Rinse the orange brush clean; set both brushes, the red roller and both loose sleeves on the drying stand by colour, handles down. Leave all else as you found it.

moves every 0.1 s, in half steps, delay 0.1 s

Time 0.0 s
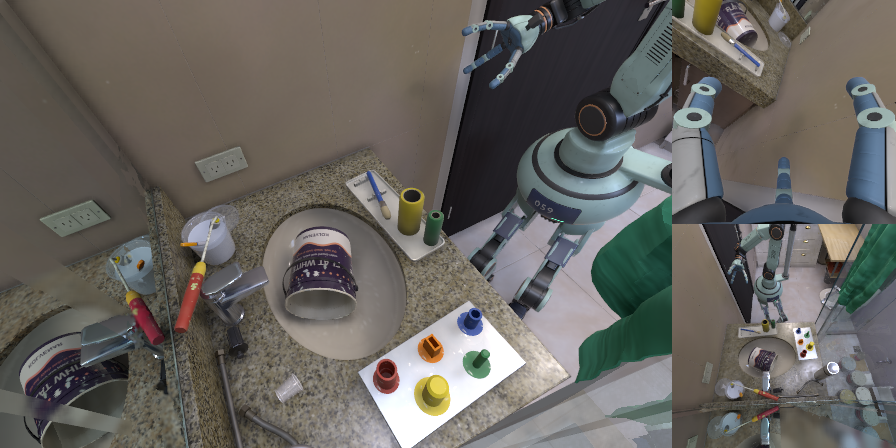C551 R579610463411538475463474589142t500418647i571541647m429541647e650543404

hold
B504501500
B515503500
B530506500
B544509500
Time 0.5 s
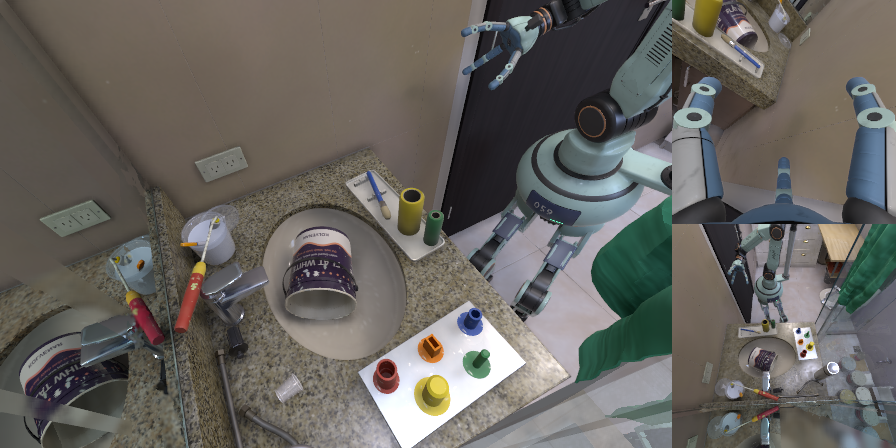C551 R577610460411538474463474589142t500418647i571541647m429541647e649543402

B553511500
B557512501
B557511501
B552510500
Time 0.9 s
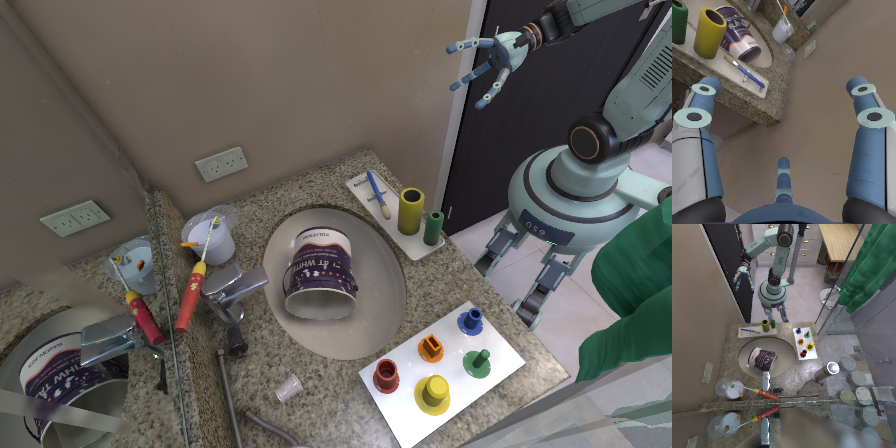C551 R564610439411538474463474589142t500418647i571541647m429541647e637543384

B544509500
B531507500
B517503500
hold
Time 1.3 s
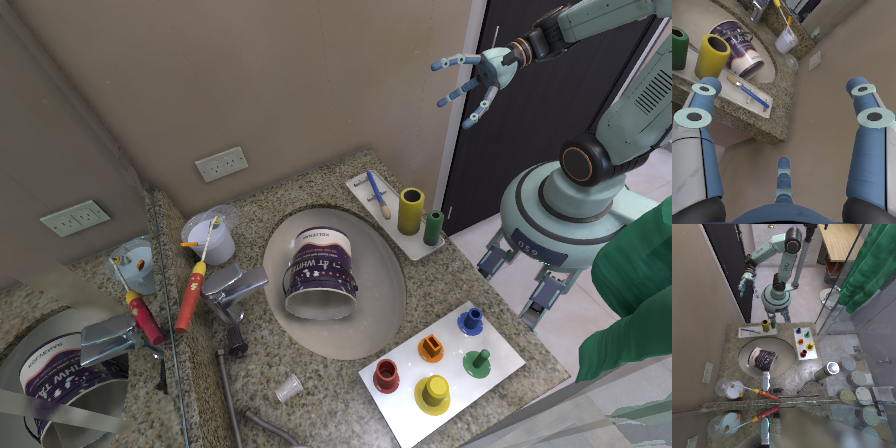C551 R554610424411538475463474589142t500418647i571541647m429541647e626543367

hold
hold
hold
hold
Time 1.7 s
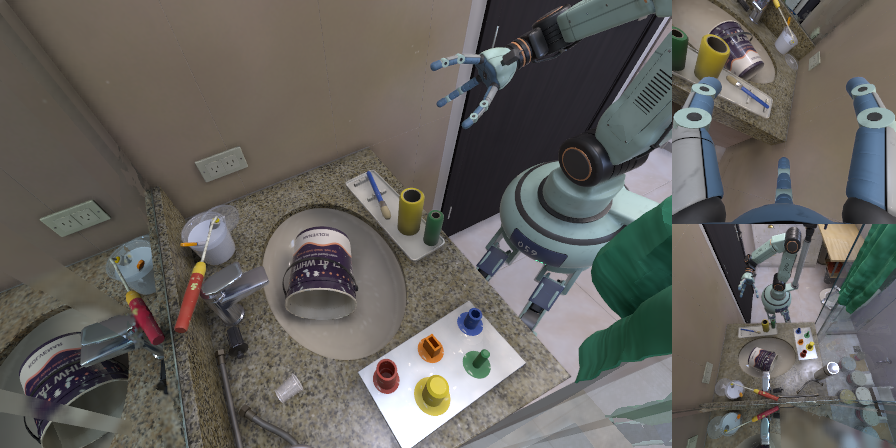C551 R554610425411538475463474589142t500418647i571541647m429541647e625543367

hold
hold
hold
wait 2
R488502492496496496500t500512500i490494500m510494500
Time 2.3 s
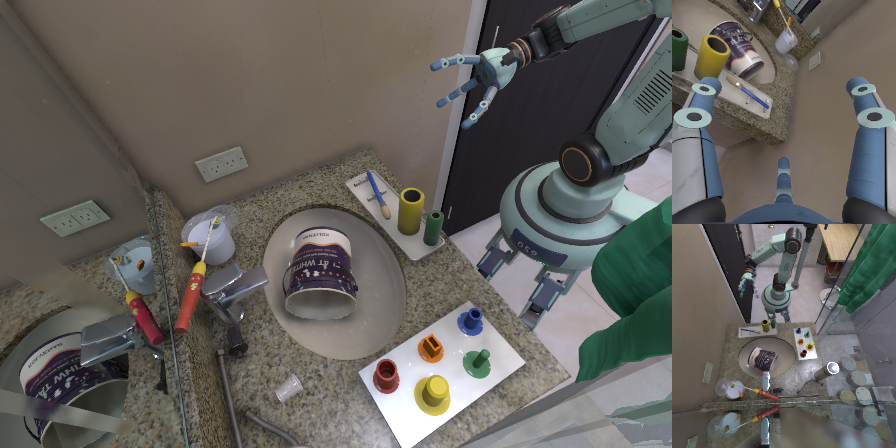C551 R554610425411538475463474589142t500418647i571541647m429541647e625543367

R471504481493492490500
R452506468491488484500t500511500i491495500m509495500
R436506461489484480500t500507499i491495499m509495499
R424508453487482477500t500506500i491495500m509495500
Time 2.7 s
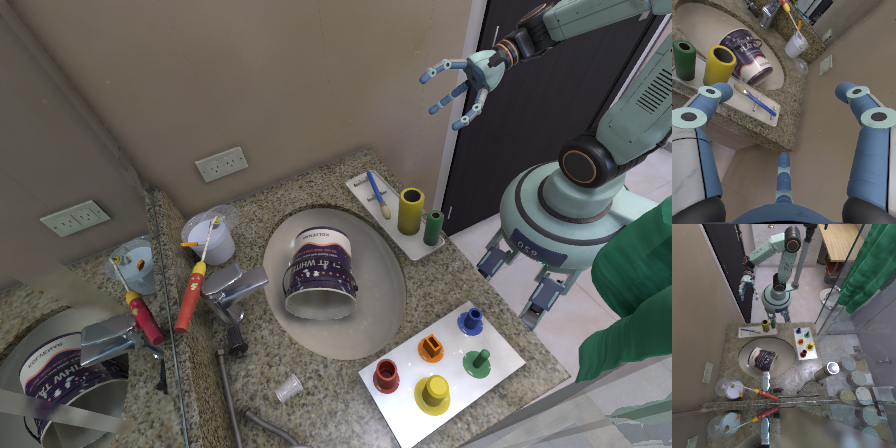C551 R546611419417544466455483588123t500431647i560535647m440535647e626543368

R414510446485484473500t500505500i491495500m509495500
R409512440485486473500t500506500i490494500m510494500
R410510441488490476500t500507500i490494500m510494500
R409510440490494477500t500508500i490494500m510494500
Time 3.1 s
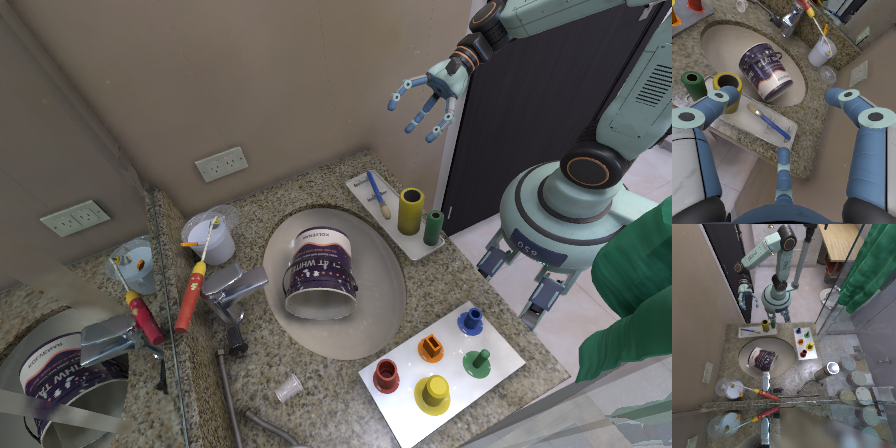C551 R528614407432555452444501583101t500438647i549528647m451528647e623541377

R409512440491500478500t500508500i490494500m510494500
R409512440491504478500t500508500i490494500m510494500
R409510440492506480500t500508500i490494500m510494500
R409512440492508483500t500508500i490494500m510494500
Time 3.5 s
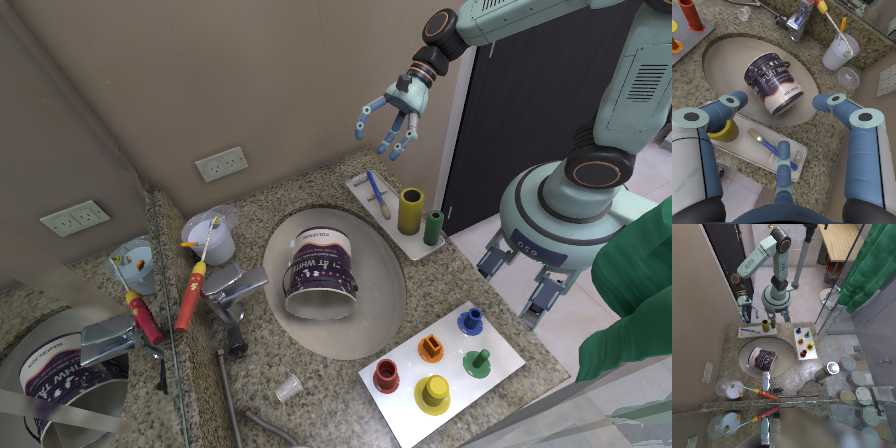C551 R509617394442563448445516582077t500448647i538521647m462521647e614542383

R409512440492510486500t500511500i495497500m505497500
R410512441492514488500t500512500i495497500m505497500
R409512440492516488500t500512500
R410512439490518490500t500503499i493496498m507496498
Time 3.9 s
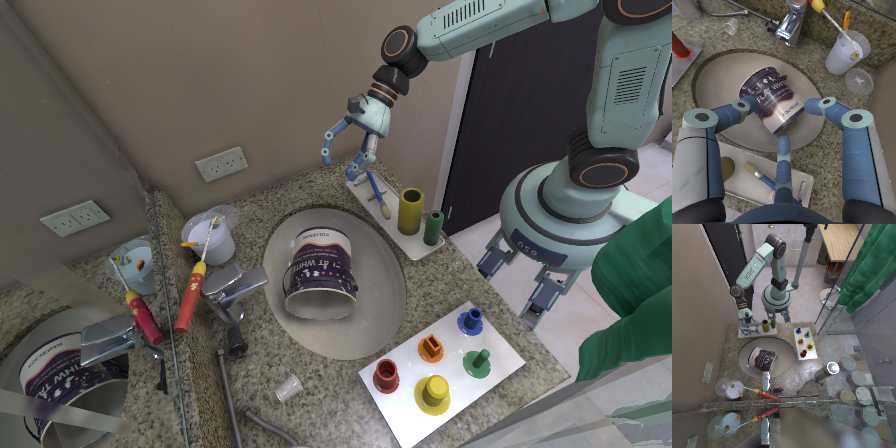C551 R489620381445567449454527585057t500460647i530517647m470517647e602545386

R410512439490520493500t500513496i481489493m519489493
R409512440489522494500t500503500i500501500m500501500
R407514439489522494500
R409514440487524495500i510506503m490506503
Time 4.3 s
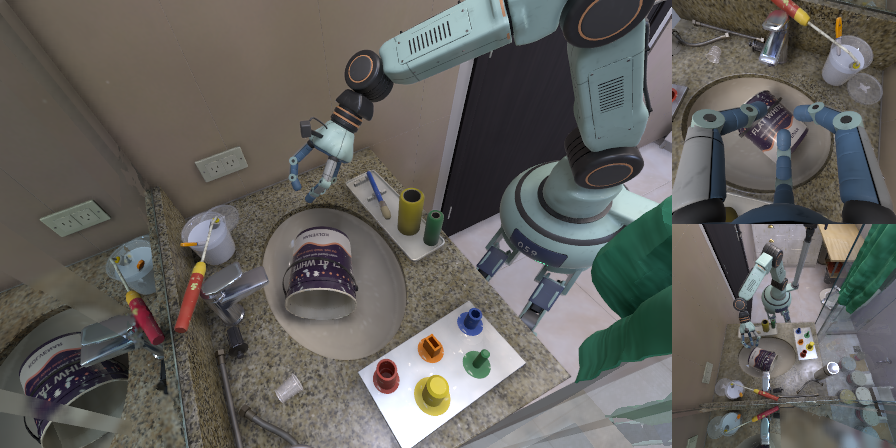C551 R470622367443567453469536588036t500469645i521512644m479512644e589551385

R409512440485526498500
R410512439484526501500
R410514439483524502500
R410514441479524503500
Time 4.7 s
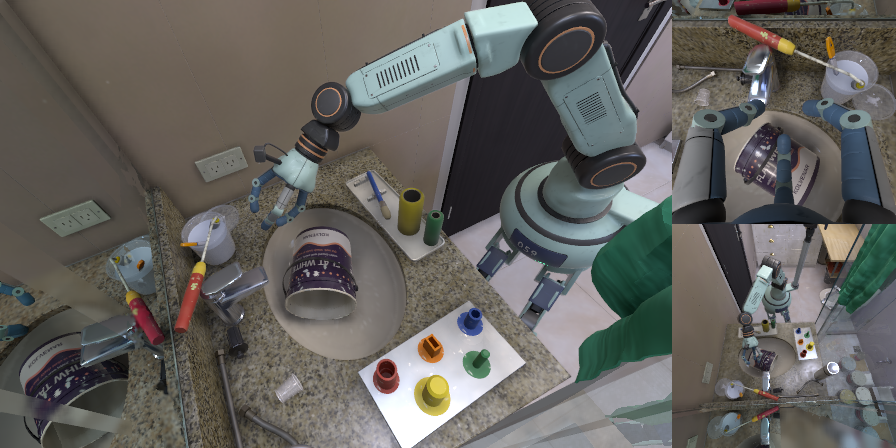C551 R450625354436564457486545588049t500467647i528516646m472516646e576560381

R410514441477526505500
R414514443479524506500
R423512449479522506500
R441508462483518505500
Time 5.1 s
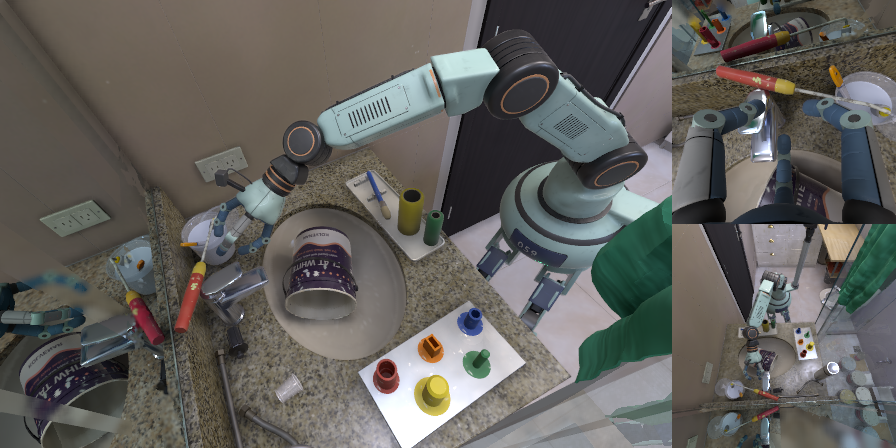C551 R432628341428556459499559581050t500467647i528516646m472516646e563573376

R456506473487512507500
R476502486493506504500
hold
hold
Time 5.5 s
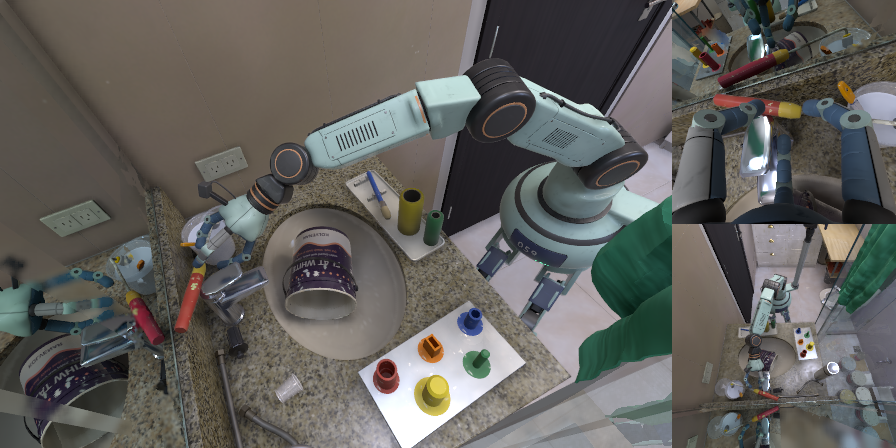C551 R424629336423551460503565576050t500467647i528516646m472516646e557582373

hold
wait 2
Rt500510500i491495500m489506500
hold
hold
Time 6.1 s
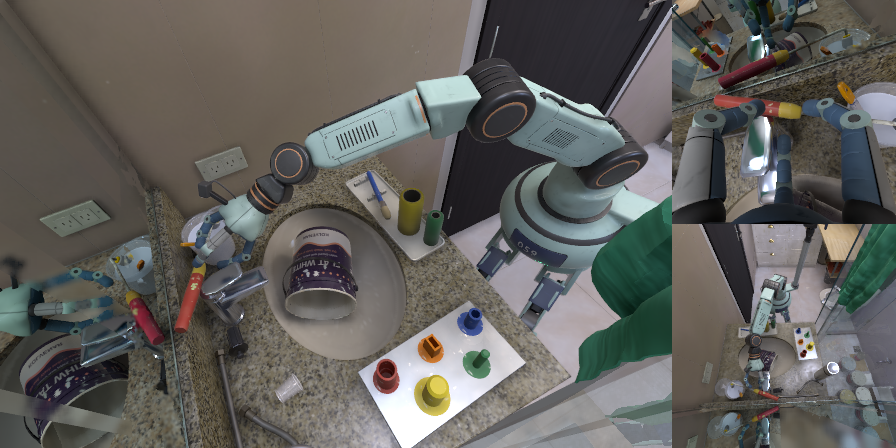C551 R424629337423550460503565576049t500469647i527516647m470517647e557582373

hold
Ri499499500
hold
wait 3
R487508498t500505500i496498500m504498500
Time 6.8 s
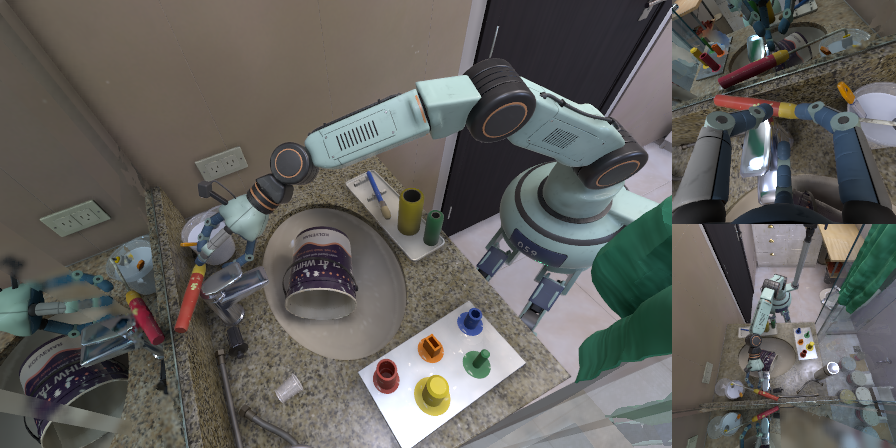C551 R424629337423550460503565576044t500477647i520511647m461522646e557582373

R475516493
R466522490500502500500t500505500i496498500m504498500
R464522487t500505500i496497500m504498500
R471518489t500505500i496497500m504498500
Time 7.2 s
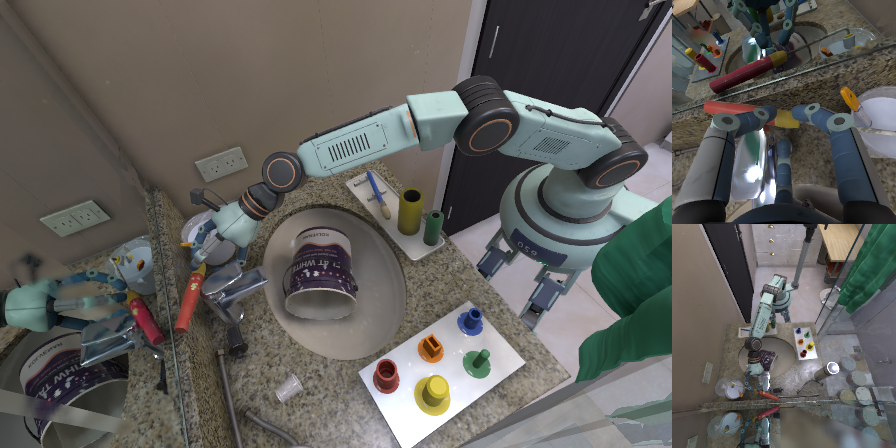C551 R419632335423551461504565576036t500482647i516509647m465521646e553589373

R481514491t500505500i496497500m504498500
R489506494t500505500i495498500m504497500
Rt500505500i495498500m504497500
Rt500500499i495498500m504497500
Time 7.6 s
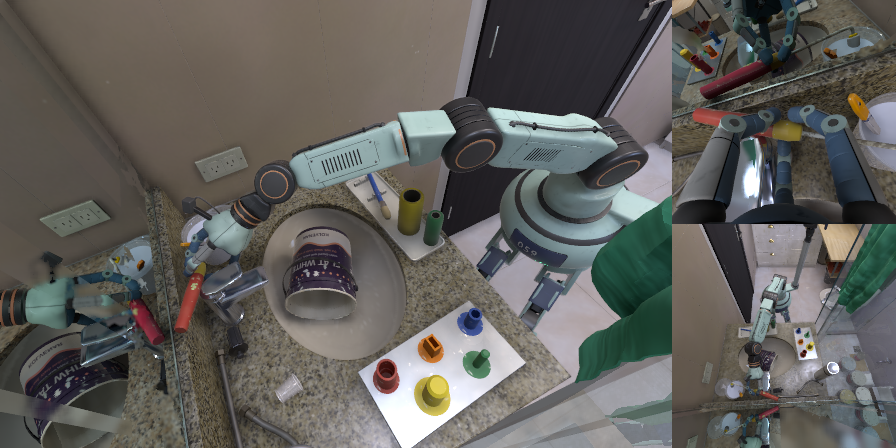C551 R415635333423550461504565576025t500488647i511507647m469518646e549598373

Rt500498500i495497500m504498500
Rt500498500i495497500m504498500
Ri497498499m501500500
Rt500509496i489494493m511494496
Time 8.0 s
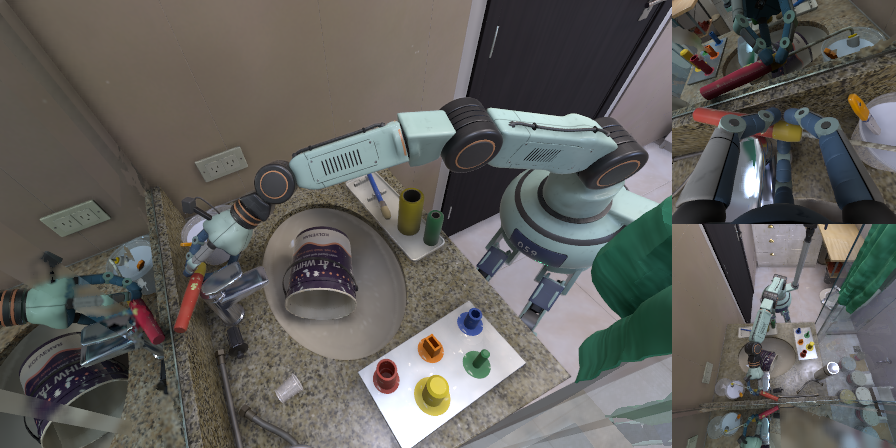C551 R415635333423550461504565576020t500487647i507504648m472516647e549598373

Rt500515492i482490486m519489492
Rt500518489i479488482m524486488
Rt500514492i481490486m522488491
hold
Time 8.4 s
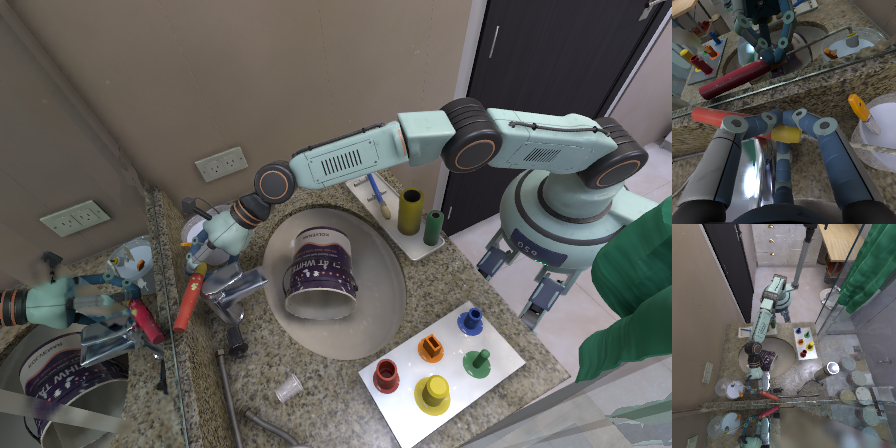C551 R415635333423550461504565576013t500492645i504502645m473514646e549598373

Ri482491487m521489491
hold
hold
R508486500503496503500
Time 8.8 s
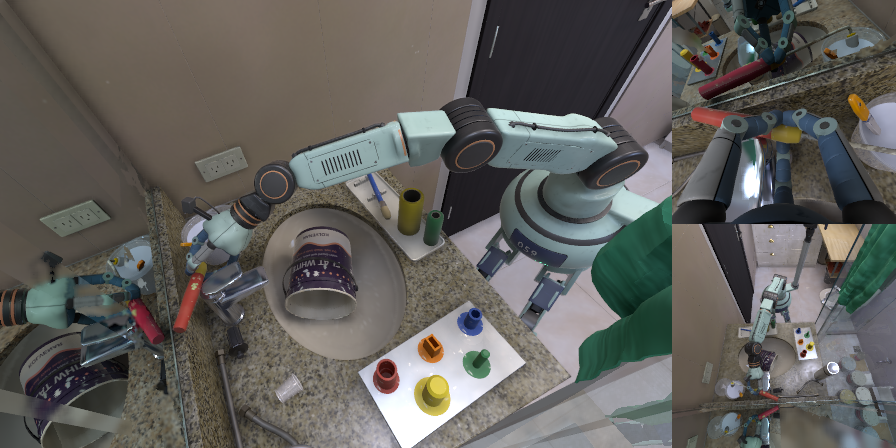C551 R415635333423550461504565576013t500492645i504502645m473514646e549598373

R518468499507494507500
R533446497511492512500
R537438496512488513500
R526458498508492509500t500515491i480489484m524487489
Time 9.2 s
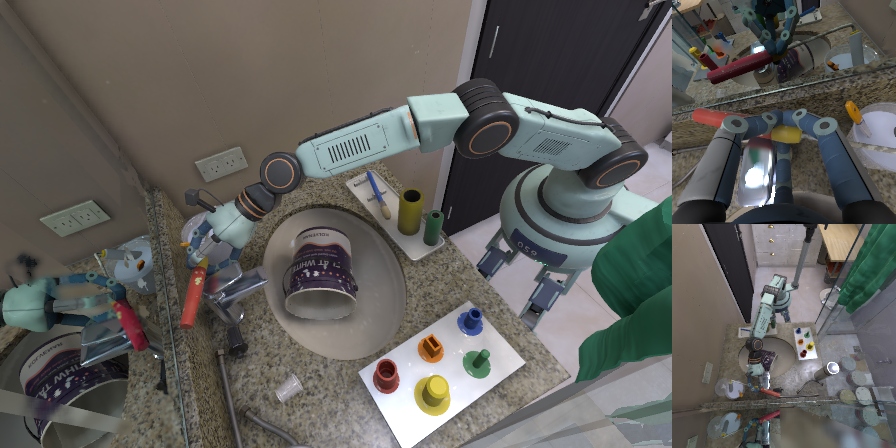C551 R420627333422548460496560580013t500492645i504502645m473515646e553589372

Rt500517489i477487481m527485486
Rt500519488i475486478m530484484
hold
R503496500501498501500
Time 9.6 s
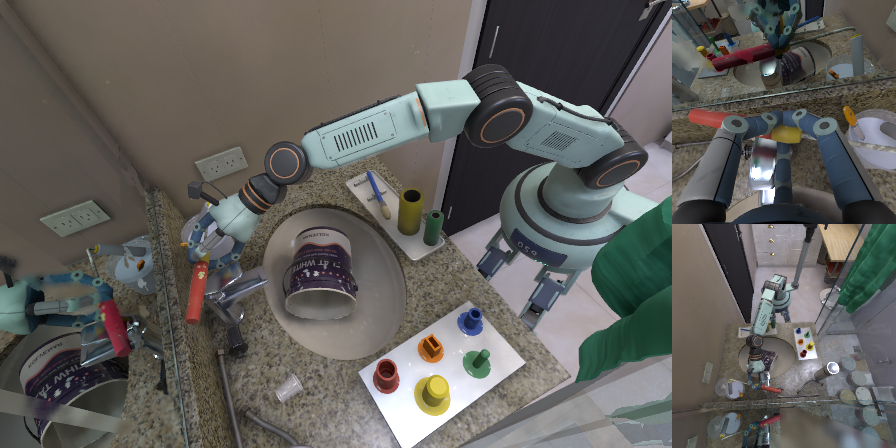C551 R422623333422547459493558581012t500492644i504502645m473514646e556584372

R508484500504496504500
R514470501508494506500
R530458503512490508500
R548454507517486509500
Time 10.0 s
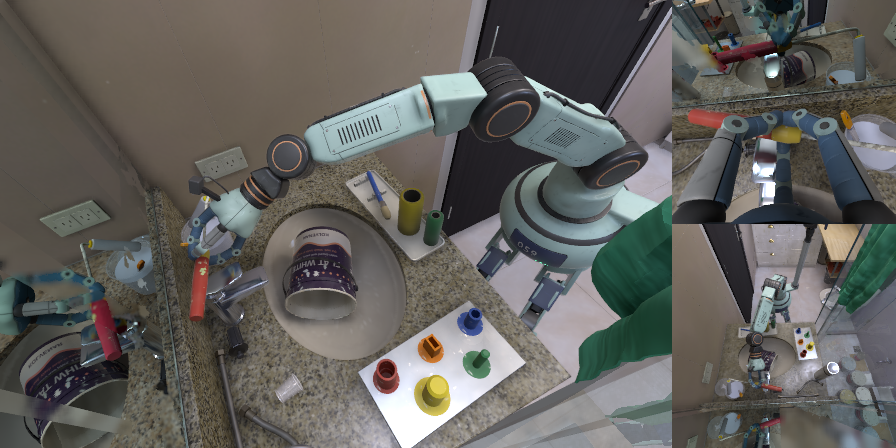C551 R424619333422546458488554583012t500493644i504502645m473514646e558581373

R566458515520484506500
R581470520521484505500
R593484523521484502500
R601494524521482502500
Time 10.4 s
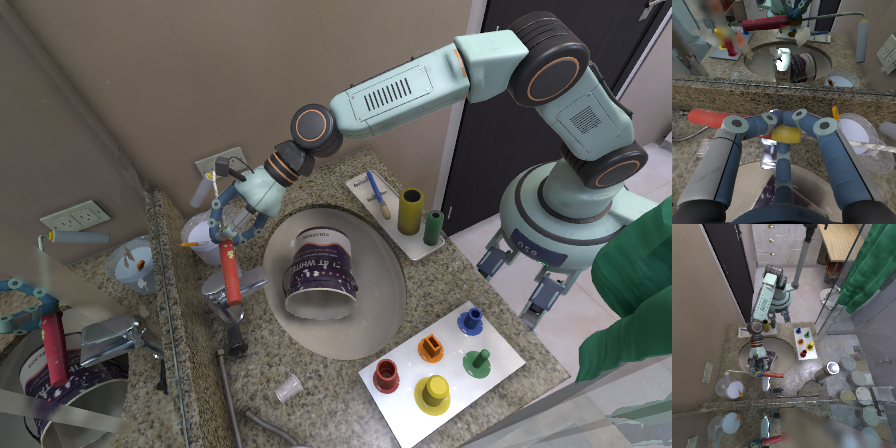C551 R439611336424548456475541588012t500493644i504502645m473514646e570567374

R604498521521480505500
R604500518522478506500
R603500511522476509500
R602502507522474512500
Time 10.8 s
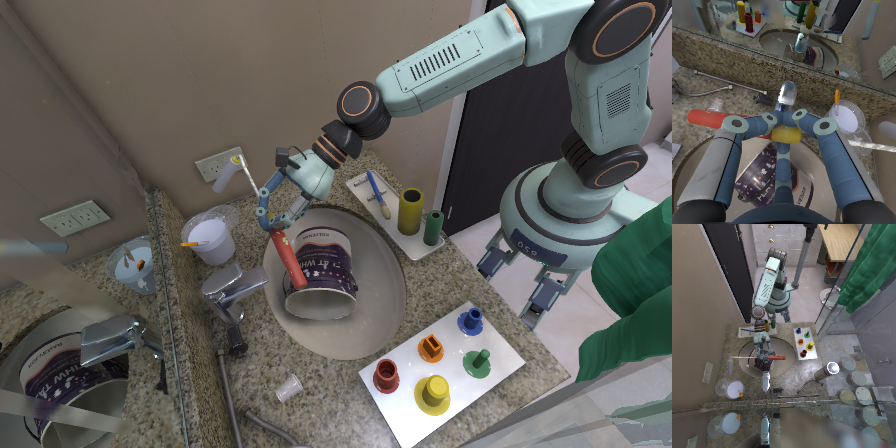C551 R461610340428551453460525588012t500493644i504502645m473514646e587553376

R596502501522474515500
R591502495522474518500
R582504489521474519500
R574504483519474521500
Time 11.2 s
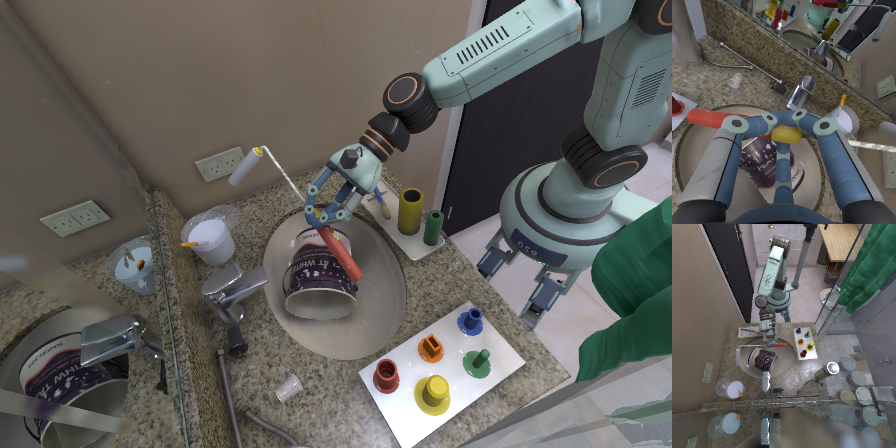C551 R482611340431550448443505582012t500493644i504502645m473514646e604545378

R569504477518474522500
R560504474518476522500
R553504469517476525500
R549506465516476526500
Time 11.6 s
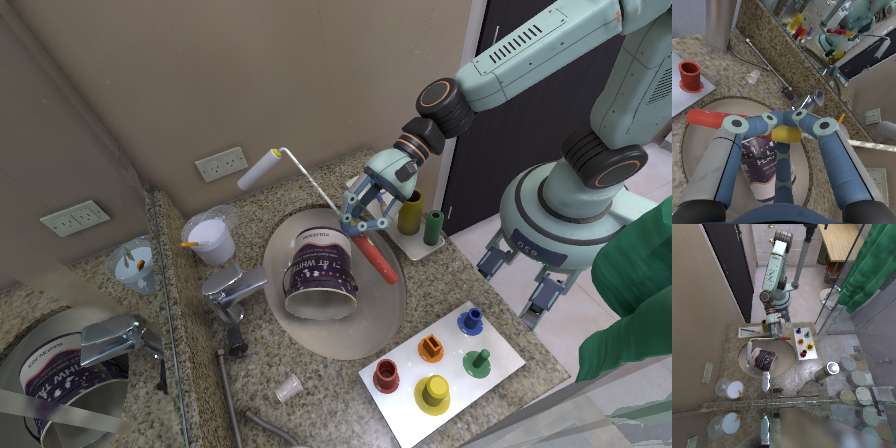C551 R496611335432546442430484569012t500493644i504502645m473514646e614542379

R544506459515474525500
R537504457515476525500
R531506454516476526500
R530506450515476527500
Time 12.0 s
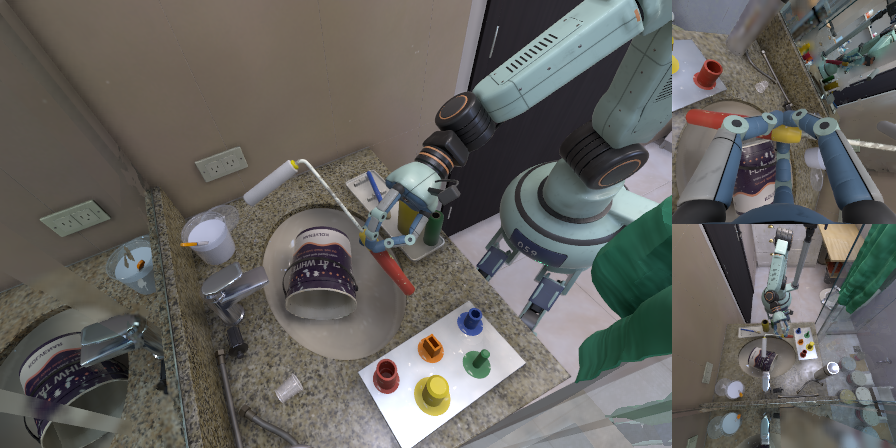C551 R505612326435540435424463553012t500493644i504502645m473514646e619542379

R523506446515478527500
R521508443515478527500
R515508440513478529500
R512506437512480530500
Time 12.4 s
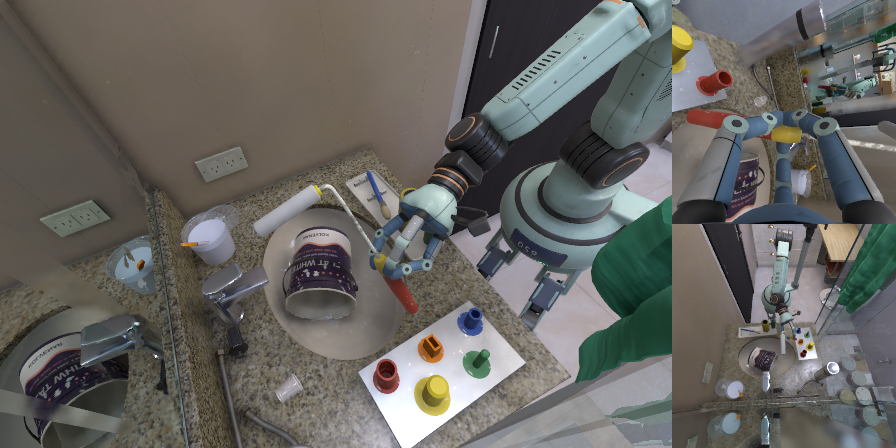C551 R510614313439534429426442535012t500492644i504502645m473514646e618542378

R507506431512480530500
R503508427512480530500
R497508426512482530500
R494506432509486527500
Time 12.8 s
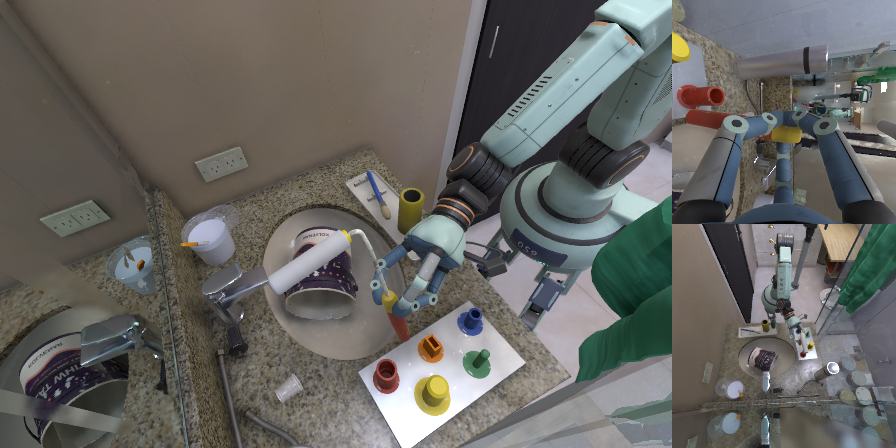C551 R511615298442527423438424519012t500492644i504502645m473514646e611544375

R493506446506490521500
R494504462505492514500
R498502480503496509500
R500500494
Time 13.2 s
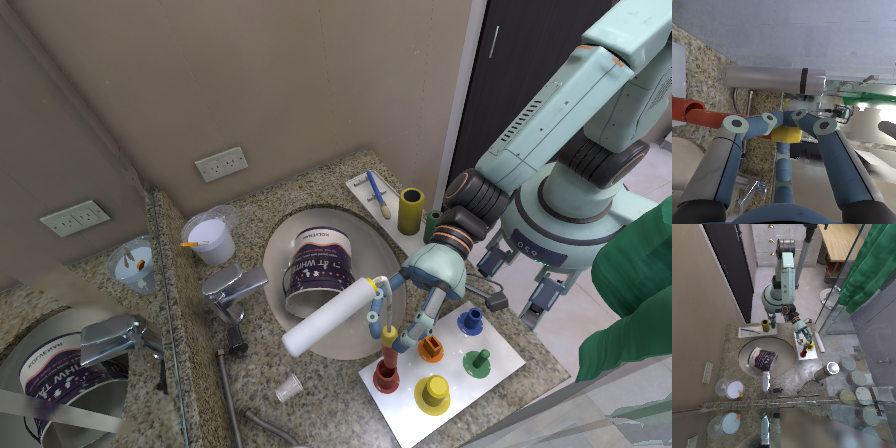C551 R510616287444524420448415511012t500492644i504502645m473514646e605547370

hold
hold
hold
hold
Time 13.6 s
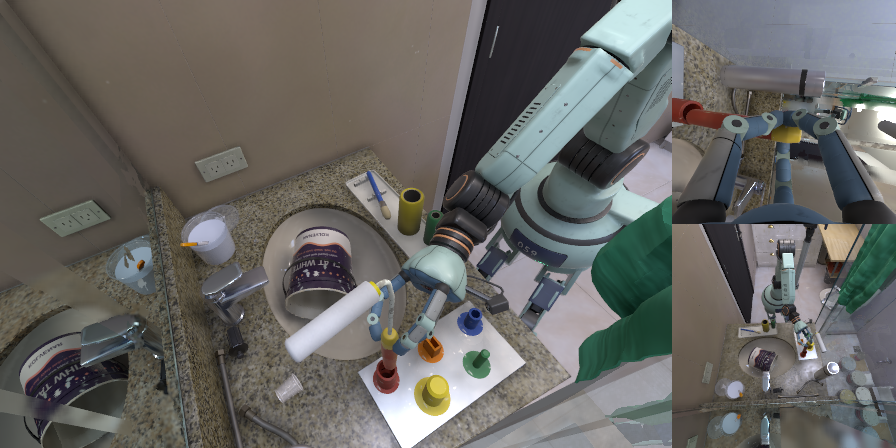C551 R510616287444523420449415511012t500492644i504502645m473514646e604547370

hold
hold
hold
R497500497
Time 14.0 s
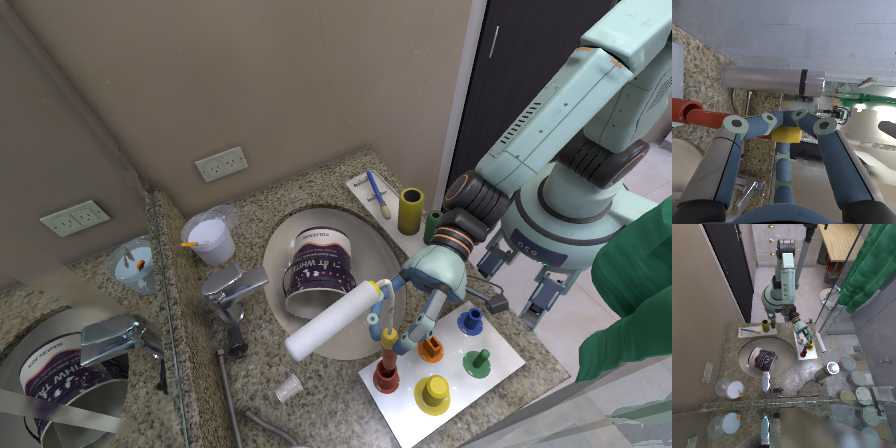C551 R510616287444523420449415511012t500492644i504502645m473514646e604547370

R496502496499500501500
R495506494
R496508493
R499514496
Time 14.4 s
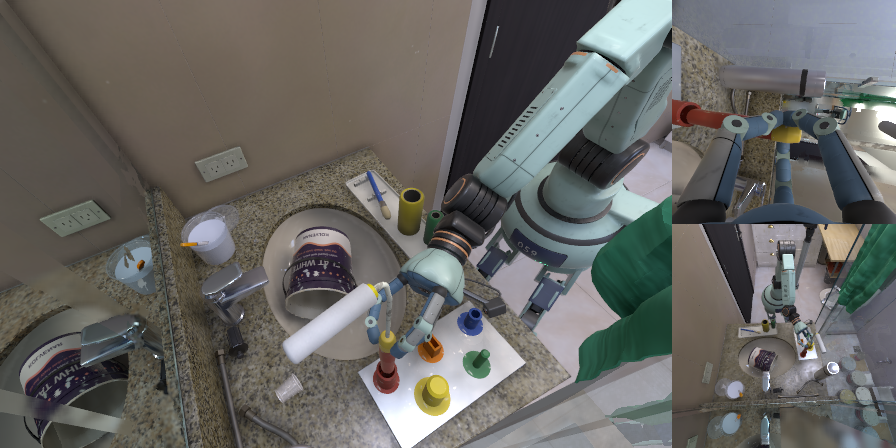C551 R509617286444522420449415512012t500492644i504502645m473514646e603548369

R500522500
R500536500
R500548500
R500554500
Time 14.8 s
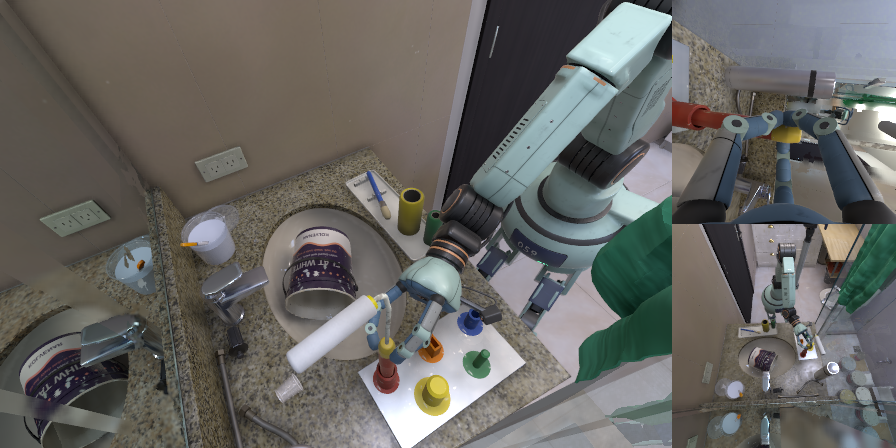C551 R509623285444522420449415512012t500492644i504502645m473514646e600549367

R500554500
R500546500
R500536500
R500520500
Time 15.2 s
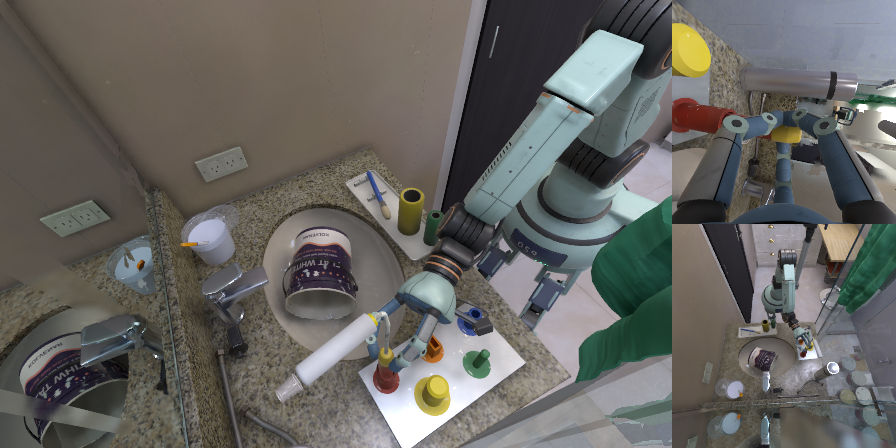C551 R509634286444522420449415512012t500492644i504502645m473514646e594553363

hold
hold
hold
R500500500
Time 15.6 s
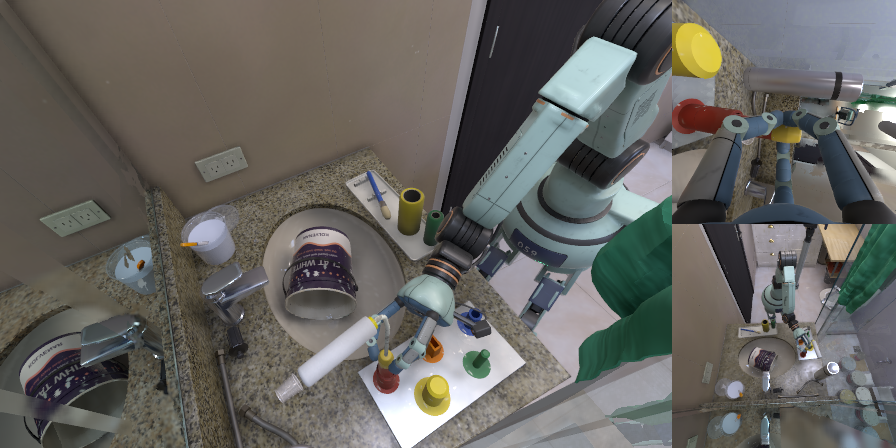C551 R509636285444522420449415512012t500492644i504502645m473514646e593554362

Rt500518488i476487479m529485484
Rt500507494i487493488m522489490
Rt500486501i510506500m507498498
Rt500474502i527516502m495504500
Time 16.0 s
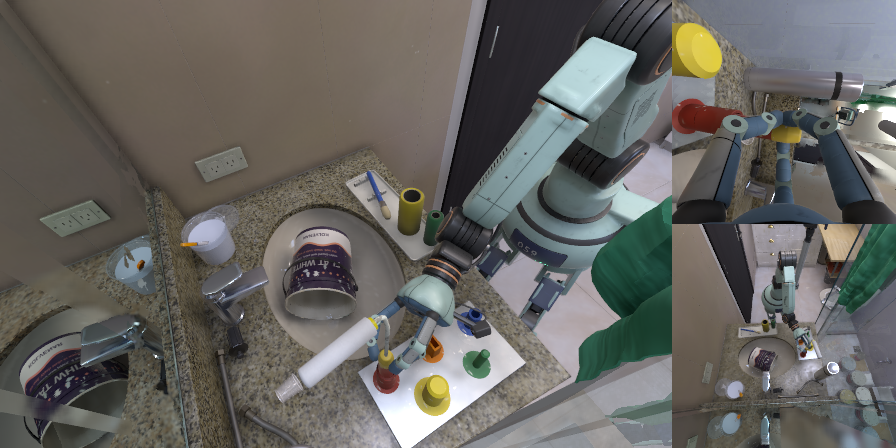C551 R509636285444522420449415512013t500491644i505501644m473514646e593554362

Rt500473503i530520503m493506501
Rt500476501i526518502m491506501
Rt500490500i511507500m495503501
Rt500497500i502501500
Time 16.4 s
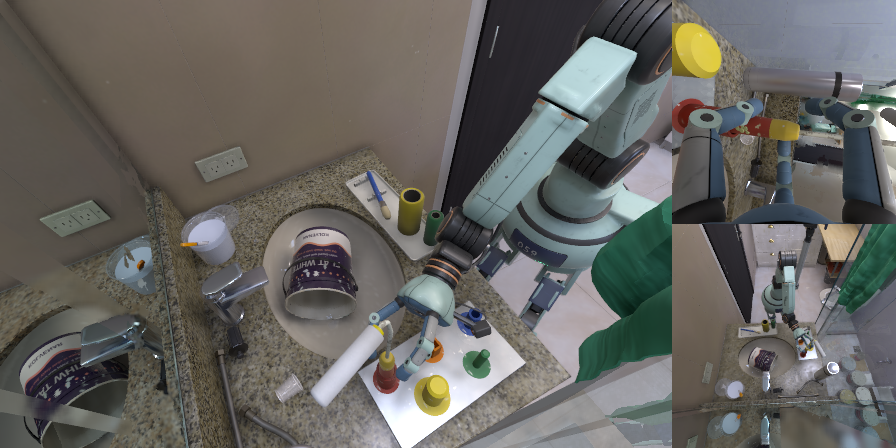C551 R509636285444522420449415512060t500462646i533519646m468519646e593554362

R501500501t500502500
R507498510
R512494519
R517490530497500497500
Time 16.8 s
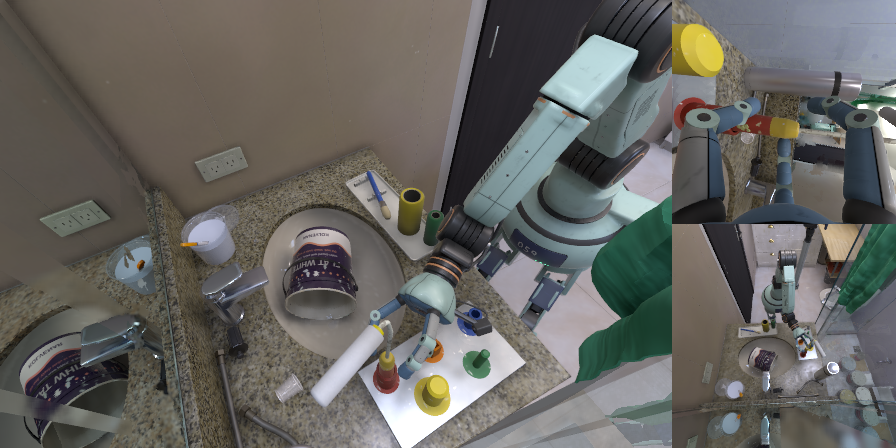C551 R510635287444522420449415512061t500462646i533519646m467519647e593554363

R516486540496502493500
R505484544493506487500
R494484541491510481500
R480484540488514476500
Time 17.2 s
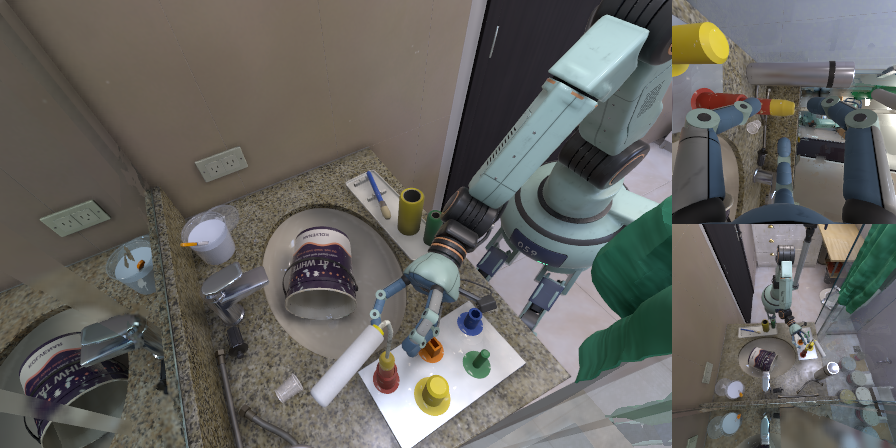C551 R512632295443523421444419517060t500462646i533519646m467519647e597550367

R470482539487516471500
R463484534486516470500
R459486535483516470500
R458488534483518470500
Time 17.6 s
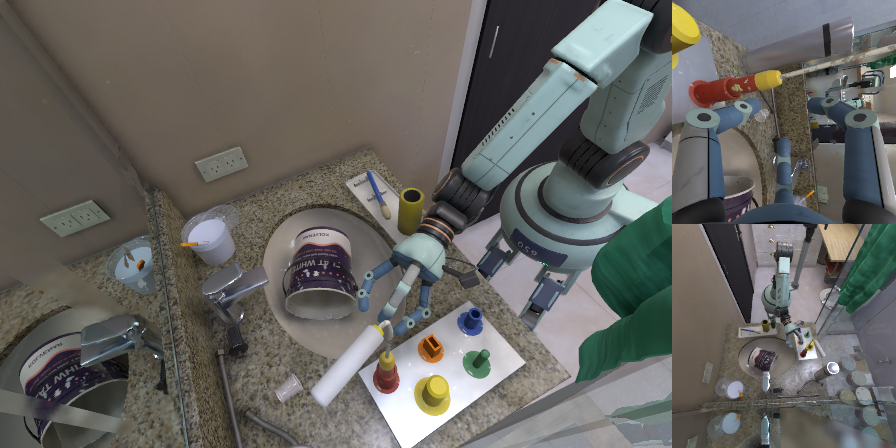C551 R505629303440527425431435532060t500462646i533519646m467519647e600548370

R456488532483518470500
R456490532483520470500
R454492532483520472500
R452492531483520472500
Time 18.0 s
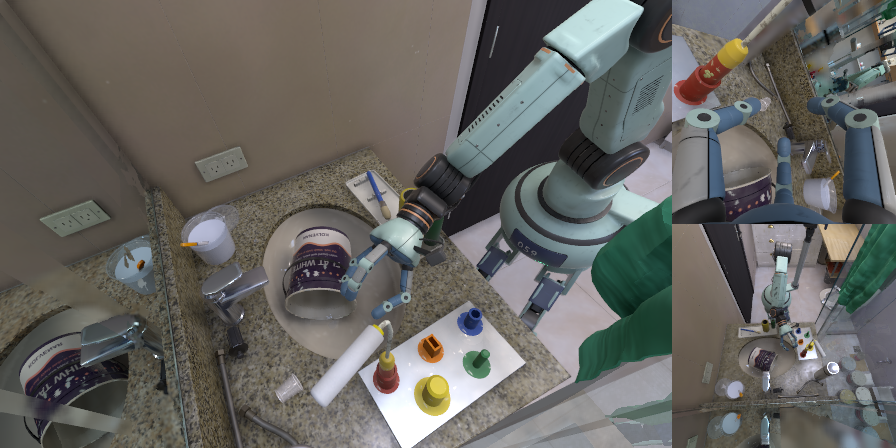C551 R496627311437532429424458549060t500462646i533519646m467519647e599549372

R451494529481520471500
R449494528481520471500
R447496531481522474500
R445498529481522474500
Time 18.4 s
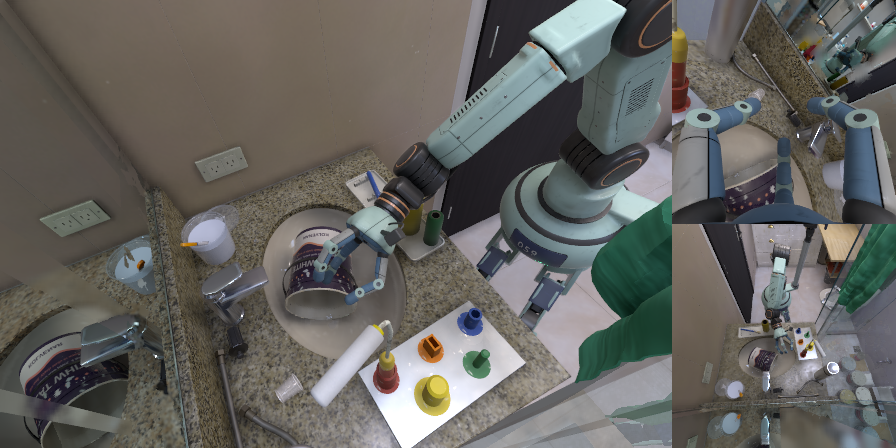C551 R485625317434536434426481564060t500462646i533519646m467519647e595550373

R444498528481522474500
R442498526480522475500
R441500525480524475500
R440502523480524475500
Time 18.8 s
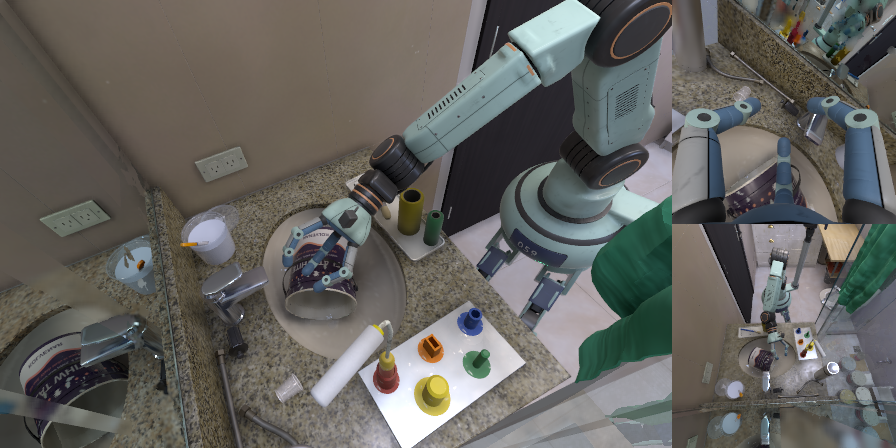C551 R472625324431540439436505577060t500462646i533519646m467519647e589553373

R438502522480524475500
R435504525478524477500
R434506523480524478500
R434506517481522479500
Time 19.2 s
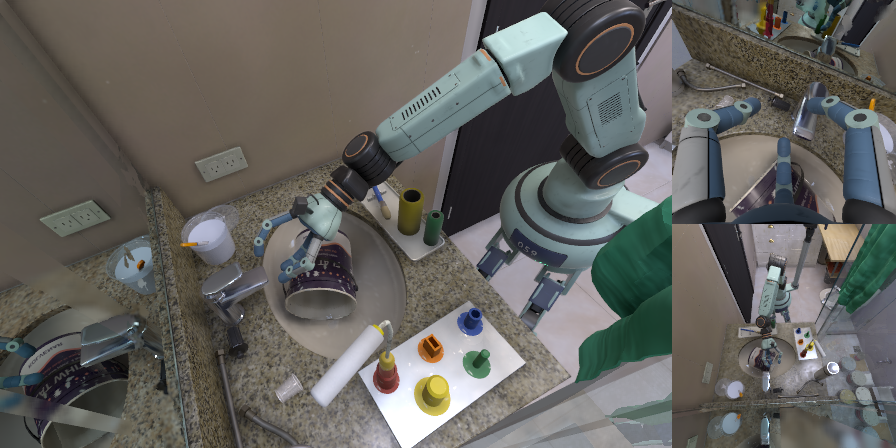C551 R459626329429544445453528584060t500462646i533519646m467519647e581558373

R436506513482520481500
R436506505485516487500
R439504496489512491500
R447502487495508494500
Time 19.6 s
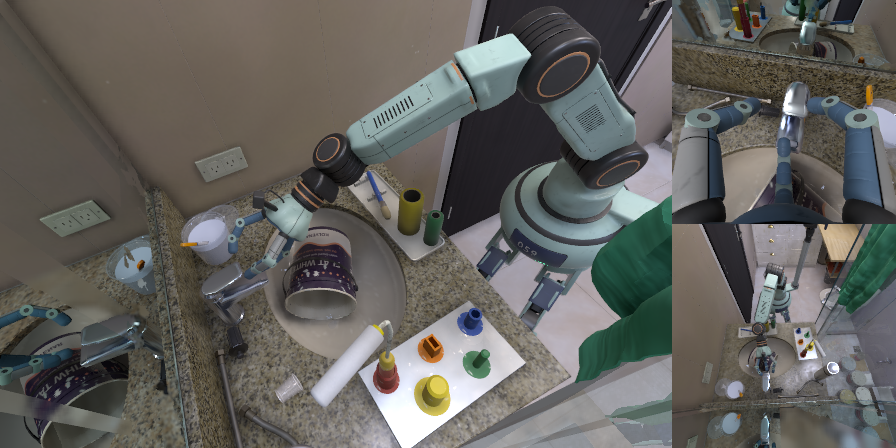C551 R445628331428547449468543585060t500462646i533519646m467519647e572565373

R454500483
R464498485
R475498488
R488498492
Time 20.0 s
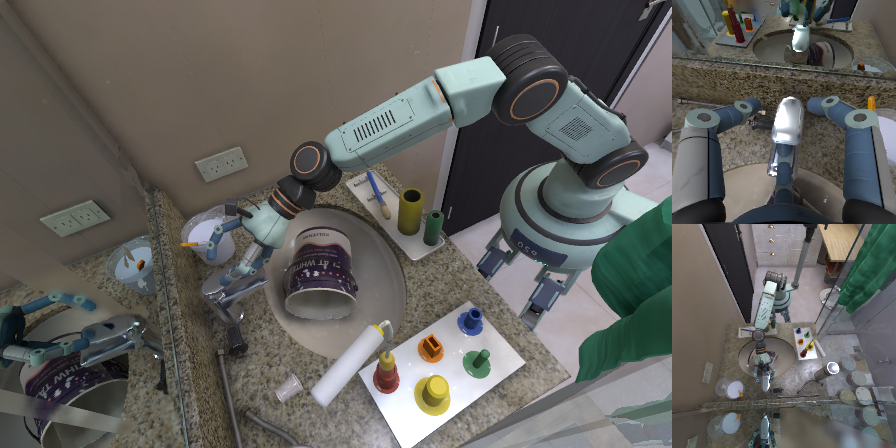C551 R436628328427548450471545585060t500462646i533519646m467519647e564573372

hold
hold
hold
R499496499
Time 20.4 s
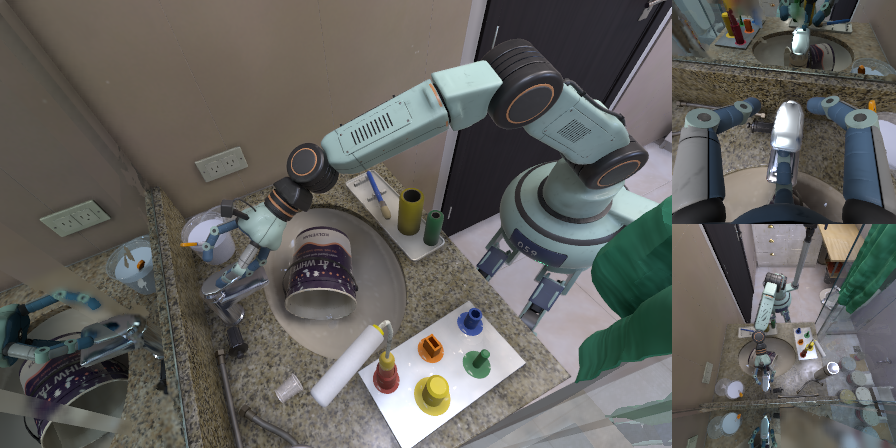C551 R435628327427547450471545585060t500462646i533519646m467519647e563575372

R496490498
R493486498m501500500
R493482498
R492482497500500503500m504498499
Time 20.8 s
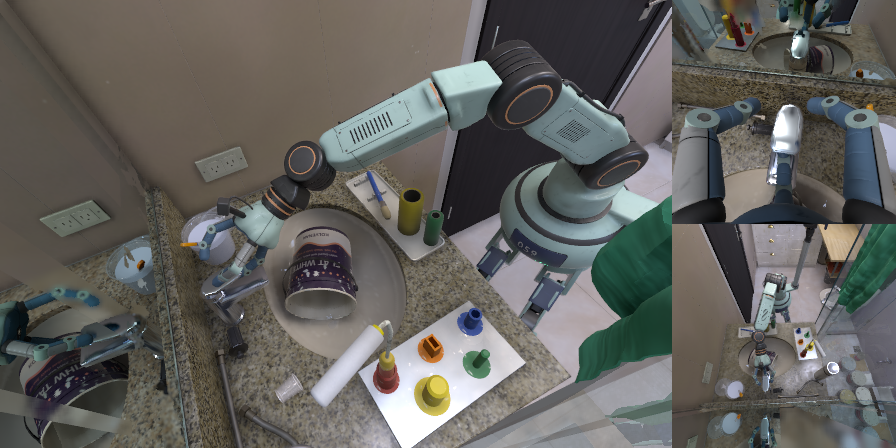C551 R434626327427547450471545585062t500462646i533519646m464520647e563575372

R490482495
R492486497500500500500m505498499
R493488498m506498499
hold
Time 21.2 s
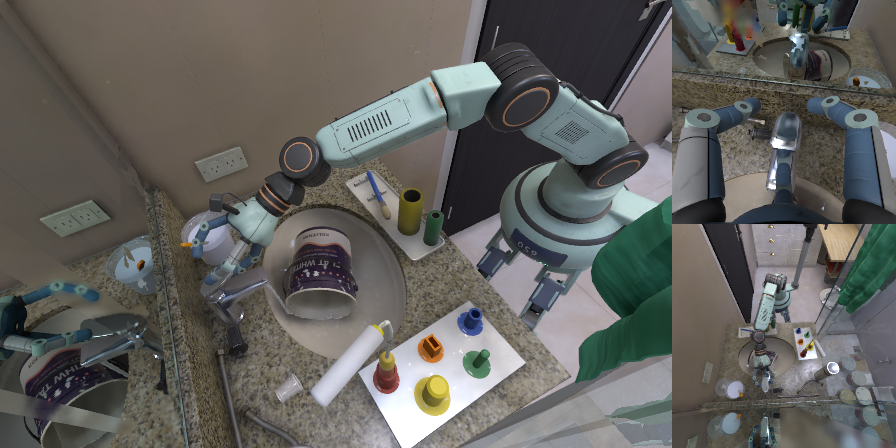C551 R432622326427547450471545585062t500462646i533519646m464520647e562576372

Rm507497499
hold
hold
Rm506498499
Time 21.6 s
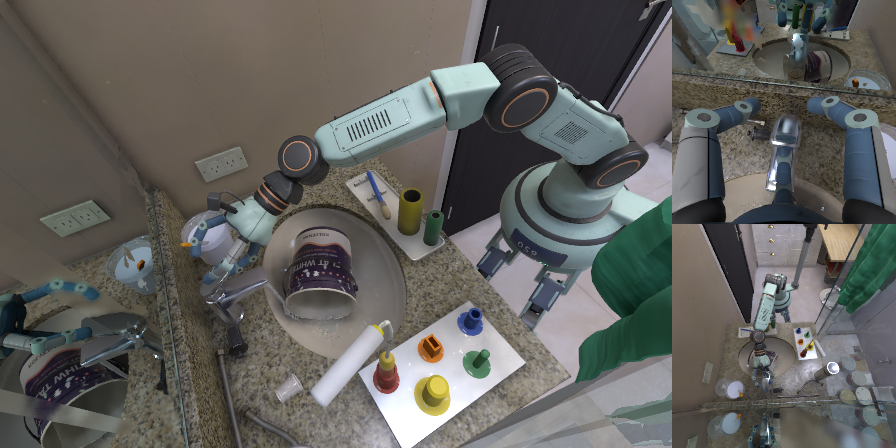C551 R432622326427547450471545585060t500462646i533519646m466519647e562576372

hold
Rt500504500i496498500m503499499
R510496505m501500500
R521492511t500504500m499500500
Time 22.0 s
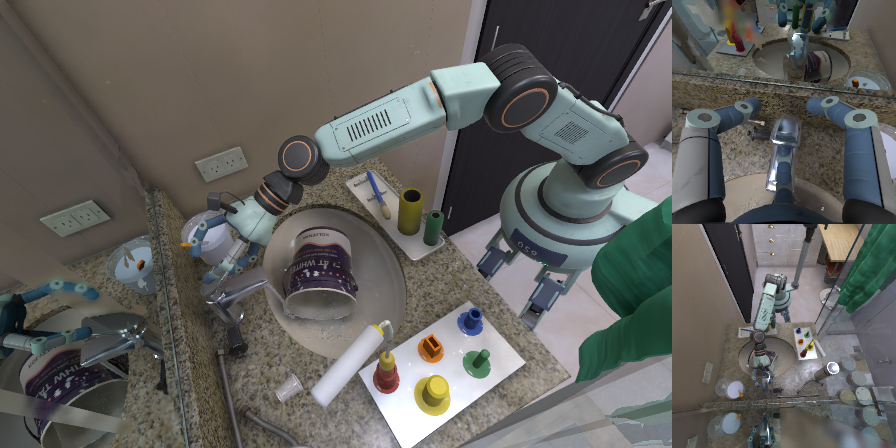C551 R432622326427547450471544585057t500464646i532518646m468519647e562576372

R530488518497502500500t500504500i496498500m499500500
R529486522493506498500t500507498i490494497m511493497
R515484527486510497500t500519493i476486489m527485489
R500484530482514495500t500500501i500500501m504498501
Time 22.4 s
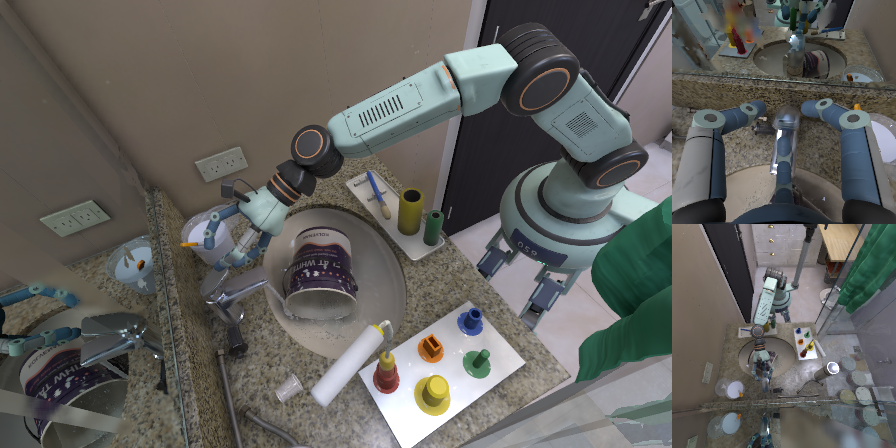C551 R437619330426545451474548584044t500470645i524514645m472516645e567570373

R485490531476516495500t500504499i496497499m505497499
R472494529472520493500t500490504i513507506m489506505
R466498528471522492500
R465504530471522492500
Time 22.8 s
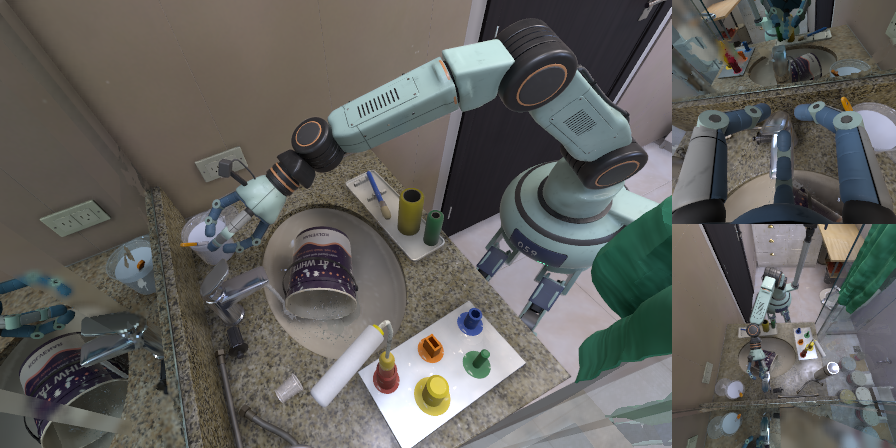C551 R433617337421540453487564576036t500473645i521512645m478513645e567569375

R466508528468520492500m497502501
R466514528468520492500i501501500
R466518528471520492500
R466524528471520492500
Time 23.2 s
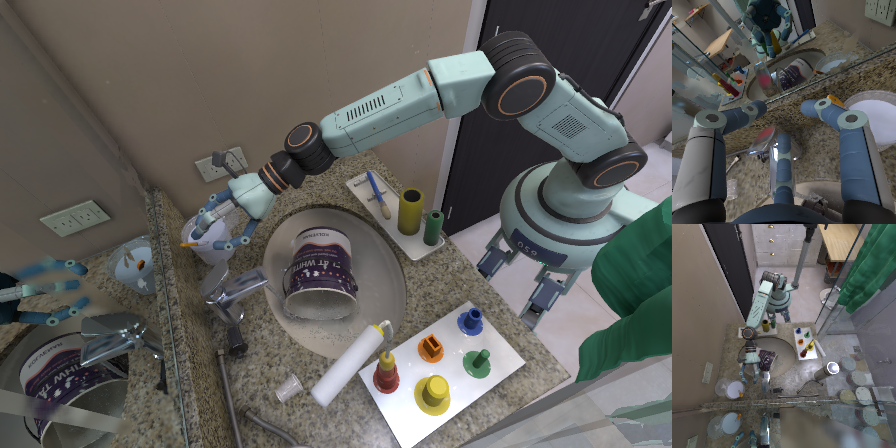C551 R426619343417535457502580559045t500469646i527515647m474515646e563574377

R464528528469520490500
R465534527469518490500
R466540528468518492500
R466544528469520490500
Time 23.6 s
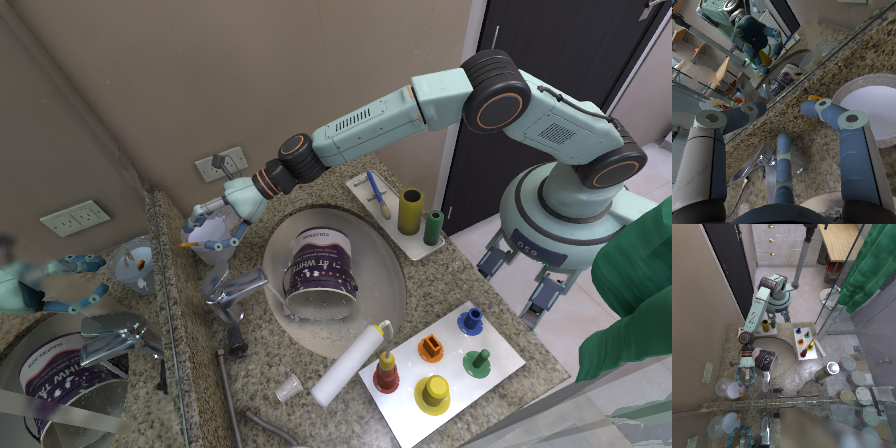C551 R418625350413531461516591538046t500469646i527515647m473515646e557581378

R468546527472518490500
R471544524475516493500
R478536518479512495500
R484528512485508495500
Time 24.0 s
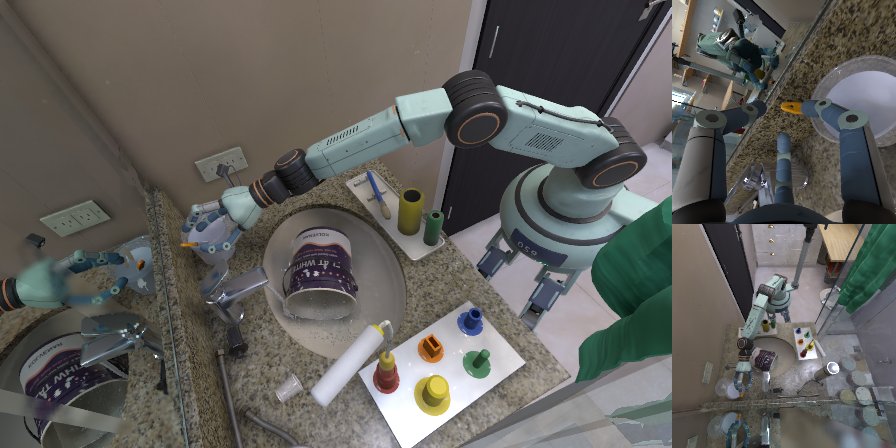C551 R412635355411529466525595516046t500469646i527515647m473515646e551590380

R493514507
R497506503499502499500
hold
hold
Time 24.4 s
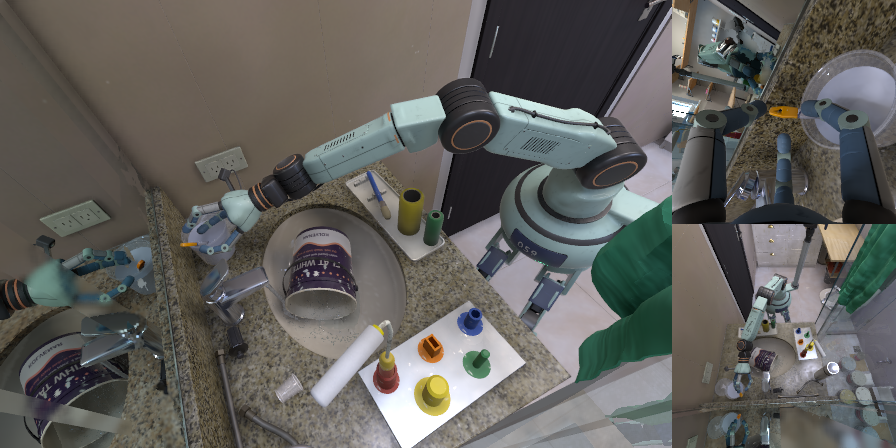C551 R410638357410530467528596510046t500469646i527515647m473515646e549593380

hold
hold
hold
hold
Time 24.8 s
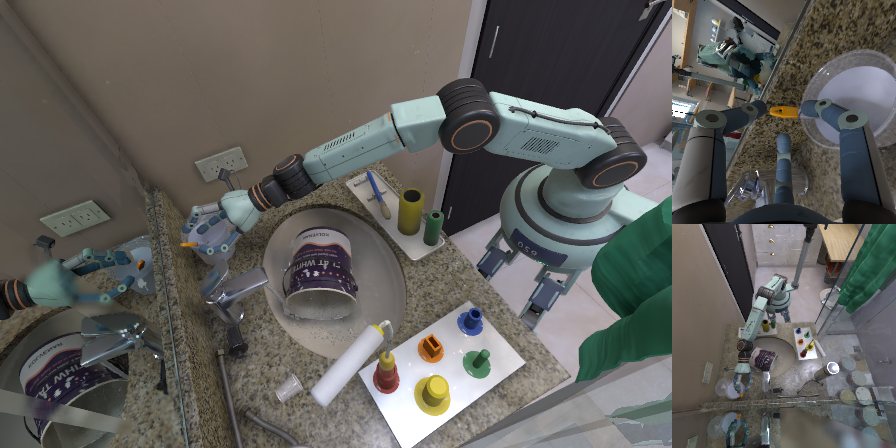C551 R410638356410530467528596511046t500469646i527515647m473515646e549593380

hold
R490510498501504501500t500505500i496498500m504498500
R479520498501508501500
R476524498t500505500i496498500m504498500
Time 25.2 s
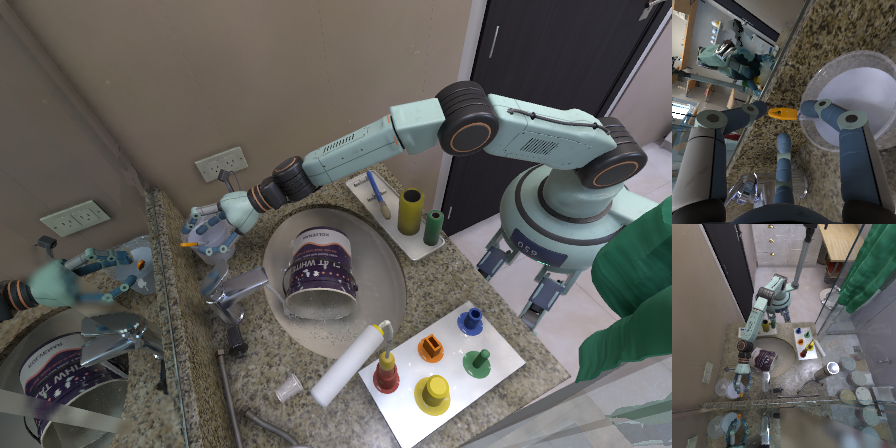C551 R409639356410529469527596511042t500471647i525515647m475515646e549594380

R479518498500504500500t500505500i496497500m504498500
R486510499t500505500i496497500m504498500
Rt500505500i496497500m504497500
Rt500505500i495498500m504497500
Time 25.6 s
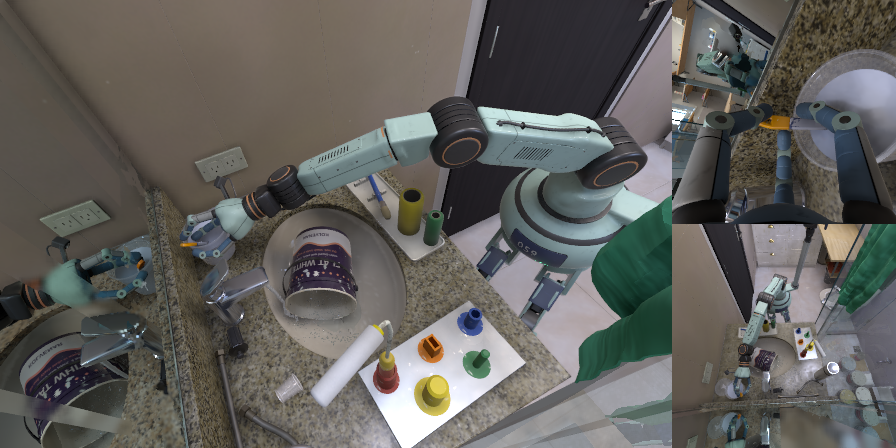C551 R405642356409529471528596510031t500477646i521512647m479512646e546601379

Rt500505500i495498500m504497500
Rt500505500i495498500m504498500
Rt500505500i495497500m504498500
Rt500505500i496497500m504498500
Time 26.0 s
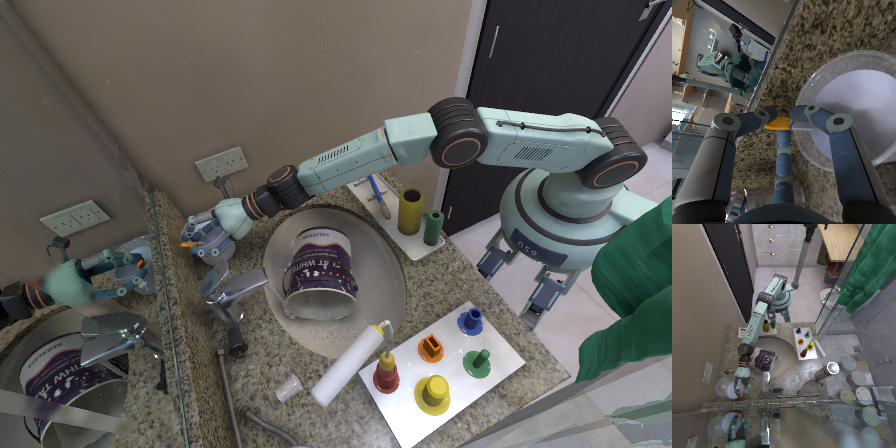C551 R405642356409529471527596510020t500483646i515509647m484509647e546601379

Rt500505500i495497500m504498500
Rt500505500i495497500m504497500
Rt500505500i495497500m505497500
Rt500499500i494497500m500500499
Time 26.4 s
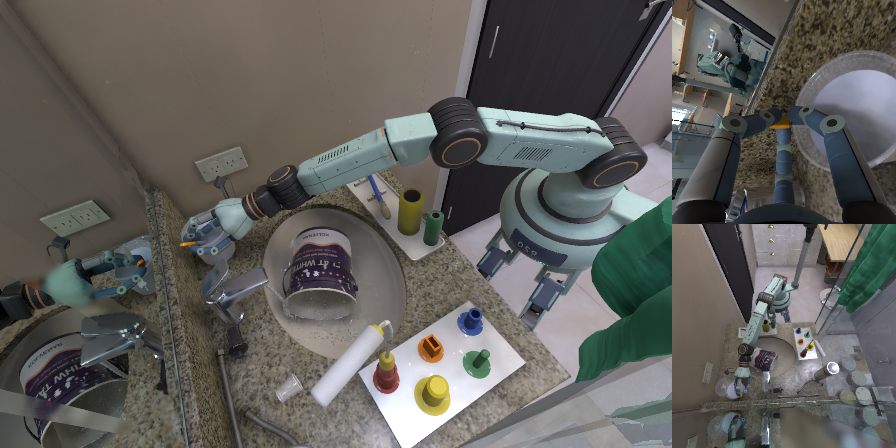C551 R405642356409529471527596510010t500489647i512506647m487508647e546601379

Rt500499500i493497499m500500499
Rt500501500i495498499m502499499
Rt500508497i491496495m510494496
Rt500513494i485493490m518490491
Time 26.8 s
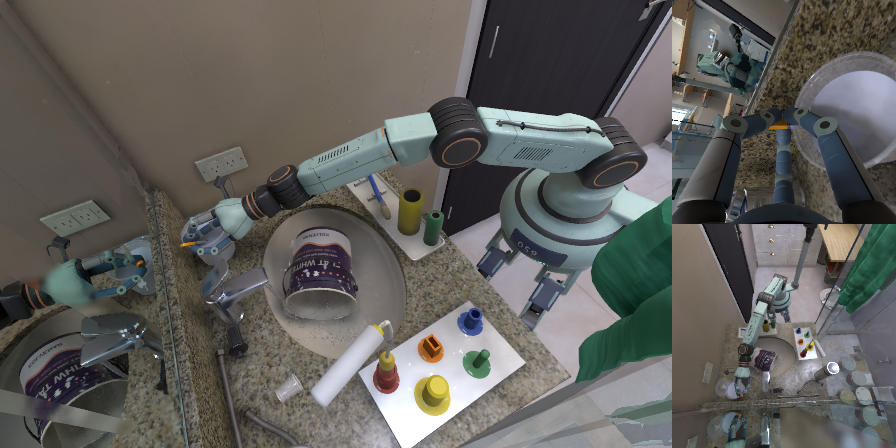C551 R405642356409529471527596510007t500489647i508503648m486508647e546601379

Rt500516491i481491485m522488486
Rt500510495i487495491m515491491
hold
Rt500509495
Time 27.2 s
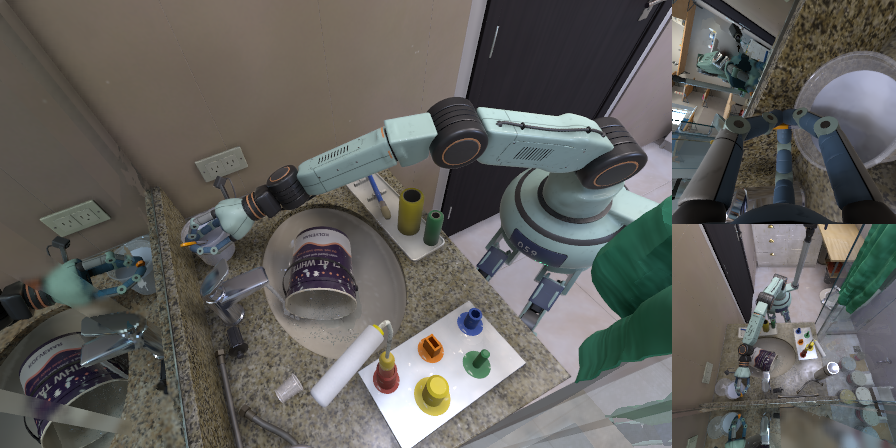C551 R405642356409529471527596510003t500492646i506502646m488507647e546601379

hold
R501488499
R503472500
R506450503
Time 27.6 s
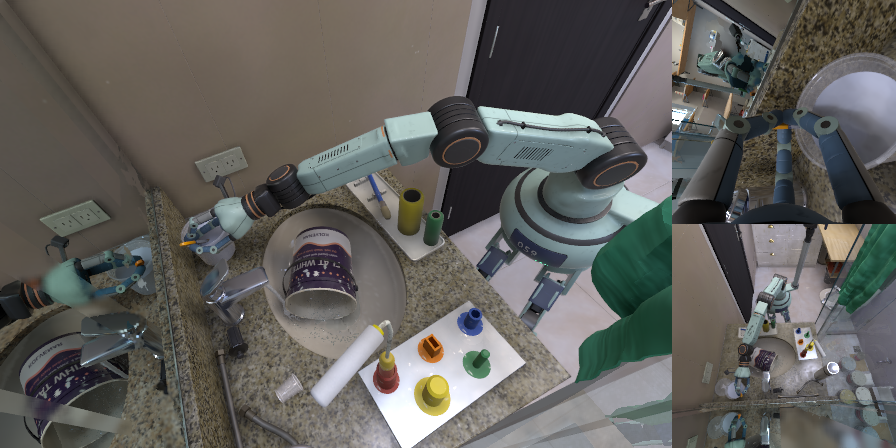C551 R405640356409529471527596510003t500492646i506502646m488507647e546601379

R507434505
R510418505
R511414506
R517420506501498499500
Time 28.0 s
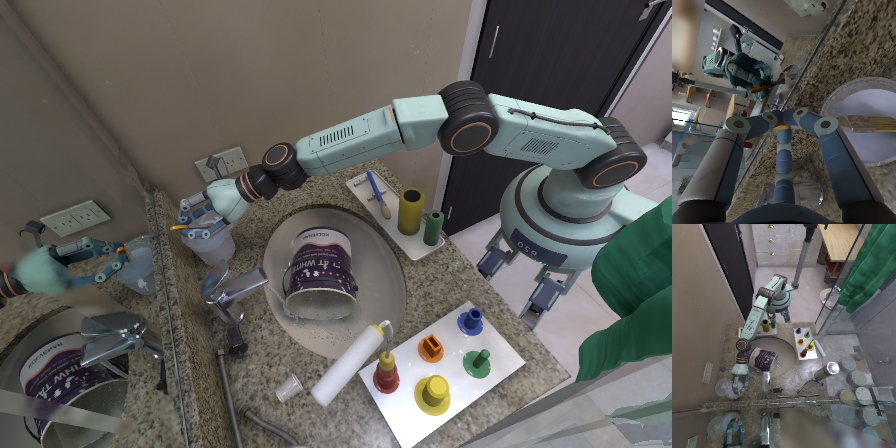C551 R407626357409529471527596510003t500492646i506502645m488507647e549594380

R524436505
R535458506500496500500
R545476504501494501500
R556488505503492500500m515490491
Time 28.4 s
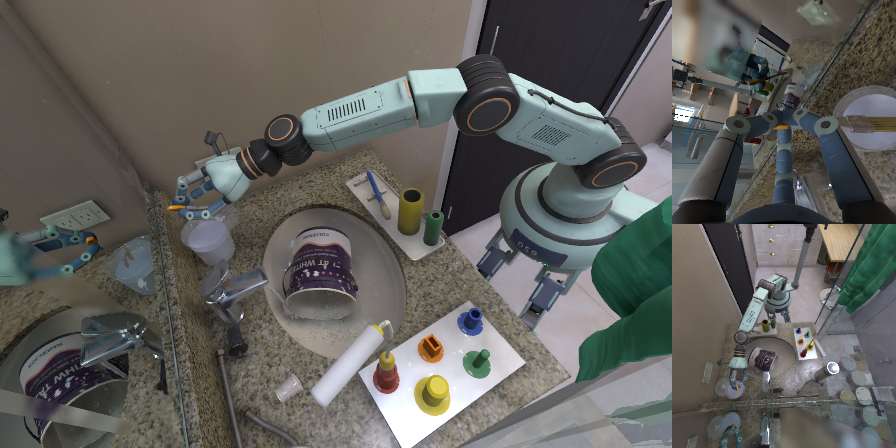C551 R413613358410529469527596511003t500492646i506502645m488507647e555584381

R568494502503490500500t500511494i486494491m517489490
R581498499504486502500t500512493i484492489m519488488
R591504492504484502500t500513492i483492488m520487487
R595510482504482502500
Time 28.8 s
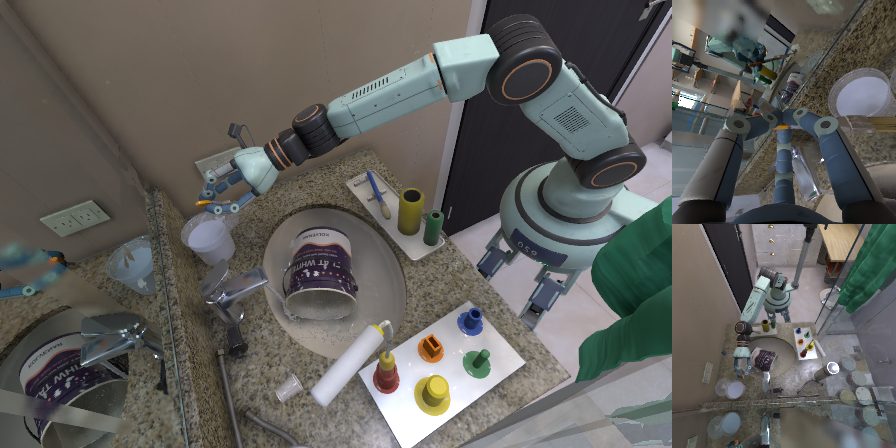C551 R428612358412529463525596516002t500493646i506502645m489507647e565570381

R599514474506480500500
R595522464506478500500
R585528454504478502500
R576536441506476503500
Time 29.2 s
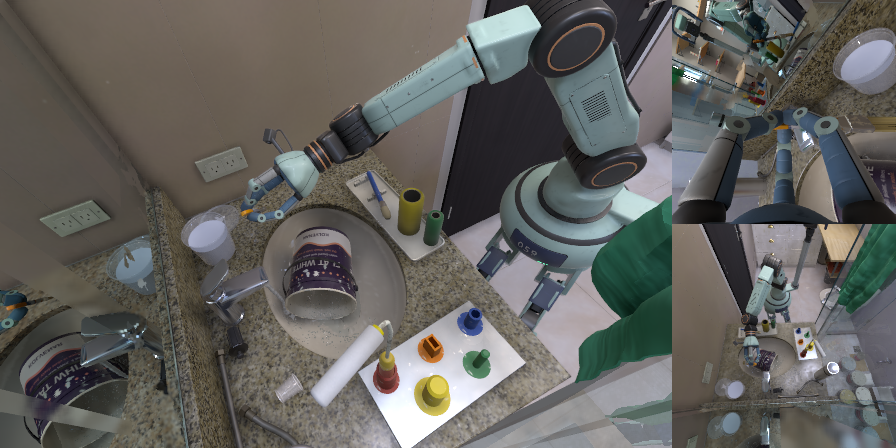C551 R449616352417529452520595522002t500493645i506502645m489507647e577559380

R566542433506476503500
R554548426506478503500
R541552418504478504500t500511494i485493490m517489489
R529556413503480503500t500509496i488495493m514490492
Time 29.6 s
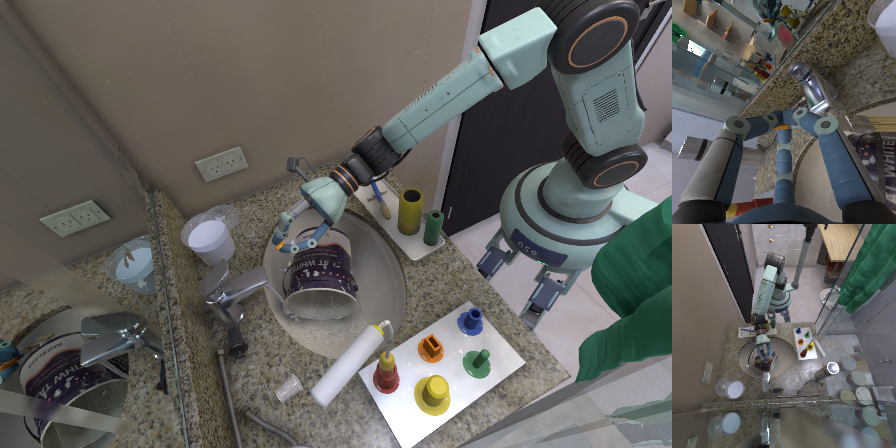C551 R462624337425529440513595529002t500493645i506502645m489507647e581557377

R517558413503480503500
R504558422503484503500
R494558435501488504500t500509495m515490491
R483560453500492503500
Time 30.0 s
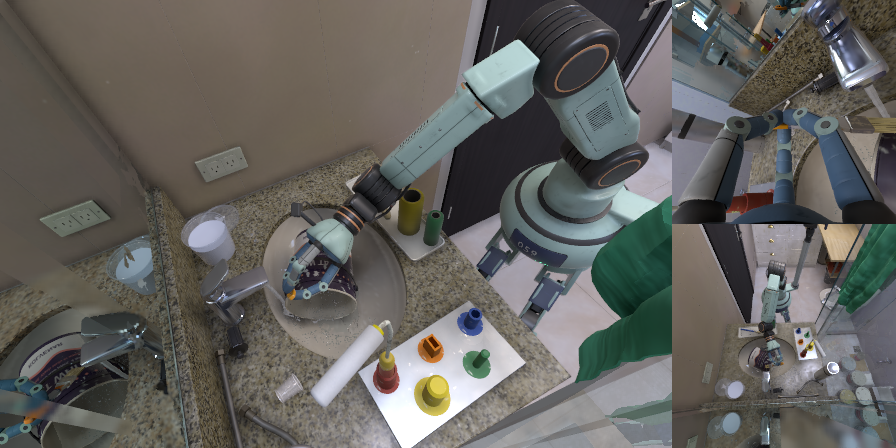C551 R465637319432528432507594532003t500492646i506502646m488507647e575563372

R474560475500494500500
R473554495500496500500
R478542509
R484530515
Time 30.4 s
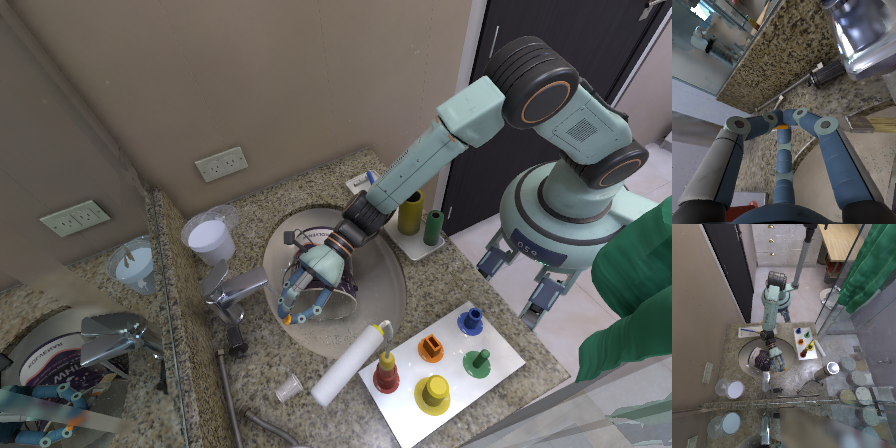C551 R460649314435528429505594532003t500493646i506502646m488507647e566572368

R490518515
R495508510
hold
hold
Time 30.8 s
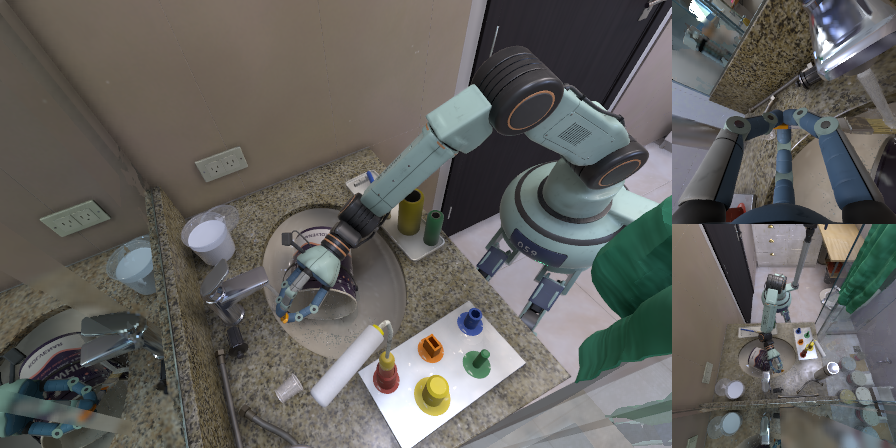C551 R458653317435528429505595532003t500493646i506502646m488507647e563576369

hold
hold
hold
R499500501
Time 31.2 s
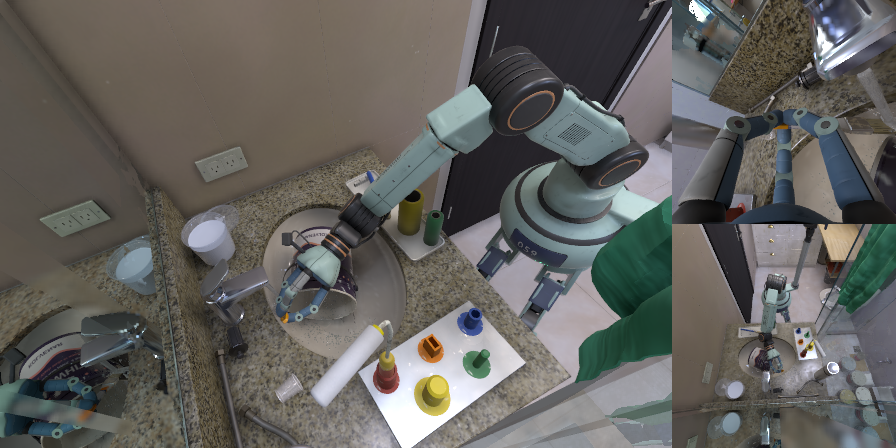C551 R458653317435528429505594532003t500493646i506502646m488507647e563576369

R497500503
R494502505
R494504508
R495504510
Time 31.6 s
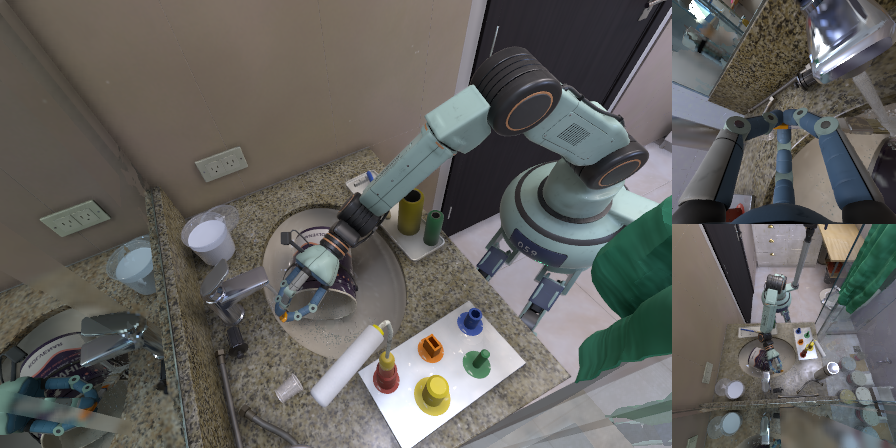C551 R458653318435528429505594532003t500493646i506502646m488507647e562576370

R497504508
R495504507
hold
hold
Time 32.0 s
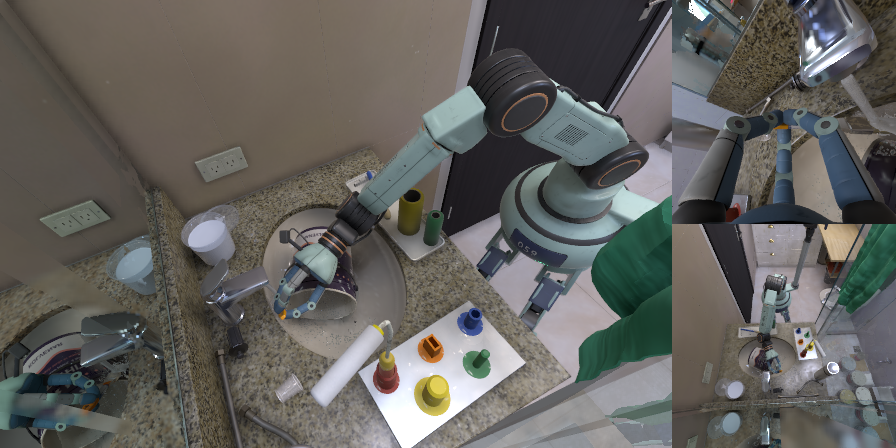C551 R457654319435528429505594532003t500493646i506502646m488507647e561577370

R501498499
R503496494
R506496492
R506496492
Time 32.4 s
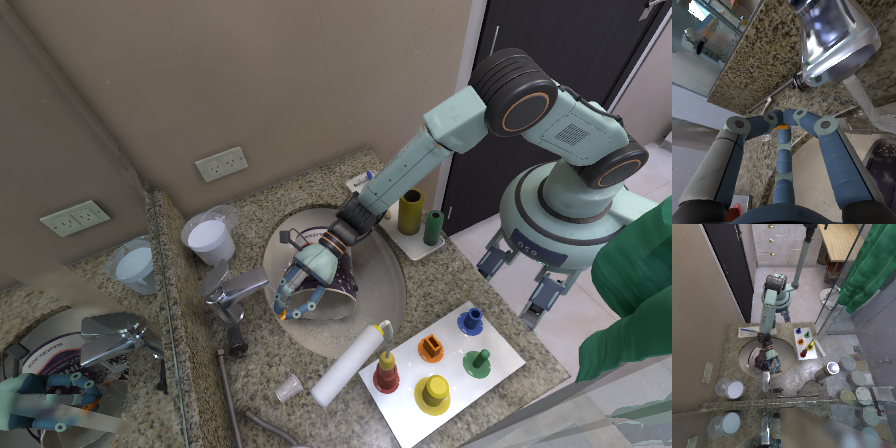C551 R457653318435528429505595532003t500493646i506502646m488507647e562577370

R505494490
R503496492
R503498494
R501500499
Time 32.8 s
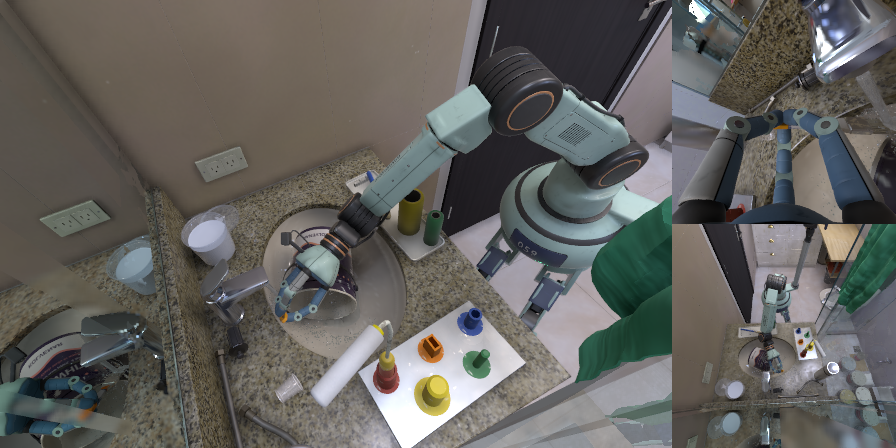C551 R458653317435528429505594532003t500493646i506502646m488507647e563576369

R498500504
R495504507
R494504508
R495504510
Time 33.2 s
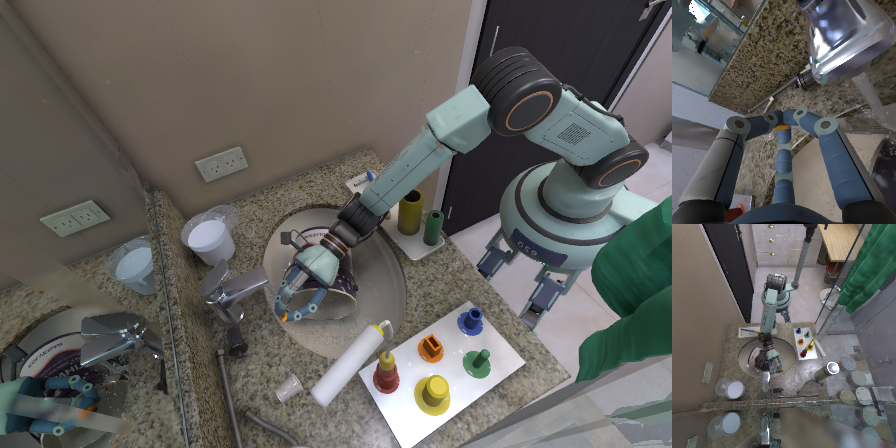C551 R458653318435528429505594532003t500493646i506502646m488507647e562576370

R497504508
R497504506
R497502506
R499500501
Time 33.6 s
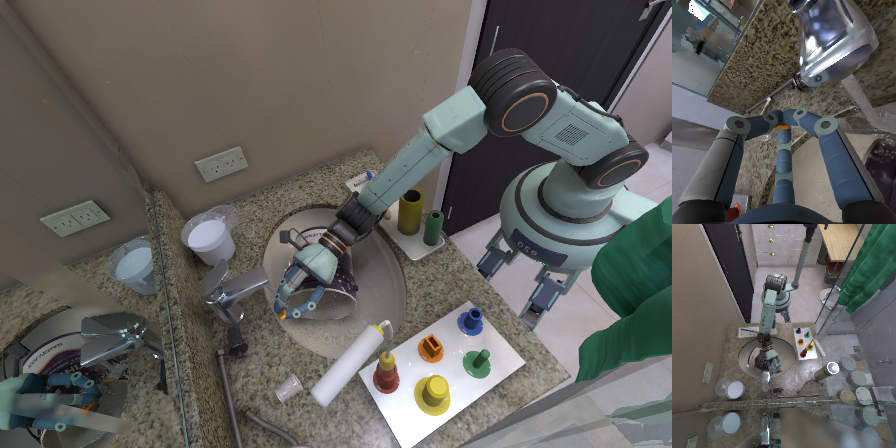C551 R457654319435528429505594532003t500493646i506502646m488507647e561577370

R501498499
R503498494
R506496492
R506494489
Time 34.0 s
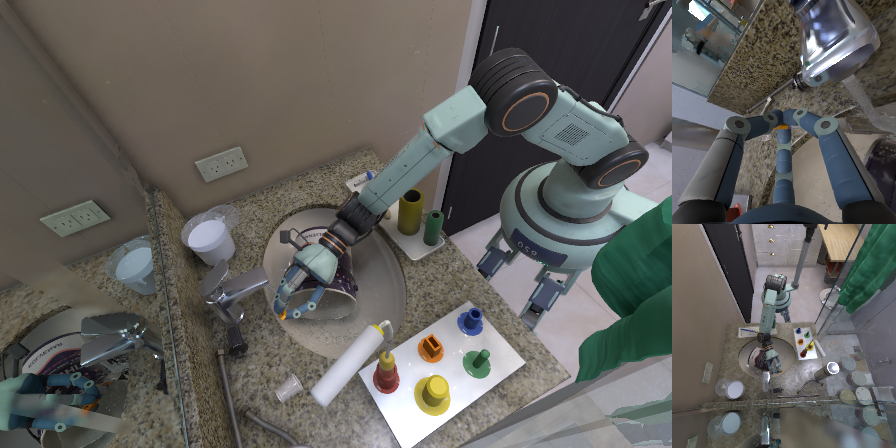C551 R457653319435528429505595532003t500493646i506502646m488507647e562577370

R505494490
R505496493
hold
hold
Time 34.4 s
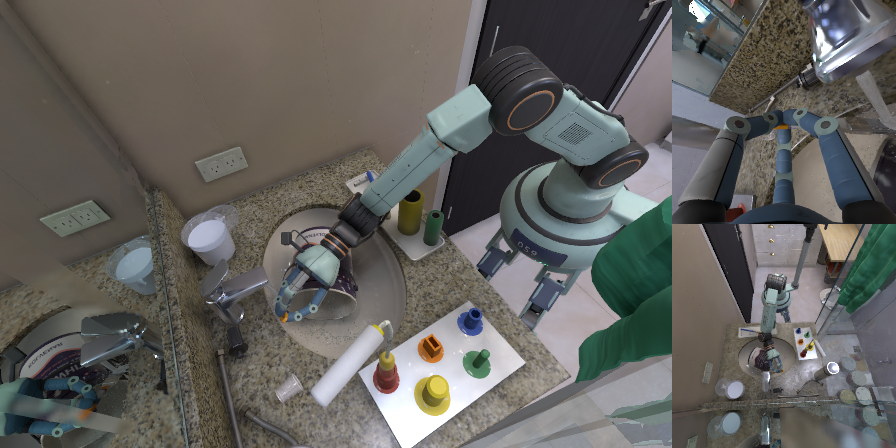C551 R458652317435528429505594532003t500493646i506502646m488507647e563576369

R499502501
R497504506
R494504508
R493504510
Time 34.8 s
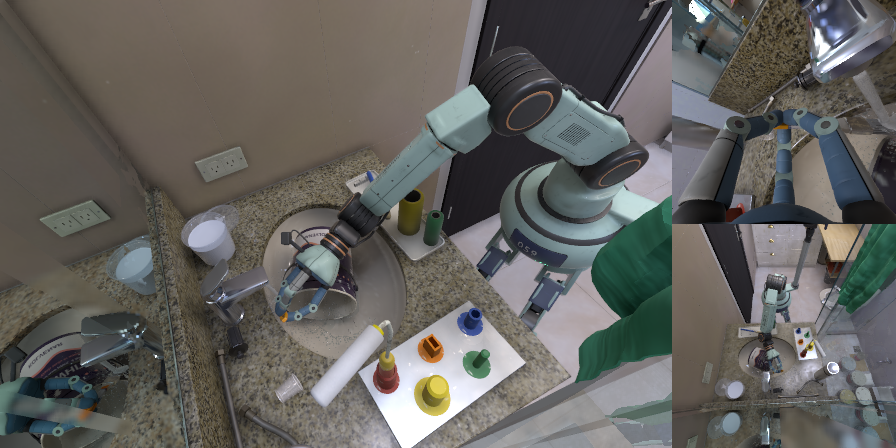C551 R458653318435528429505594532003t500493646i506502646m488507647e562576370

R495506510
R497504508
hold
hold
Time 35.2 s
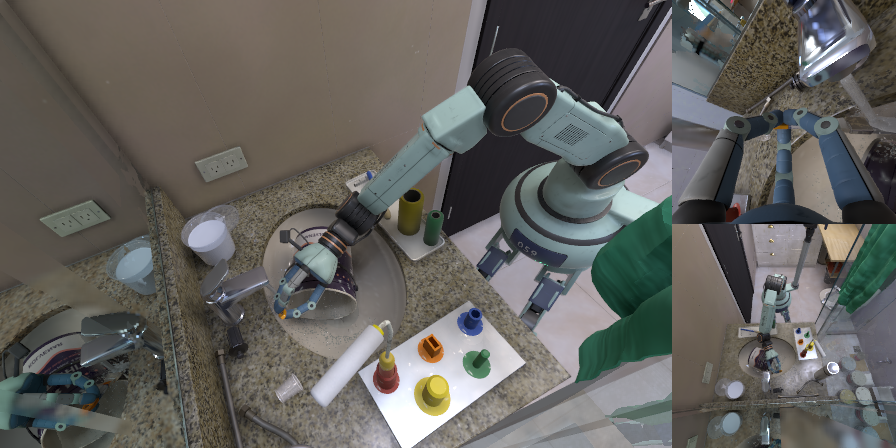C551 R457654319435528429505594532003t500493646i506502646m488507647e561577370

R500498497
R503496494
R506496492
R505496490
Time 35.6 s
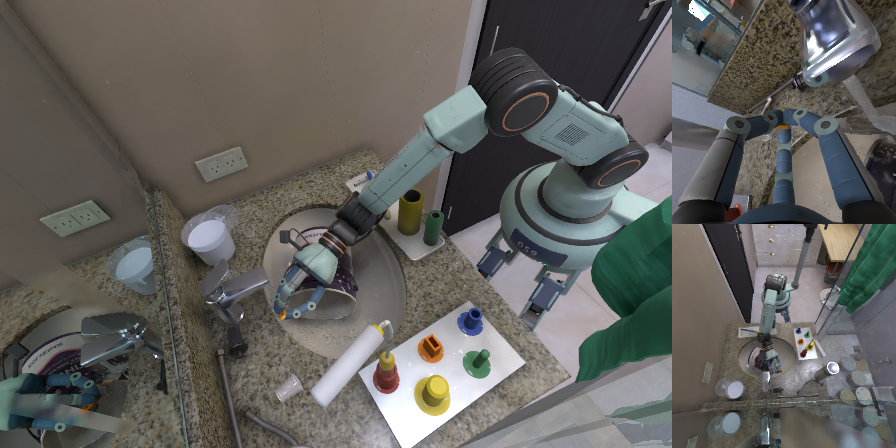C551 R457653319435528429505595532003t500493646i506502646m488507647e562577370

R505496490
R505496493
R503498494
hold
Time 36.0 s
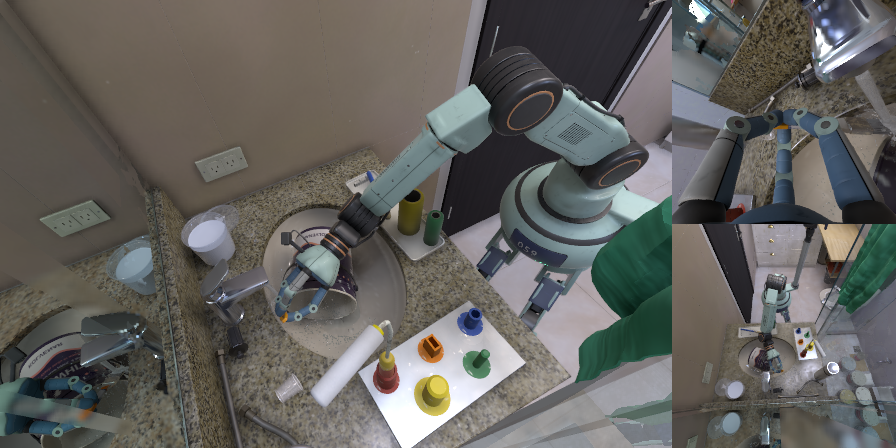C551 R458652317435528429505594532003t500493646i506502646m488507647e563576369

hold
hold
Rm515491491
hold
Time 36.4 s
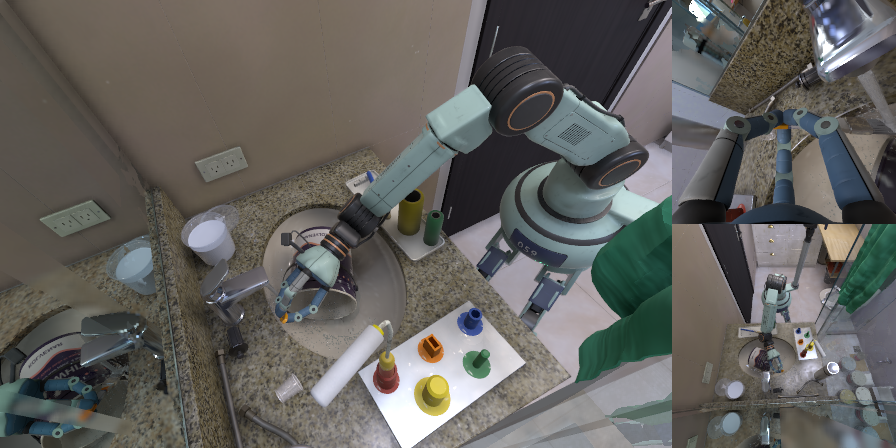C551 R458652317435528429505594532003t500493646i506502646m488507647e563576369

hold
hold
R507490493501500501500
R515476486503500503500
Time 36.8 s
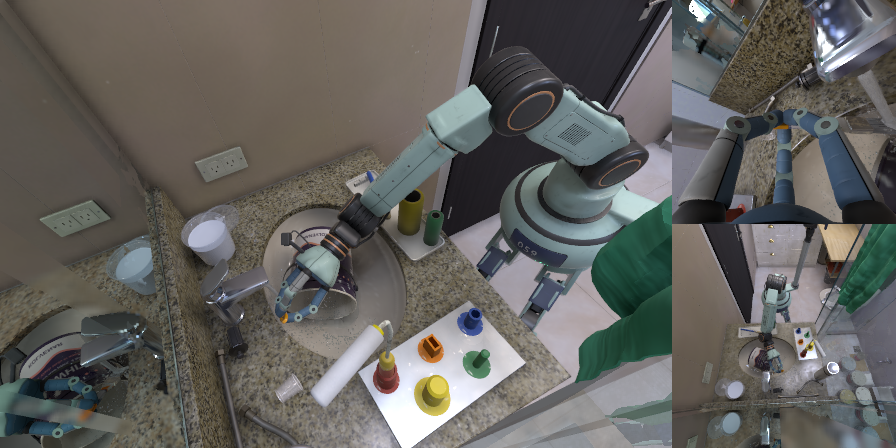C551 R458652316435528429505594532003t500493646i506502646m488507647e563576369

R529456484507498505500
R541440489514496506500
R548426502521494511500
R543418517524494514500t500510495i487494492m516490491
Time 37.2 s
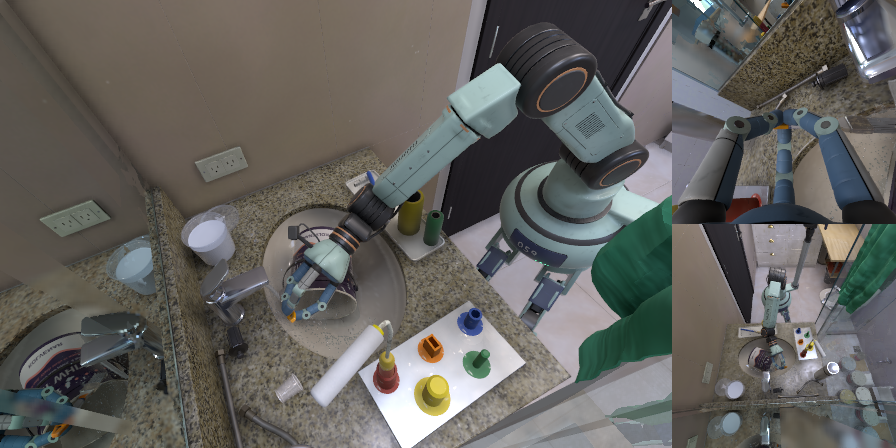C551 R465642314435530430500592540003t500493646i506502646m488508647e570568369

R523414533525492515500
R498414542528492515500t500511494i485493490m518489489
R467426544531492515500t500510494i487494491m516490490
R443438539532492517500t500509495i488494492m515490491
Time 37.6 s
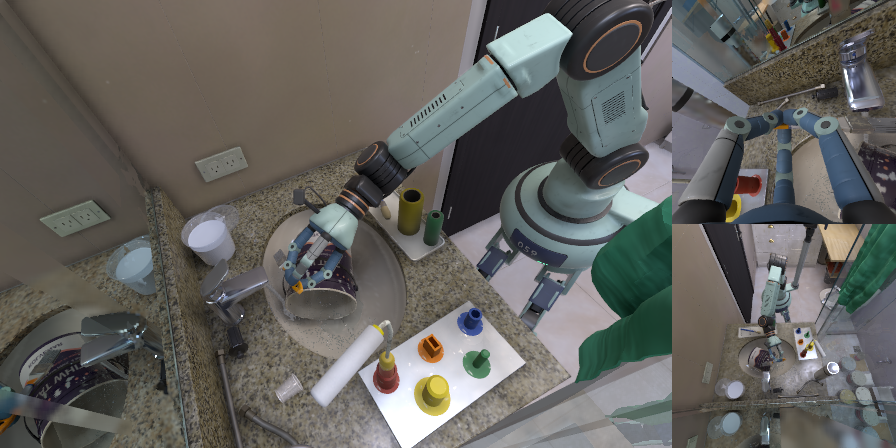C551 R468624321435536433487582556002t500493646i506502646m488507647e583557373

R421458530532492517500
R409476519529492517500
R401494508528494518500i487494492m516490490
R397506500525496518500t500511494i485493491m518489489
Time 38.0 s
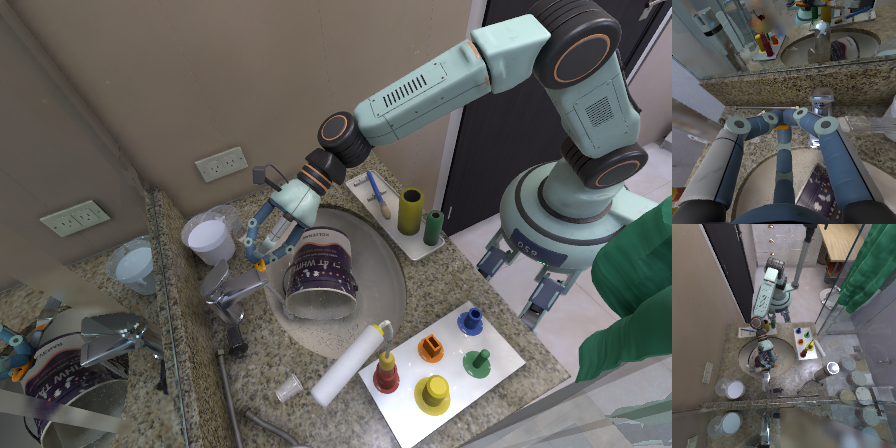C551 R451616327434543438474564572002t500493646i506502645m488507647e577561375

R405514492519498515500t500513493i483492489m520488487
R418516486514498512500t500513492i482491488m521487486
R441516484507500507500
R469516488
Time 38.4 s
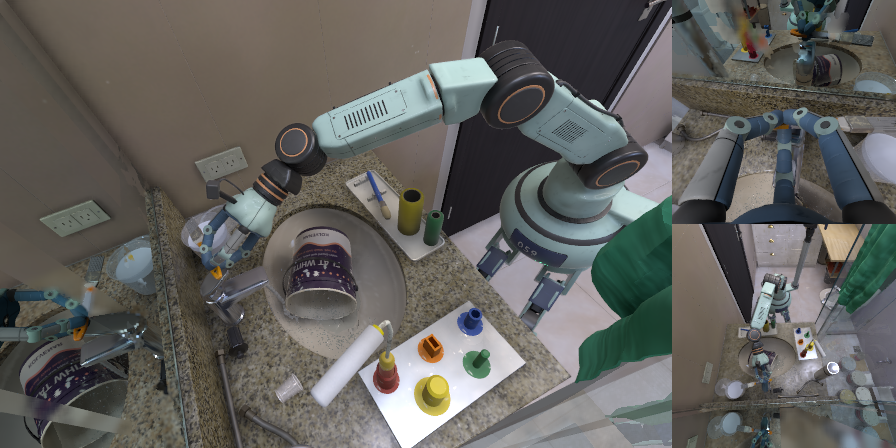C551 R432618326431544443467551579002t500493646i506501646m489507647e562576374

R493522495m520488487
R511522503
R520524506
R518522508t500509495i488495492m515491491
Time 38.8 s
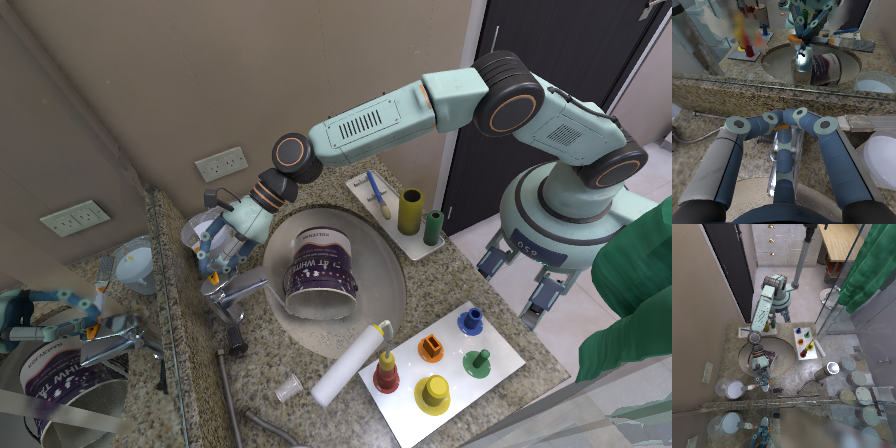C551 R431622326430544443467551580002t500493646i506502645m489507647e559579373

R514520506
R510514505
R507510502t500510495i486495492m515490491
R503510500t500512493i484494490m516490489
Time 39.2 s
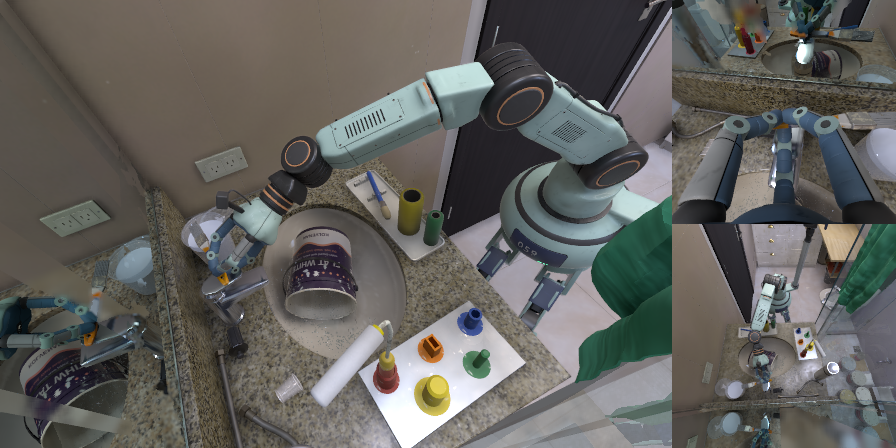C551 R434625327430544443467551580002t500492646i507501645m490507647e561576374

Rt500513493i482493489m517488488
Rt500514492i482493488m518488487
hold
hold
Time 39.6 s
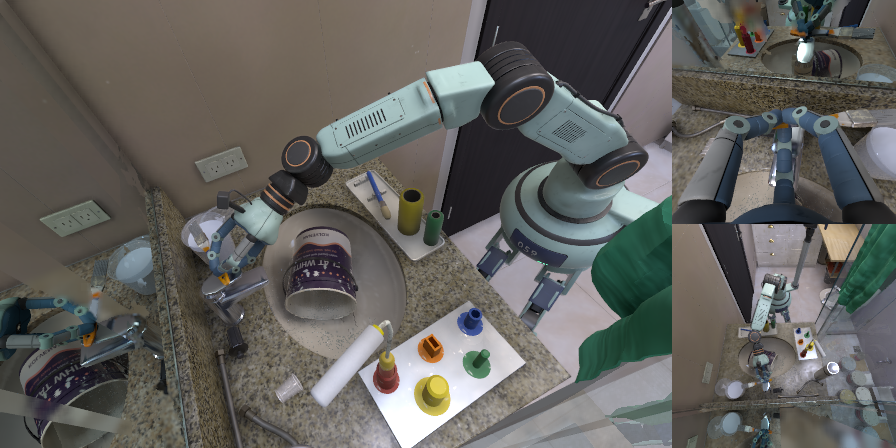C551 R434625327430544443467551580002t500492646i507500645m490507647e561576374

hold
hold
hold
hold
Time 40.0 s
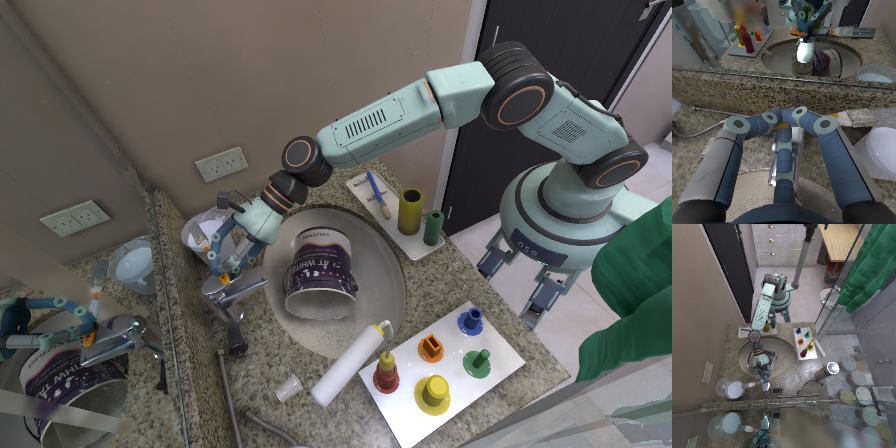C551 R434625327430544443467551580002t500492646i507500645m490507647e561576374

hold
hold
hold
Rm517487488
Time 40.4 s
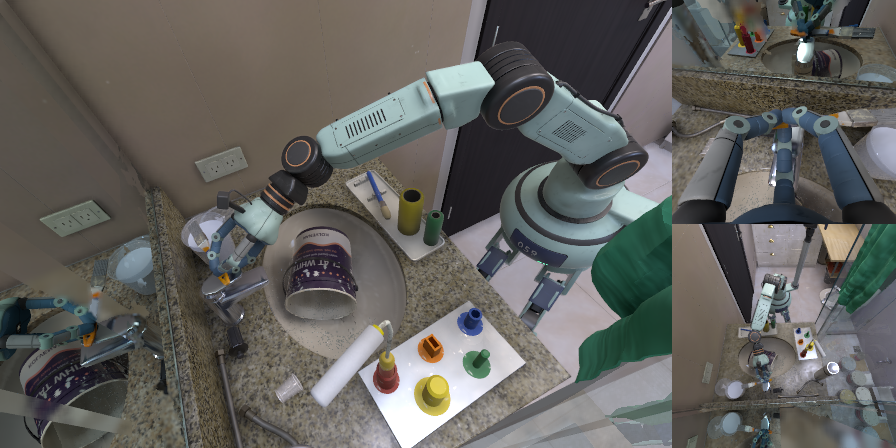C551 R434625327430544443467551580002t500492646i507500645m490507647e561576374

hold
hold
hold
hold
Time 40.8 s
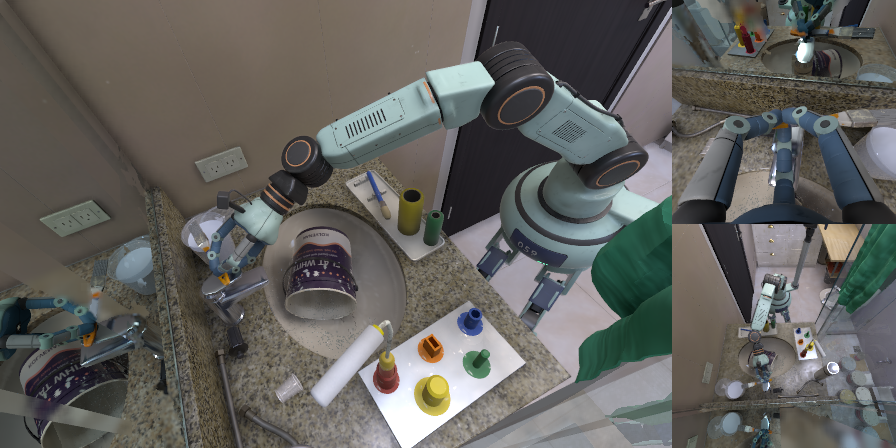C551 R434625327430544443467551580002t500492646i507500645m490506647e561576374

hold
hold
hold
hold
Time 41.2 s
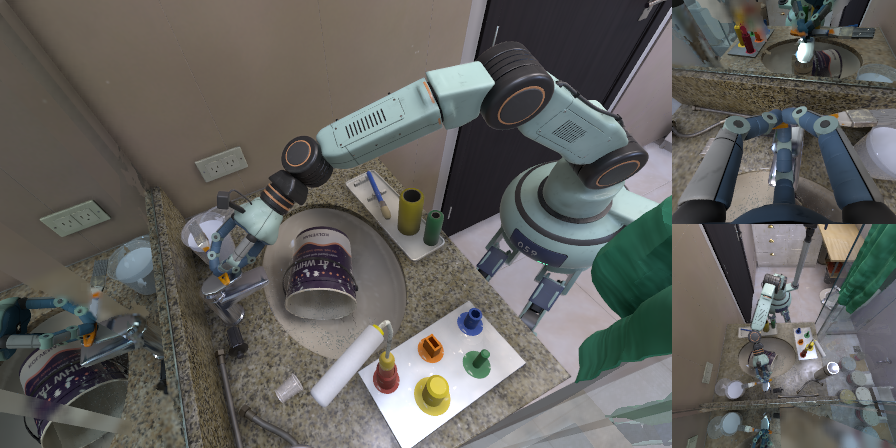C551 R434625327430544443467551580002t500492646i507500645m490506647e561576374

hold
hold
hold
Rt501515492m516486488
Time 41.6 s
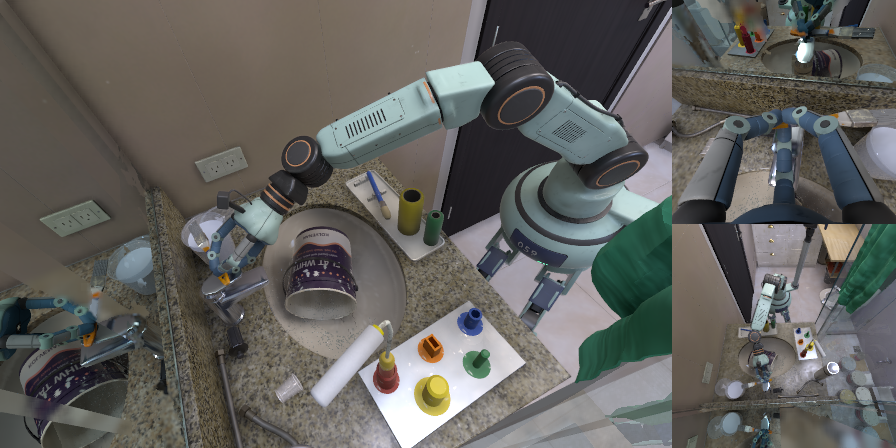C551 R434625327430544443467551580002t500492646i507500645m490506647e561576374

hold
hold
hold
hold
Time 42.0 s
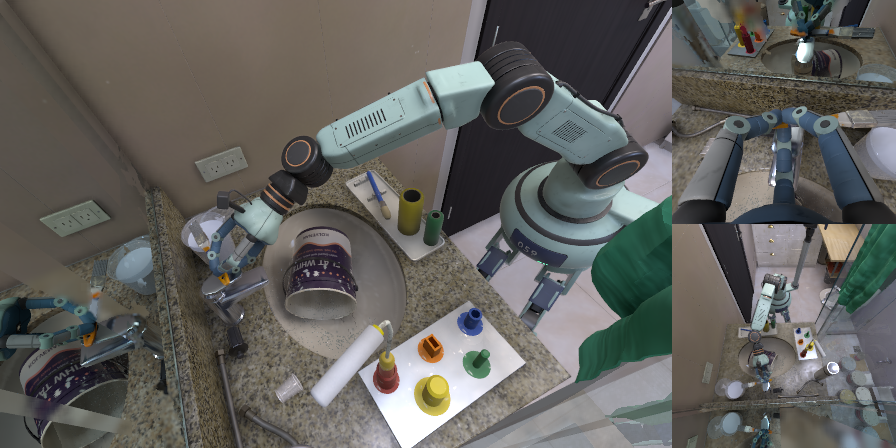C551 R434625327430544443467551580002t500492646i507500645m490506647e561576374

hold
hold
R501506499500498500500
R508498500501496504500
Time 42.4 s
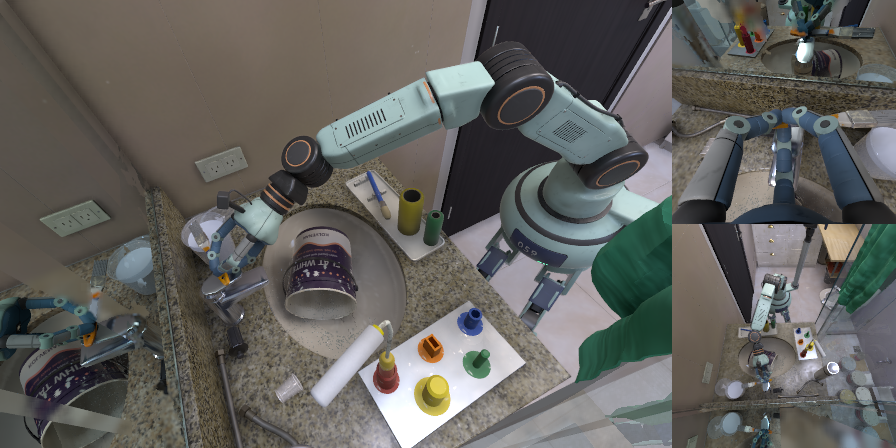C551 R434625327430544443467551580002t500492646i507500645m490506647e561576374

R518490502501492507500
R531480501502486511500
R540474499506478516500t501510495i487495493m512488492
R550482495509474516500t500509495
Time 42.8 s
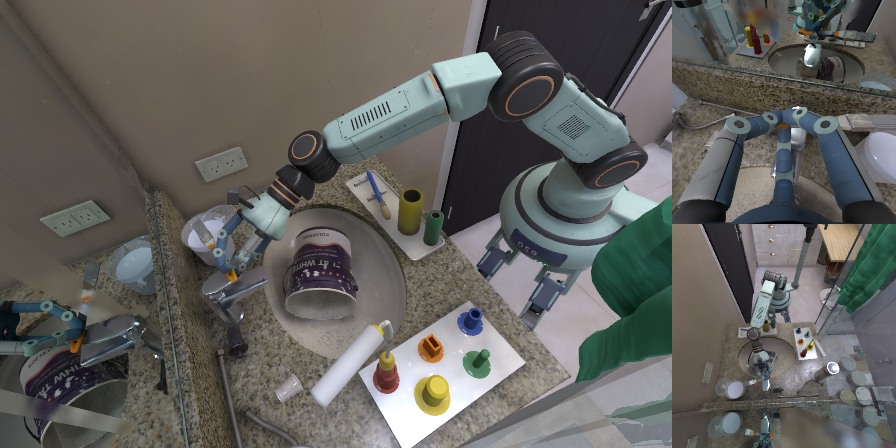C551 R439622327432541439457547578002t500492646i506501645m489507647e564573374

R551494491509470516500t500510495i487495492m513488491
R551502488512468516500t500512493i485494490m516487489
R551506488514468517500t500513492i483493488m518487487
R552508485512468516500t500514492i483492488m519486487
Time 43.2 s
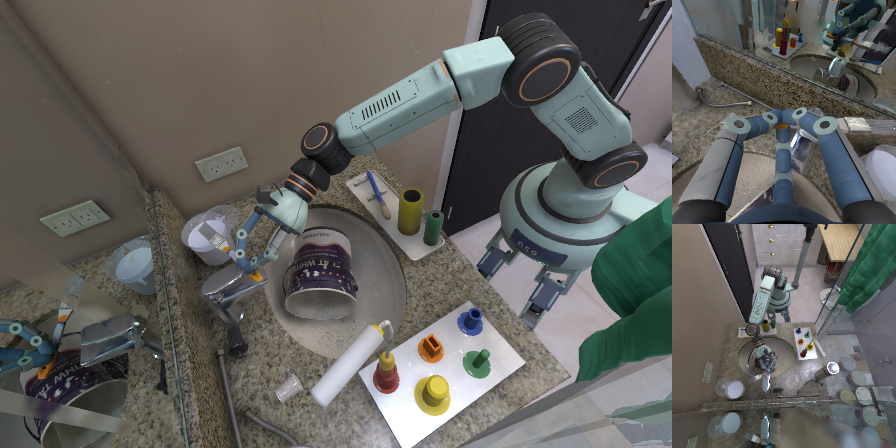C551 R450621325442538428436533569002t500492646i506501645m488506648e568568376

R552508485511468517500
R550510486509468519500
R551510488509468519500
R553510486509468519500
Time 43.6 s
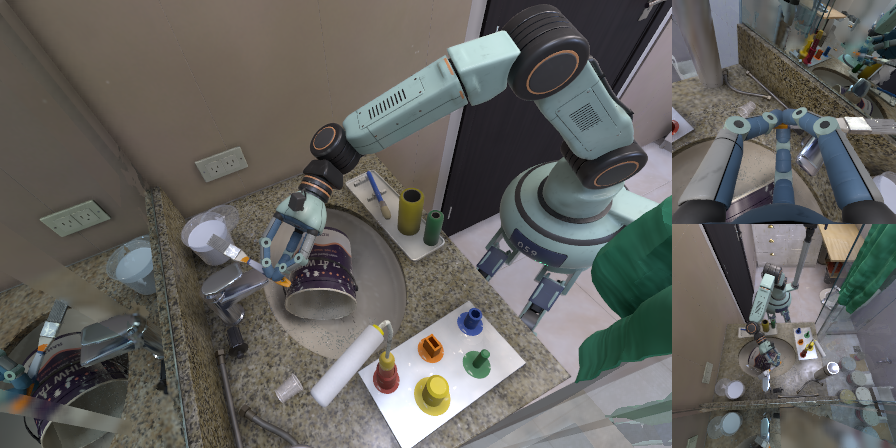C551 R462623321455537419418518554002t500492646i506501645m488506647e570566377

R552512485506468519500
R552514485505468520500
R550514486503470521500
R553514486503470521500
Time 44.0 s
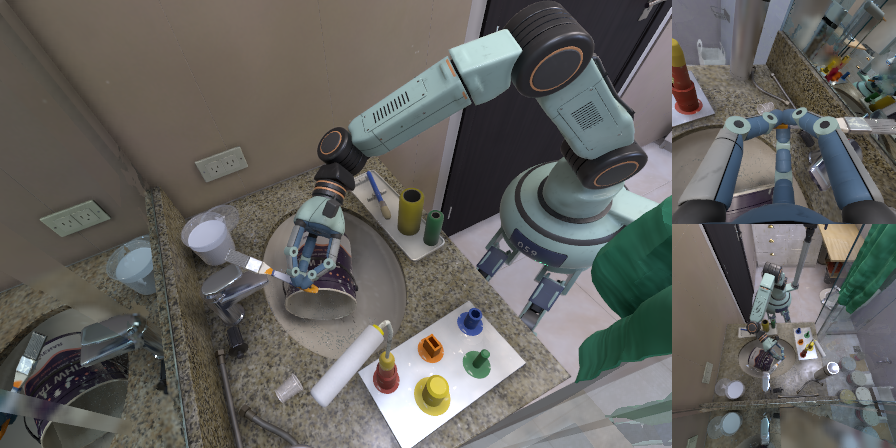C551 R474625318469536412406502534002t500492646i506501645m488506647e571565377

R553514486503468521500t500512493i484493489m517488488
R552514485502468523500t500511494i486494491m515489490
R552516485499470523500t500512493i484493489m517487488
R552518485498470524500t500511494i486494491m515488490
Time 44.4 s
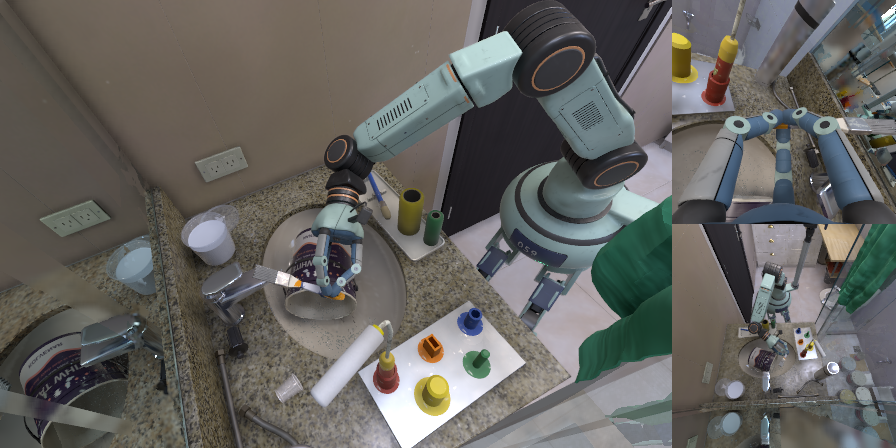C551 R485628315483533407402485512002t500492646i506501645m488506647e572564377

R552518485498470524500t500510495i488495492m513489491
R552518485496470523500
R552518485495470524500
R552520485495472524500i488495493
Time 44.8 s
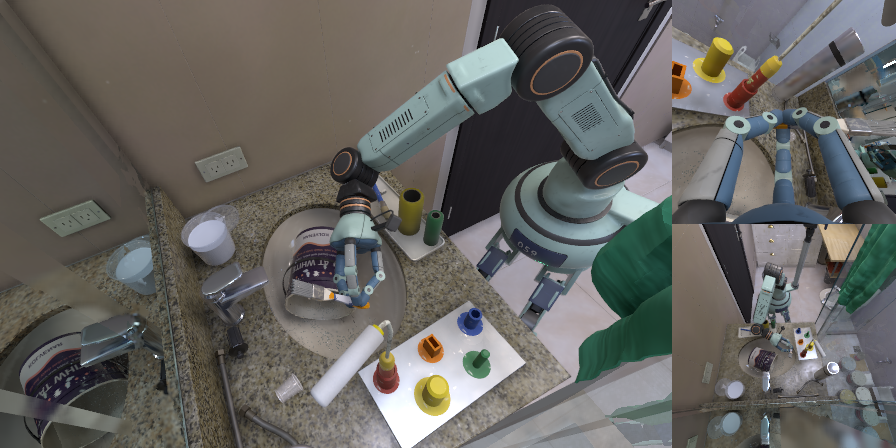C551 R497632312498529404406468492003t500492646i506501645m488506647e571565376

R552520485495472524500
R552522485492472524500
R552522485489472524500
R552522485489472524500
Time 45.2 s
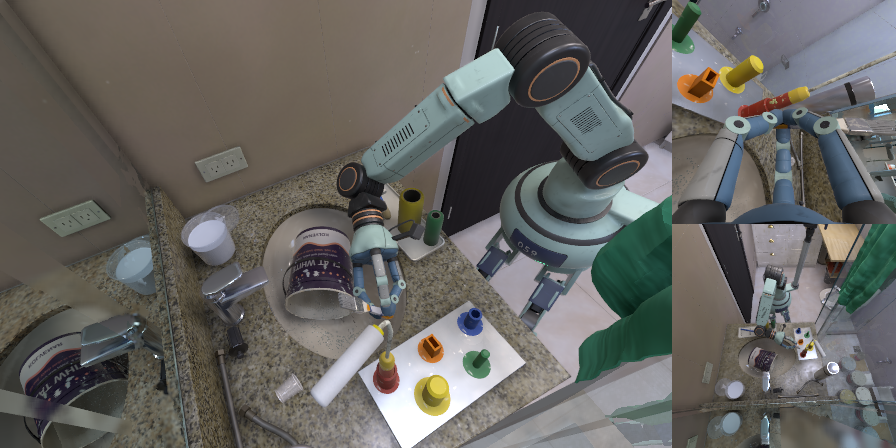C551 R509637308513525404417450476003t500492646i506501645m488506647e570567374

R552524485489472524500
R552524485486474524500
R552524485486474524500
R547524486486476521500
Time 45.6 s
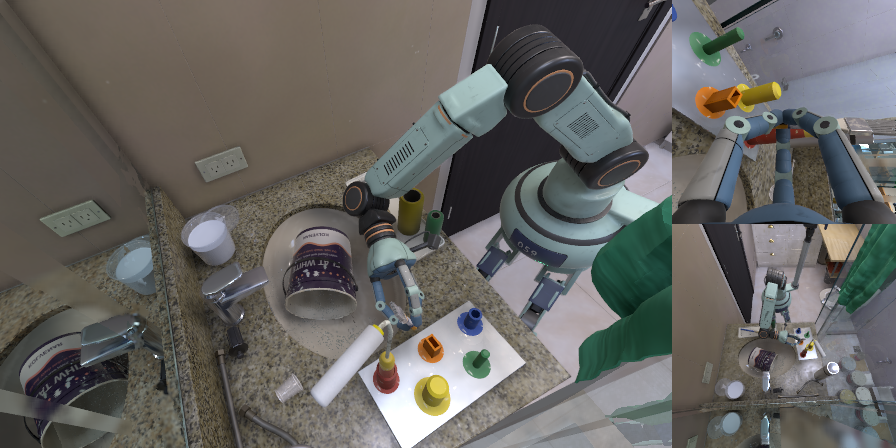C551 R521641305528520406433434466003t500492646i506501645m488506647e567570371

R542522486487478518500
R533518488490484515500
R521512494493490510500
R511506498497494506500
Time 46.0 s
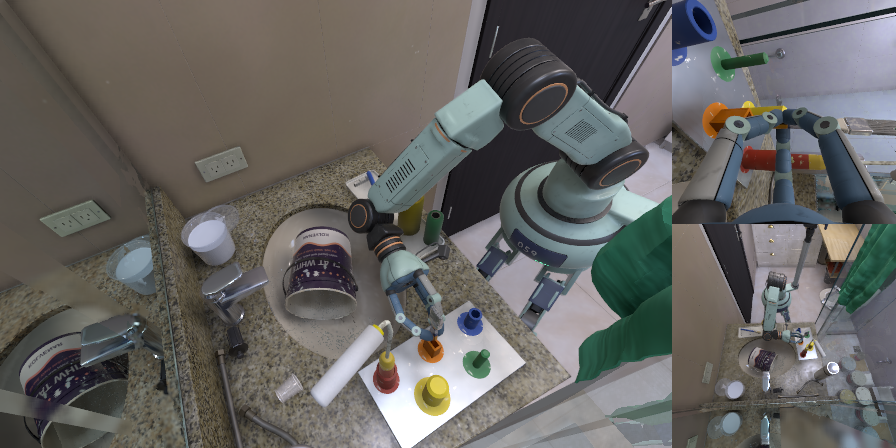C551 R529646302539516409447423464003t500492646i506501645m488506647e566573368

R504502499
hold
hold
hold
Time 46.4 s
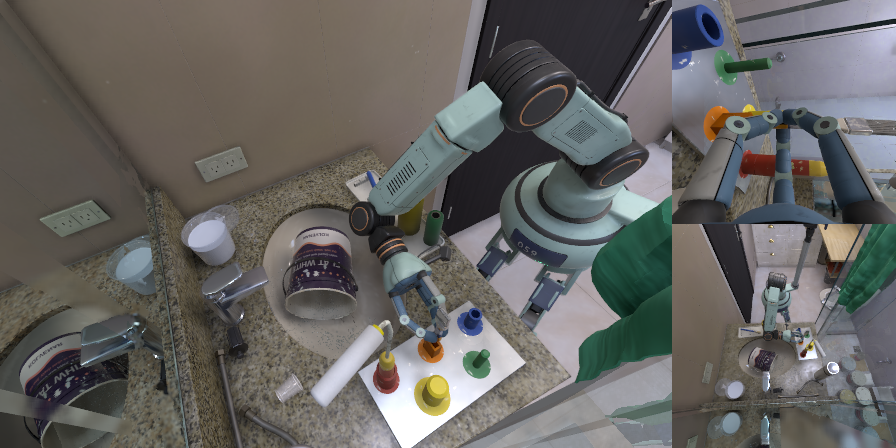C551 R530646302540516410449422464003t500492646i506501645m488506647e565574368

hold
hold
R500502500498498504500
R500504500494496511500
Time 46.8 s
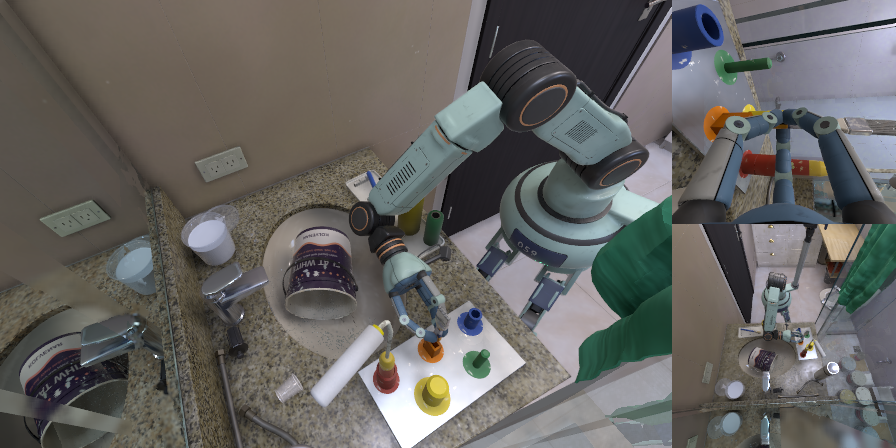C551 R530646302540516410450422464003t500492646i506501645m488506647e565574368

R499506499494496514500
R497508500495496513500
R499510501497498508500
R500512500
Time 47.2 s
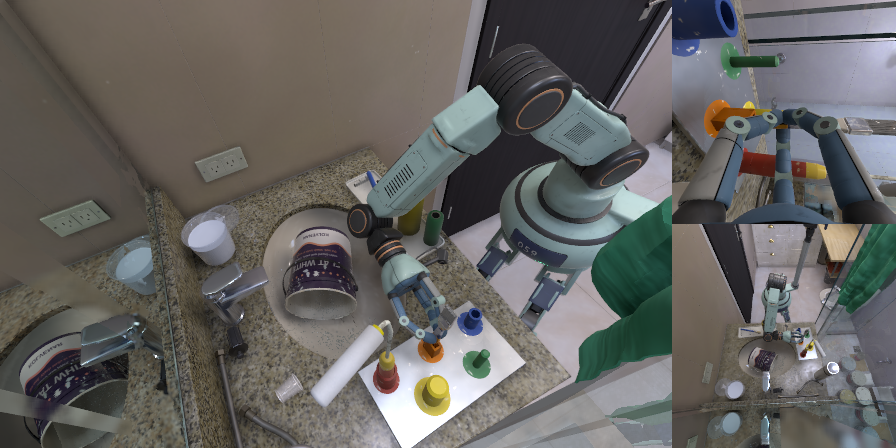C551 R530648302541516410458416465003t500492646i506501645m488506647e564575368

R500510500499500501500
R500510500
R500510503
R500510503
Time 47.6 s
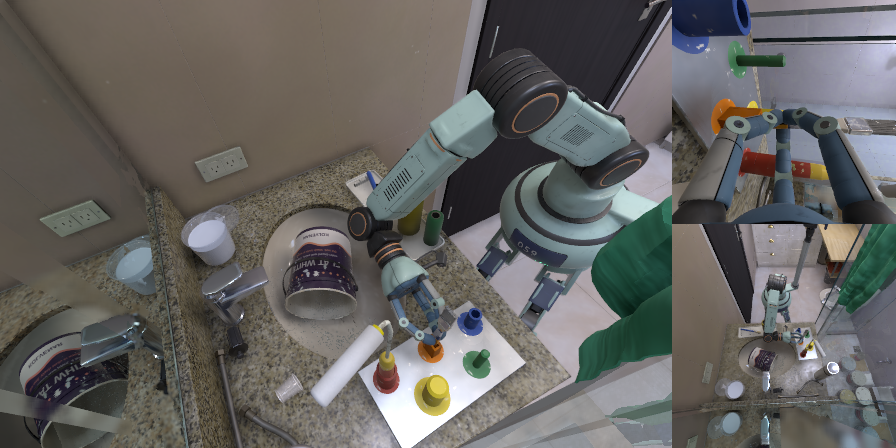C551 R530650302541516410459415466003t500492646i506501645m488506647e563576367

R499510501
R500510500
R500508500
R500508500
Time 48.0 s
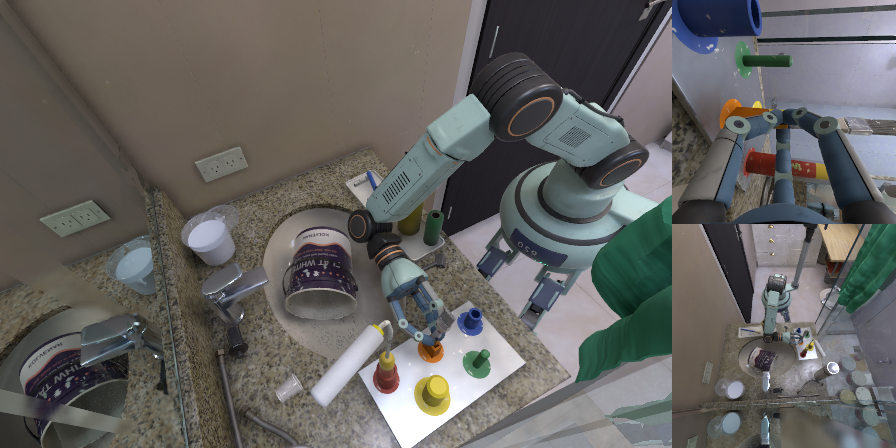C551 R530652303541516410459415466003t500492646i506501645m488506647e562577367

hold
hold
hold
Rt500505497i494498496m507495496
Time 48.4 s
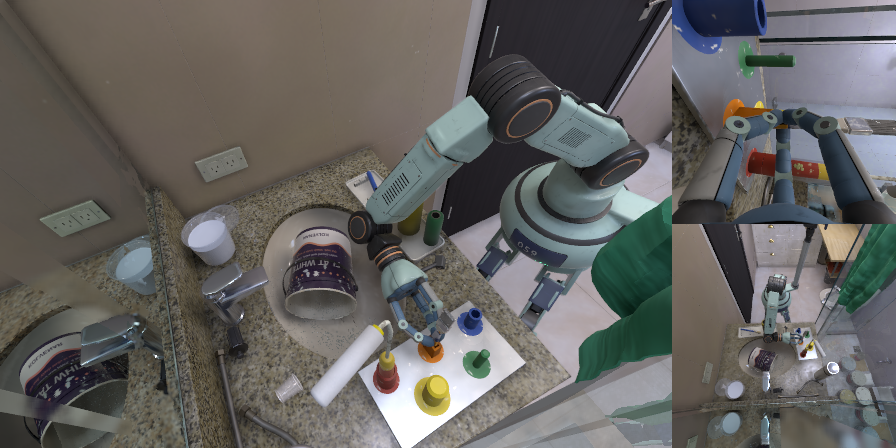C551 R530653303541516410459415466003t500492646i506501645m488506647e562578367

Rt500499500i499500500m501500500
Rt500498500i502501500m498501500
Rt500496500i504502500m497502500
Rt500492500i509506500m494504499
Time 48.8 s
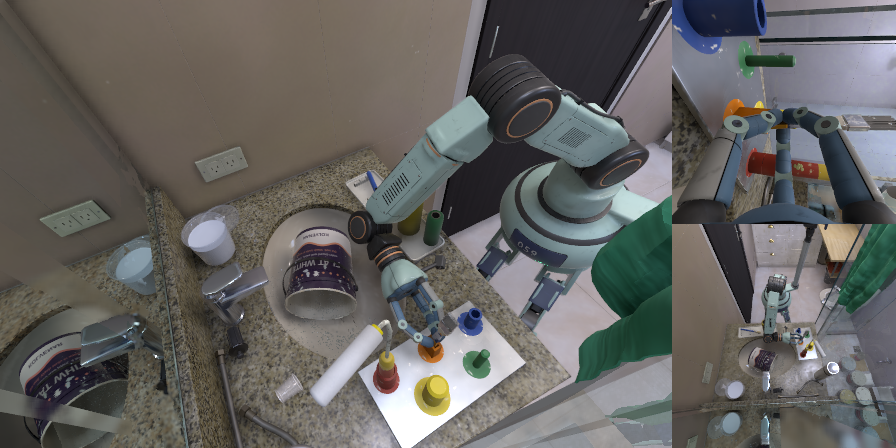C551 R530653303541516410459415466007t500490646i508502646m486507648e562578367

Rt500491500i508506500m494504498
Rt500492500i506506501m498502499
Rt500493501m501500500
Rt500494501
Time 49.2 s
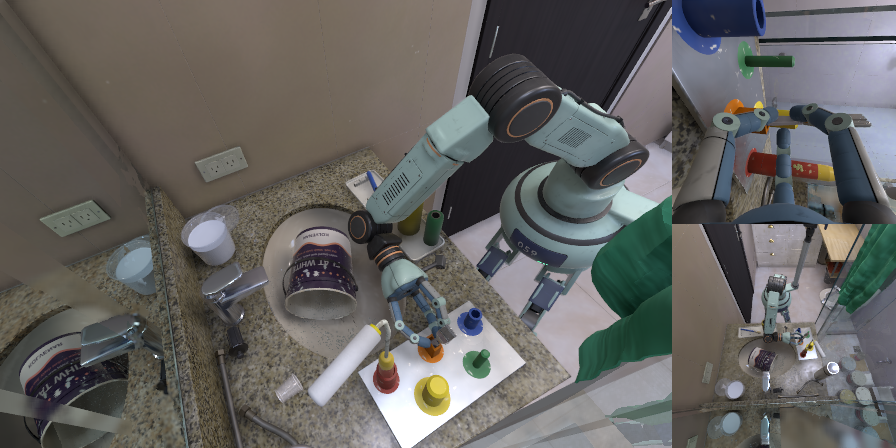C551 R530653303541516410459415466021t500483645i515508646m481510646e562578367

Rt500494502
R498500504
R495496510t500498501
R489488521t500501500
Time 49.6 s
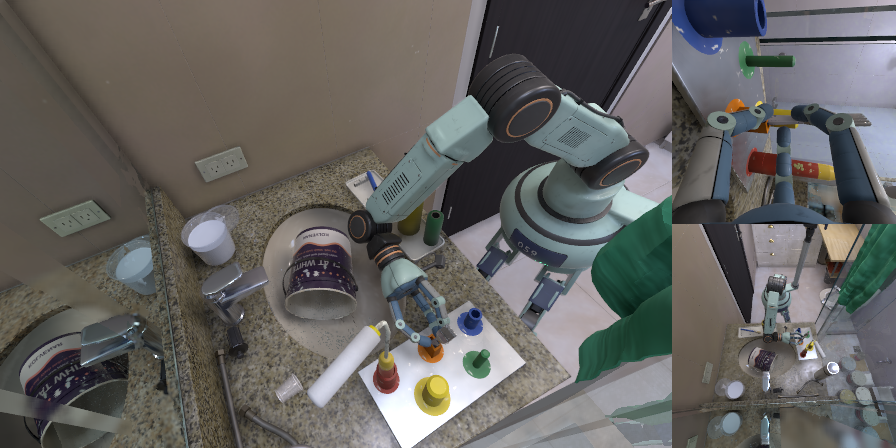C551 R530653303541516410459415466024t500477647i516509646m483509647e562578367

R483478535t500503500
R480472540t500504499
R483472538
R489480526
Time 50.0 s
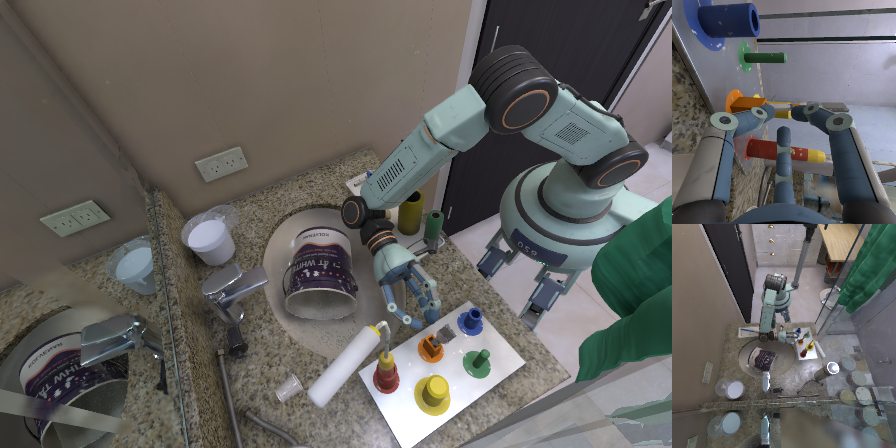C551 R526648310541516410459415466022t500480647i516509646m483509647e562576371

R494490511
hold
hold
hold
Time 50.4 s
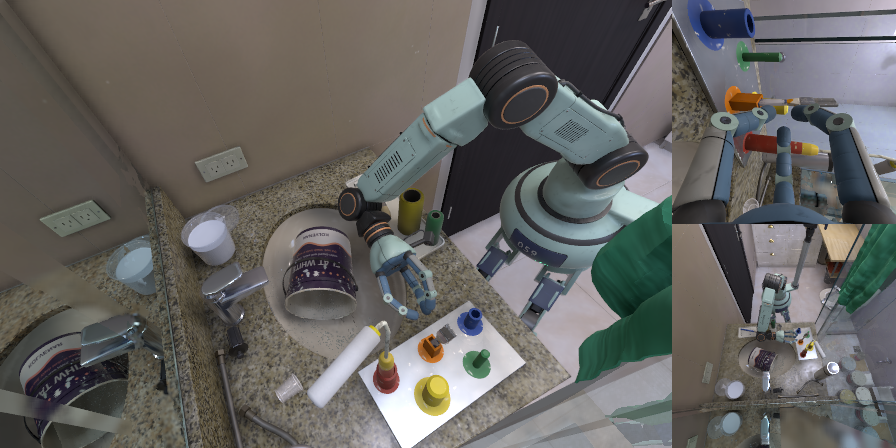C551 R525646313541516410459415466022t500481646i516509646m483509647e562575373

R501486507504500496500t500488500i511507500m490506499
R501472516512502492500t500476500i522512500m480512499
R502456528519506488500t500469500i528516500m473516500
R503444535525508485500
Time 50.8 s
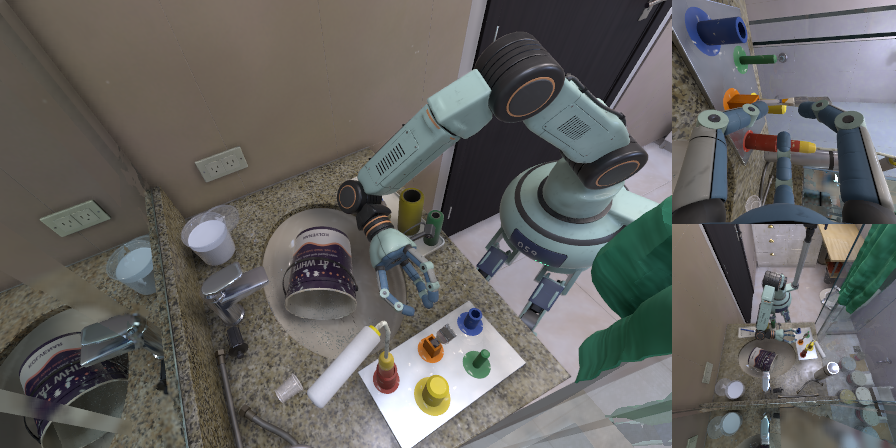C551 R525642315541520411455419462050t500465647i528516647m472516646e564573374

R503440541528508483500
R503440541529510481500
R501444543530512480500
R503448544530512480500
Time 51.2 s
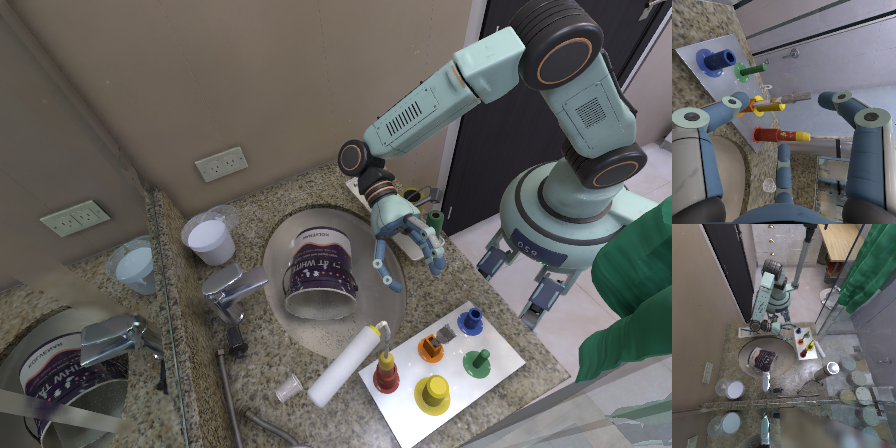C551 R525629324537533413442435450087t500448646i545526647m455526647e574562378

R503454544529512481500
R501460543529514481500
R501464543529516481500
R501468545529518481500
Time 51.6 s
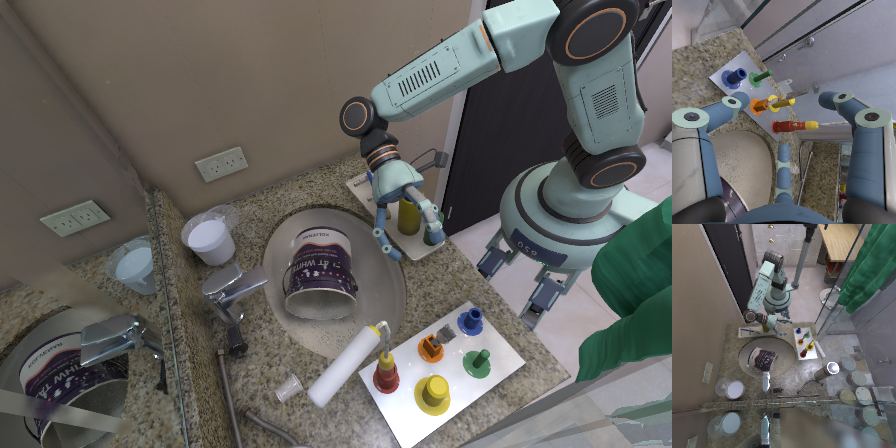C551 R526620334534547418428457445087t500448646i545526647m455526647e583555380

R503472544529518481500
R503478544528518483500
R503484544528520483500
R503488544527522485500
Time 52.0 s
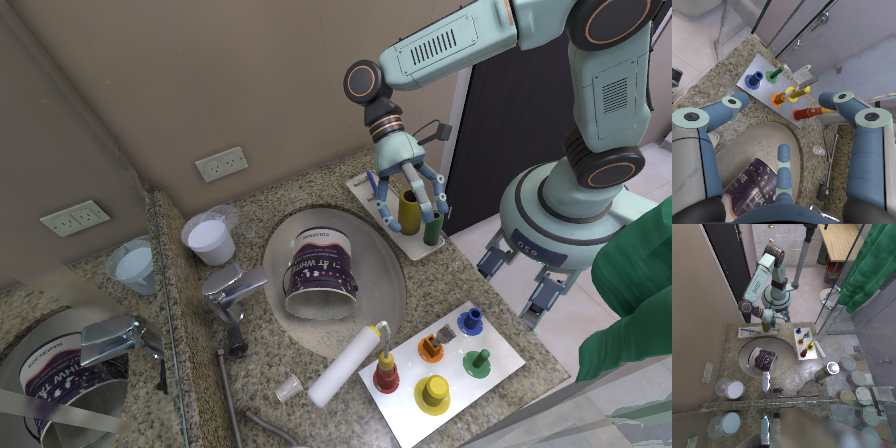C551 R526615344530559425416479449087t500448646i545526647m455526647e589551382

R501492543527522485500
R501498543527522485500
R503504544527524485500
R504508543526524487500
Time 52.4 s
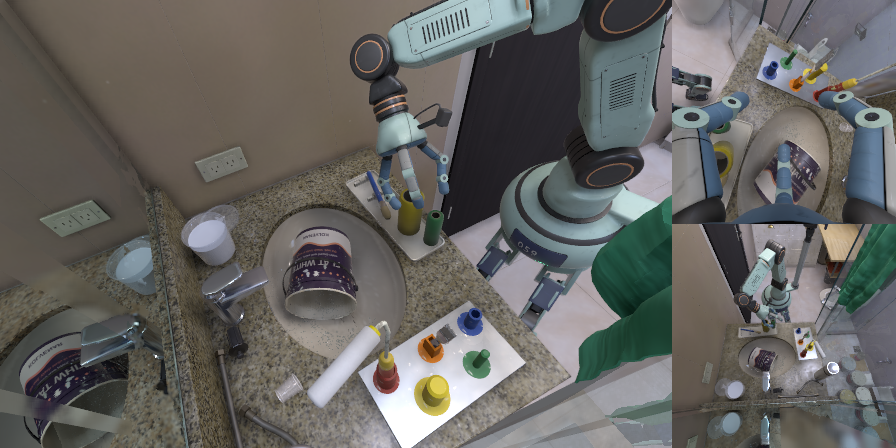C551 R526614354525571434407498463087t500448646i545526647m455526647e594549383

R504512543524524488500
R503518544526526490500
R503522544526528490500
R501526543524528491500
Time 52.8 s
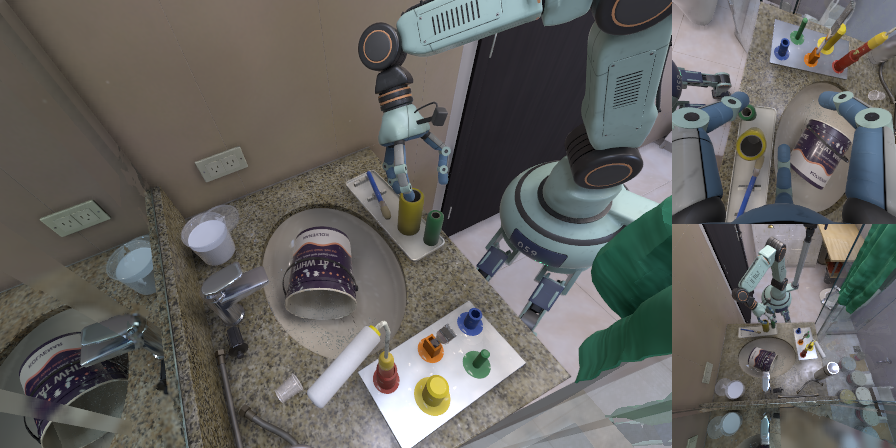C551 R527618364520580443402511482087t500448646i545526647m455526647e598547384

R503532544524528491500
R504538543523528492500
R504540540523528495500
R503540535520526495500
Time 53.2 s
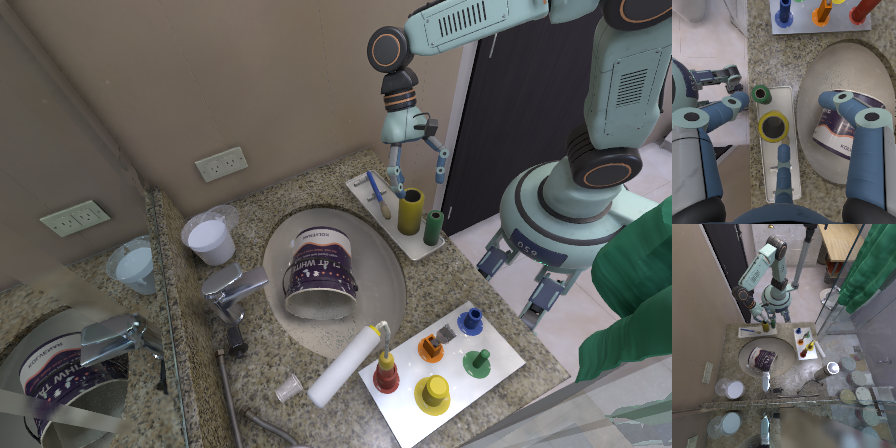C551 R527625373514588454402519506087t500448646i545526647m455526647e600546384

R502534528516520496500
R499526520511514498500
R500514508
R500504503503502500500
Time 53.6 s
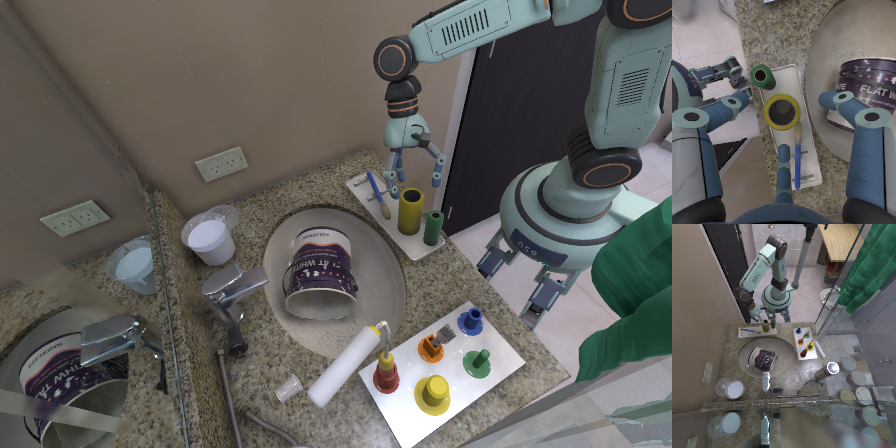C551 R528632379510592462404520521087t500448646i545526647m455526647e601546384

hold
hold
R501518499t500505500i496498500m504498500
R503534500
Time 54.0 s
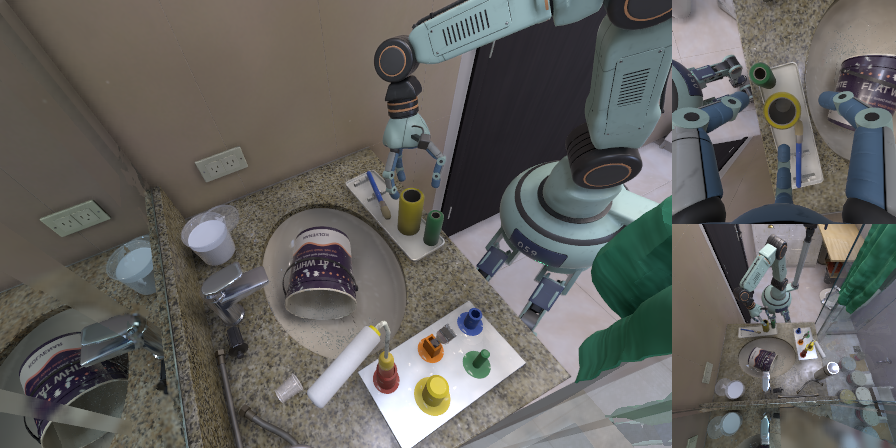C551 R528632379510592462404519522087t500448646i545526647m455526647e601546384

R501544499t500505500i496498500m504498500
R503546497t500505500i496498500m504497500
R503540497t500505500i496497500m504497500
R501530499t500505500i496497500m504497500
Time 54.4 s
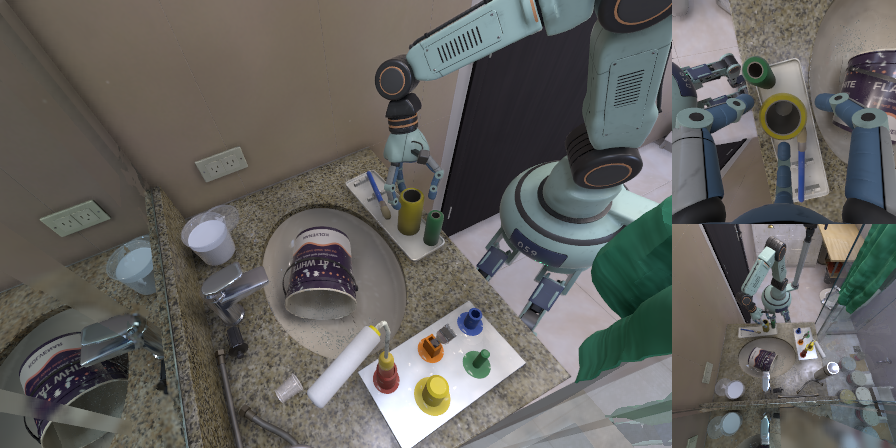C551 R528642379510592462404520522076t500455646i540523647m460523647e599547384

R499514499501500501500t500505500i496497500m505498500
R499504499t500505500i496498500m505498500
Rt500505500i495498500m505498500
Rt500505500i495498500m505497500
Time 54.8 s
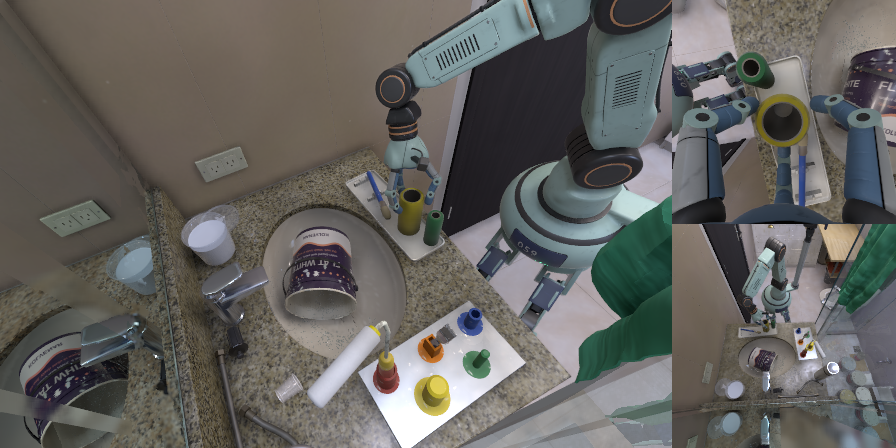C551 R528645378510592463404519522065t500461646i536520647m465521647e597547384

Rt500505500i496498500m505497500
Rt500505500i496497500m505497500
Rt500505500i496497500m505497500
Rt500502499i496498499m504497498
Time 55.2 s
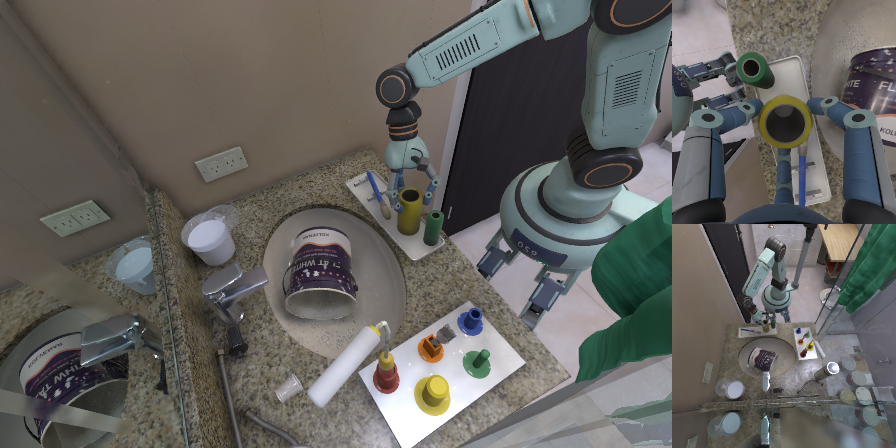C551 R528645378510592463404519522056t500465647i532519647m469518647e597547384

Rt500507498i490494497m510494497
Rt500512496i484491494m516490494
R500498500t500514496i483490494m517490494
R499484499
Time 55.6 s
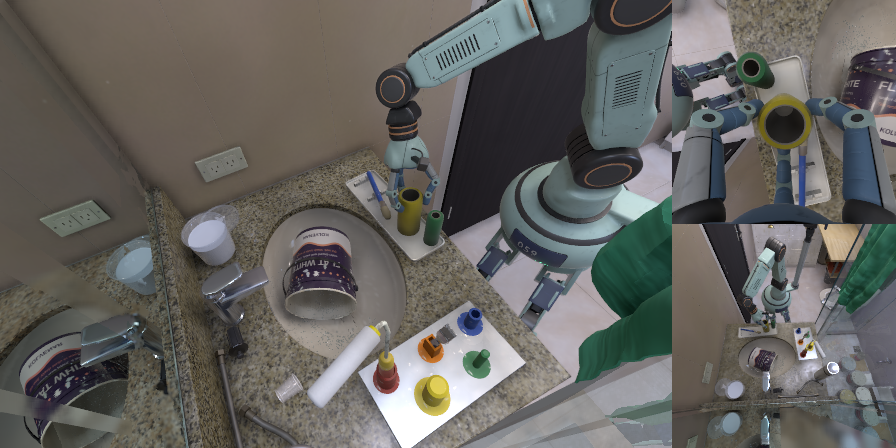C551 R528645378510592463404519522053t500466646i530517646m470517647e597547384

R497466494i484491495
R491452481500498500500
R481446465500496500500t500512496
R471446445500494500500
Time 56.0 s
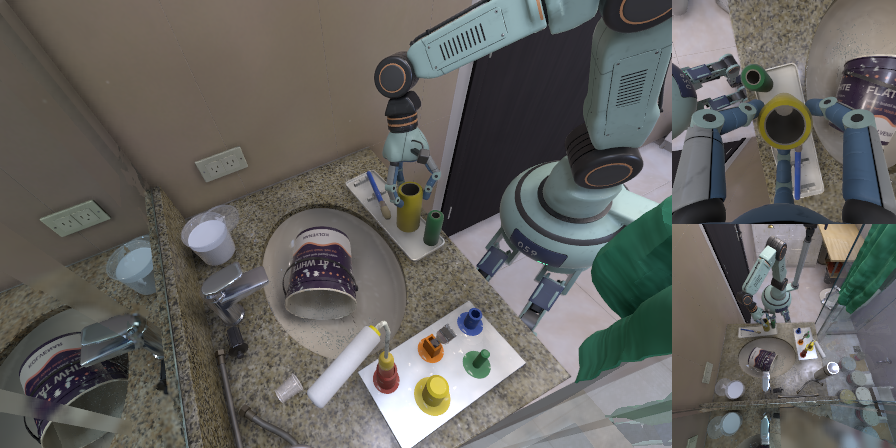C551 R527637376510592463404519521052t500467646i530518646m470517647e599546383

R464448429500492500500
R462452418501492501500
R465454412500492503500
R471452410499494501500
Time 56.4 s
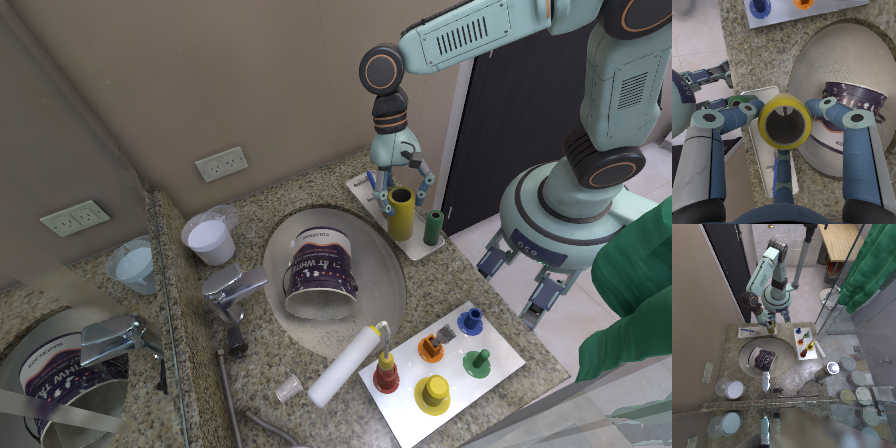C551 R519626360512593465403518516052t500467646i530518646m470517647e597547380

R476450410499496501500
R484450409499496501500
R489448409499494501500
R493448408
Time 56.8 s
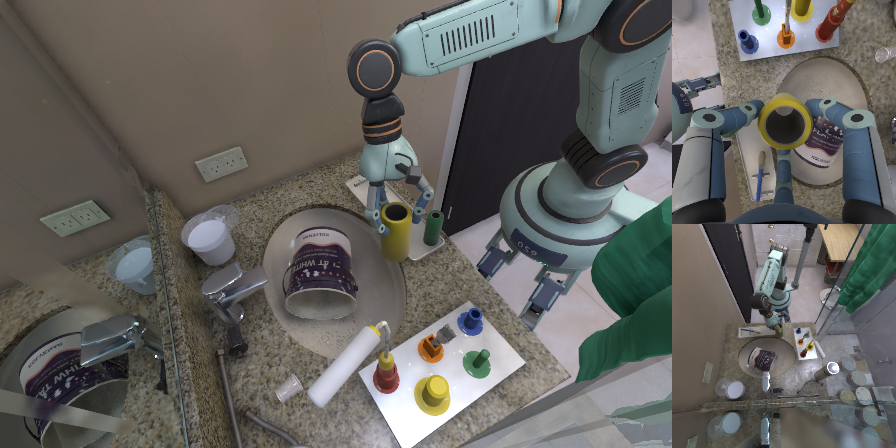C551 R515615340512593465402517512052t500467646i530518646m470517647e593550376

R498446407499496499500
R505448408499496499500
R509450407499496501500
R515452407499496501500
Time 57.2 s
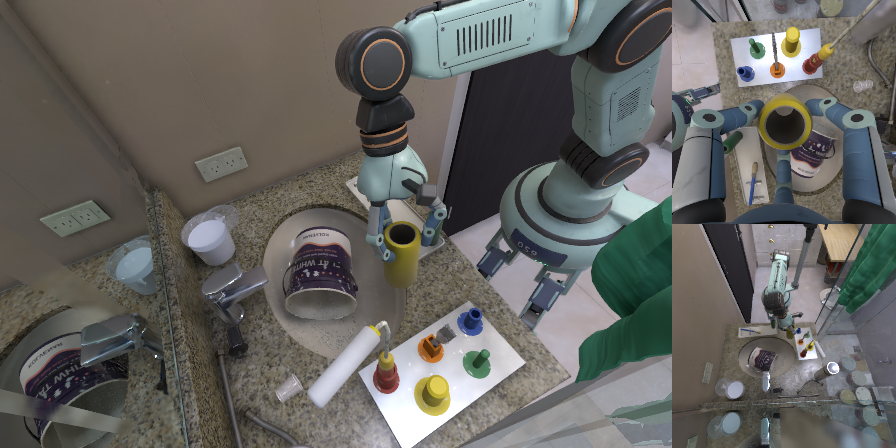C551 R515604320514593466402518509052t500467646i530518646m470517647e589554370

R519456406499496501500
R525466406
R530478403499496499500
R533498412
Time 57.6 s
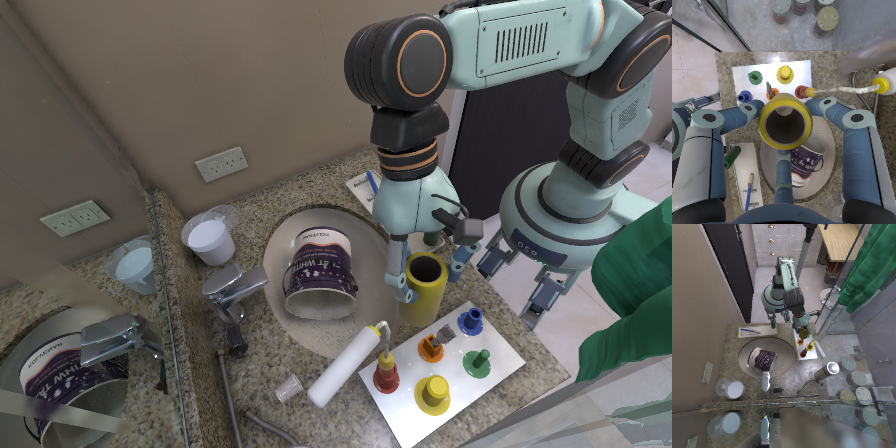C551 R520595299514593467402517506052t500467646i530518646m470517647e585559362

R531522422499496501500
R528550439499496501500
R521574456
R511584476500498500500
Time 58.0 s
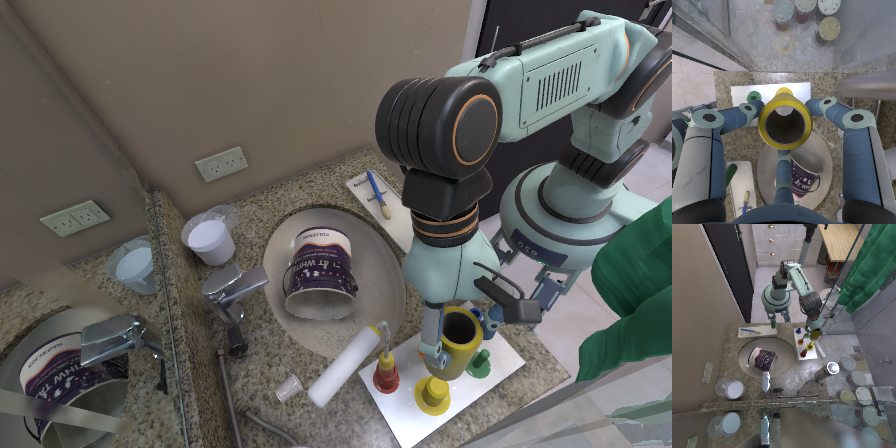C551 R526602284515593467401517503052t500467646i530518646m470517647e585562355

R506580492
R500568500499498501500
R500548503
R499524501
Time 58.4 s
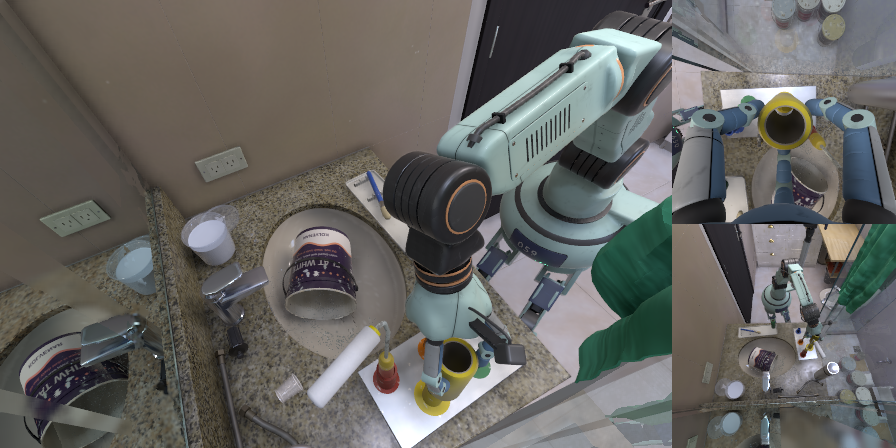C551 R527618282515593467401517502052t500467646i530518646m470517647e587561355

R499506501i485490495m517491493
hold
hold
hold
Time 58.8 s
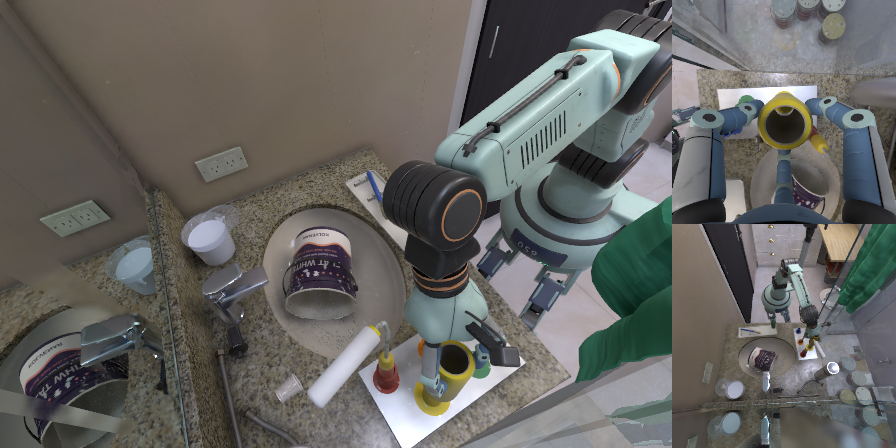C551 R527620282515593467401516502052t500467646i531517646m471517646e588560355

hold
R499502499501500499500
R500504497501502499500
R499508496503504500500
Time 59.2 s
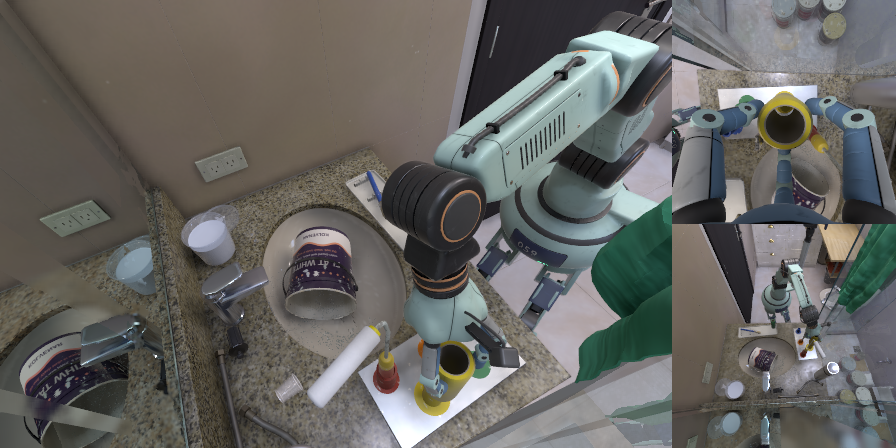C551 R527620282515593467401517502052t500467646i531517646m471517646e587561355

R499510496503504500500
R499514499503504500500i483492495m516491494
R499518499
R500528500
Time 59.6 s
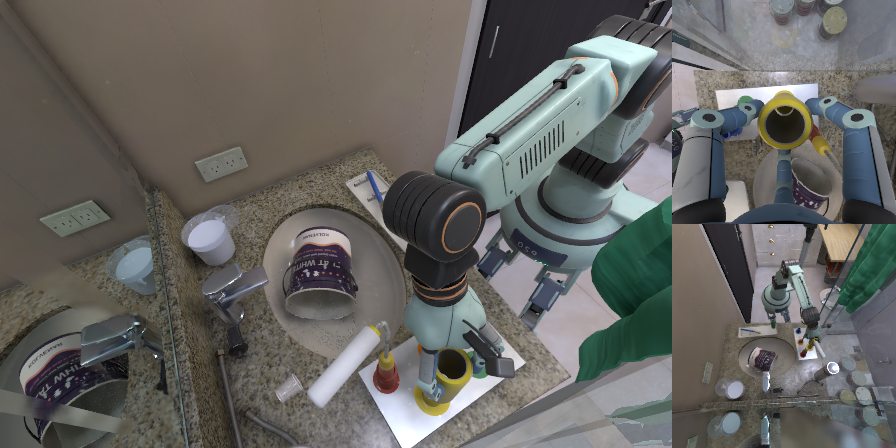C551 R527623281514594469402517505052t500467646i531517646m471517646e587561354

R500538500
R500546500
R500550500
R500550500
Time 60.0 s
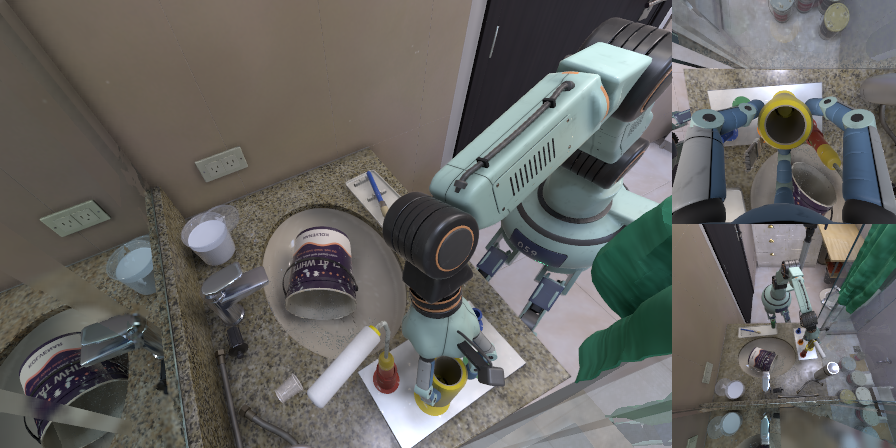C551 R527632281514594469402517505052t500467646i531517646m471517646e587562353

R500550500
R500542500
R500532500
R501518501
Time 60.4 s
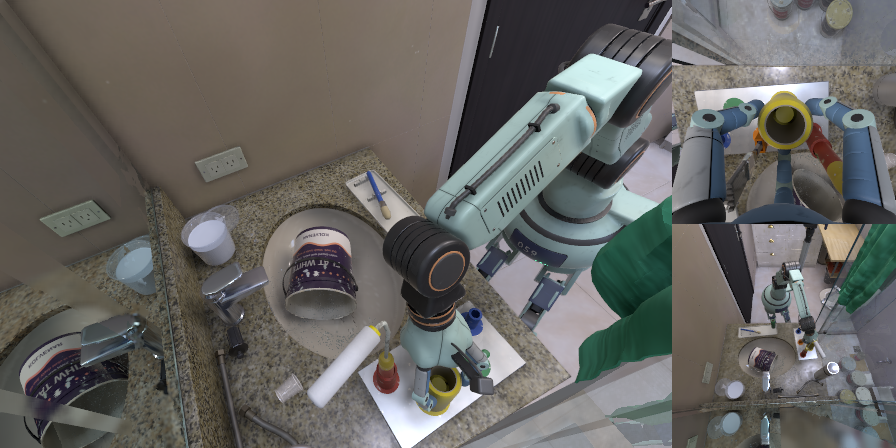C551 R527642281514594469402517505052t500467646i531517646m471517646e585563353

hold
R500498500
Rm515490494
Rt500509497i487493496m512492496
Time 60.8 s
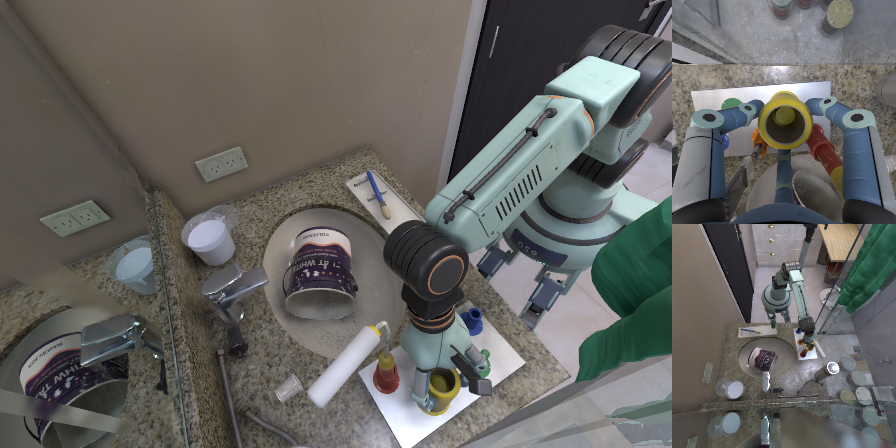C551 R527643281514594469402517505052t500467646i531517646m471517646e585563352

Rt500503499i496498499m504497499
R500498500t500499500i501500500m499501500
Rt500497500i503502500m498502500
R500496500t500495500i504502500m496503500
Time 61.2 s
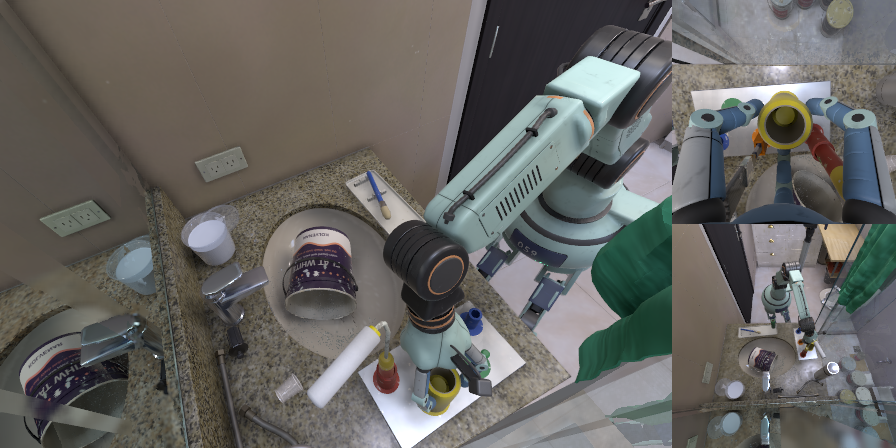C551 R527643281514594469402517505055t500465646i532518646m469518647e585563352

R500486500t500490500i508504500m492505500
R499472501t500492500i506503500m494503500
R498454507t500495500i503502500
R497442517
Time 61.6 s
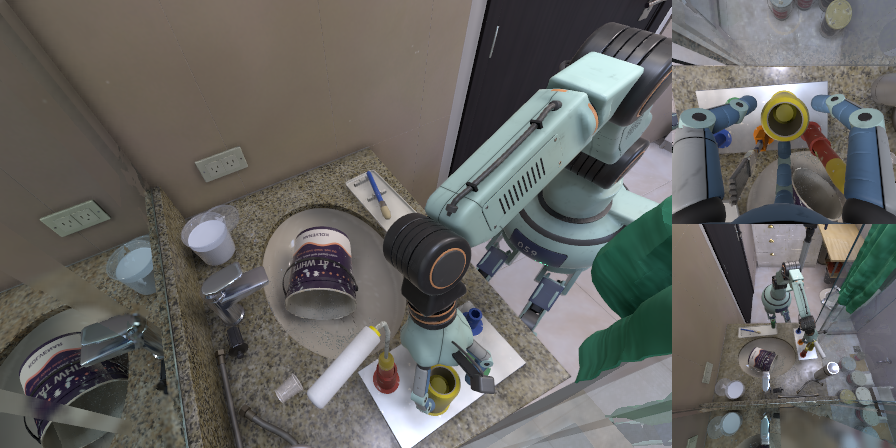C551 R527638281514594469402517505071t500456646i538522646m463522647e586563353

R495436532500502500500
R493434548499504499500
R493444569499506499500
R497454585497506500500
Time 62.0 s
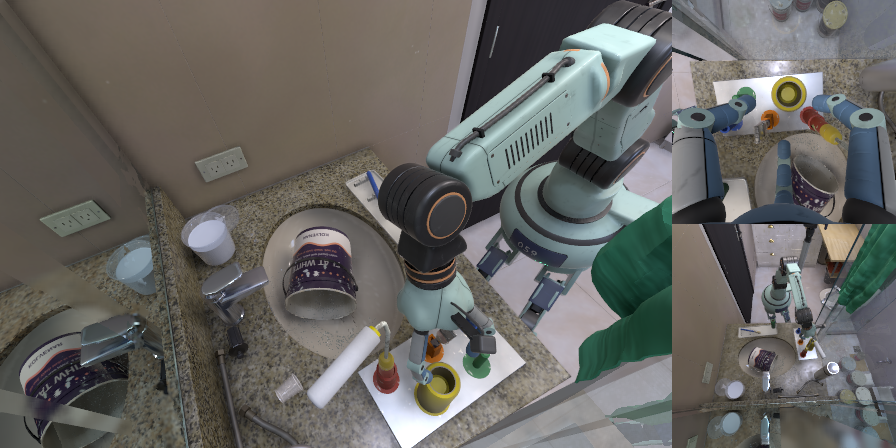C551 R525625289514594467402517507072t500456646i538522646m462522647e588559357

R504464595497508500500
R509472598497510500500
R513480600494512500500
R516486602494514500500
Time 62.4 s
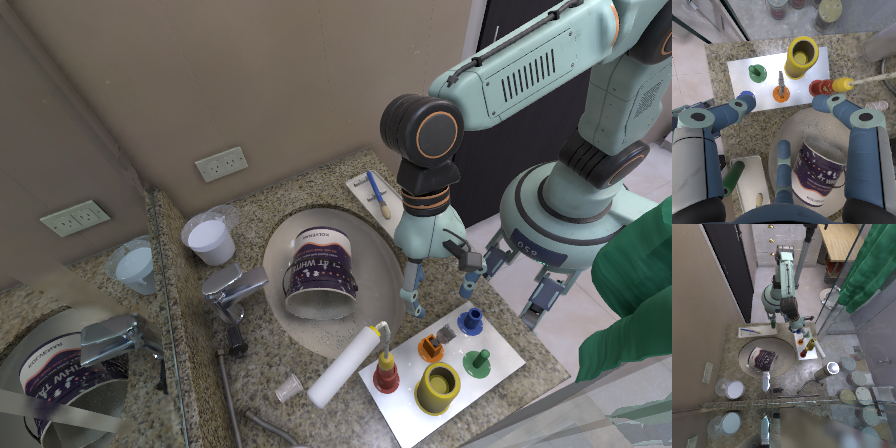C551 R526617310511593464402517514072t500456646i538522646m462522647e596551368

R519494603496516498500
R519500600494516497500
R520506601493516498500
R523512599493516498500
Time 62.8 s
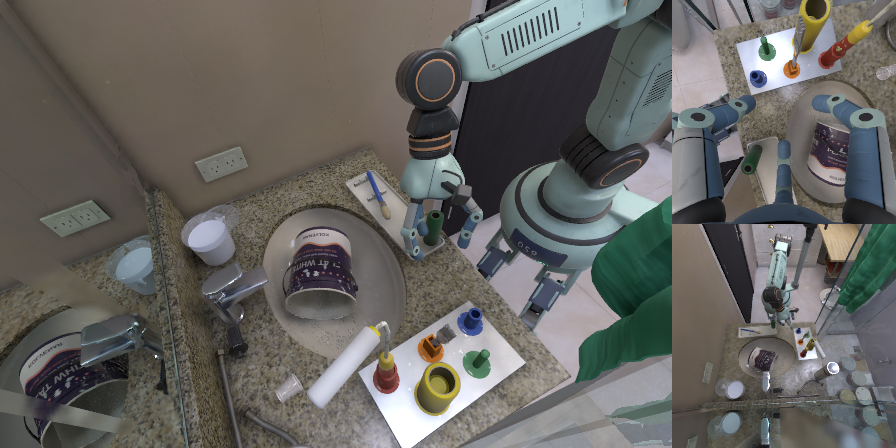C551 R530616332507590457405519524072t500456646i538522646m462522647e608544376

R525520597493518498500
R525528594492520497500
R524540590492520497500
R524550584492520497500
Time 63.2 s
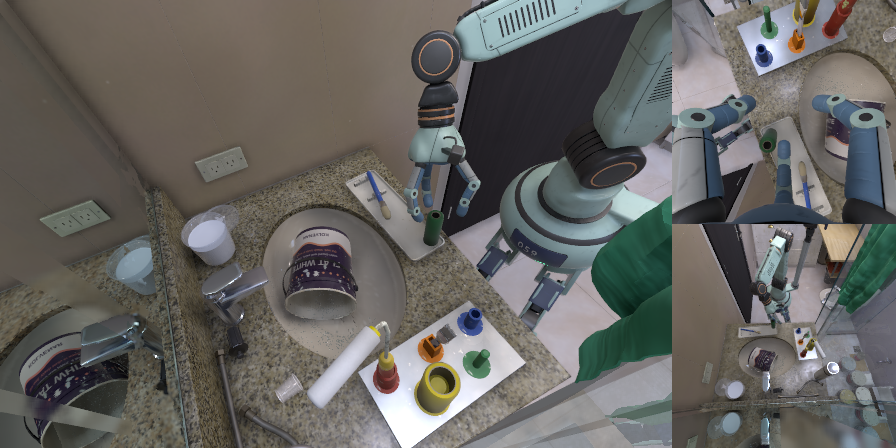C551 R535621353502587450409522536072t500456646i538522646m462522647e617542379

R521556570490518495500
R518558554490516495500
R511550536494514497500
R509540522496510498500
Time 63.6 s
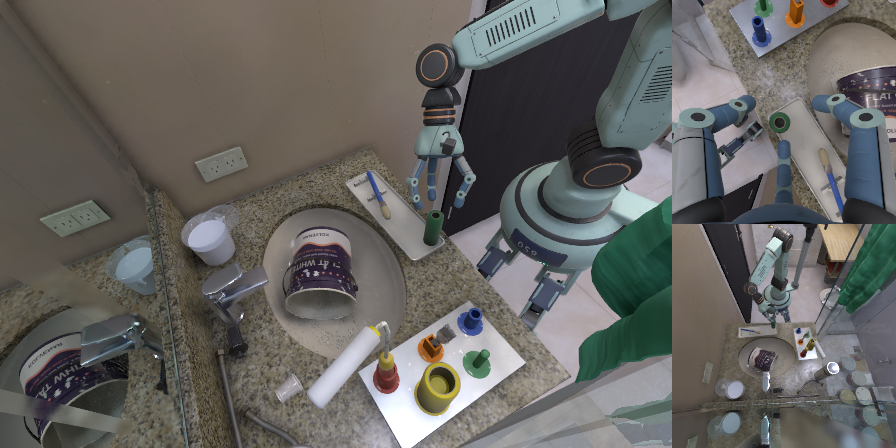C551 R539633367497582443415528545072t500456646i538522646m462522647e617542380

R507522510
R501506504500502500500
hold
hold
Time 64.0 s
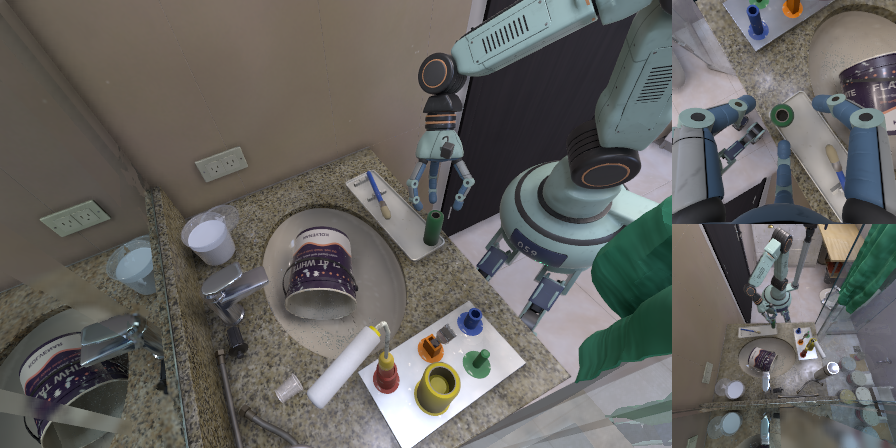C551 R540637369495581442417529548072t500456646i538522646m462522647e615542381

R500516500t500505500i496498500m504497500
R500534500
R501544499i496498500m504498500
R503546497t500504500i496498500m505498500
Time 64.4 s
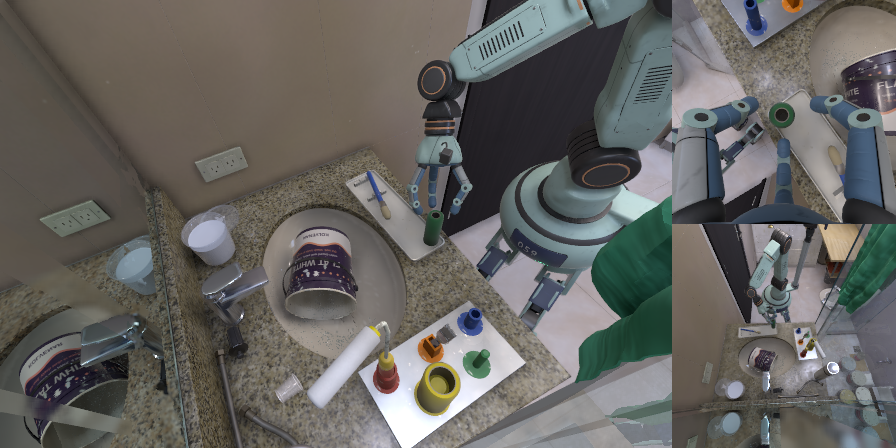C551 R540641369495582442417529548065t500460646i535521646m465520647e613542381

R502540496t500504500i496498500m505498500
R500530497t500504500i496498500m504497500
R500516500t500504500i496497500m504497500
Rt500504500i496497500m504497500
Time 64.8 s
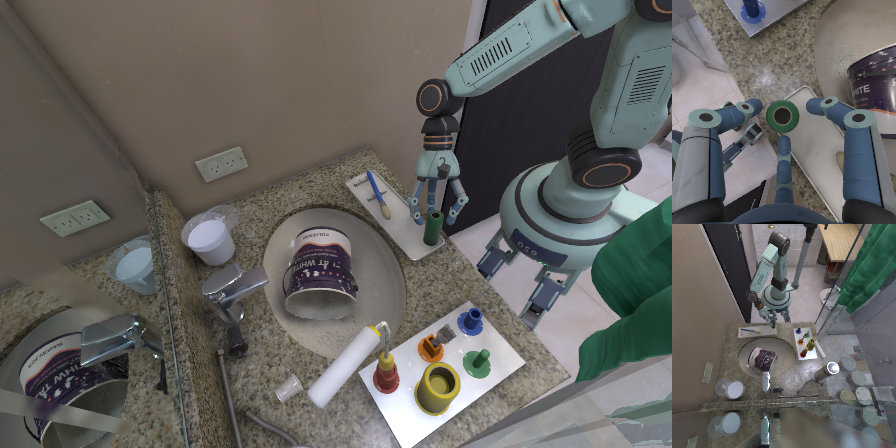C551 R540649368495582442417529548055t500464646i531518646m470517647e608543382

R500500500t500504500i496498500m505498500
Rt500504500i496498500m505498500
Rt500504500i496498500m505498500
Rt500504500i496498500m504497500
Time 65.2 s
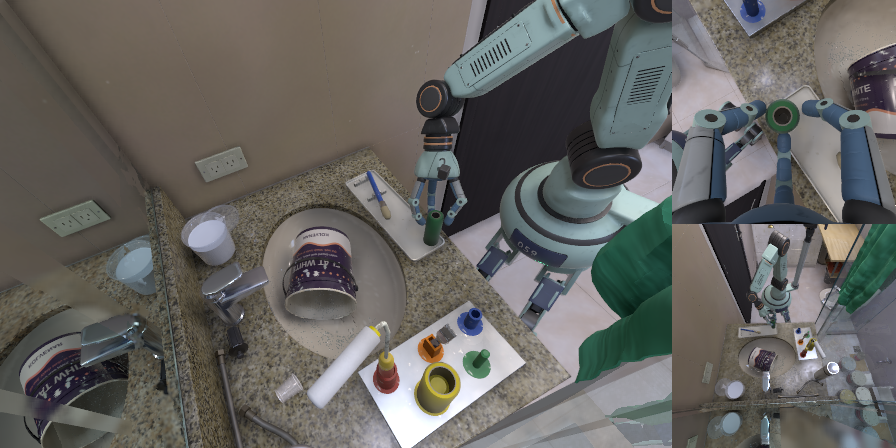C551 R540649368495582442417529548045t500469646i527516646m475515647e608544382

Rt500504500i496498500m504497500
Rt500504500i496498500m504497500
Rt500504500i496498500m505497500
Rt500502499i497498499m504498498
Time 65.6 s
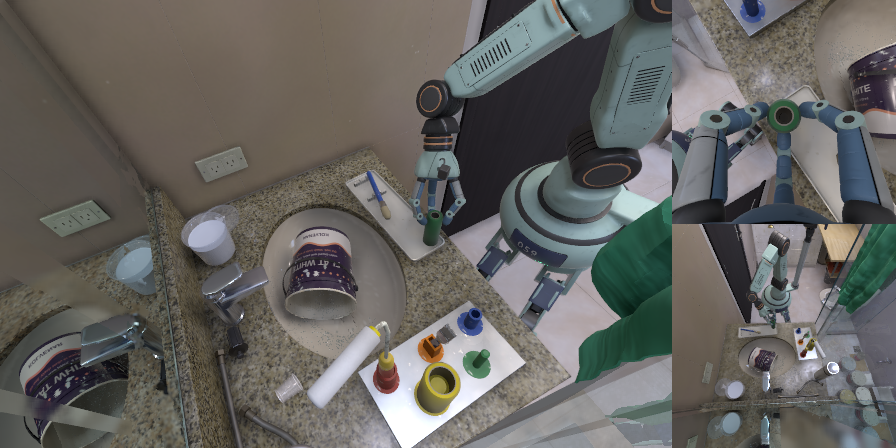C551 R540649368495582443417529548037t500473647i524514647m479512647e608544382

Rt500507497i491494496m509494495
Rt500512495i485491493m515491492
R500498500t500513495i484490492m515491492
R500484497501504499500
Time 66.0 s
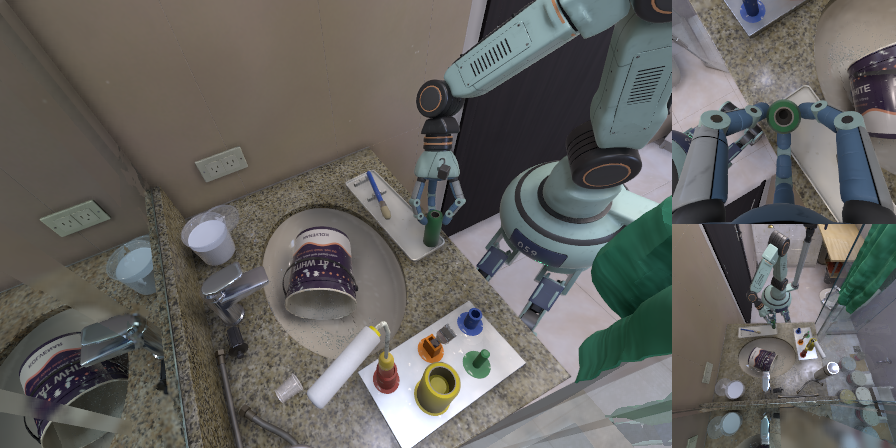C551 R540649368495582443417529548033t500474646i522513646m482511645e608543382

R502470493503506500500i486490493m512493494
R502458479504508502500
R504452461507510499500i487489493m511494495
R507456437510508496500
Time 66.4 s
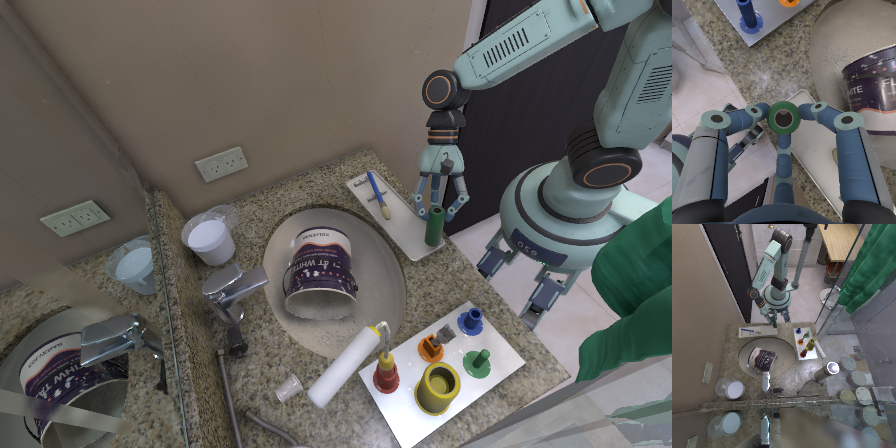C551 R541642365492583445420527553031t500474646i521514646m483510645e614542381

R509462418511506498500
R512468407511506500500
R514472400513508502500
R515476401508510503500
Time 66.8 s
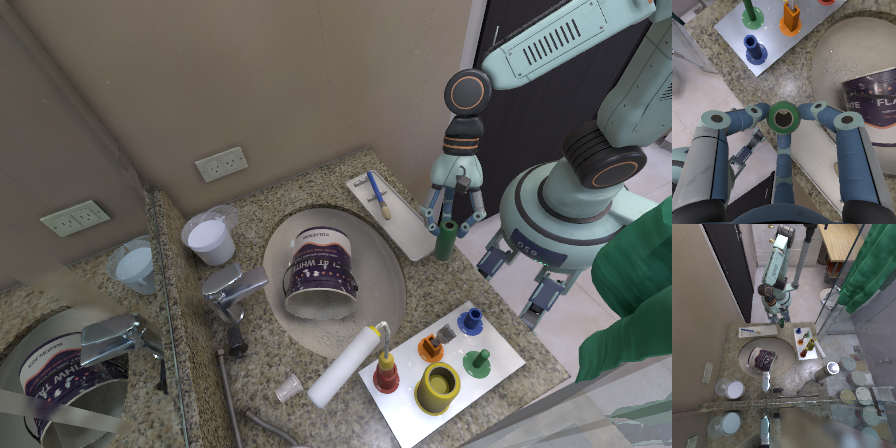C551 R543635347490588454423523560031t500474646i521513646m483510645e626541380

R515476401503512503500i487488493m510494495
R516478400500514503500
R518480399496516504500
R518484399493518504500
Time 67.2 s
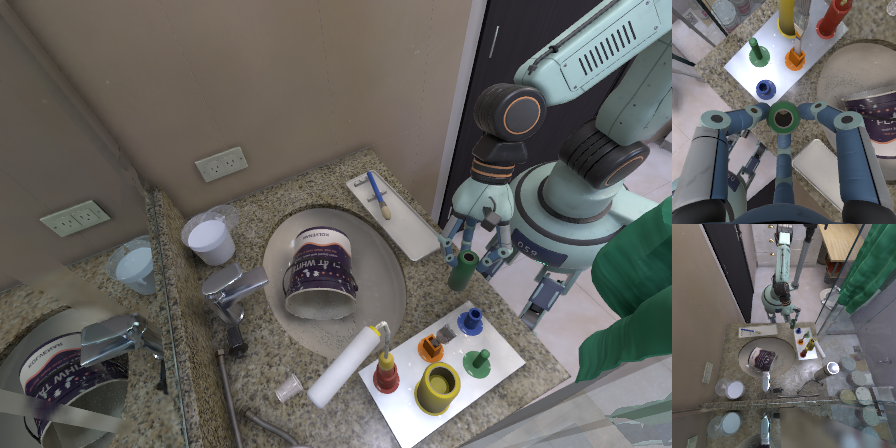C551 R546630325484589458429519567031t500474646i521513646m483510645e630540383

R518488399489520502500
R515492407486518502500i488487493
R513498417484518501500
R511502435487514501500t500513495m509493496
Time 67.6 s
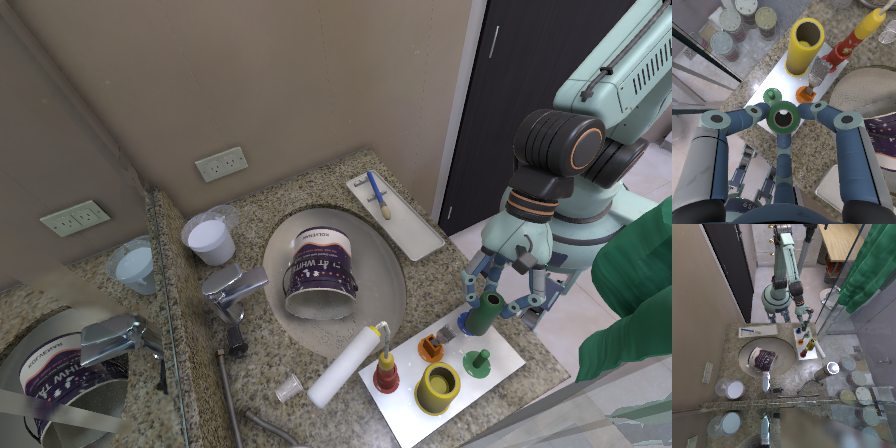C551 R549627304476585454438523575031t500474646i522512646m483510645e627540385

R506502454490510501500
R504502477493506501500t500510496i490489494m506495497
R502500493t500508497i492491496m503497499
Rt500509497
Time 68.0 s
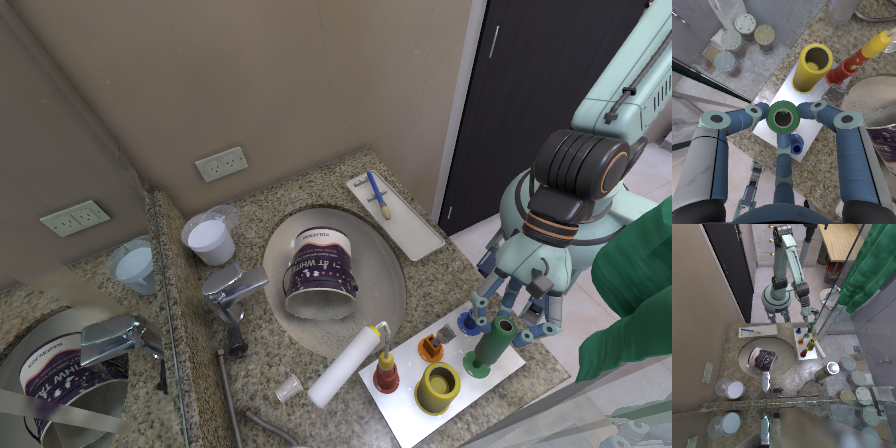C551 R551627296472582450443527578031t500473646i522512646m483510645e624540383

Ri492491496
Rt500510496m503497498
hold
hold
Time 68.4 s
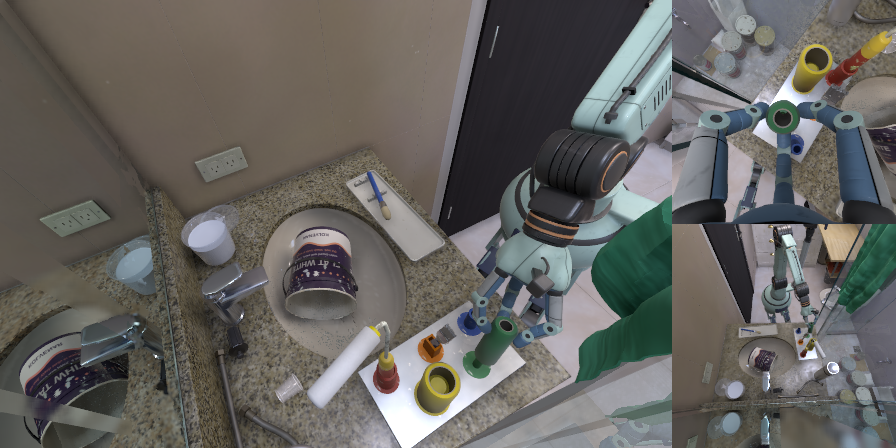C551 R551627296472582450443528578032t500473646i522512646m483510646e625540383

R500502503
hold
R500500500
hold
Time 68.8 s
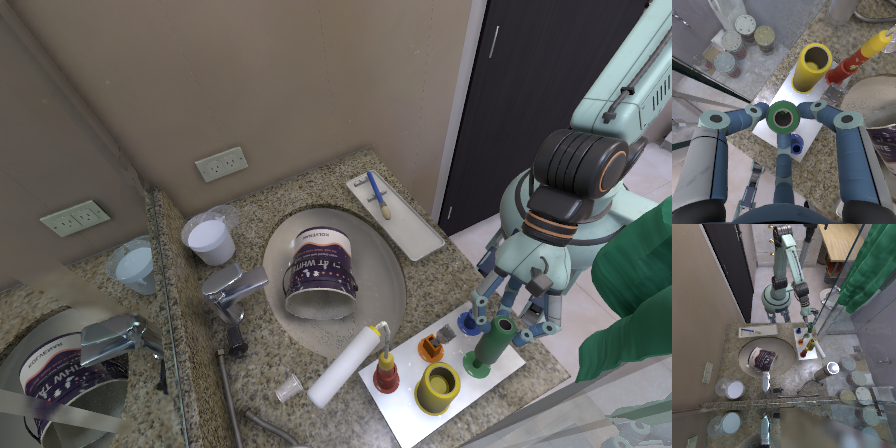C551 R551627296472582450443527578032t500473646i522512646m483510645e625540383

hold
Rt501511496i491490495m502497499
hold
hold
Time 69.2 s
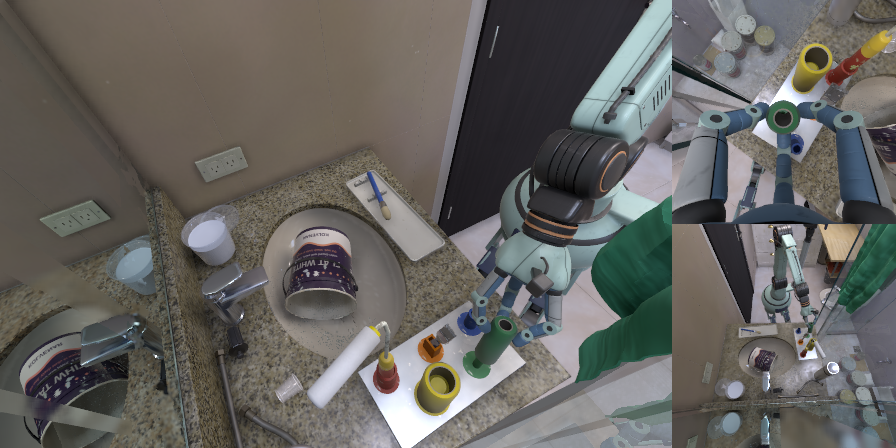C551 R551627296472582450443527578032t500473646i522512646m482510646e625540383

R500500497506500495500
R499500496512500492500
R497500494515502489500
R497502494516502488500
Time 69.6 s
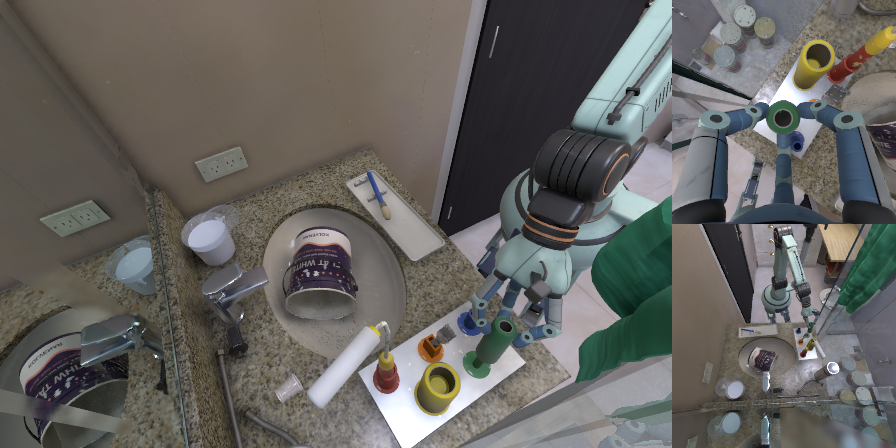C551 R551627295475586455444525579032t500473646i522512646m482510646e623541382

R497506494513502491500
R497512497507500496500
R500518500
R501526501
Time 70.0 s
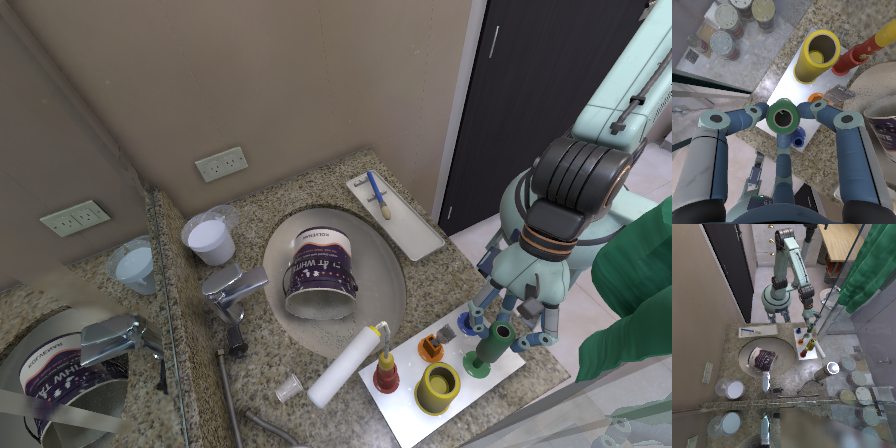C551 R550629295479590462446522581032t500473646i522512646m482510646e619542378

R500536500
R500546500
R500552500
R500552500
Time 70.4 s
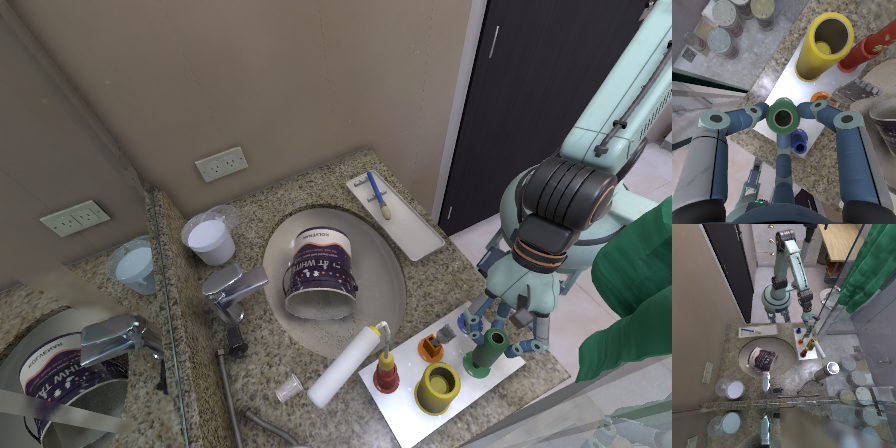C551 R550638295479590462446522581032t500473646i522512646m482510646e617542376

R500542500
R501532501
R500518500
R500506500
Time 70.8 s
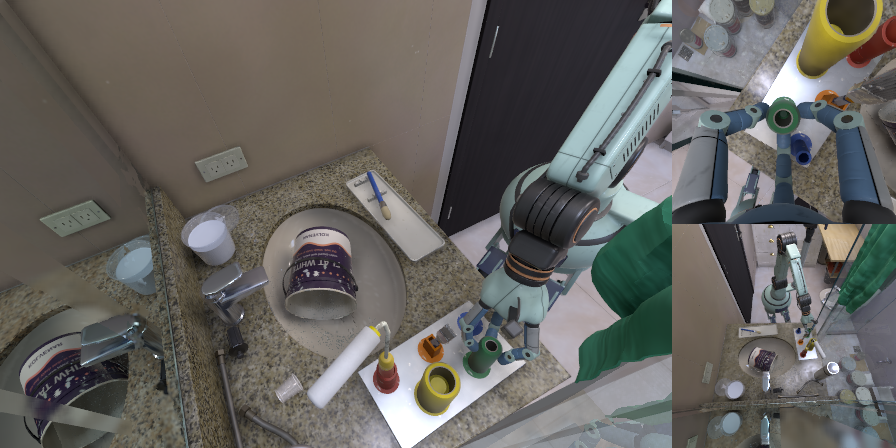C551 R550646295480590462446522581032t500473646i522512646m482510646e614544373

hold
hold
hold
Rt500508497i493493496m501497499
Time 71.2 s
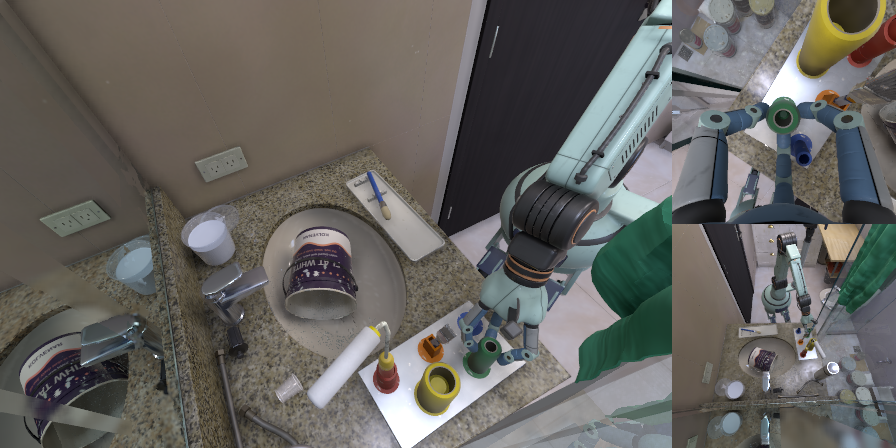C551 R550647295479590462446522581032t500473646i522512646m482510646e614544372

R500498500t500503499i498497499m500499500
Rt500499500i501500500m499501500
R500496500t500497500i503501500m497502500
R500484500t500495500i505502500m496503500
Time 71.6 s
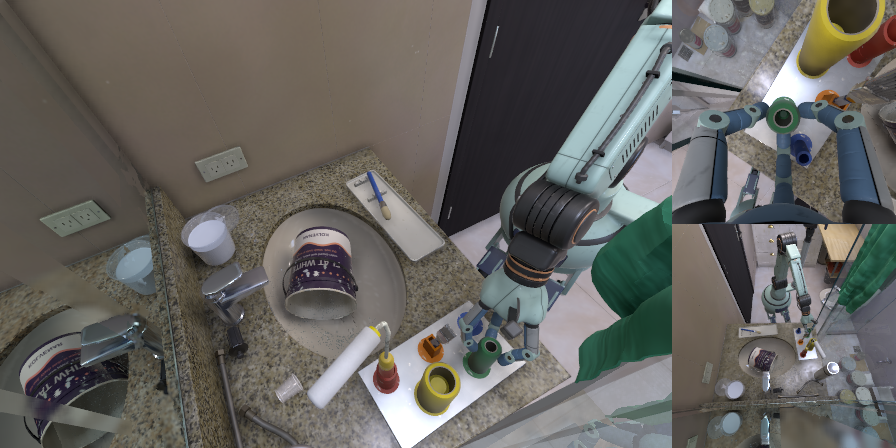C551 R550646295479590462446522581035t500472646i523513646m481510646e614544372

R499470501t500491500i508504500m489506500
R497460511501504499500t500494500i506504500
R493458525503506500500t500497501m492505501
R486468546501510501500
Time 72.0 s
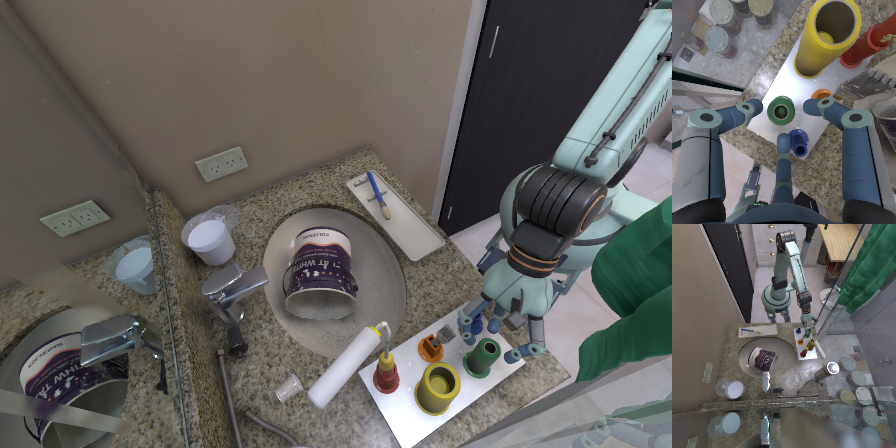C551 R550640296479590463448522582052t500464646i530517646m472515646e616543375

R478484567501514501500t500501500
R471500587504516502500i500500501
R468512598504520502500
R468518604504522504500
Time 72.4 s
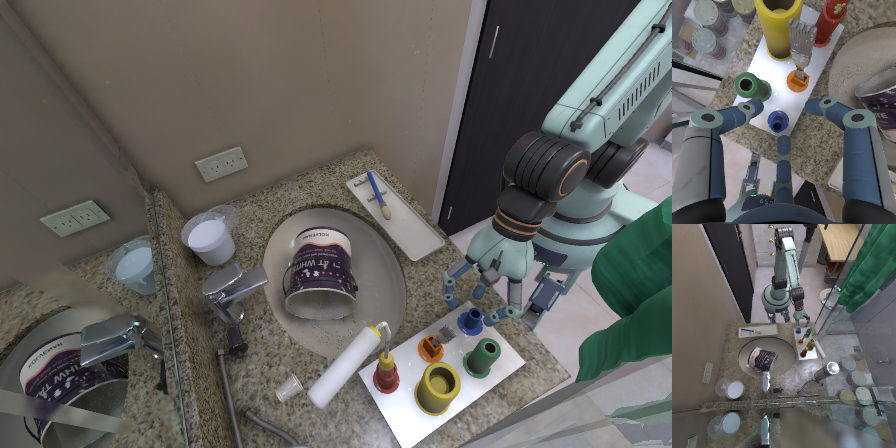C551 R545637312474591466456520588054t500465646i531518646m470517647e622541380

R468518604504520504500
R466518605504522504500
R465518603504522504500
R468520604504522504500
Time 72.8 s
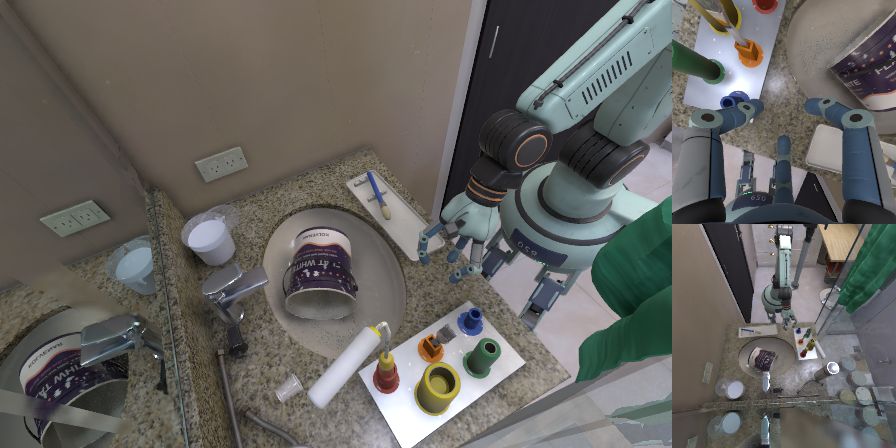C551 R537641335467590472470518594054t500465646i531517647m470517647e627540382

R468520604504522504500
R468518604501522504500
R465518603501520504500
R465520603503520506500
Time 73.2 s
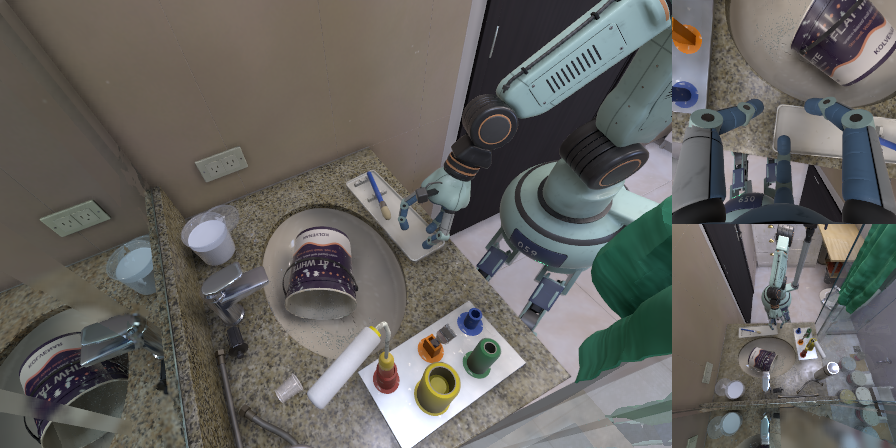C551 R530644357461589479485517597054t500465646i531517647m470517647e627540381

R466520605503522506500
R468520604503522506500
R467520602503520506500
R465520603501520507500
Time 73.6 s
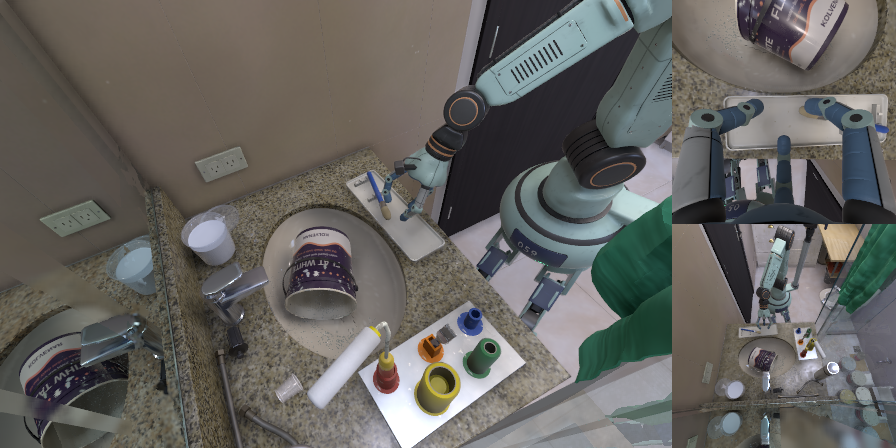C551 R523648380454588486499516599054t500465646i531517647m470517647e622541379

R467518602501522507500
R468518598501520507500
R471516590501518507500
R478514570500514506500
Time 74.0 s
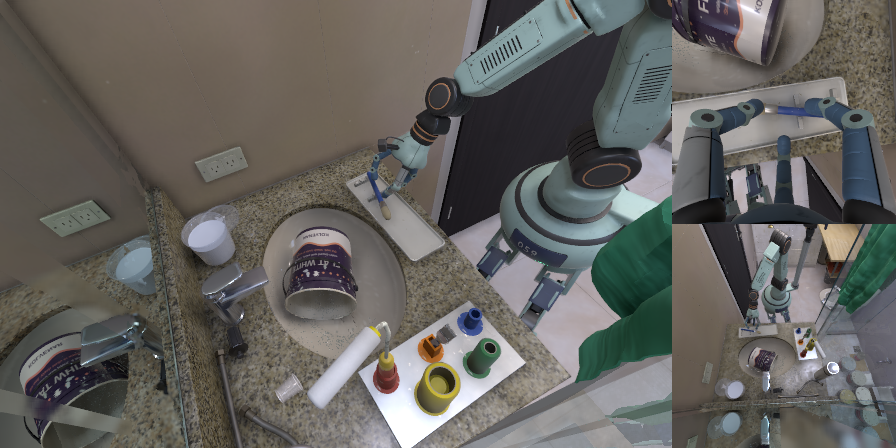C551 R516652402449585492512516598054t500465646i531517647m470517647e612543381

R486510546501510504500
R492504524
R497500508
hold
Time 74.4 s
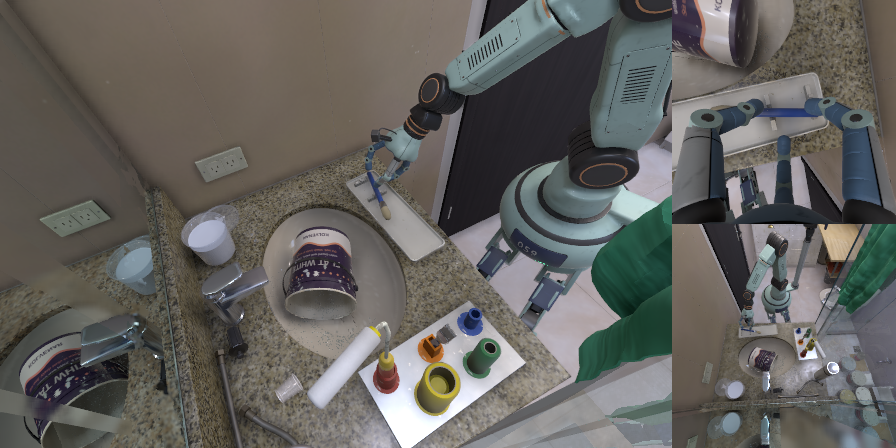C551 R513654410446584496518516597054t500465646i531517647m470517647e606544384

hold
hold
hold
hold
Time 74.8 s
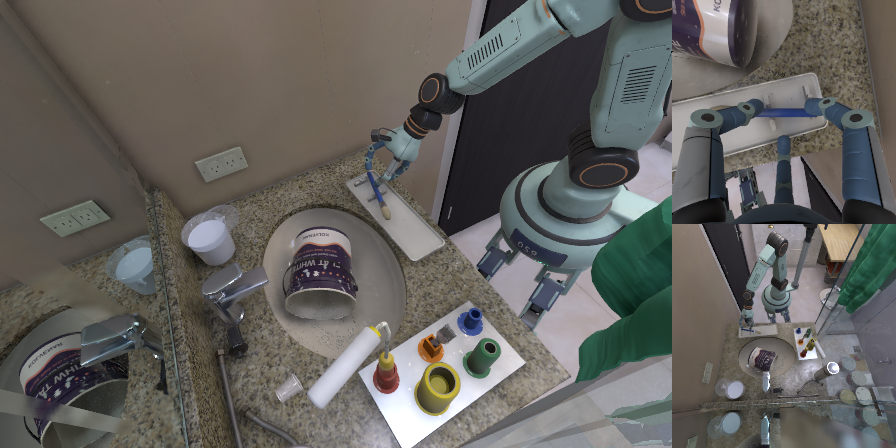C551 R513654410446584496518516597054t500465646i531517647m470517647e606544384

R500500497
hold
hold
hold
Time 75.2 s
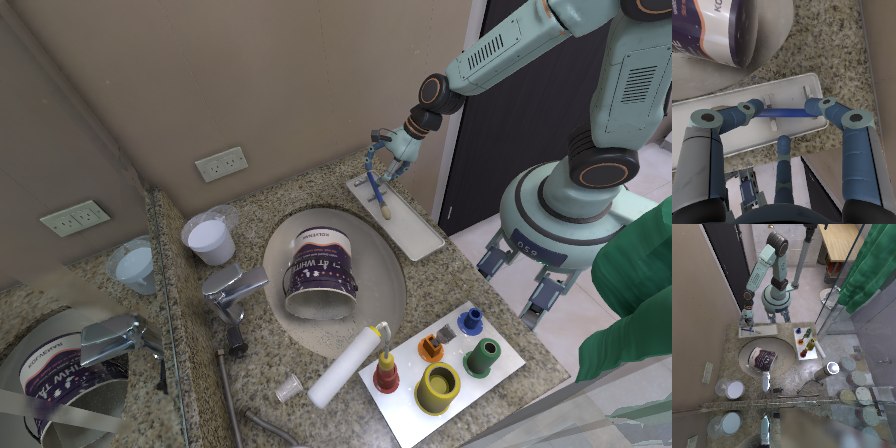C551 R513654410446584496518516597054t500465646i531517647m470517647e606544384

Rt500505502i496498501m501500500
hold
Rt500506501i496498501
Rt500509499i495497500
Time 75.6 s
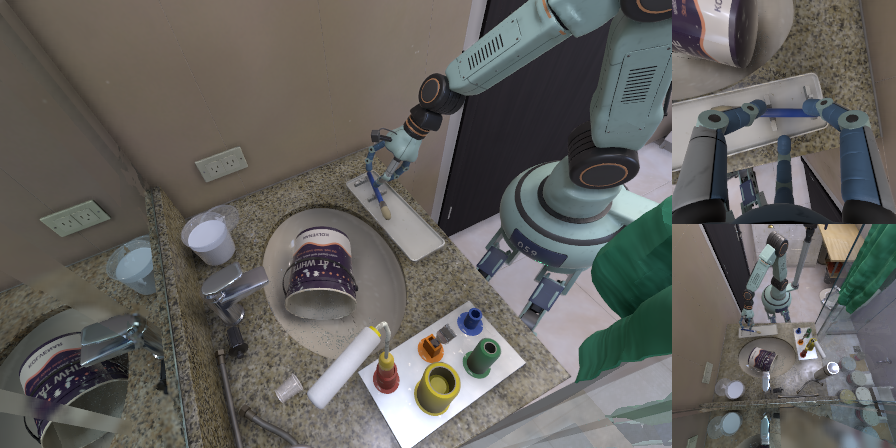C551 R513654410446584496518516597049t500469648i528516648m470517647e606544384

Rt500509499i494497500
Rt500507499i494497499
Ri494496499
hold
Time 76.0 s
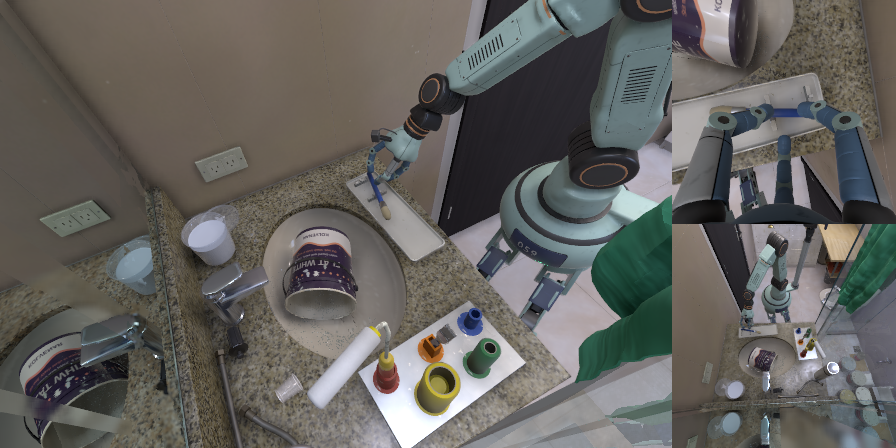C551 R513654410446584496518516597038t500478647i522513648m471517647e606544384

Ri497498499
hold
hold
R496510501t500505500i495498500m504497500
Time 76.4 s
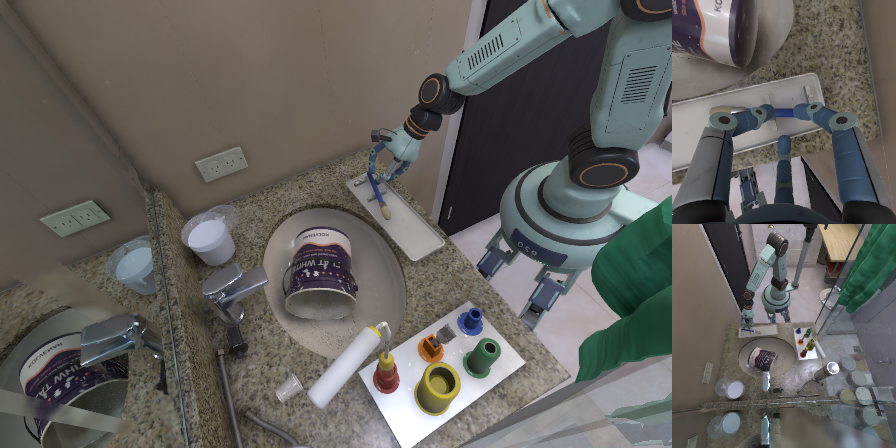C551 R513654410446584496518516597035t500479647i519510647m471517647e606544384

R490522504i496498500
R484532504t500506500i496498500m504497500
R483534502t500506500i496497500m505497500
R486528499t500506500i496497500m505497500
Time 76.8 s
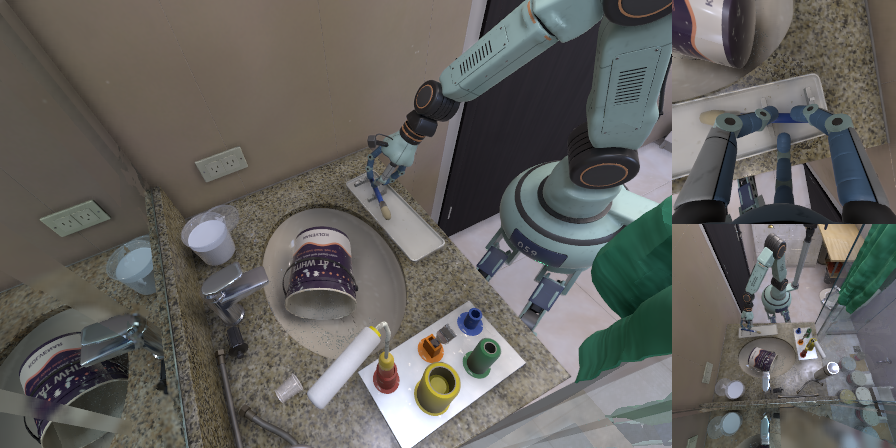C551 R510659411446584496518516597025t500484647i515509647m474515647e602545386

R489520500t500506500i496497500m505497500
R494510500t500506500i495497500m505497500
Rt500506500i495498500m505497500
Rt500505500i495498500m505497500
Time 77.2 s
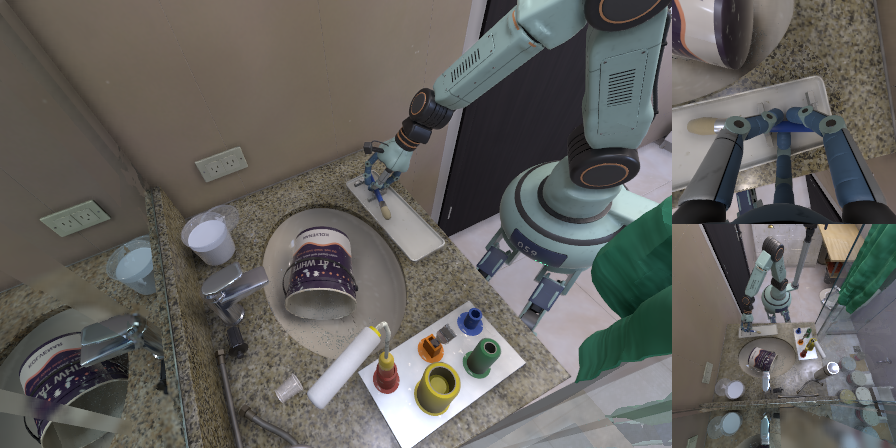C551 R508662411446584496518516597013t500491647i510505647m480512647e597547387

R500500500t500504499i495497499m500500499
Rt500506497i495497497m506496497
Rt500513493i487492491m515491492
Rt500519488i479488484m524486486
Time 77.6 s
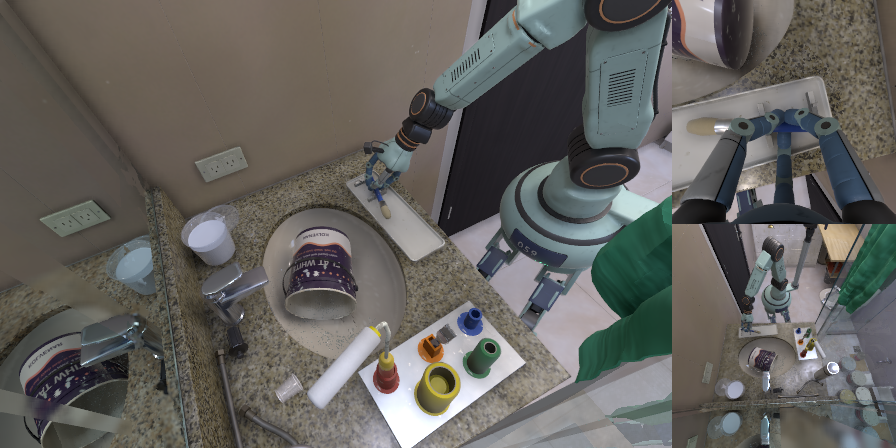C551 R508662411446584496518516597009t500494647i507504647m480512647e597547387

Rt500520487i478487482m526485485
Rm525485485
hold
hold
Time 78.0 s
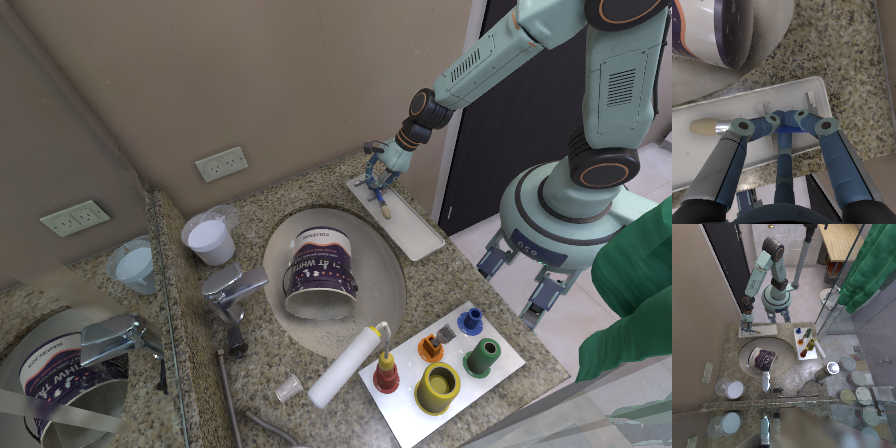C551 R508662411446584496518516597006t500495646i505504646m482512646e597547387

R499484499494500497500
R500466497489498494500
R505452487482496492500
R511448476476494492500
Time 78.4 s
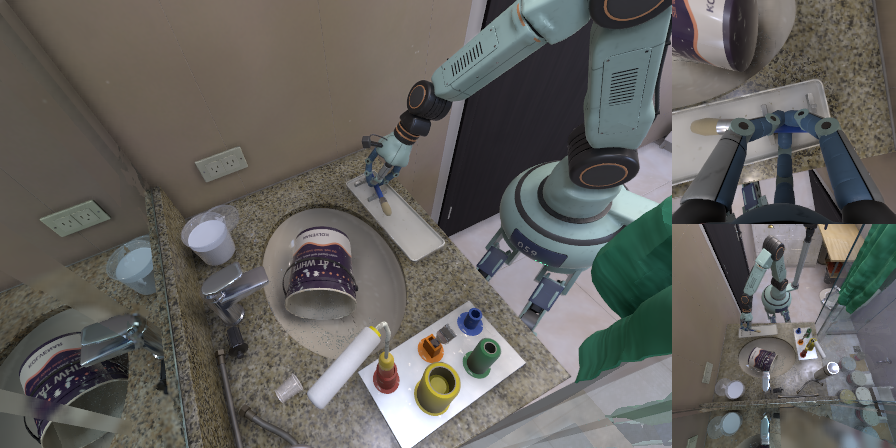C551 R508658410449585491517521596006t500495646i505504645m482512646e599546387

R517454460471494489500
R525462444466494487500
R528474433465492489500
R531480428464492487500
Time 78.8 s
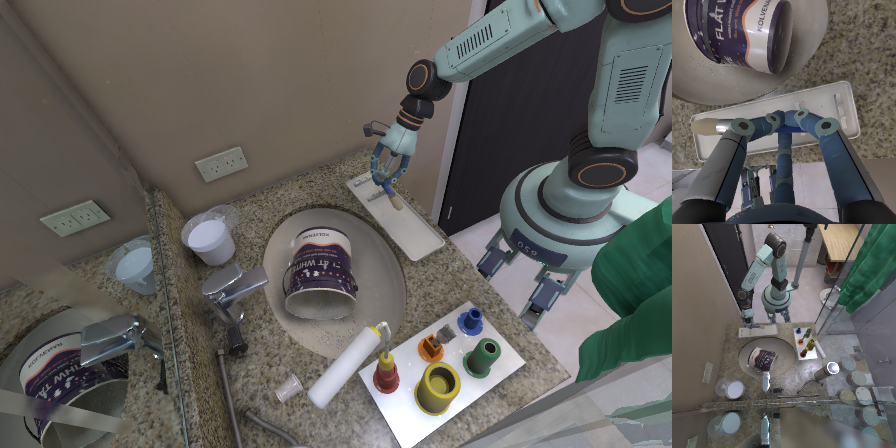C551 R513648400456585470516540590006t500495646i505504645m482512646e603545386

R531484425464492487500
R531486425464492487500
R530488423462492486500
R530490423464492485500
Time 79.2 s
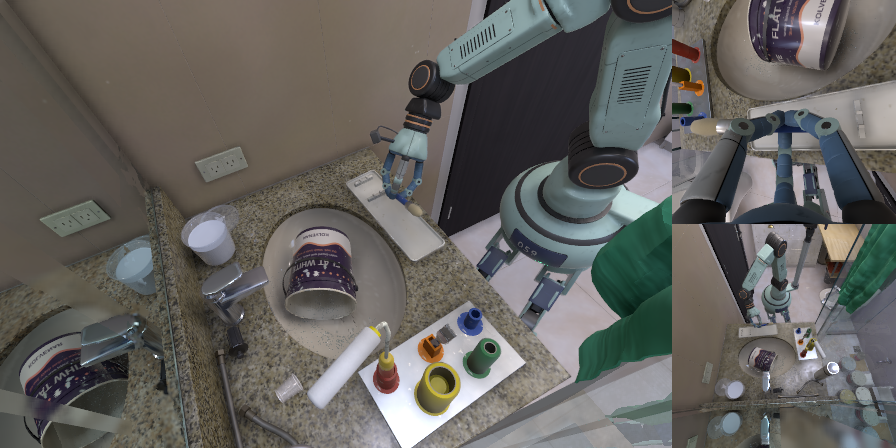C551 R520645383466577446516561578006t500495646i505504645m482512646e604544385

R530490423464490485500
R530490423464490485500
R530492426465490483500
R531494425465490483500
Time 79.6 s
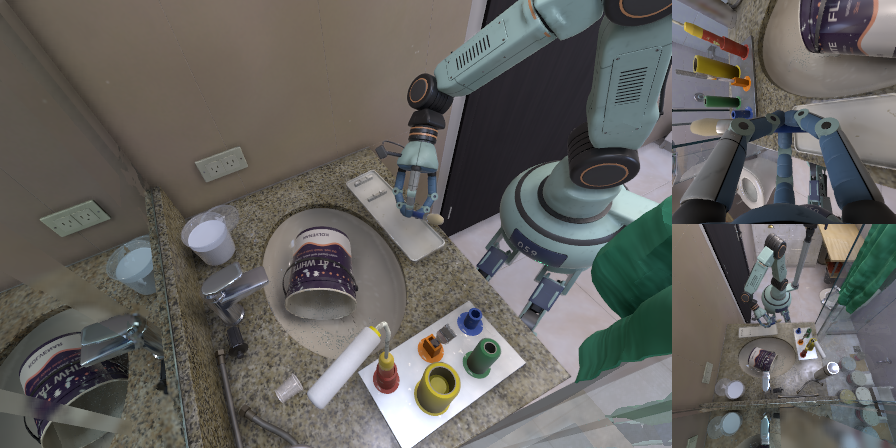C551 R527642366479564426520577561006t500495646i505504645m482512646e602545385

R530494426467490482500
R530496423467488482500
R531498422467488482500
R531498425468488480500
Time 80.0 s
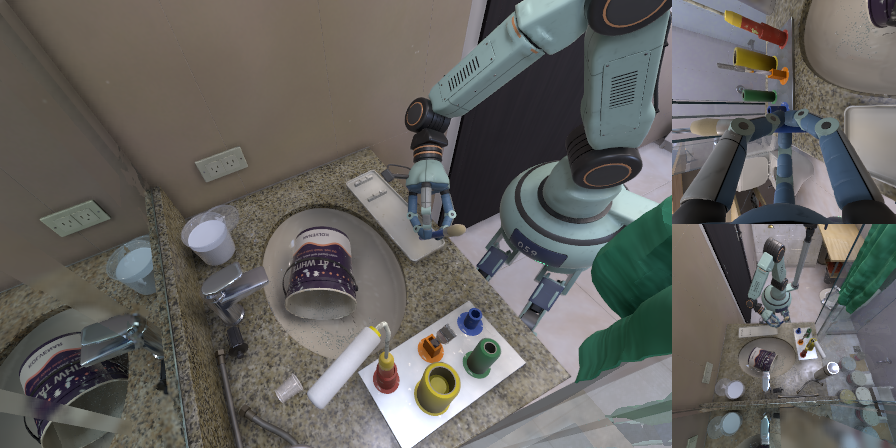C551 R534640349493546412527586543006t500495646i505504645m482512646e596548385

R530498426468486480500
R530500423468486480500
R530502423471486481500
R528502425471486481500
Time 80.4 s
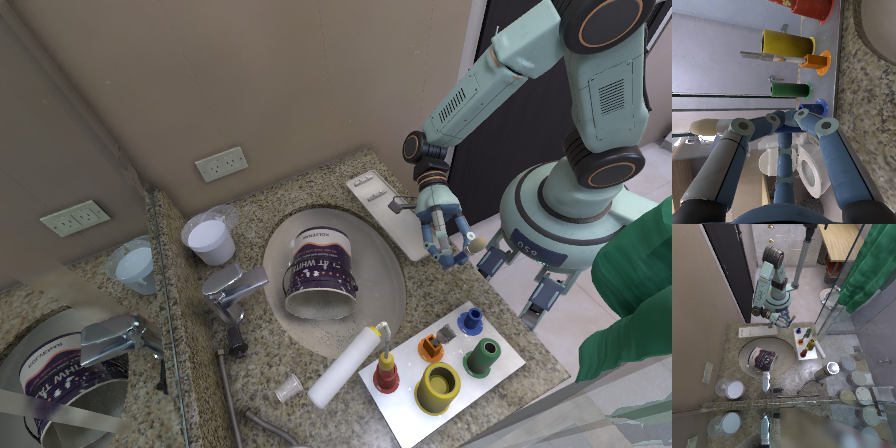C551 R541639332508525404536589526006t500495646i505504646m482512646e587552382

R527502429472486482500
R525504436477486484500
R520504451482488487500
R514504465486492491500
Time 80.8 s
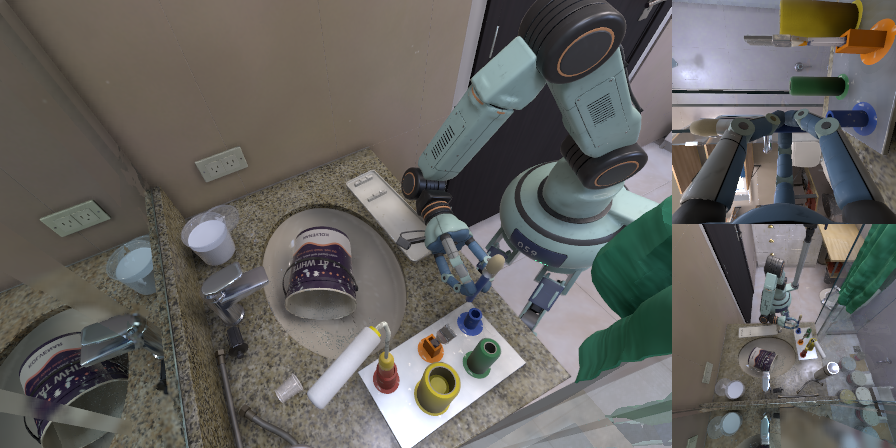C551 R547639317520505402546588514006t500495646i505504646m482512646e578559376

R508502482
R503500494497500497500
hold
R499500501500500500500
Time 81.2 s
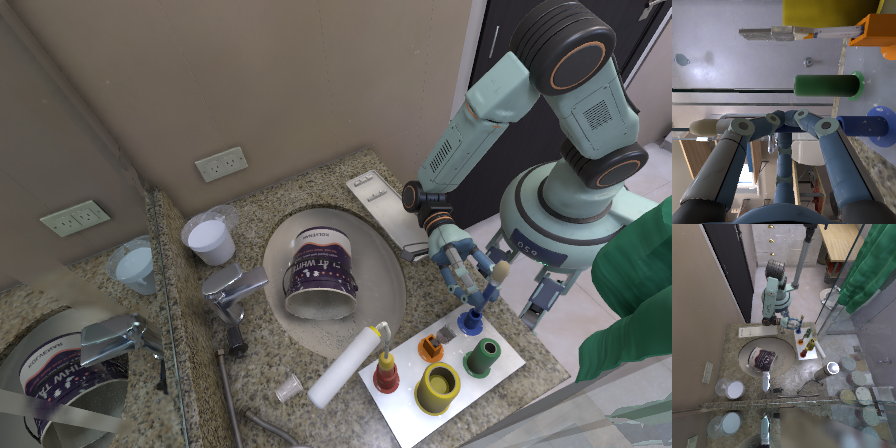C551 R549640314523500403549587511006t500495646i505504646m482512646e575562373

hold
hold
hold
hold
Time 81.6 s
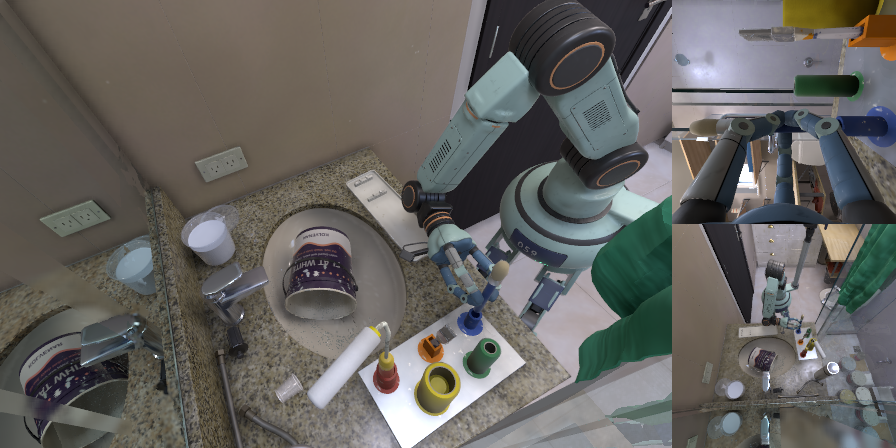C551 R549640314523500403548587511006t500495646i505504646m482512646e575562373

R500502500
R500506500501500499500
R497510500
R497512500501500499500
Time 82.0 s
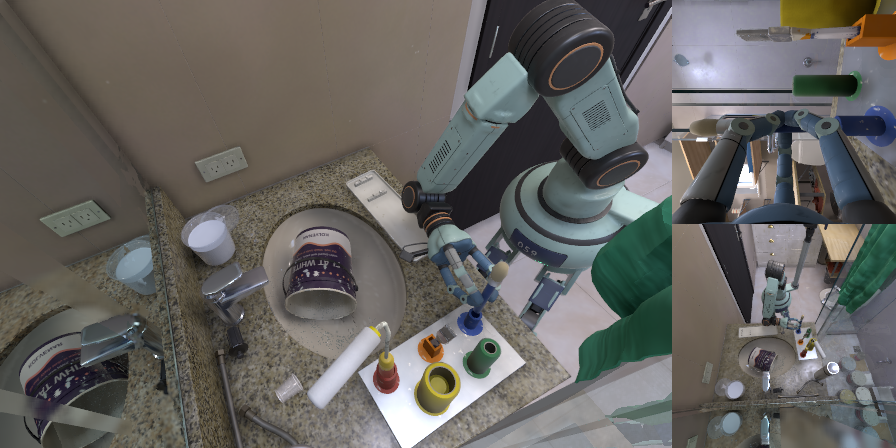C551 R549640314523500403549587512006t500495646i505504646m482512646e575563373

R497514500
R499518499
R500528500
R500534500
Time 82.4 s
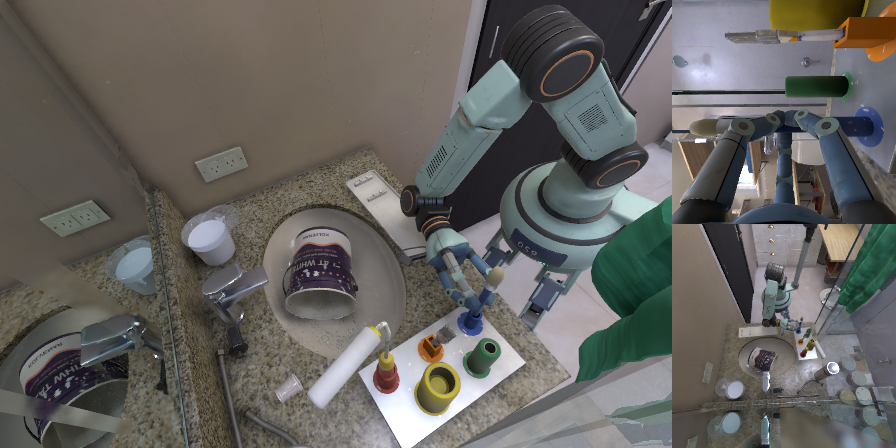C551 R548644314523501403549586512006t500495646i505504645m482512646e572565373

R500534500
R500528500
R500518500
hold
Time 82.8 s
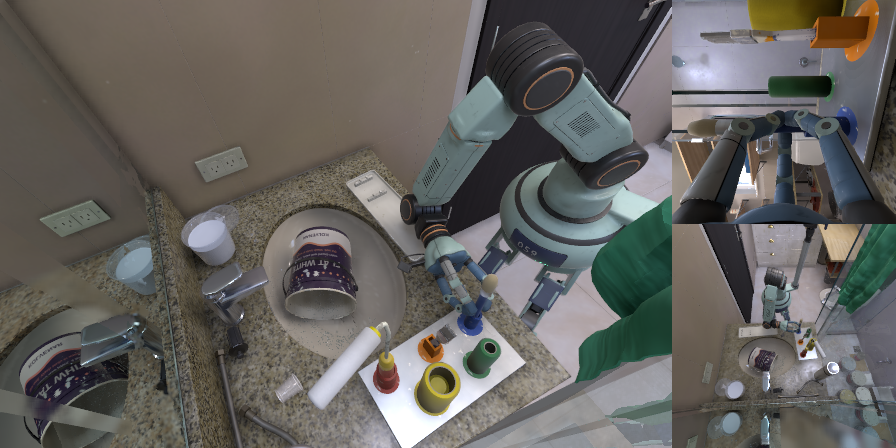C551 R548651314523501403549586512006t500495646i505504646m482512646e568569372

hold
hold
Rt500515490i482489486m522486487
Rt500501496i495496494m512492494
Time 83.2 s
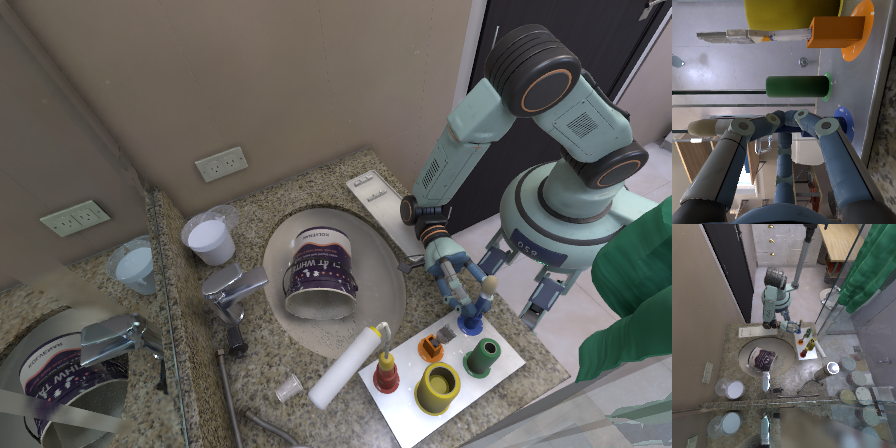C551 R548651314523501403549586512006t500495646i505504646m482512646e567570372

Rt500484500i512506500m500499499
Rt500480500i517510501m495502500
Rt500479501i516510502m495503500
Ri511507502m495503501
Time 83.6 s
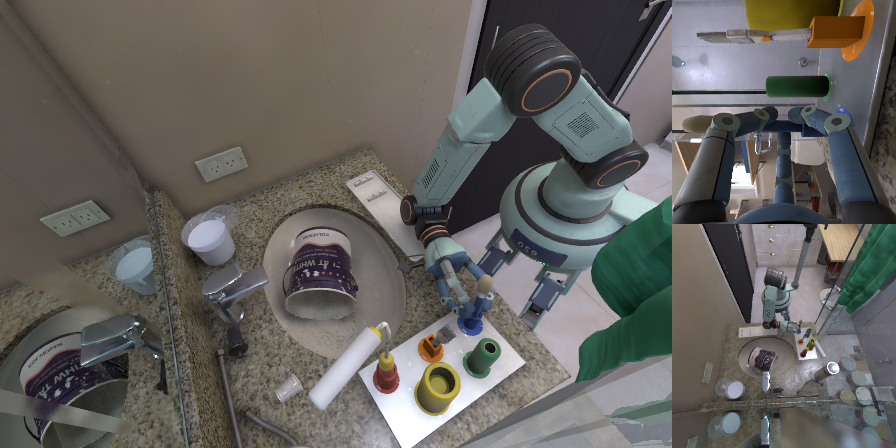C551 R548651314523501403549586512026t500479646i516509645m480512646e567570372

Rt500496501m498501501
Rt500501500
Rt500502500m501500500
hold
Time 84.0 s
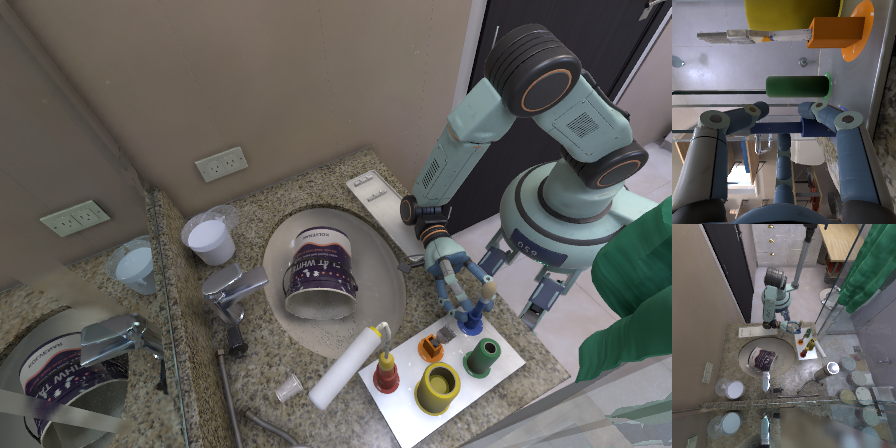C551 R548651314523501403549586512038t500472647i523514647m476514647e567570372

R498498504
R497496511
R494488522
R492478535
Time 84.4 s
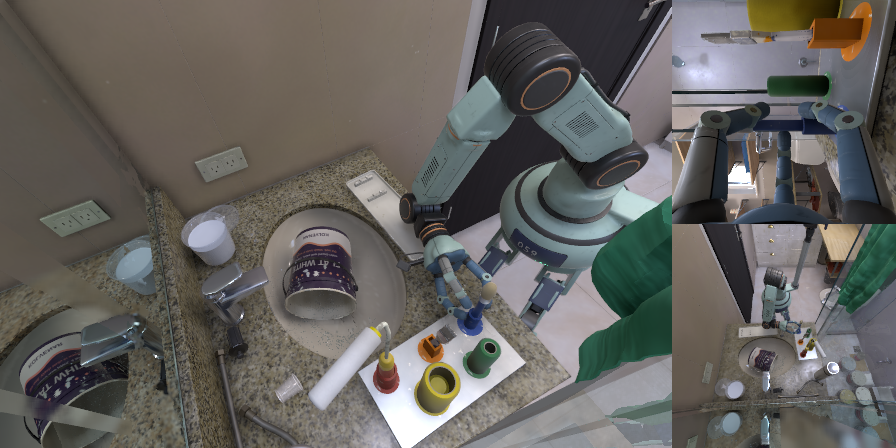C551 R548650316523501403549586512038t500473646i523514647m477514647e567570373

R488468549
R485462560
R483460567
R483462570
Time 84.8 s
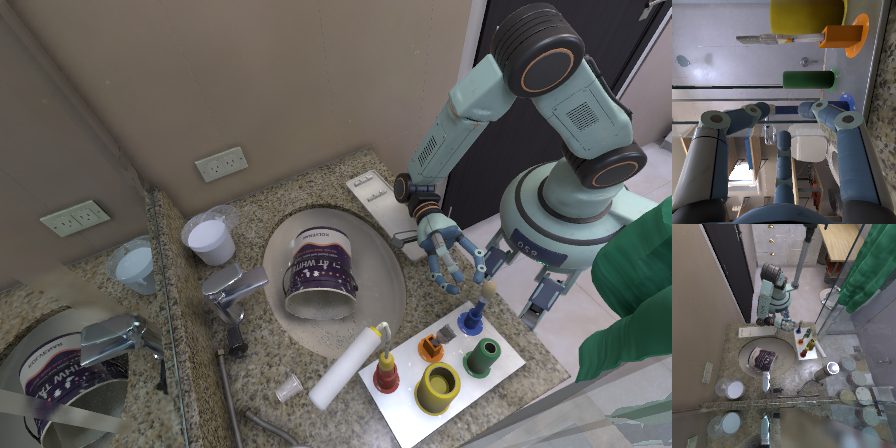C551 R545643327522501403549586512038t500473646i523514647m477514647e570566379

R485466563
R487474553
R490482534
R497492514
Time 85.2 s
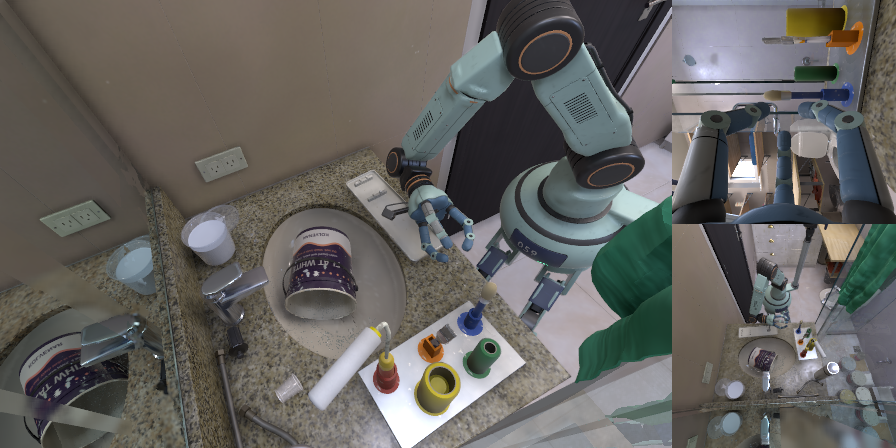C551 R542637340522501403549586512038t500473646i523514647m477514647e572562386

hold
hold
hold
hold
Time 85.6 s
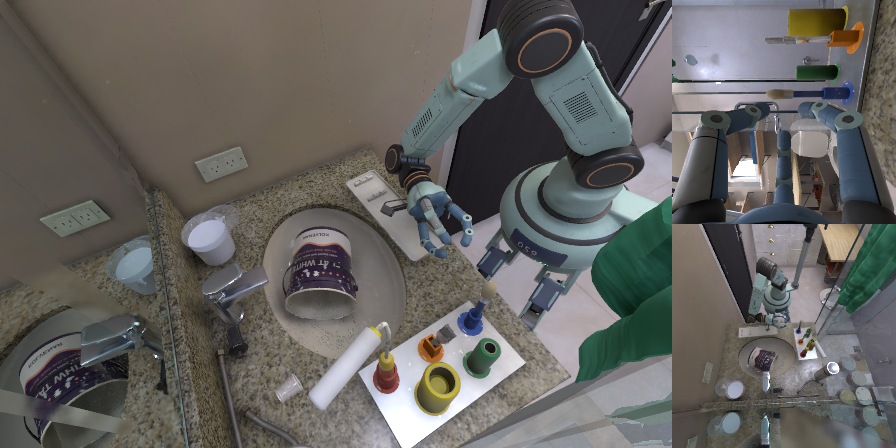C551 R542636341523501403549586512038t500473646i523514647m477514647e572562387

hold
hold
hold
hold
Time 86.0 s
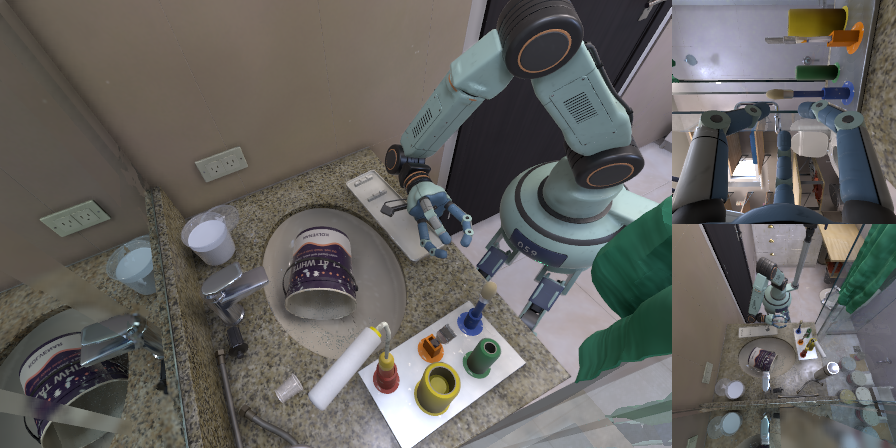C551 R542636341523501403549586512038t500473646i523514647m477514647e572562387

hold
hold
hold
hold
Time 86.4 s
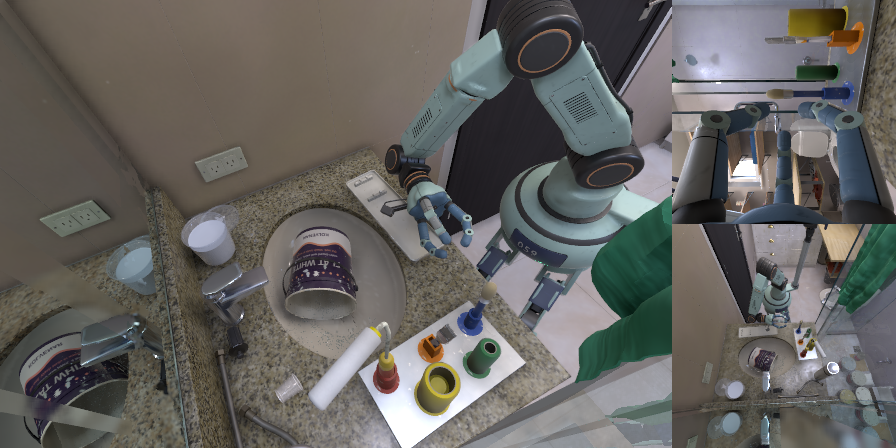C551 R542636341523501403549586512038t500473646i523514647m477514647e572562387

hold
hold
hold
hold
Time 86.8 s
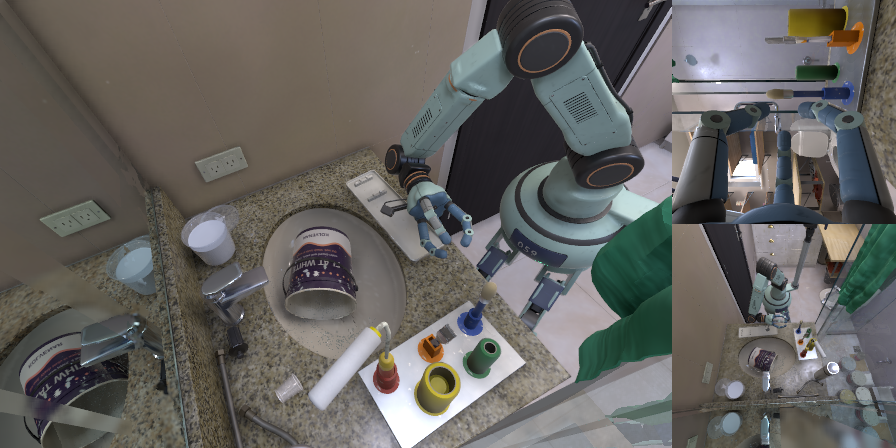C551 R542636341523501403549586512038t500473646i523514647m477514647e572562387

hold
hold
hold
hold
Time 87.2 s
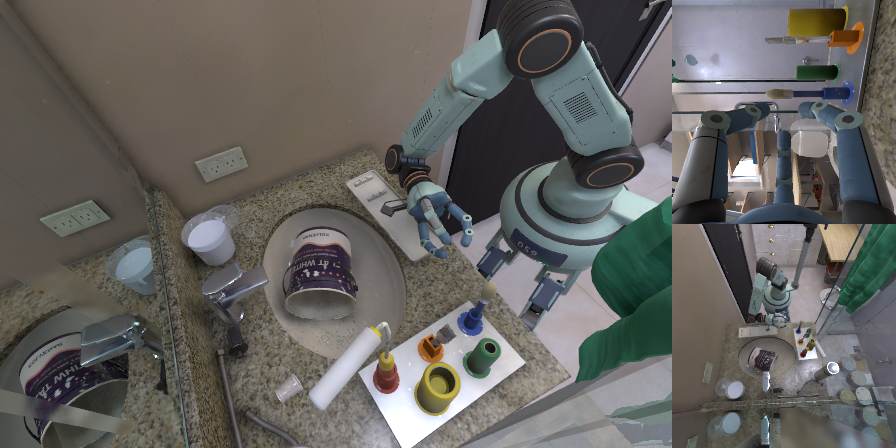C551 R542636341523501403549586512038t500473646i523514647m477514647e572562387

done
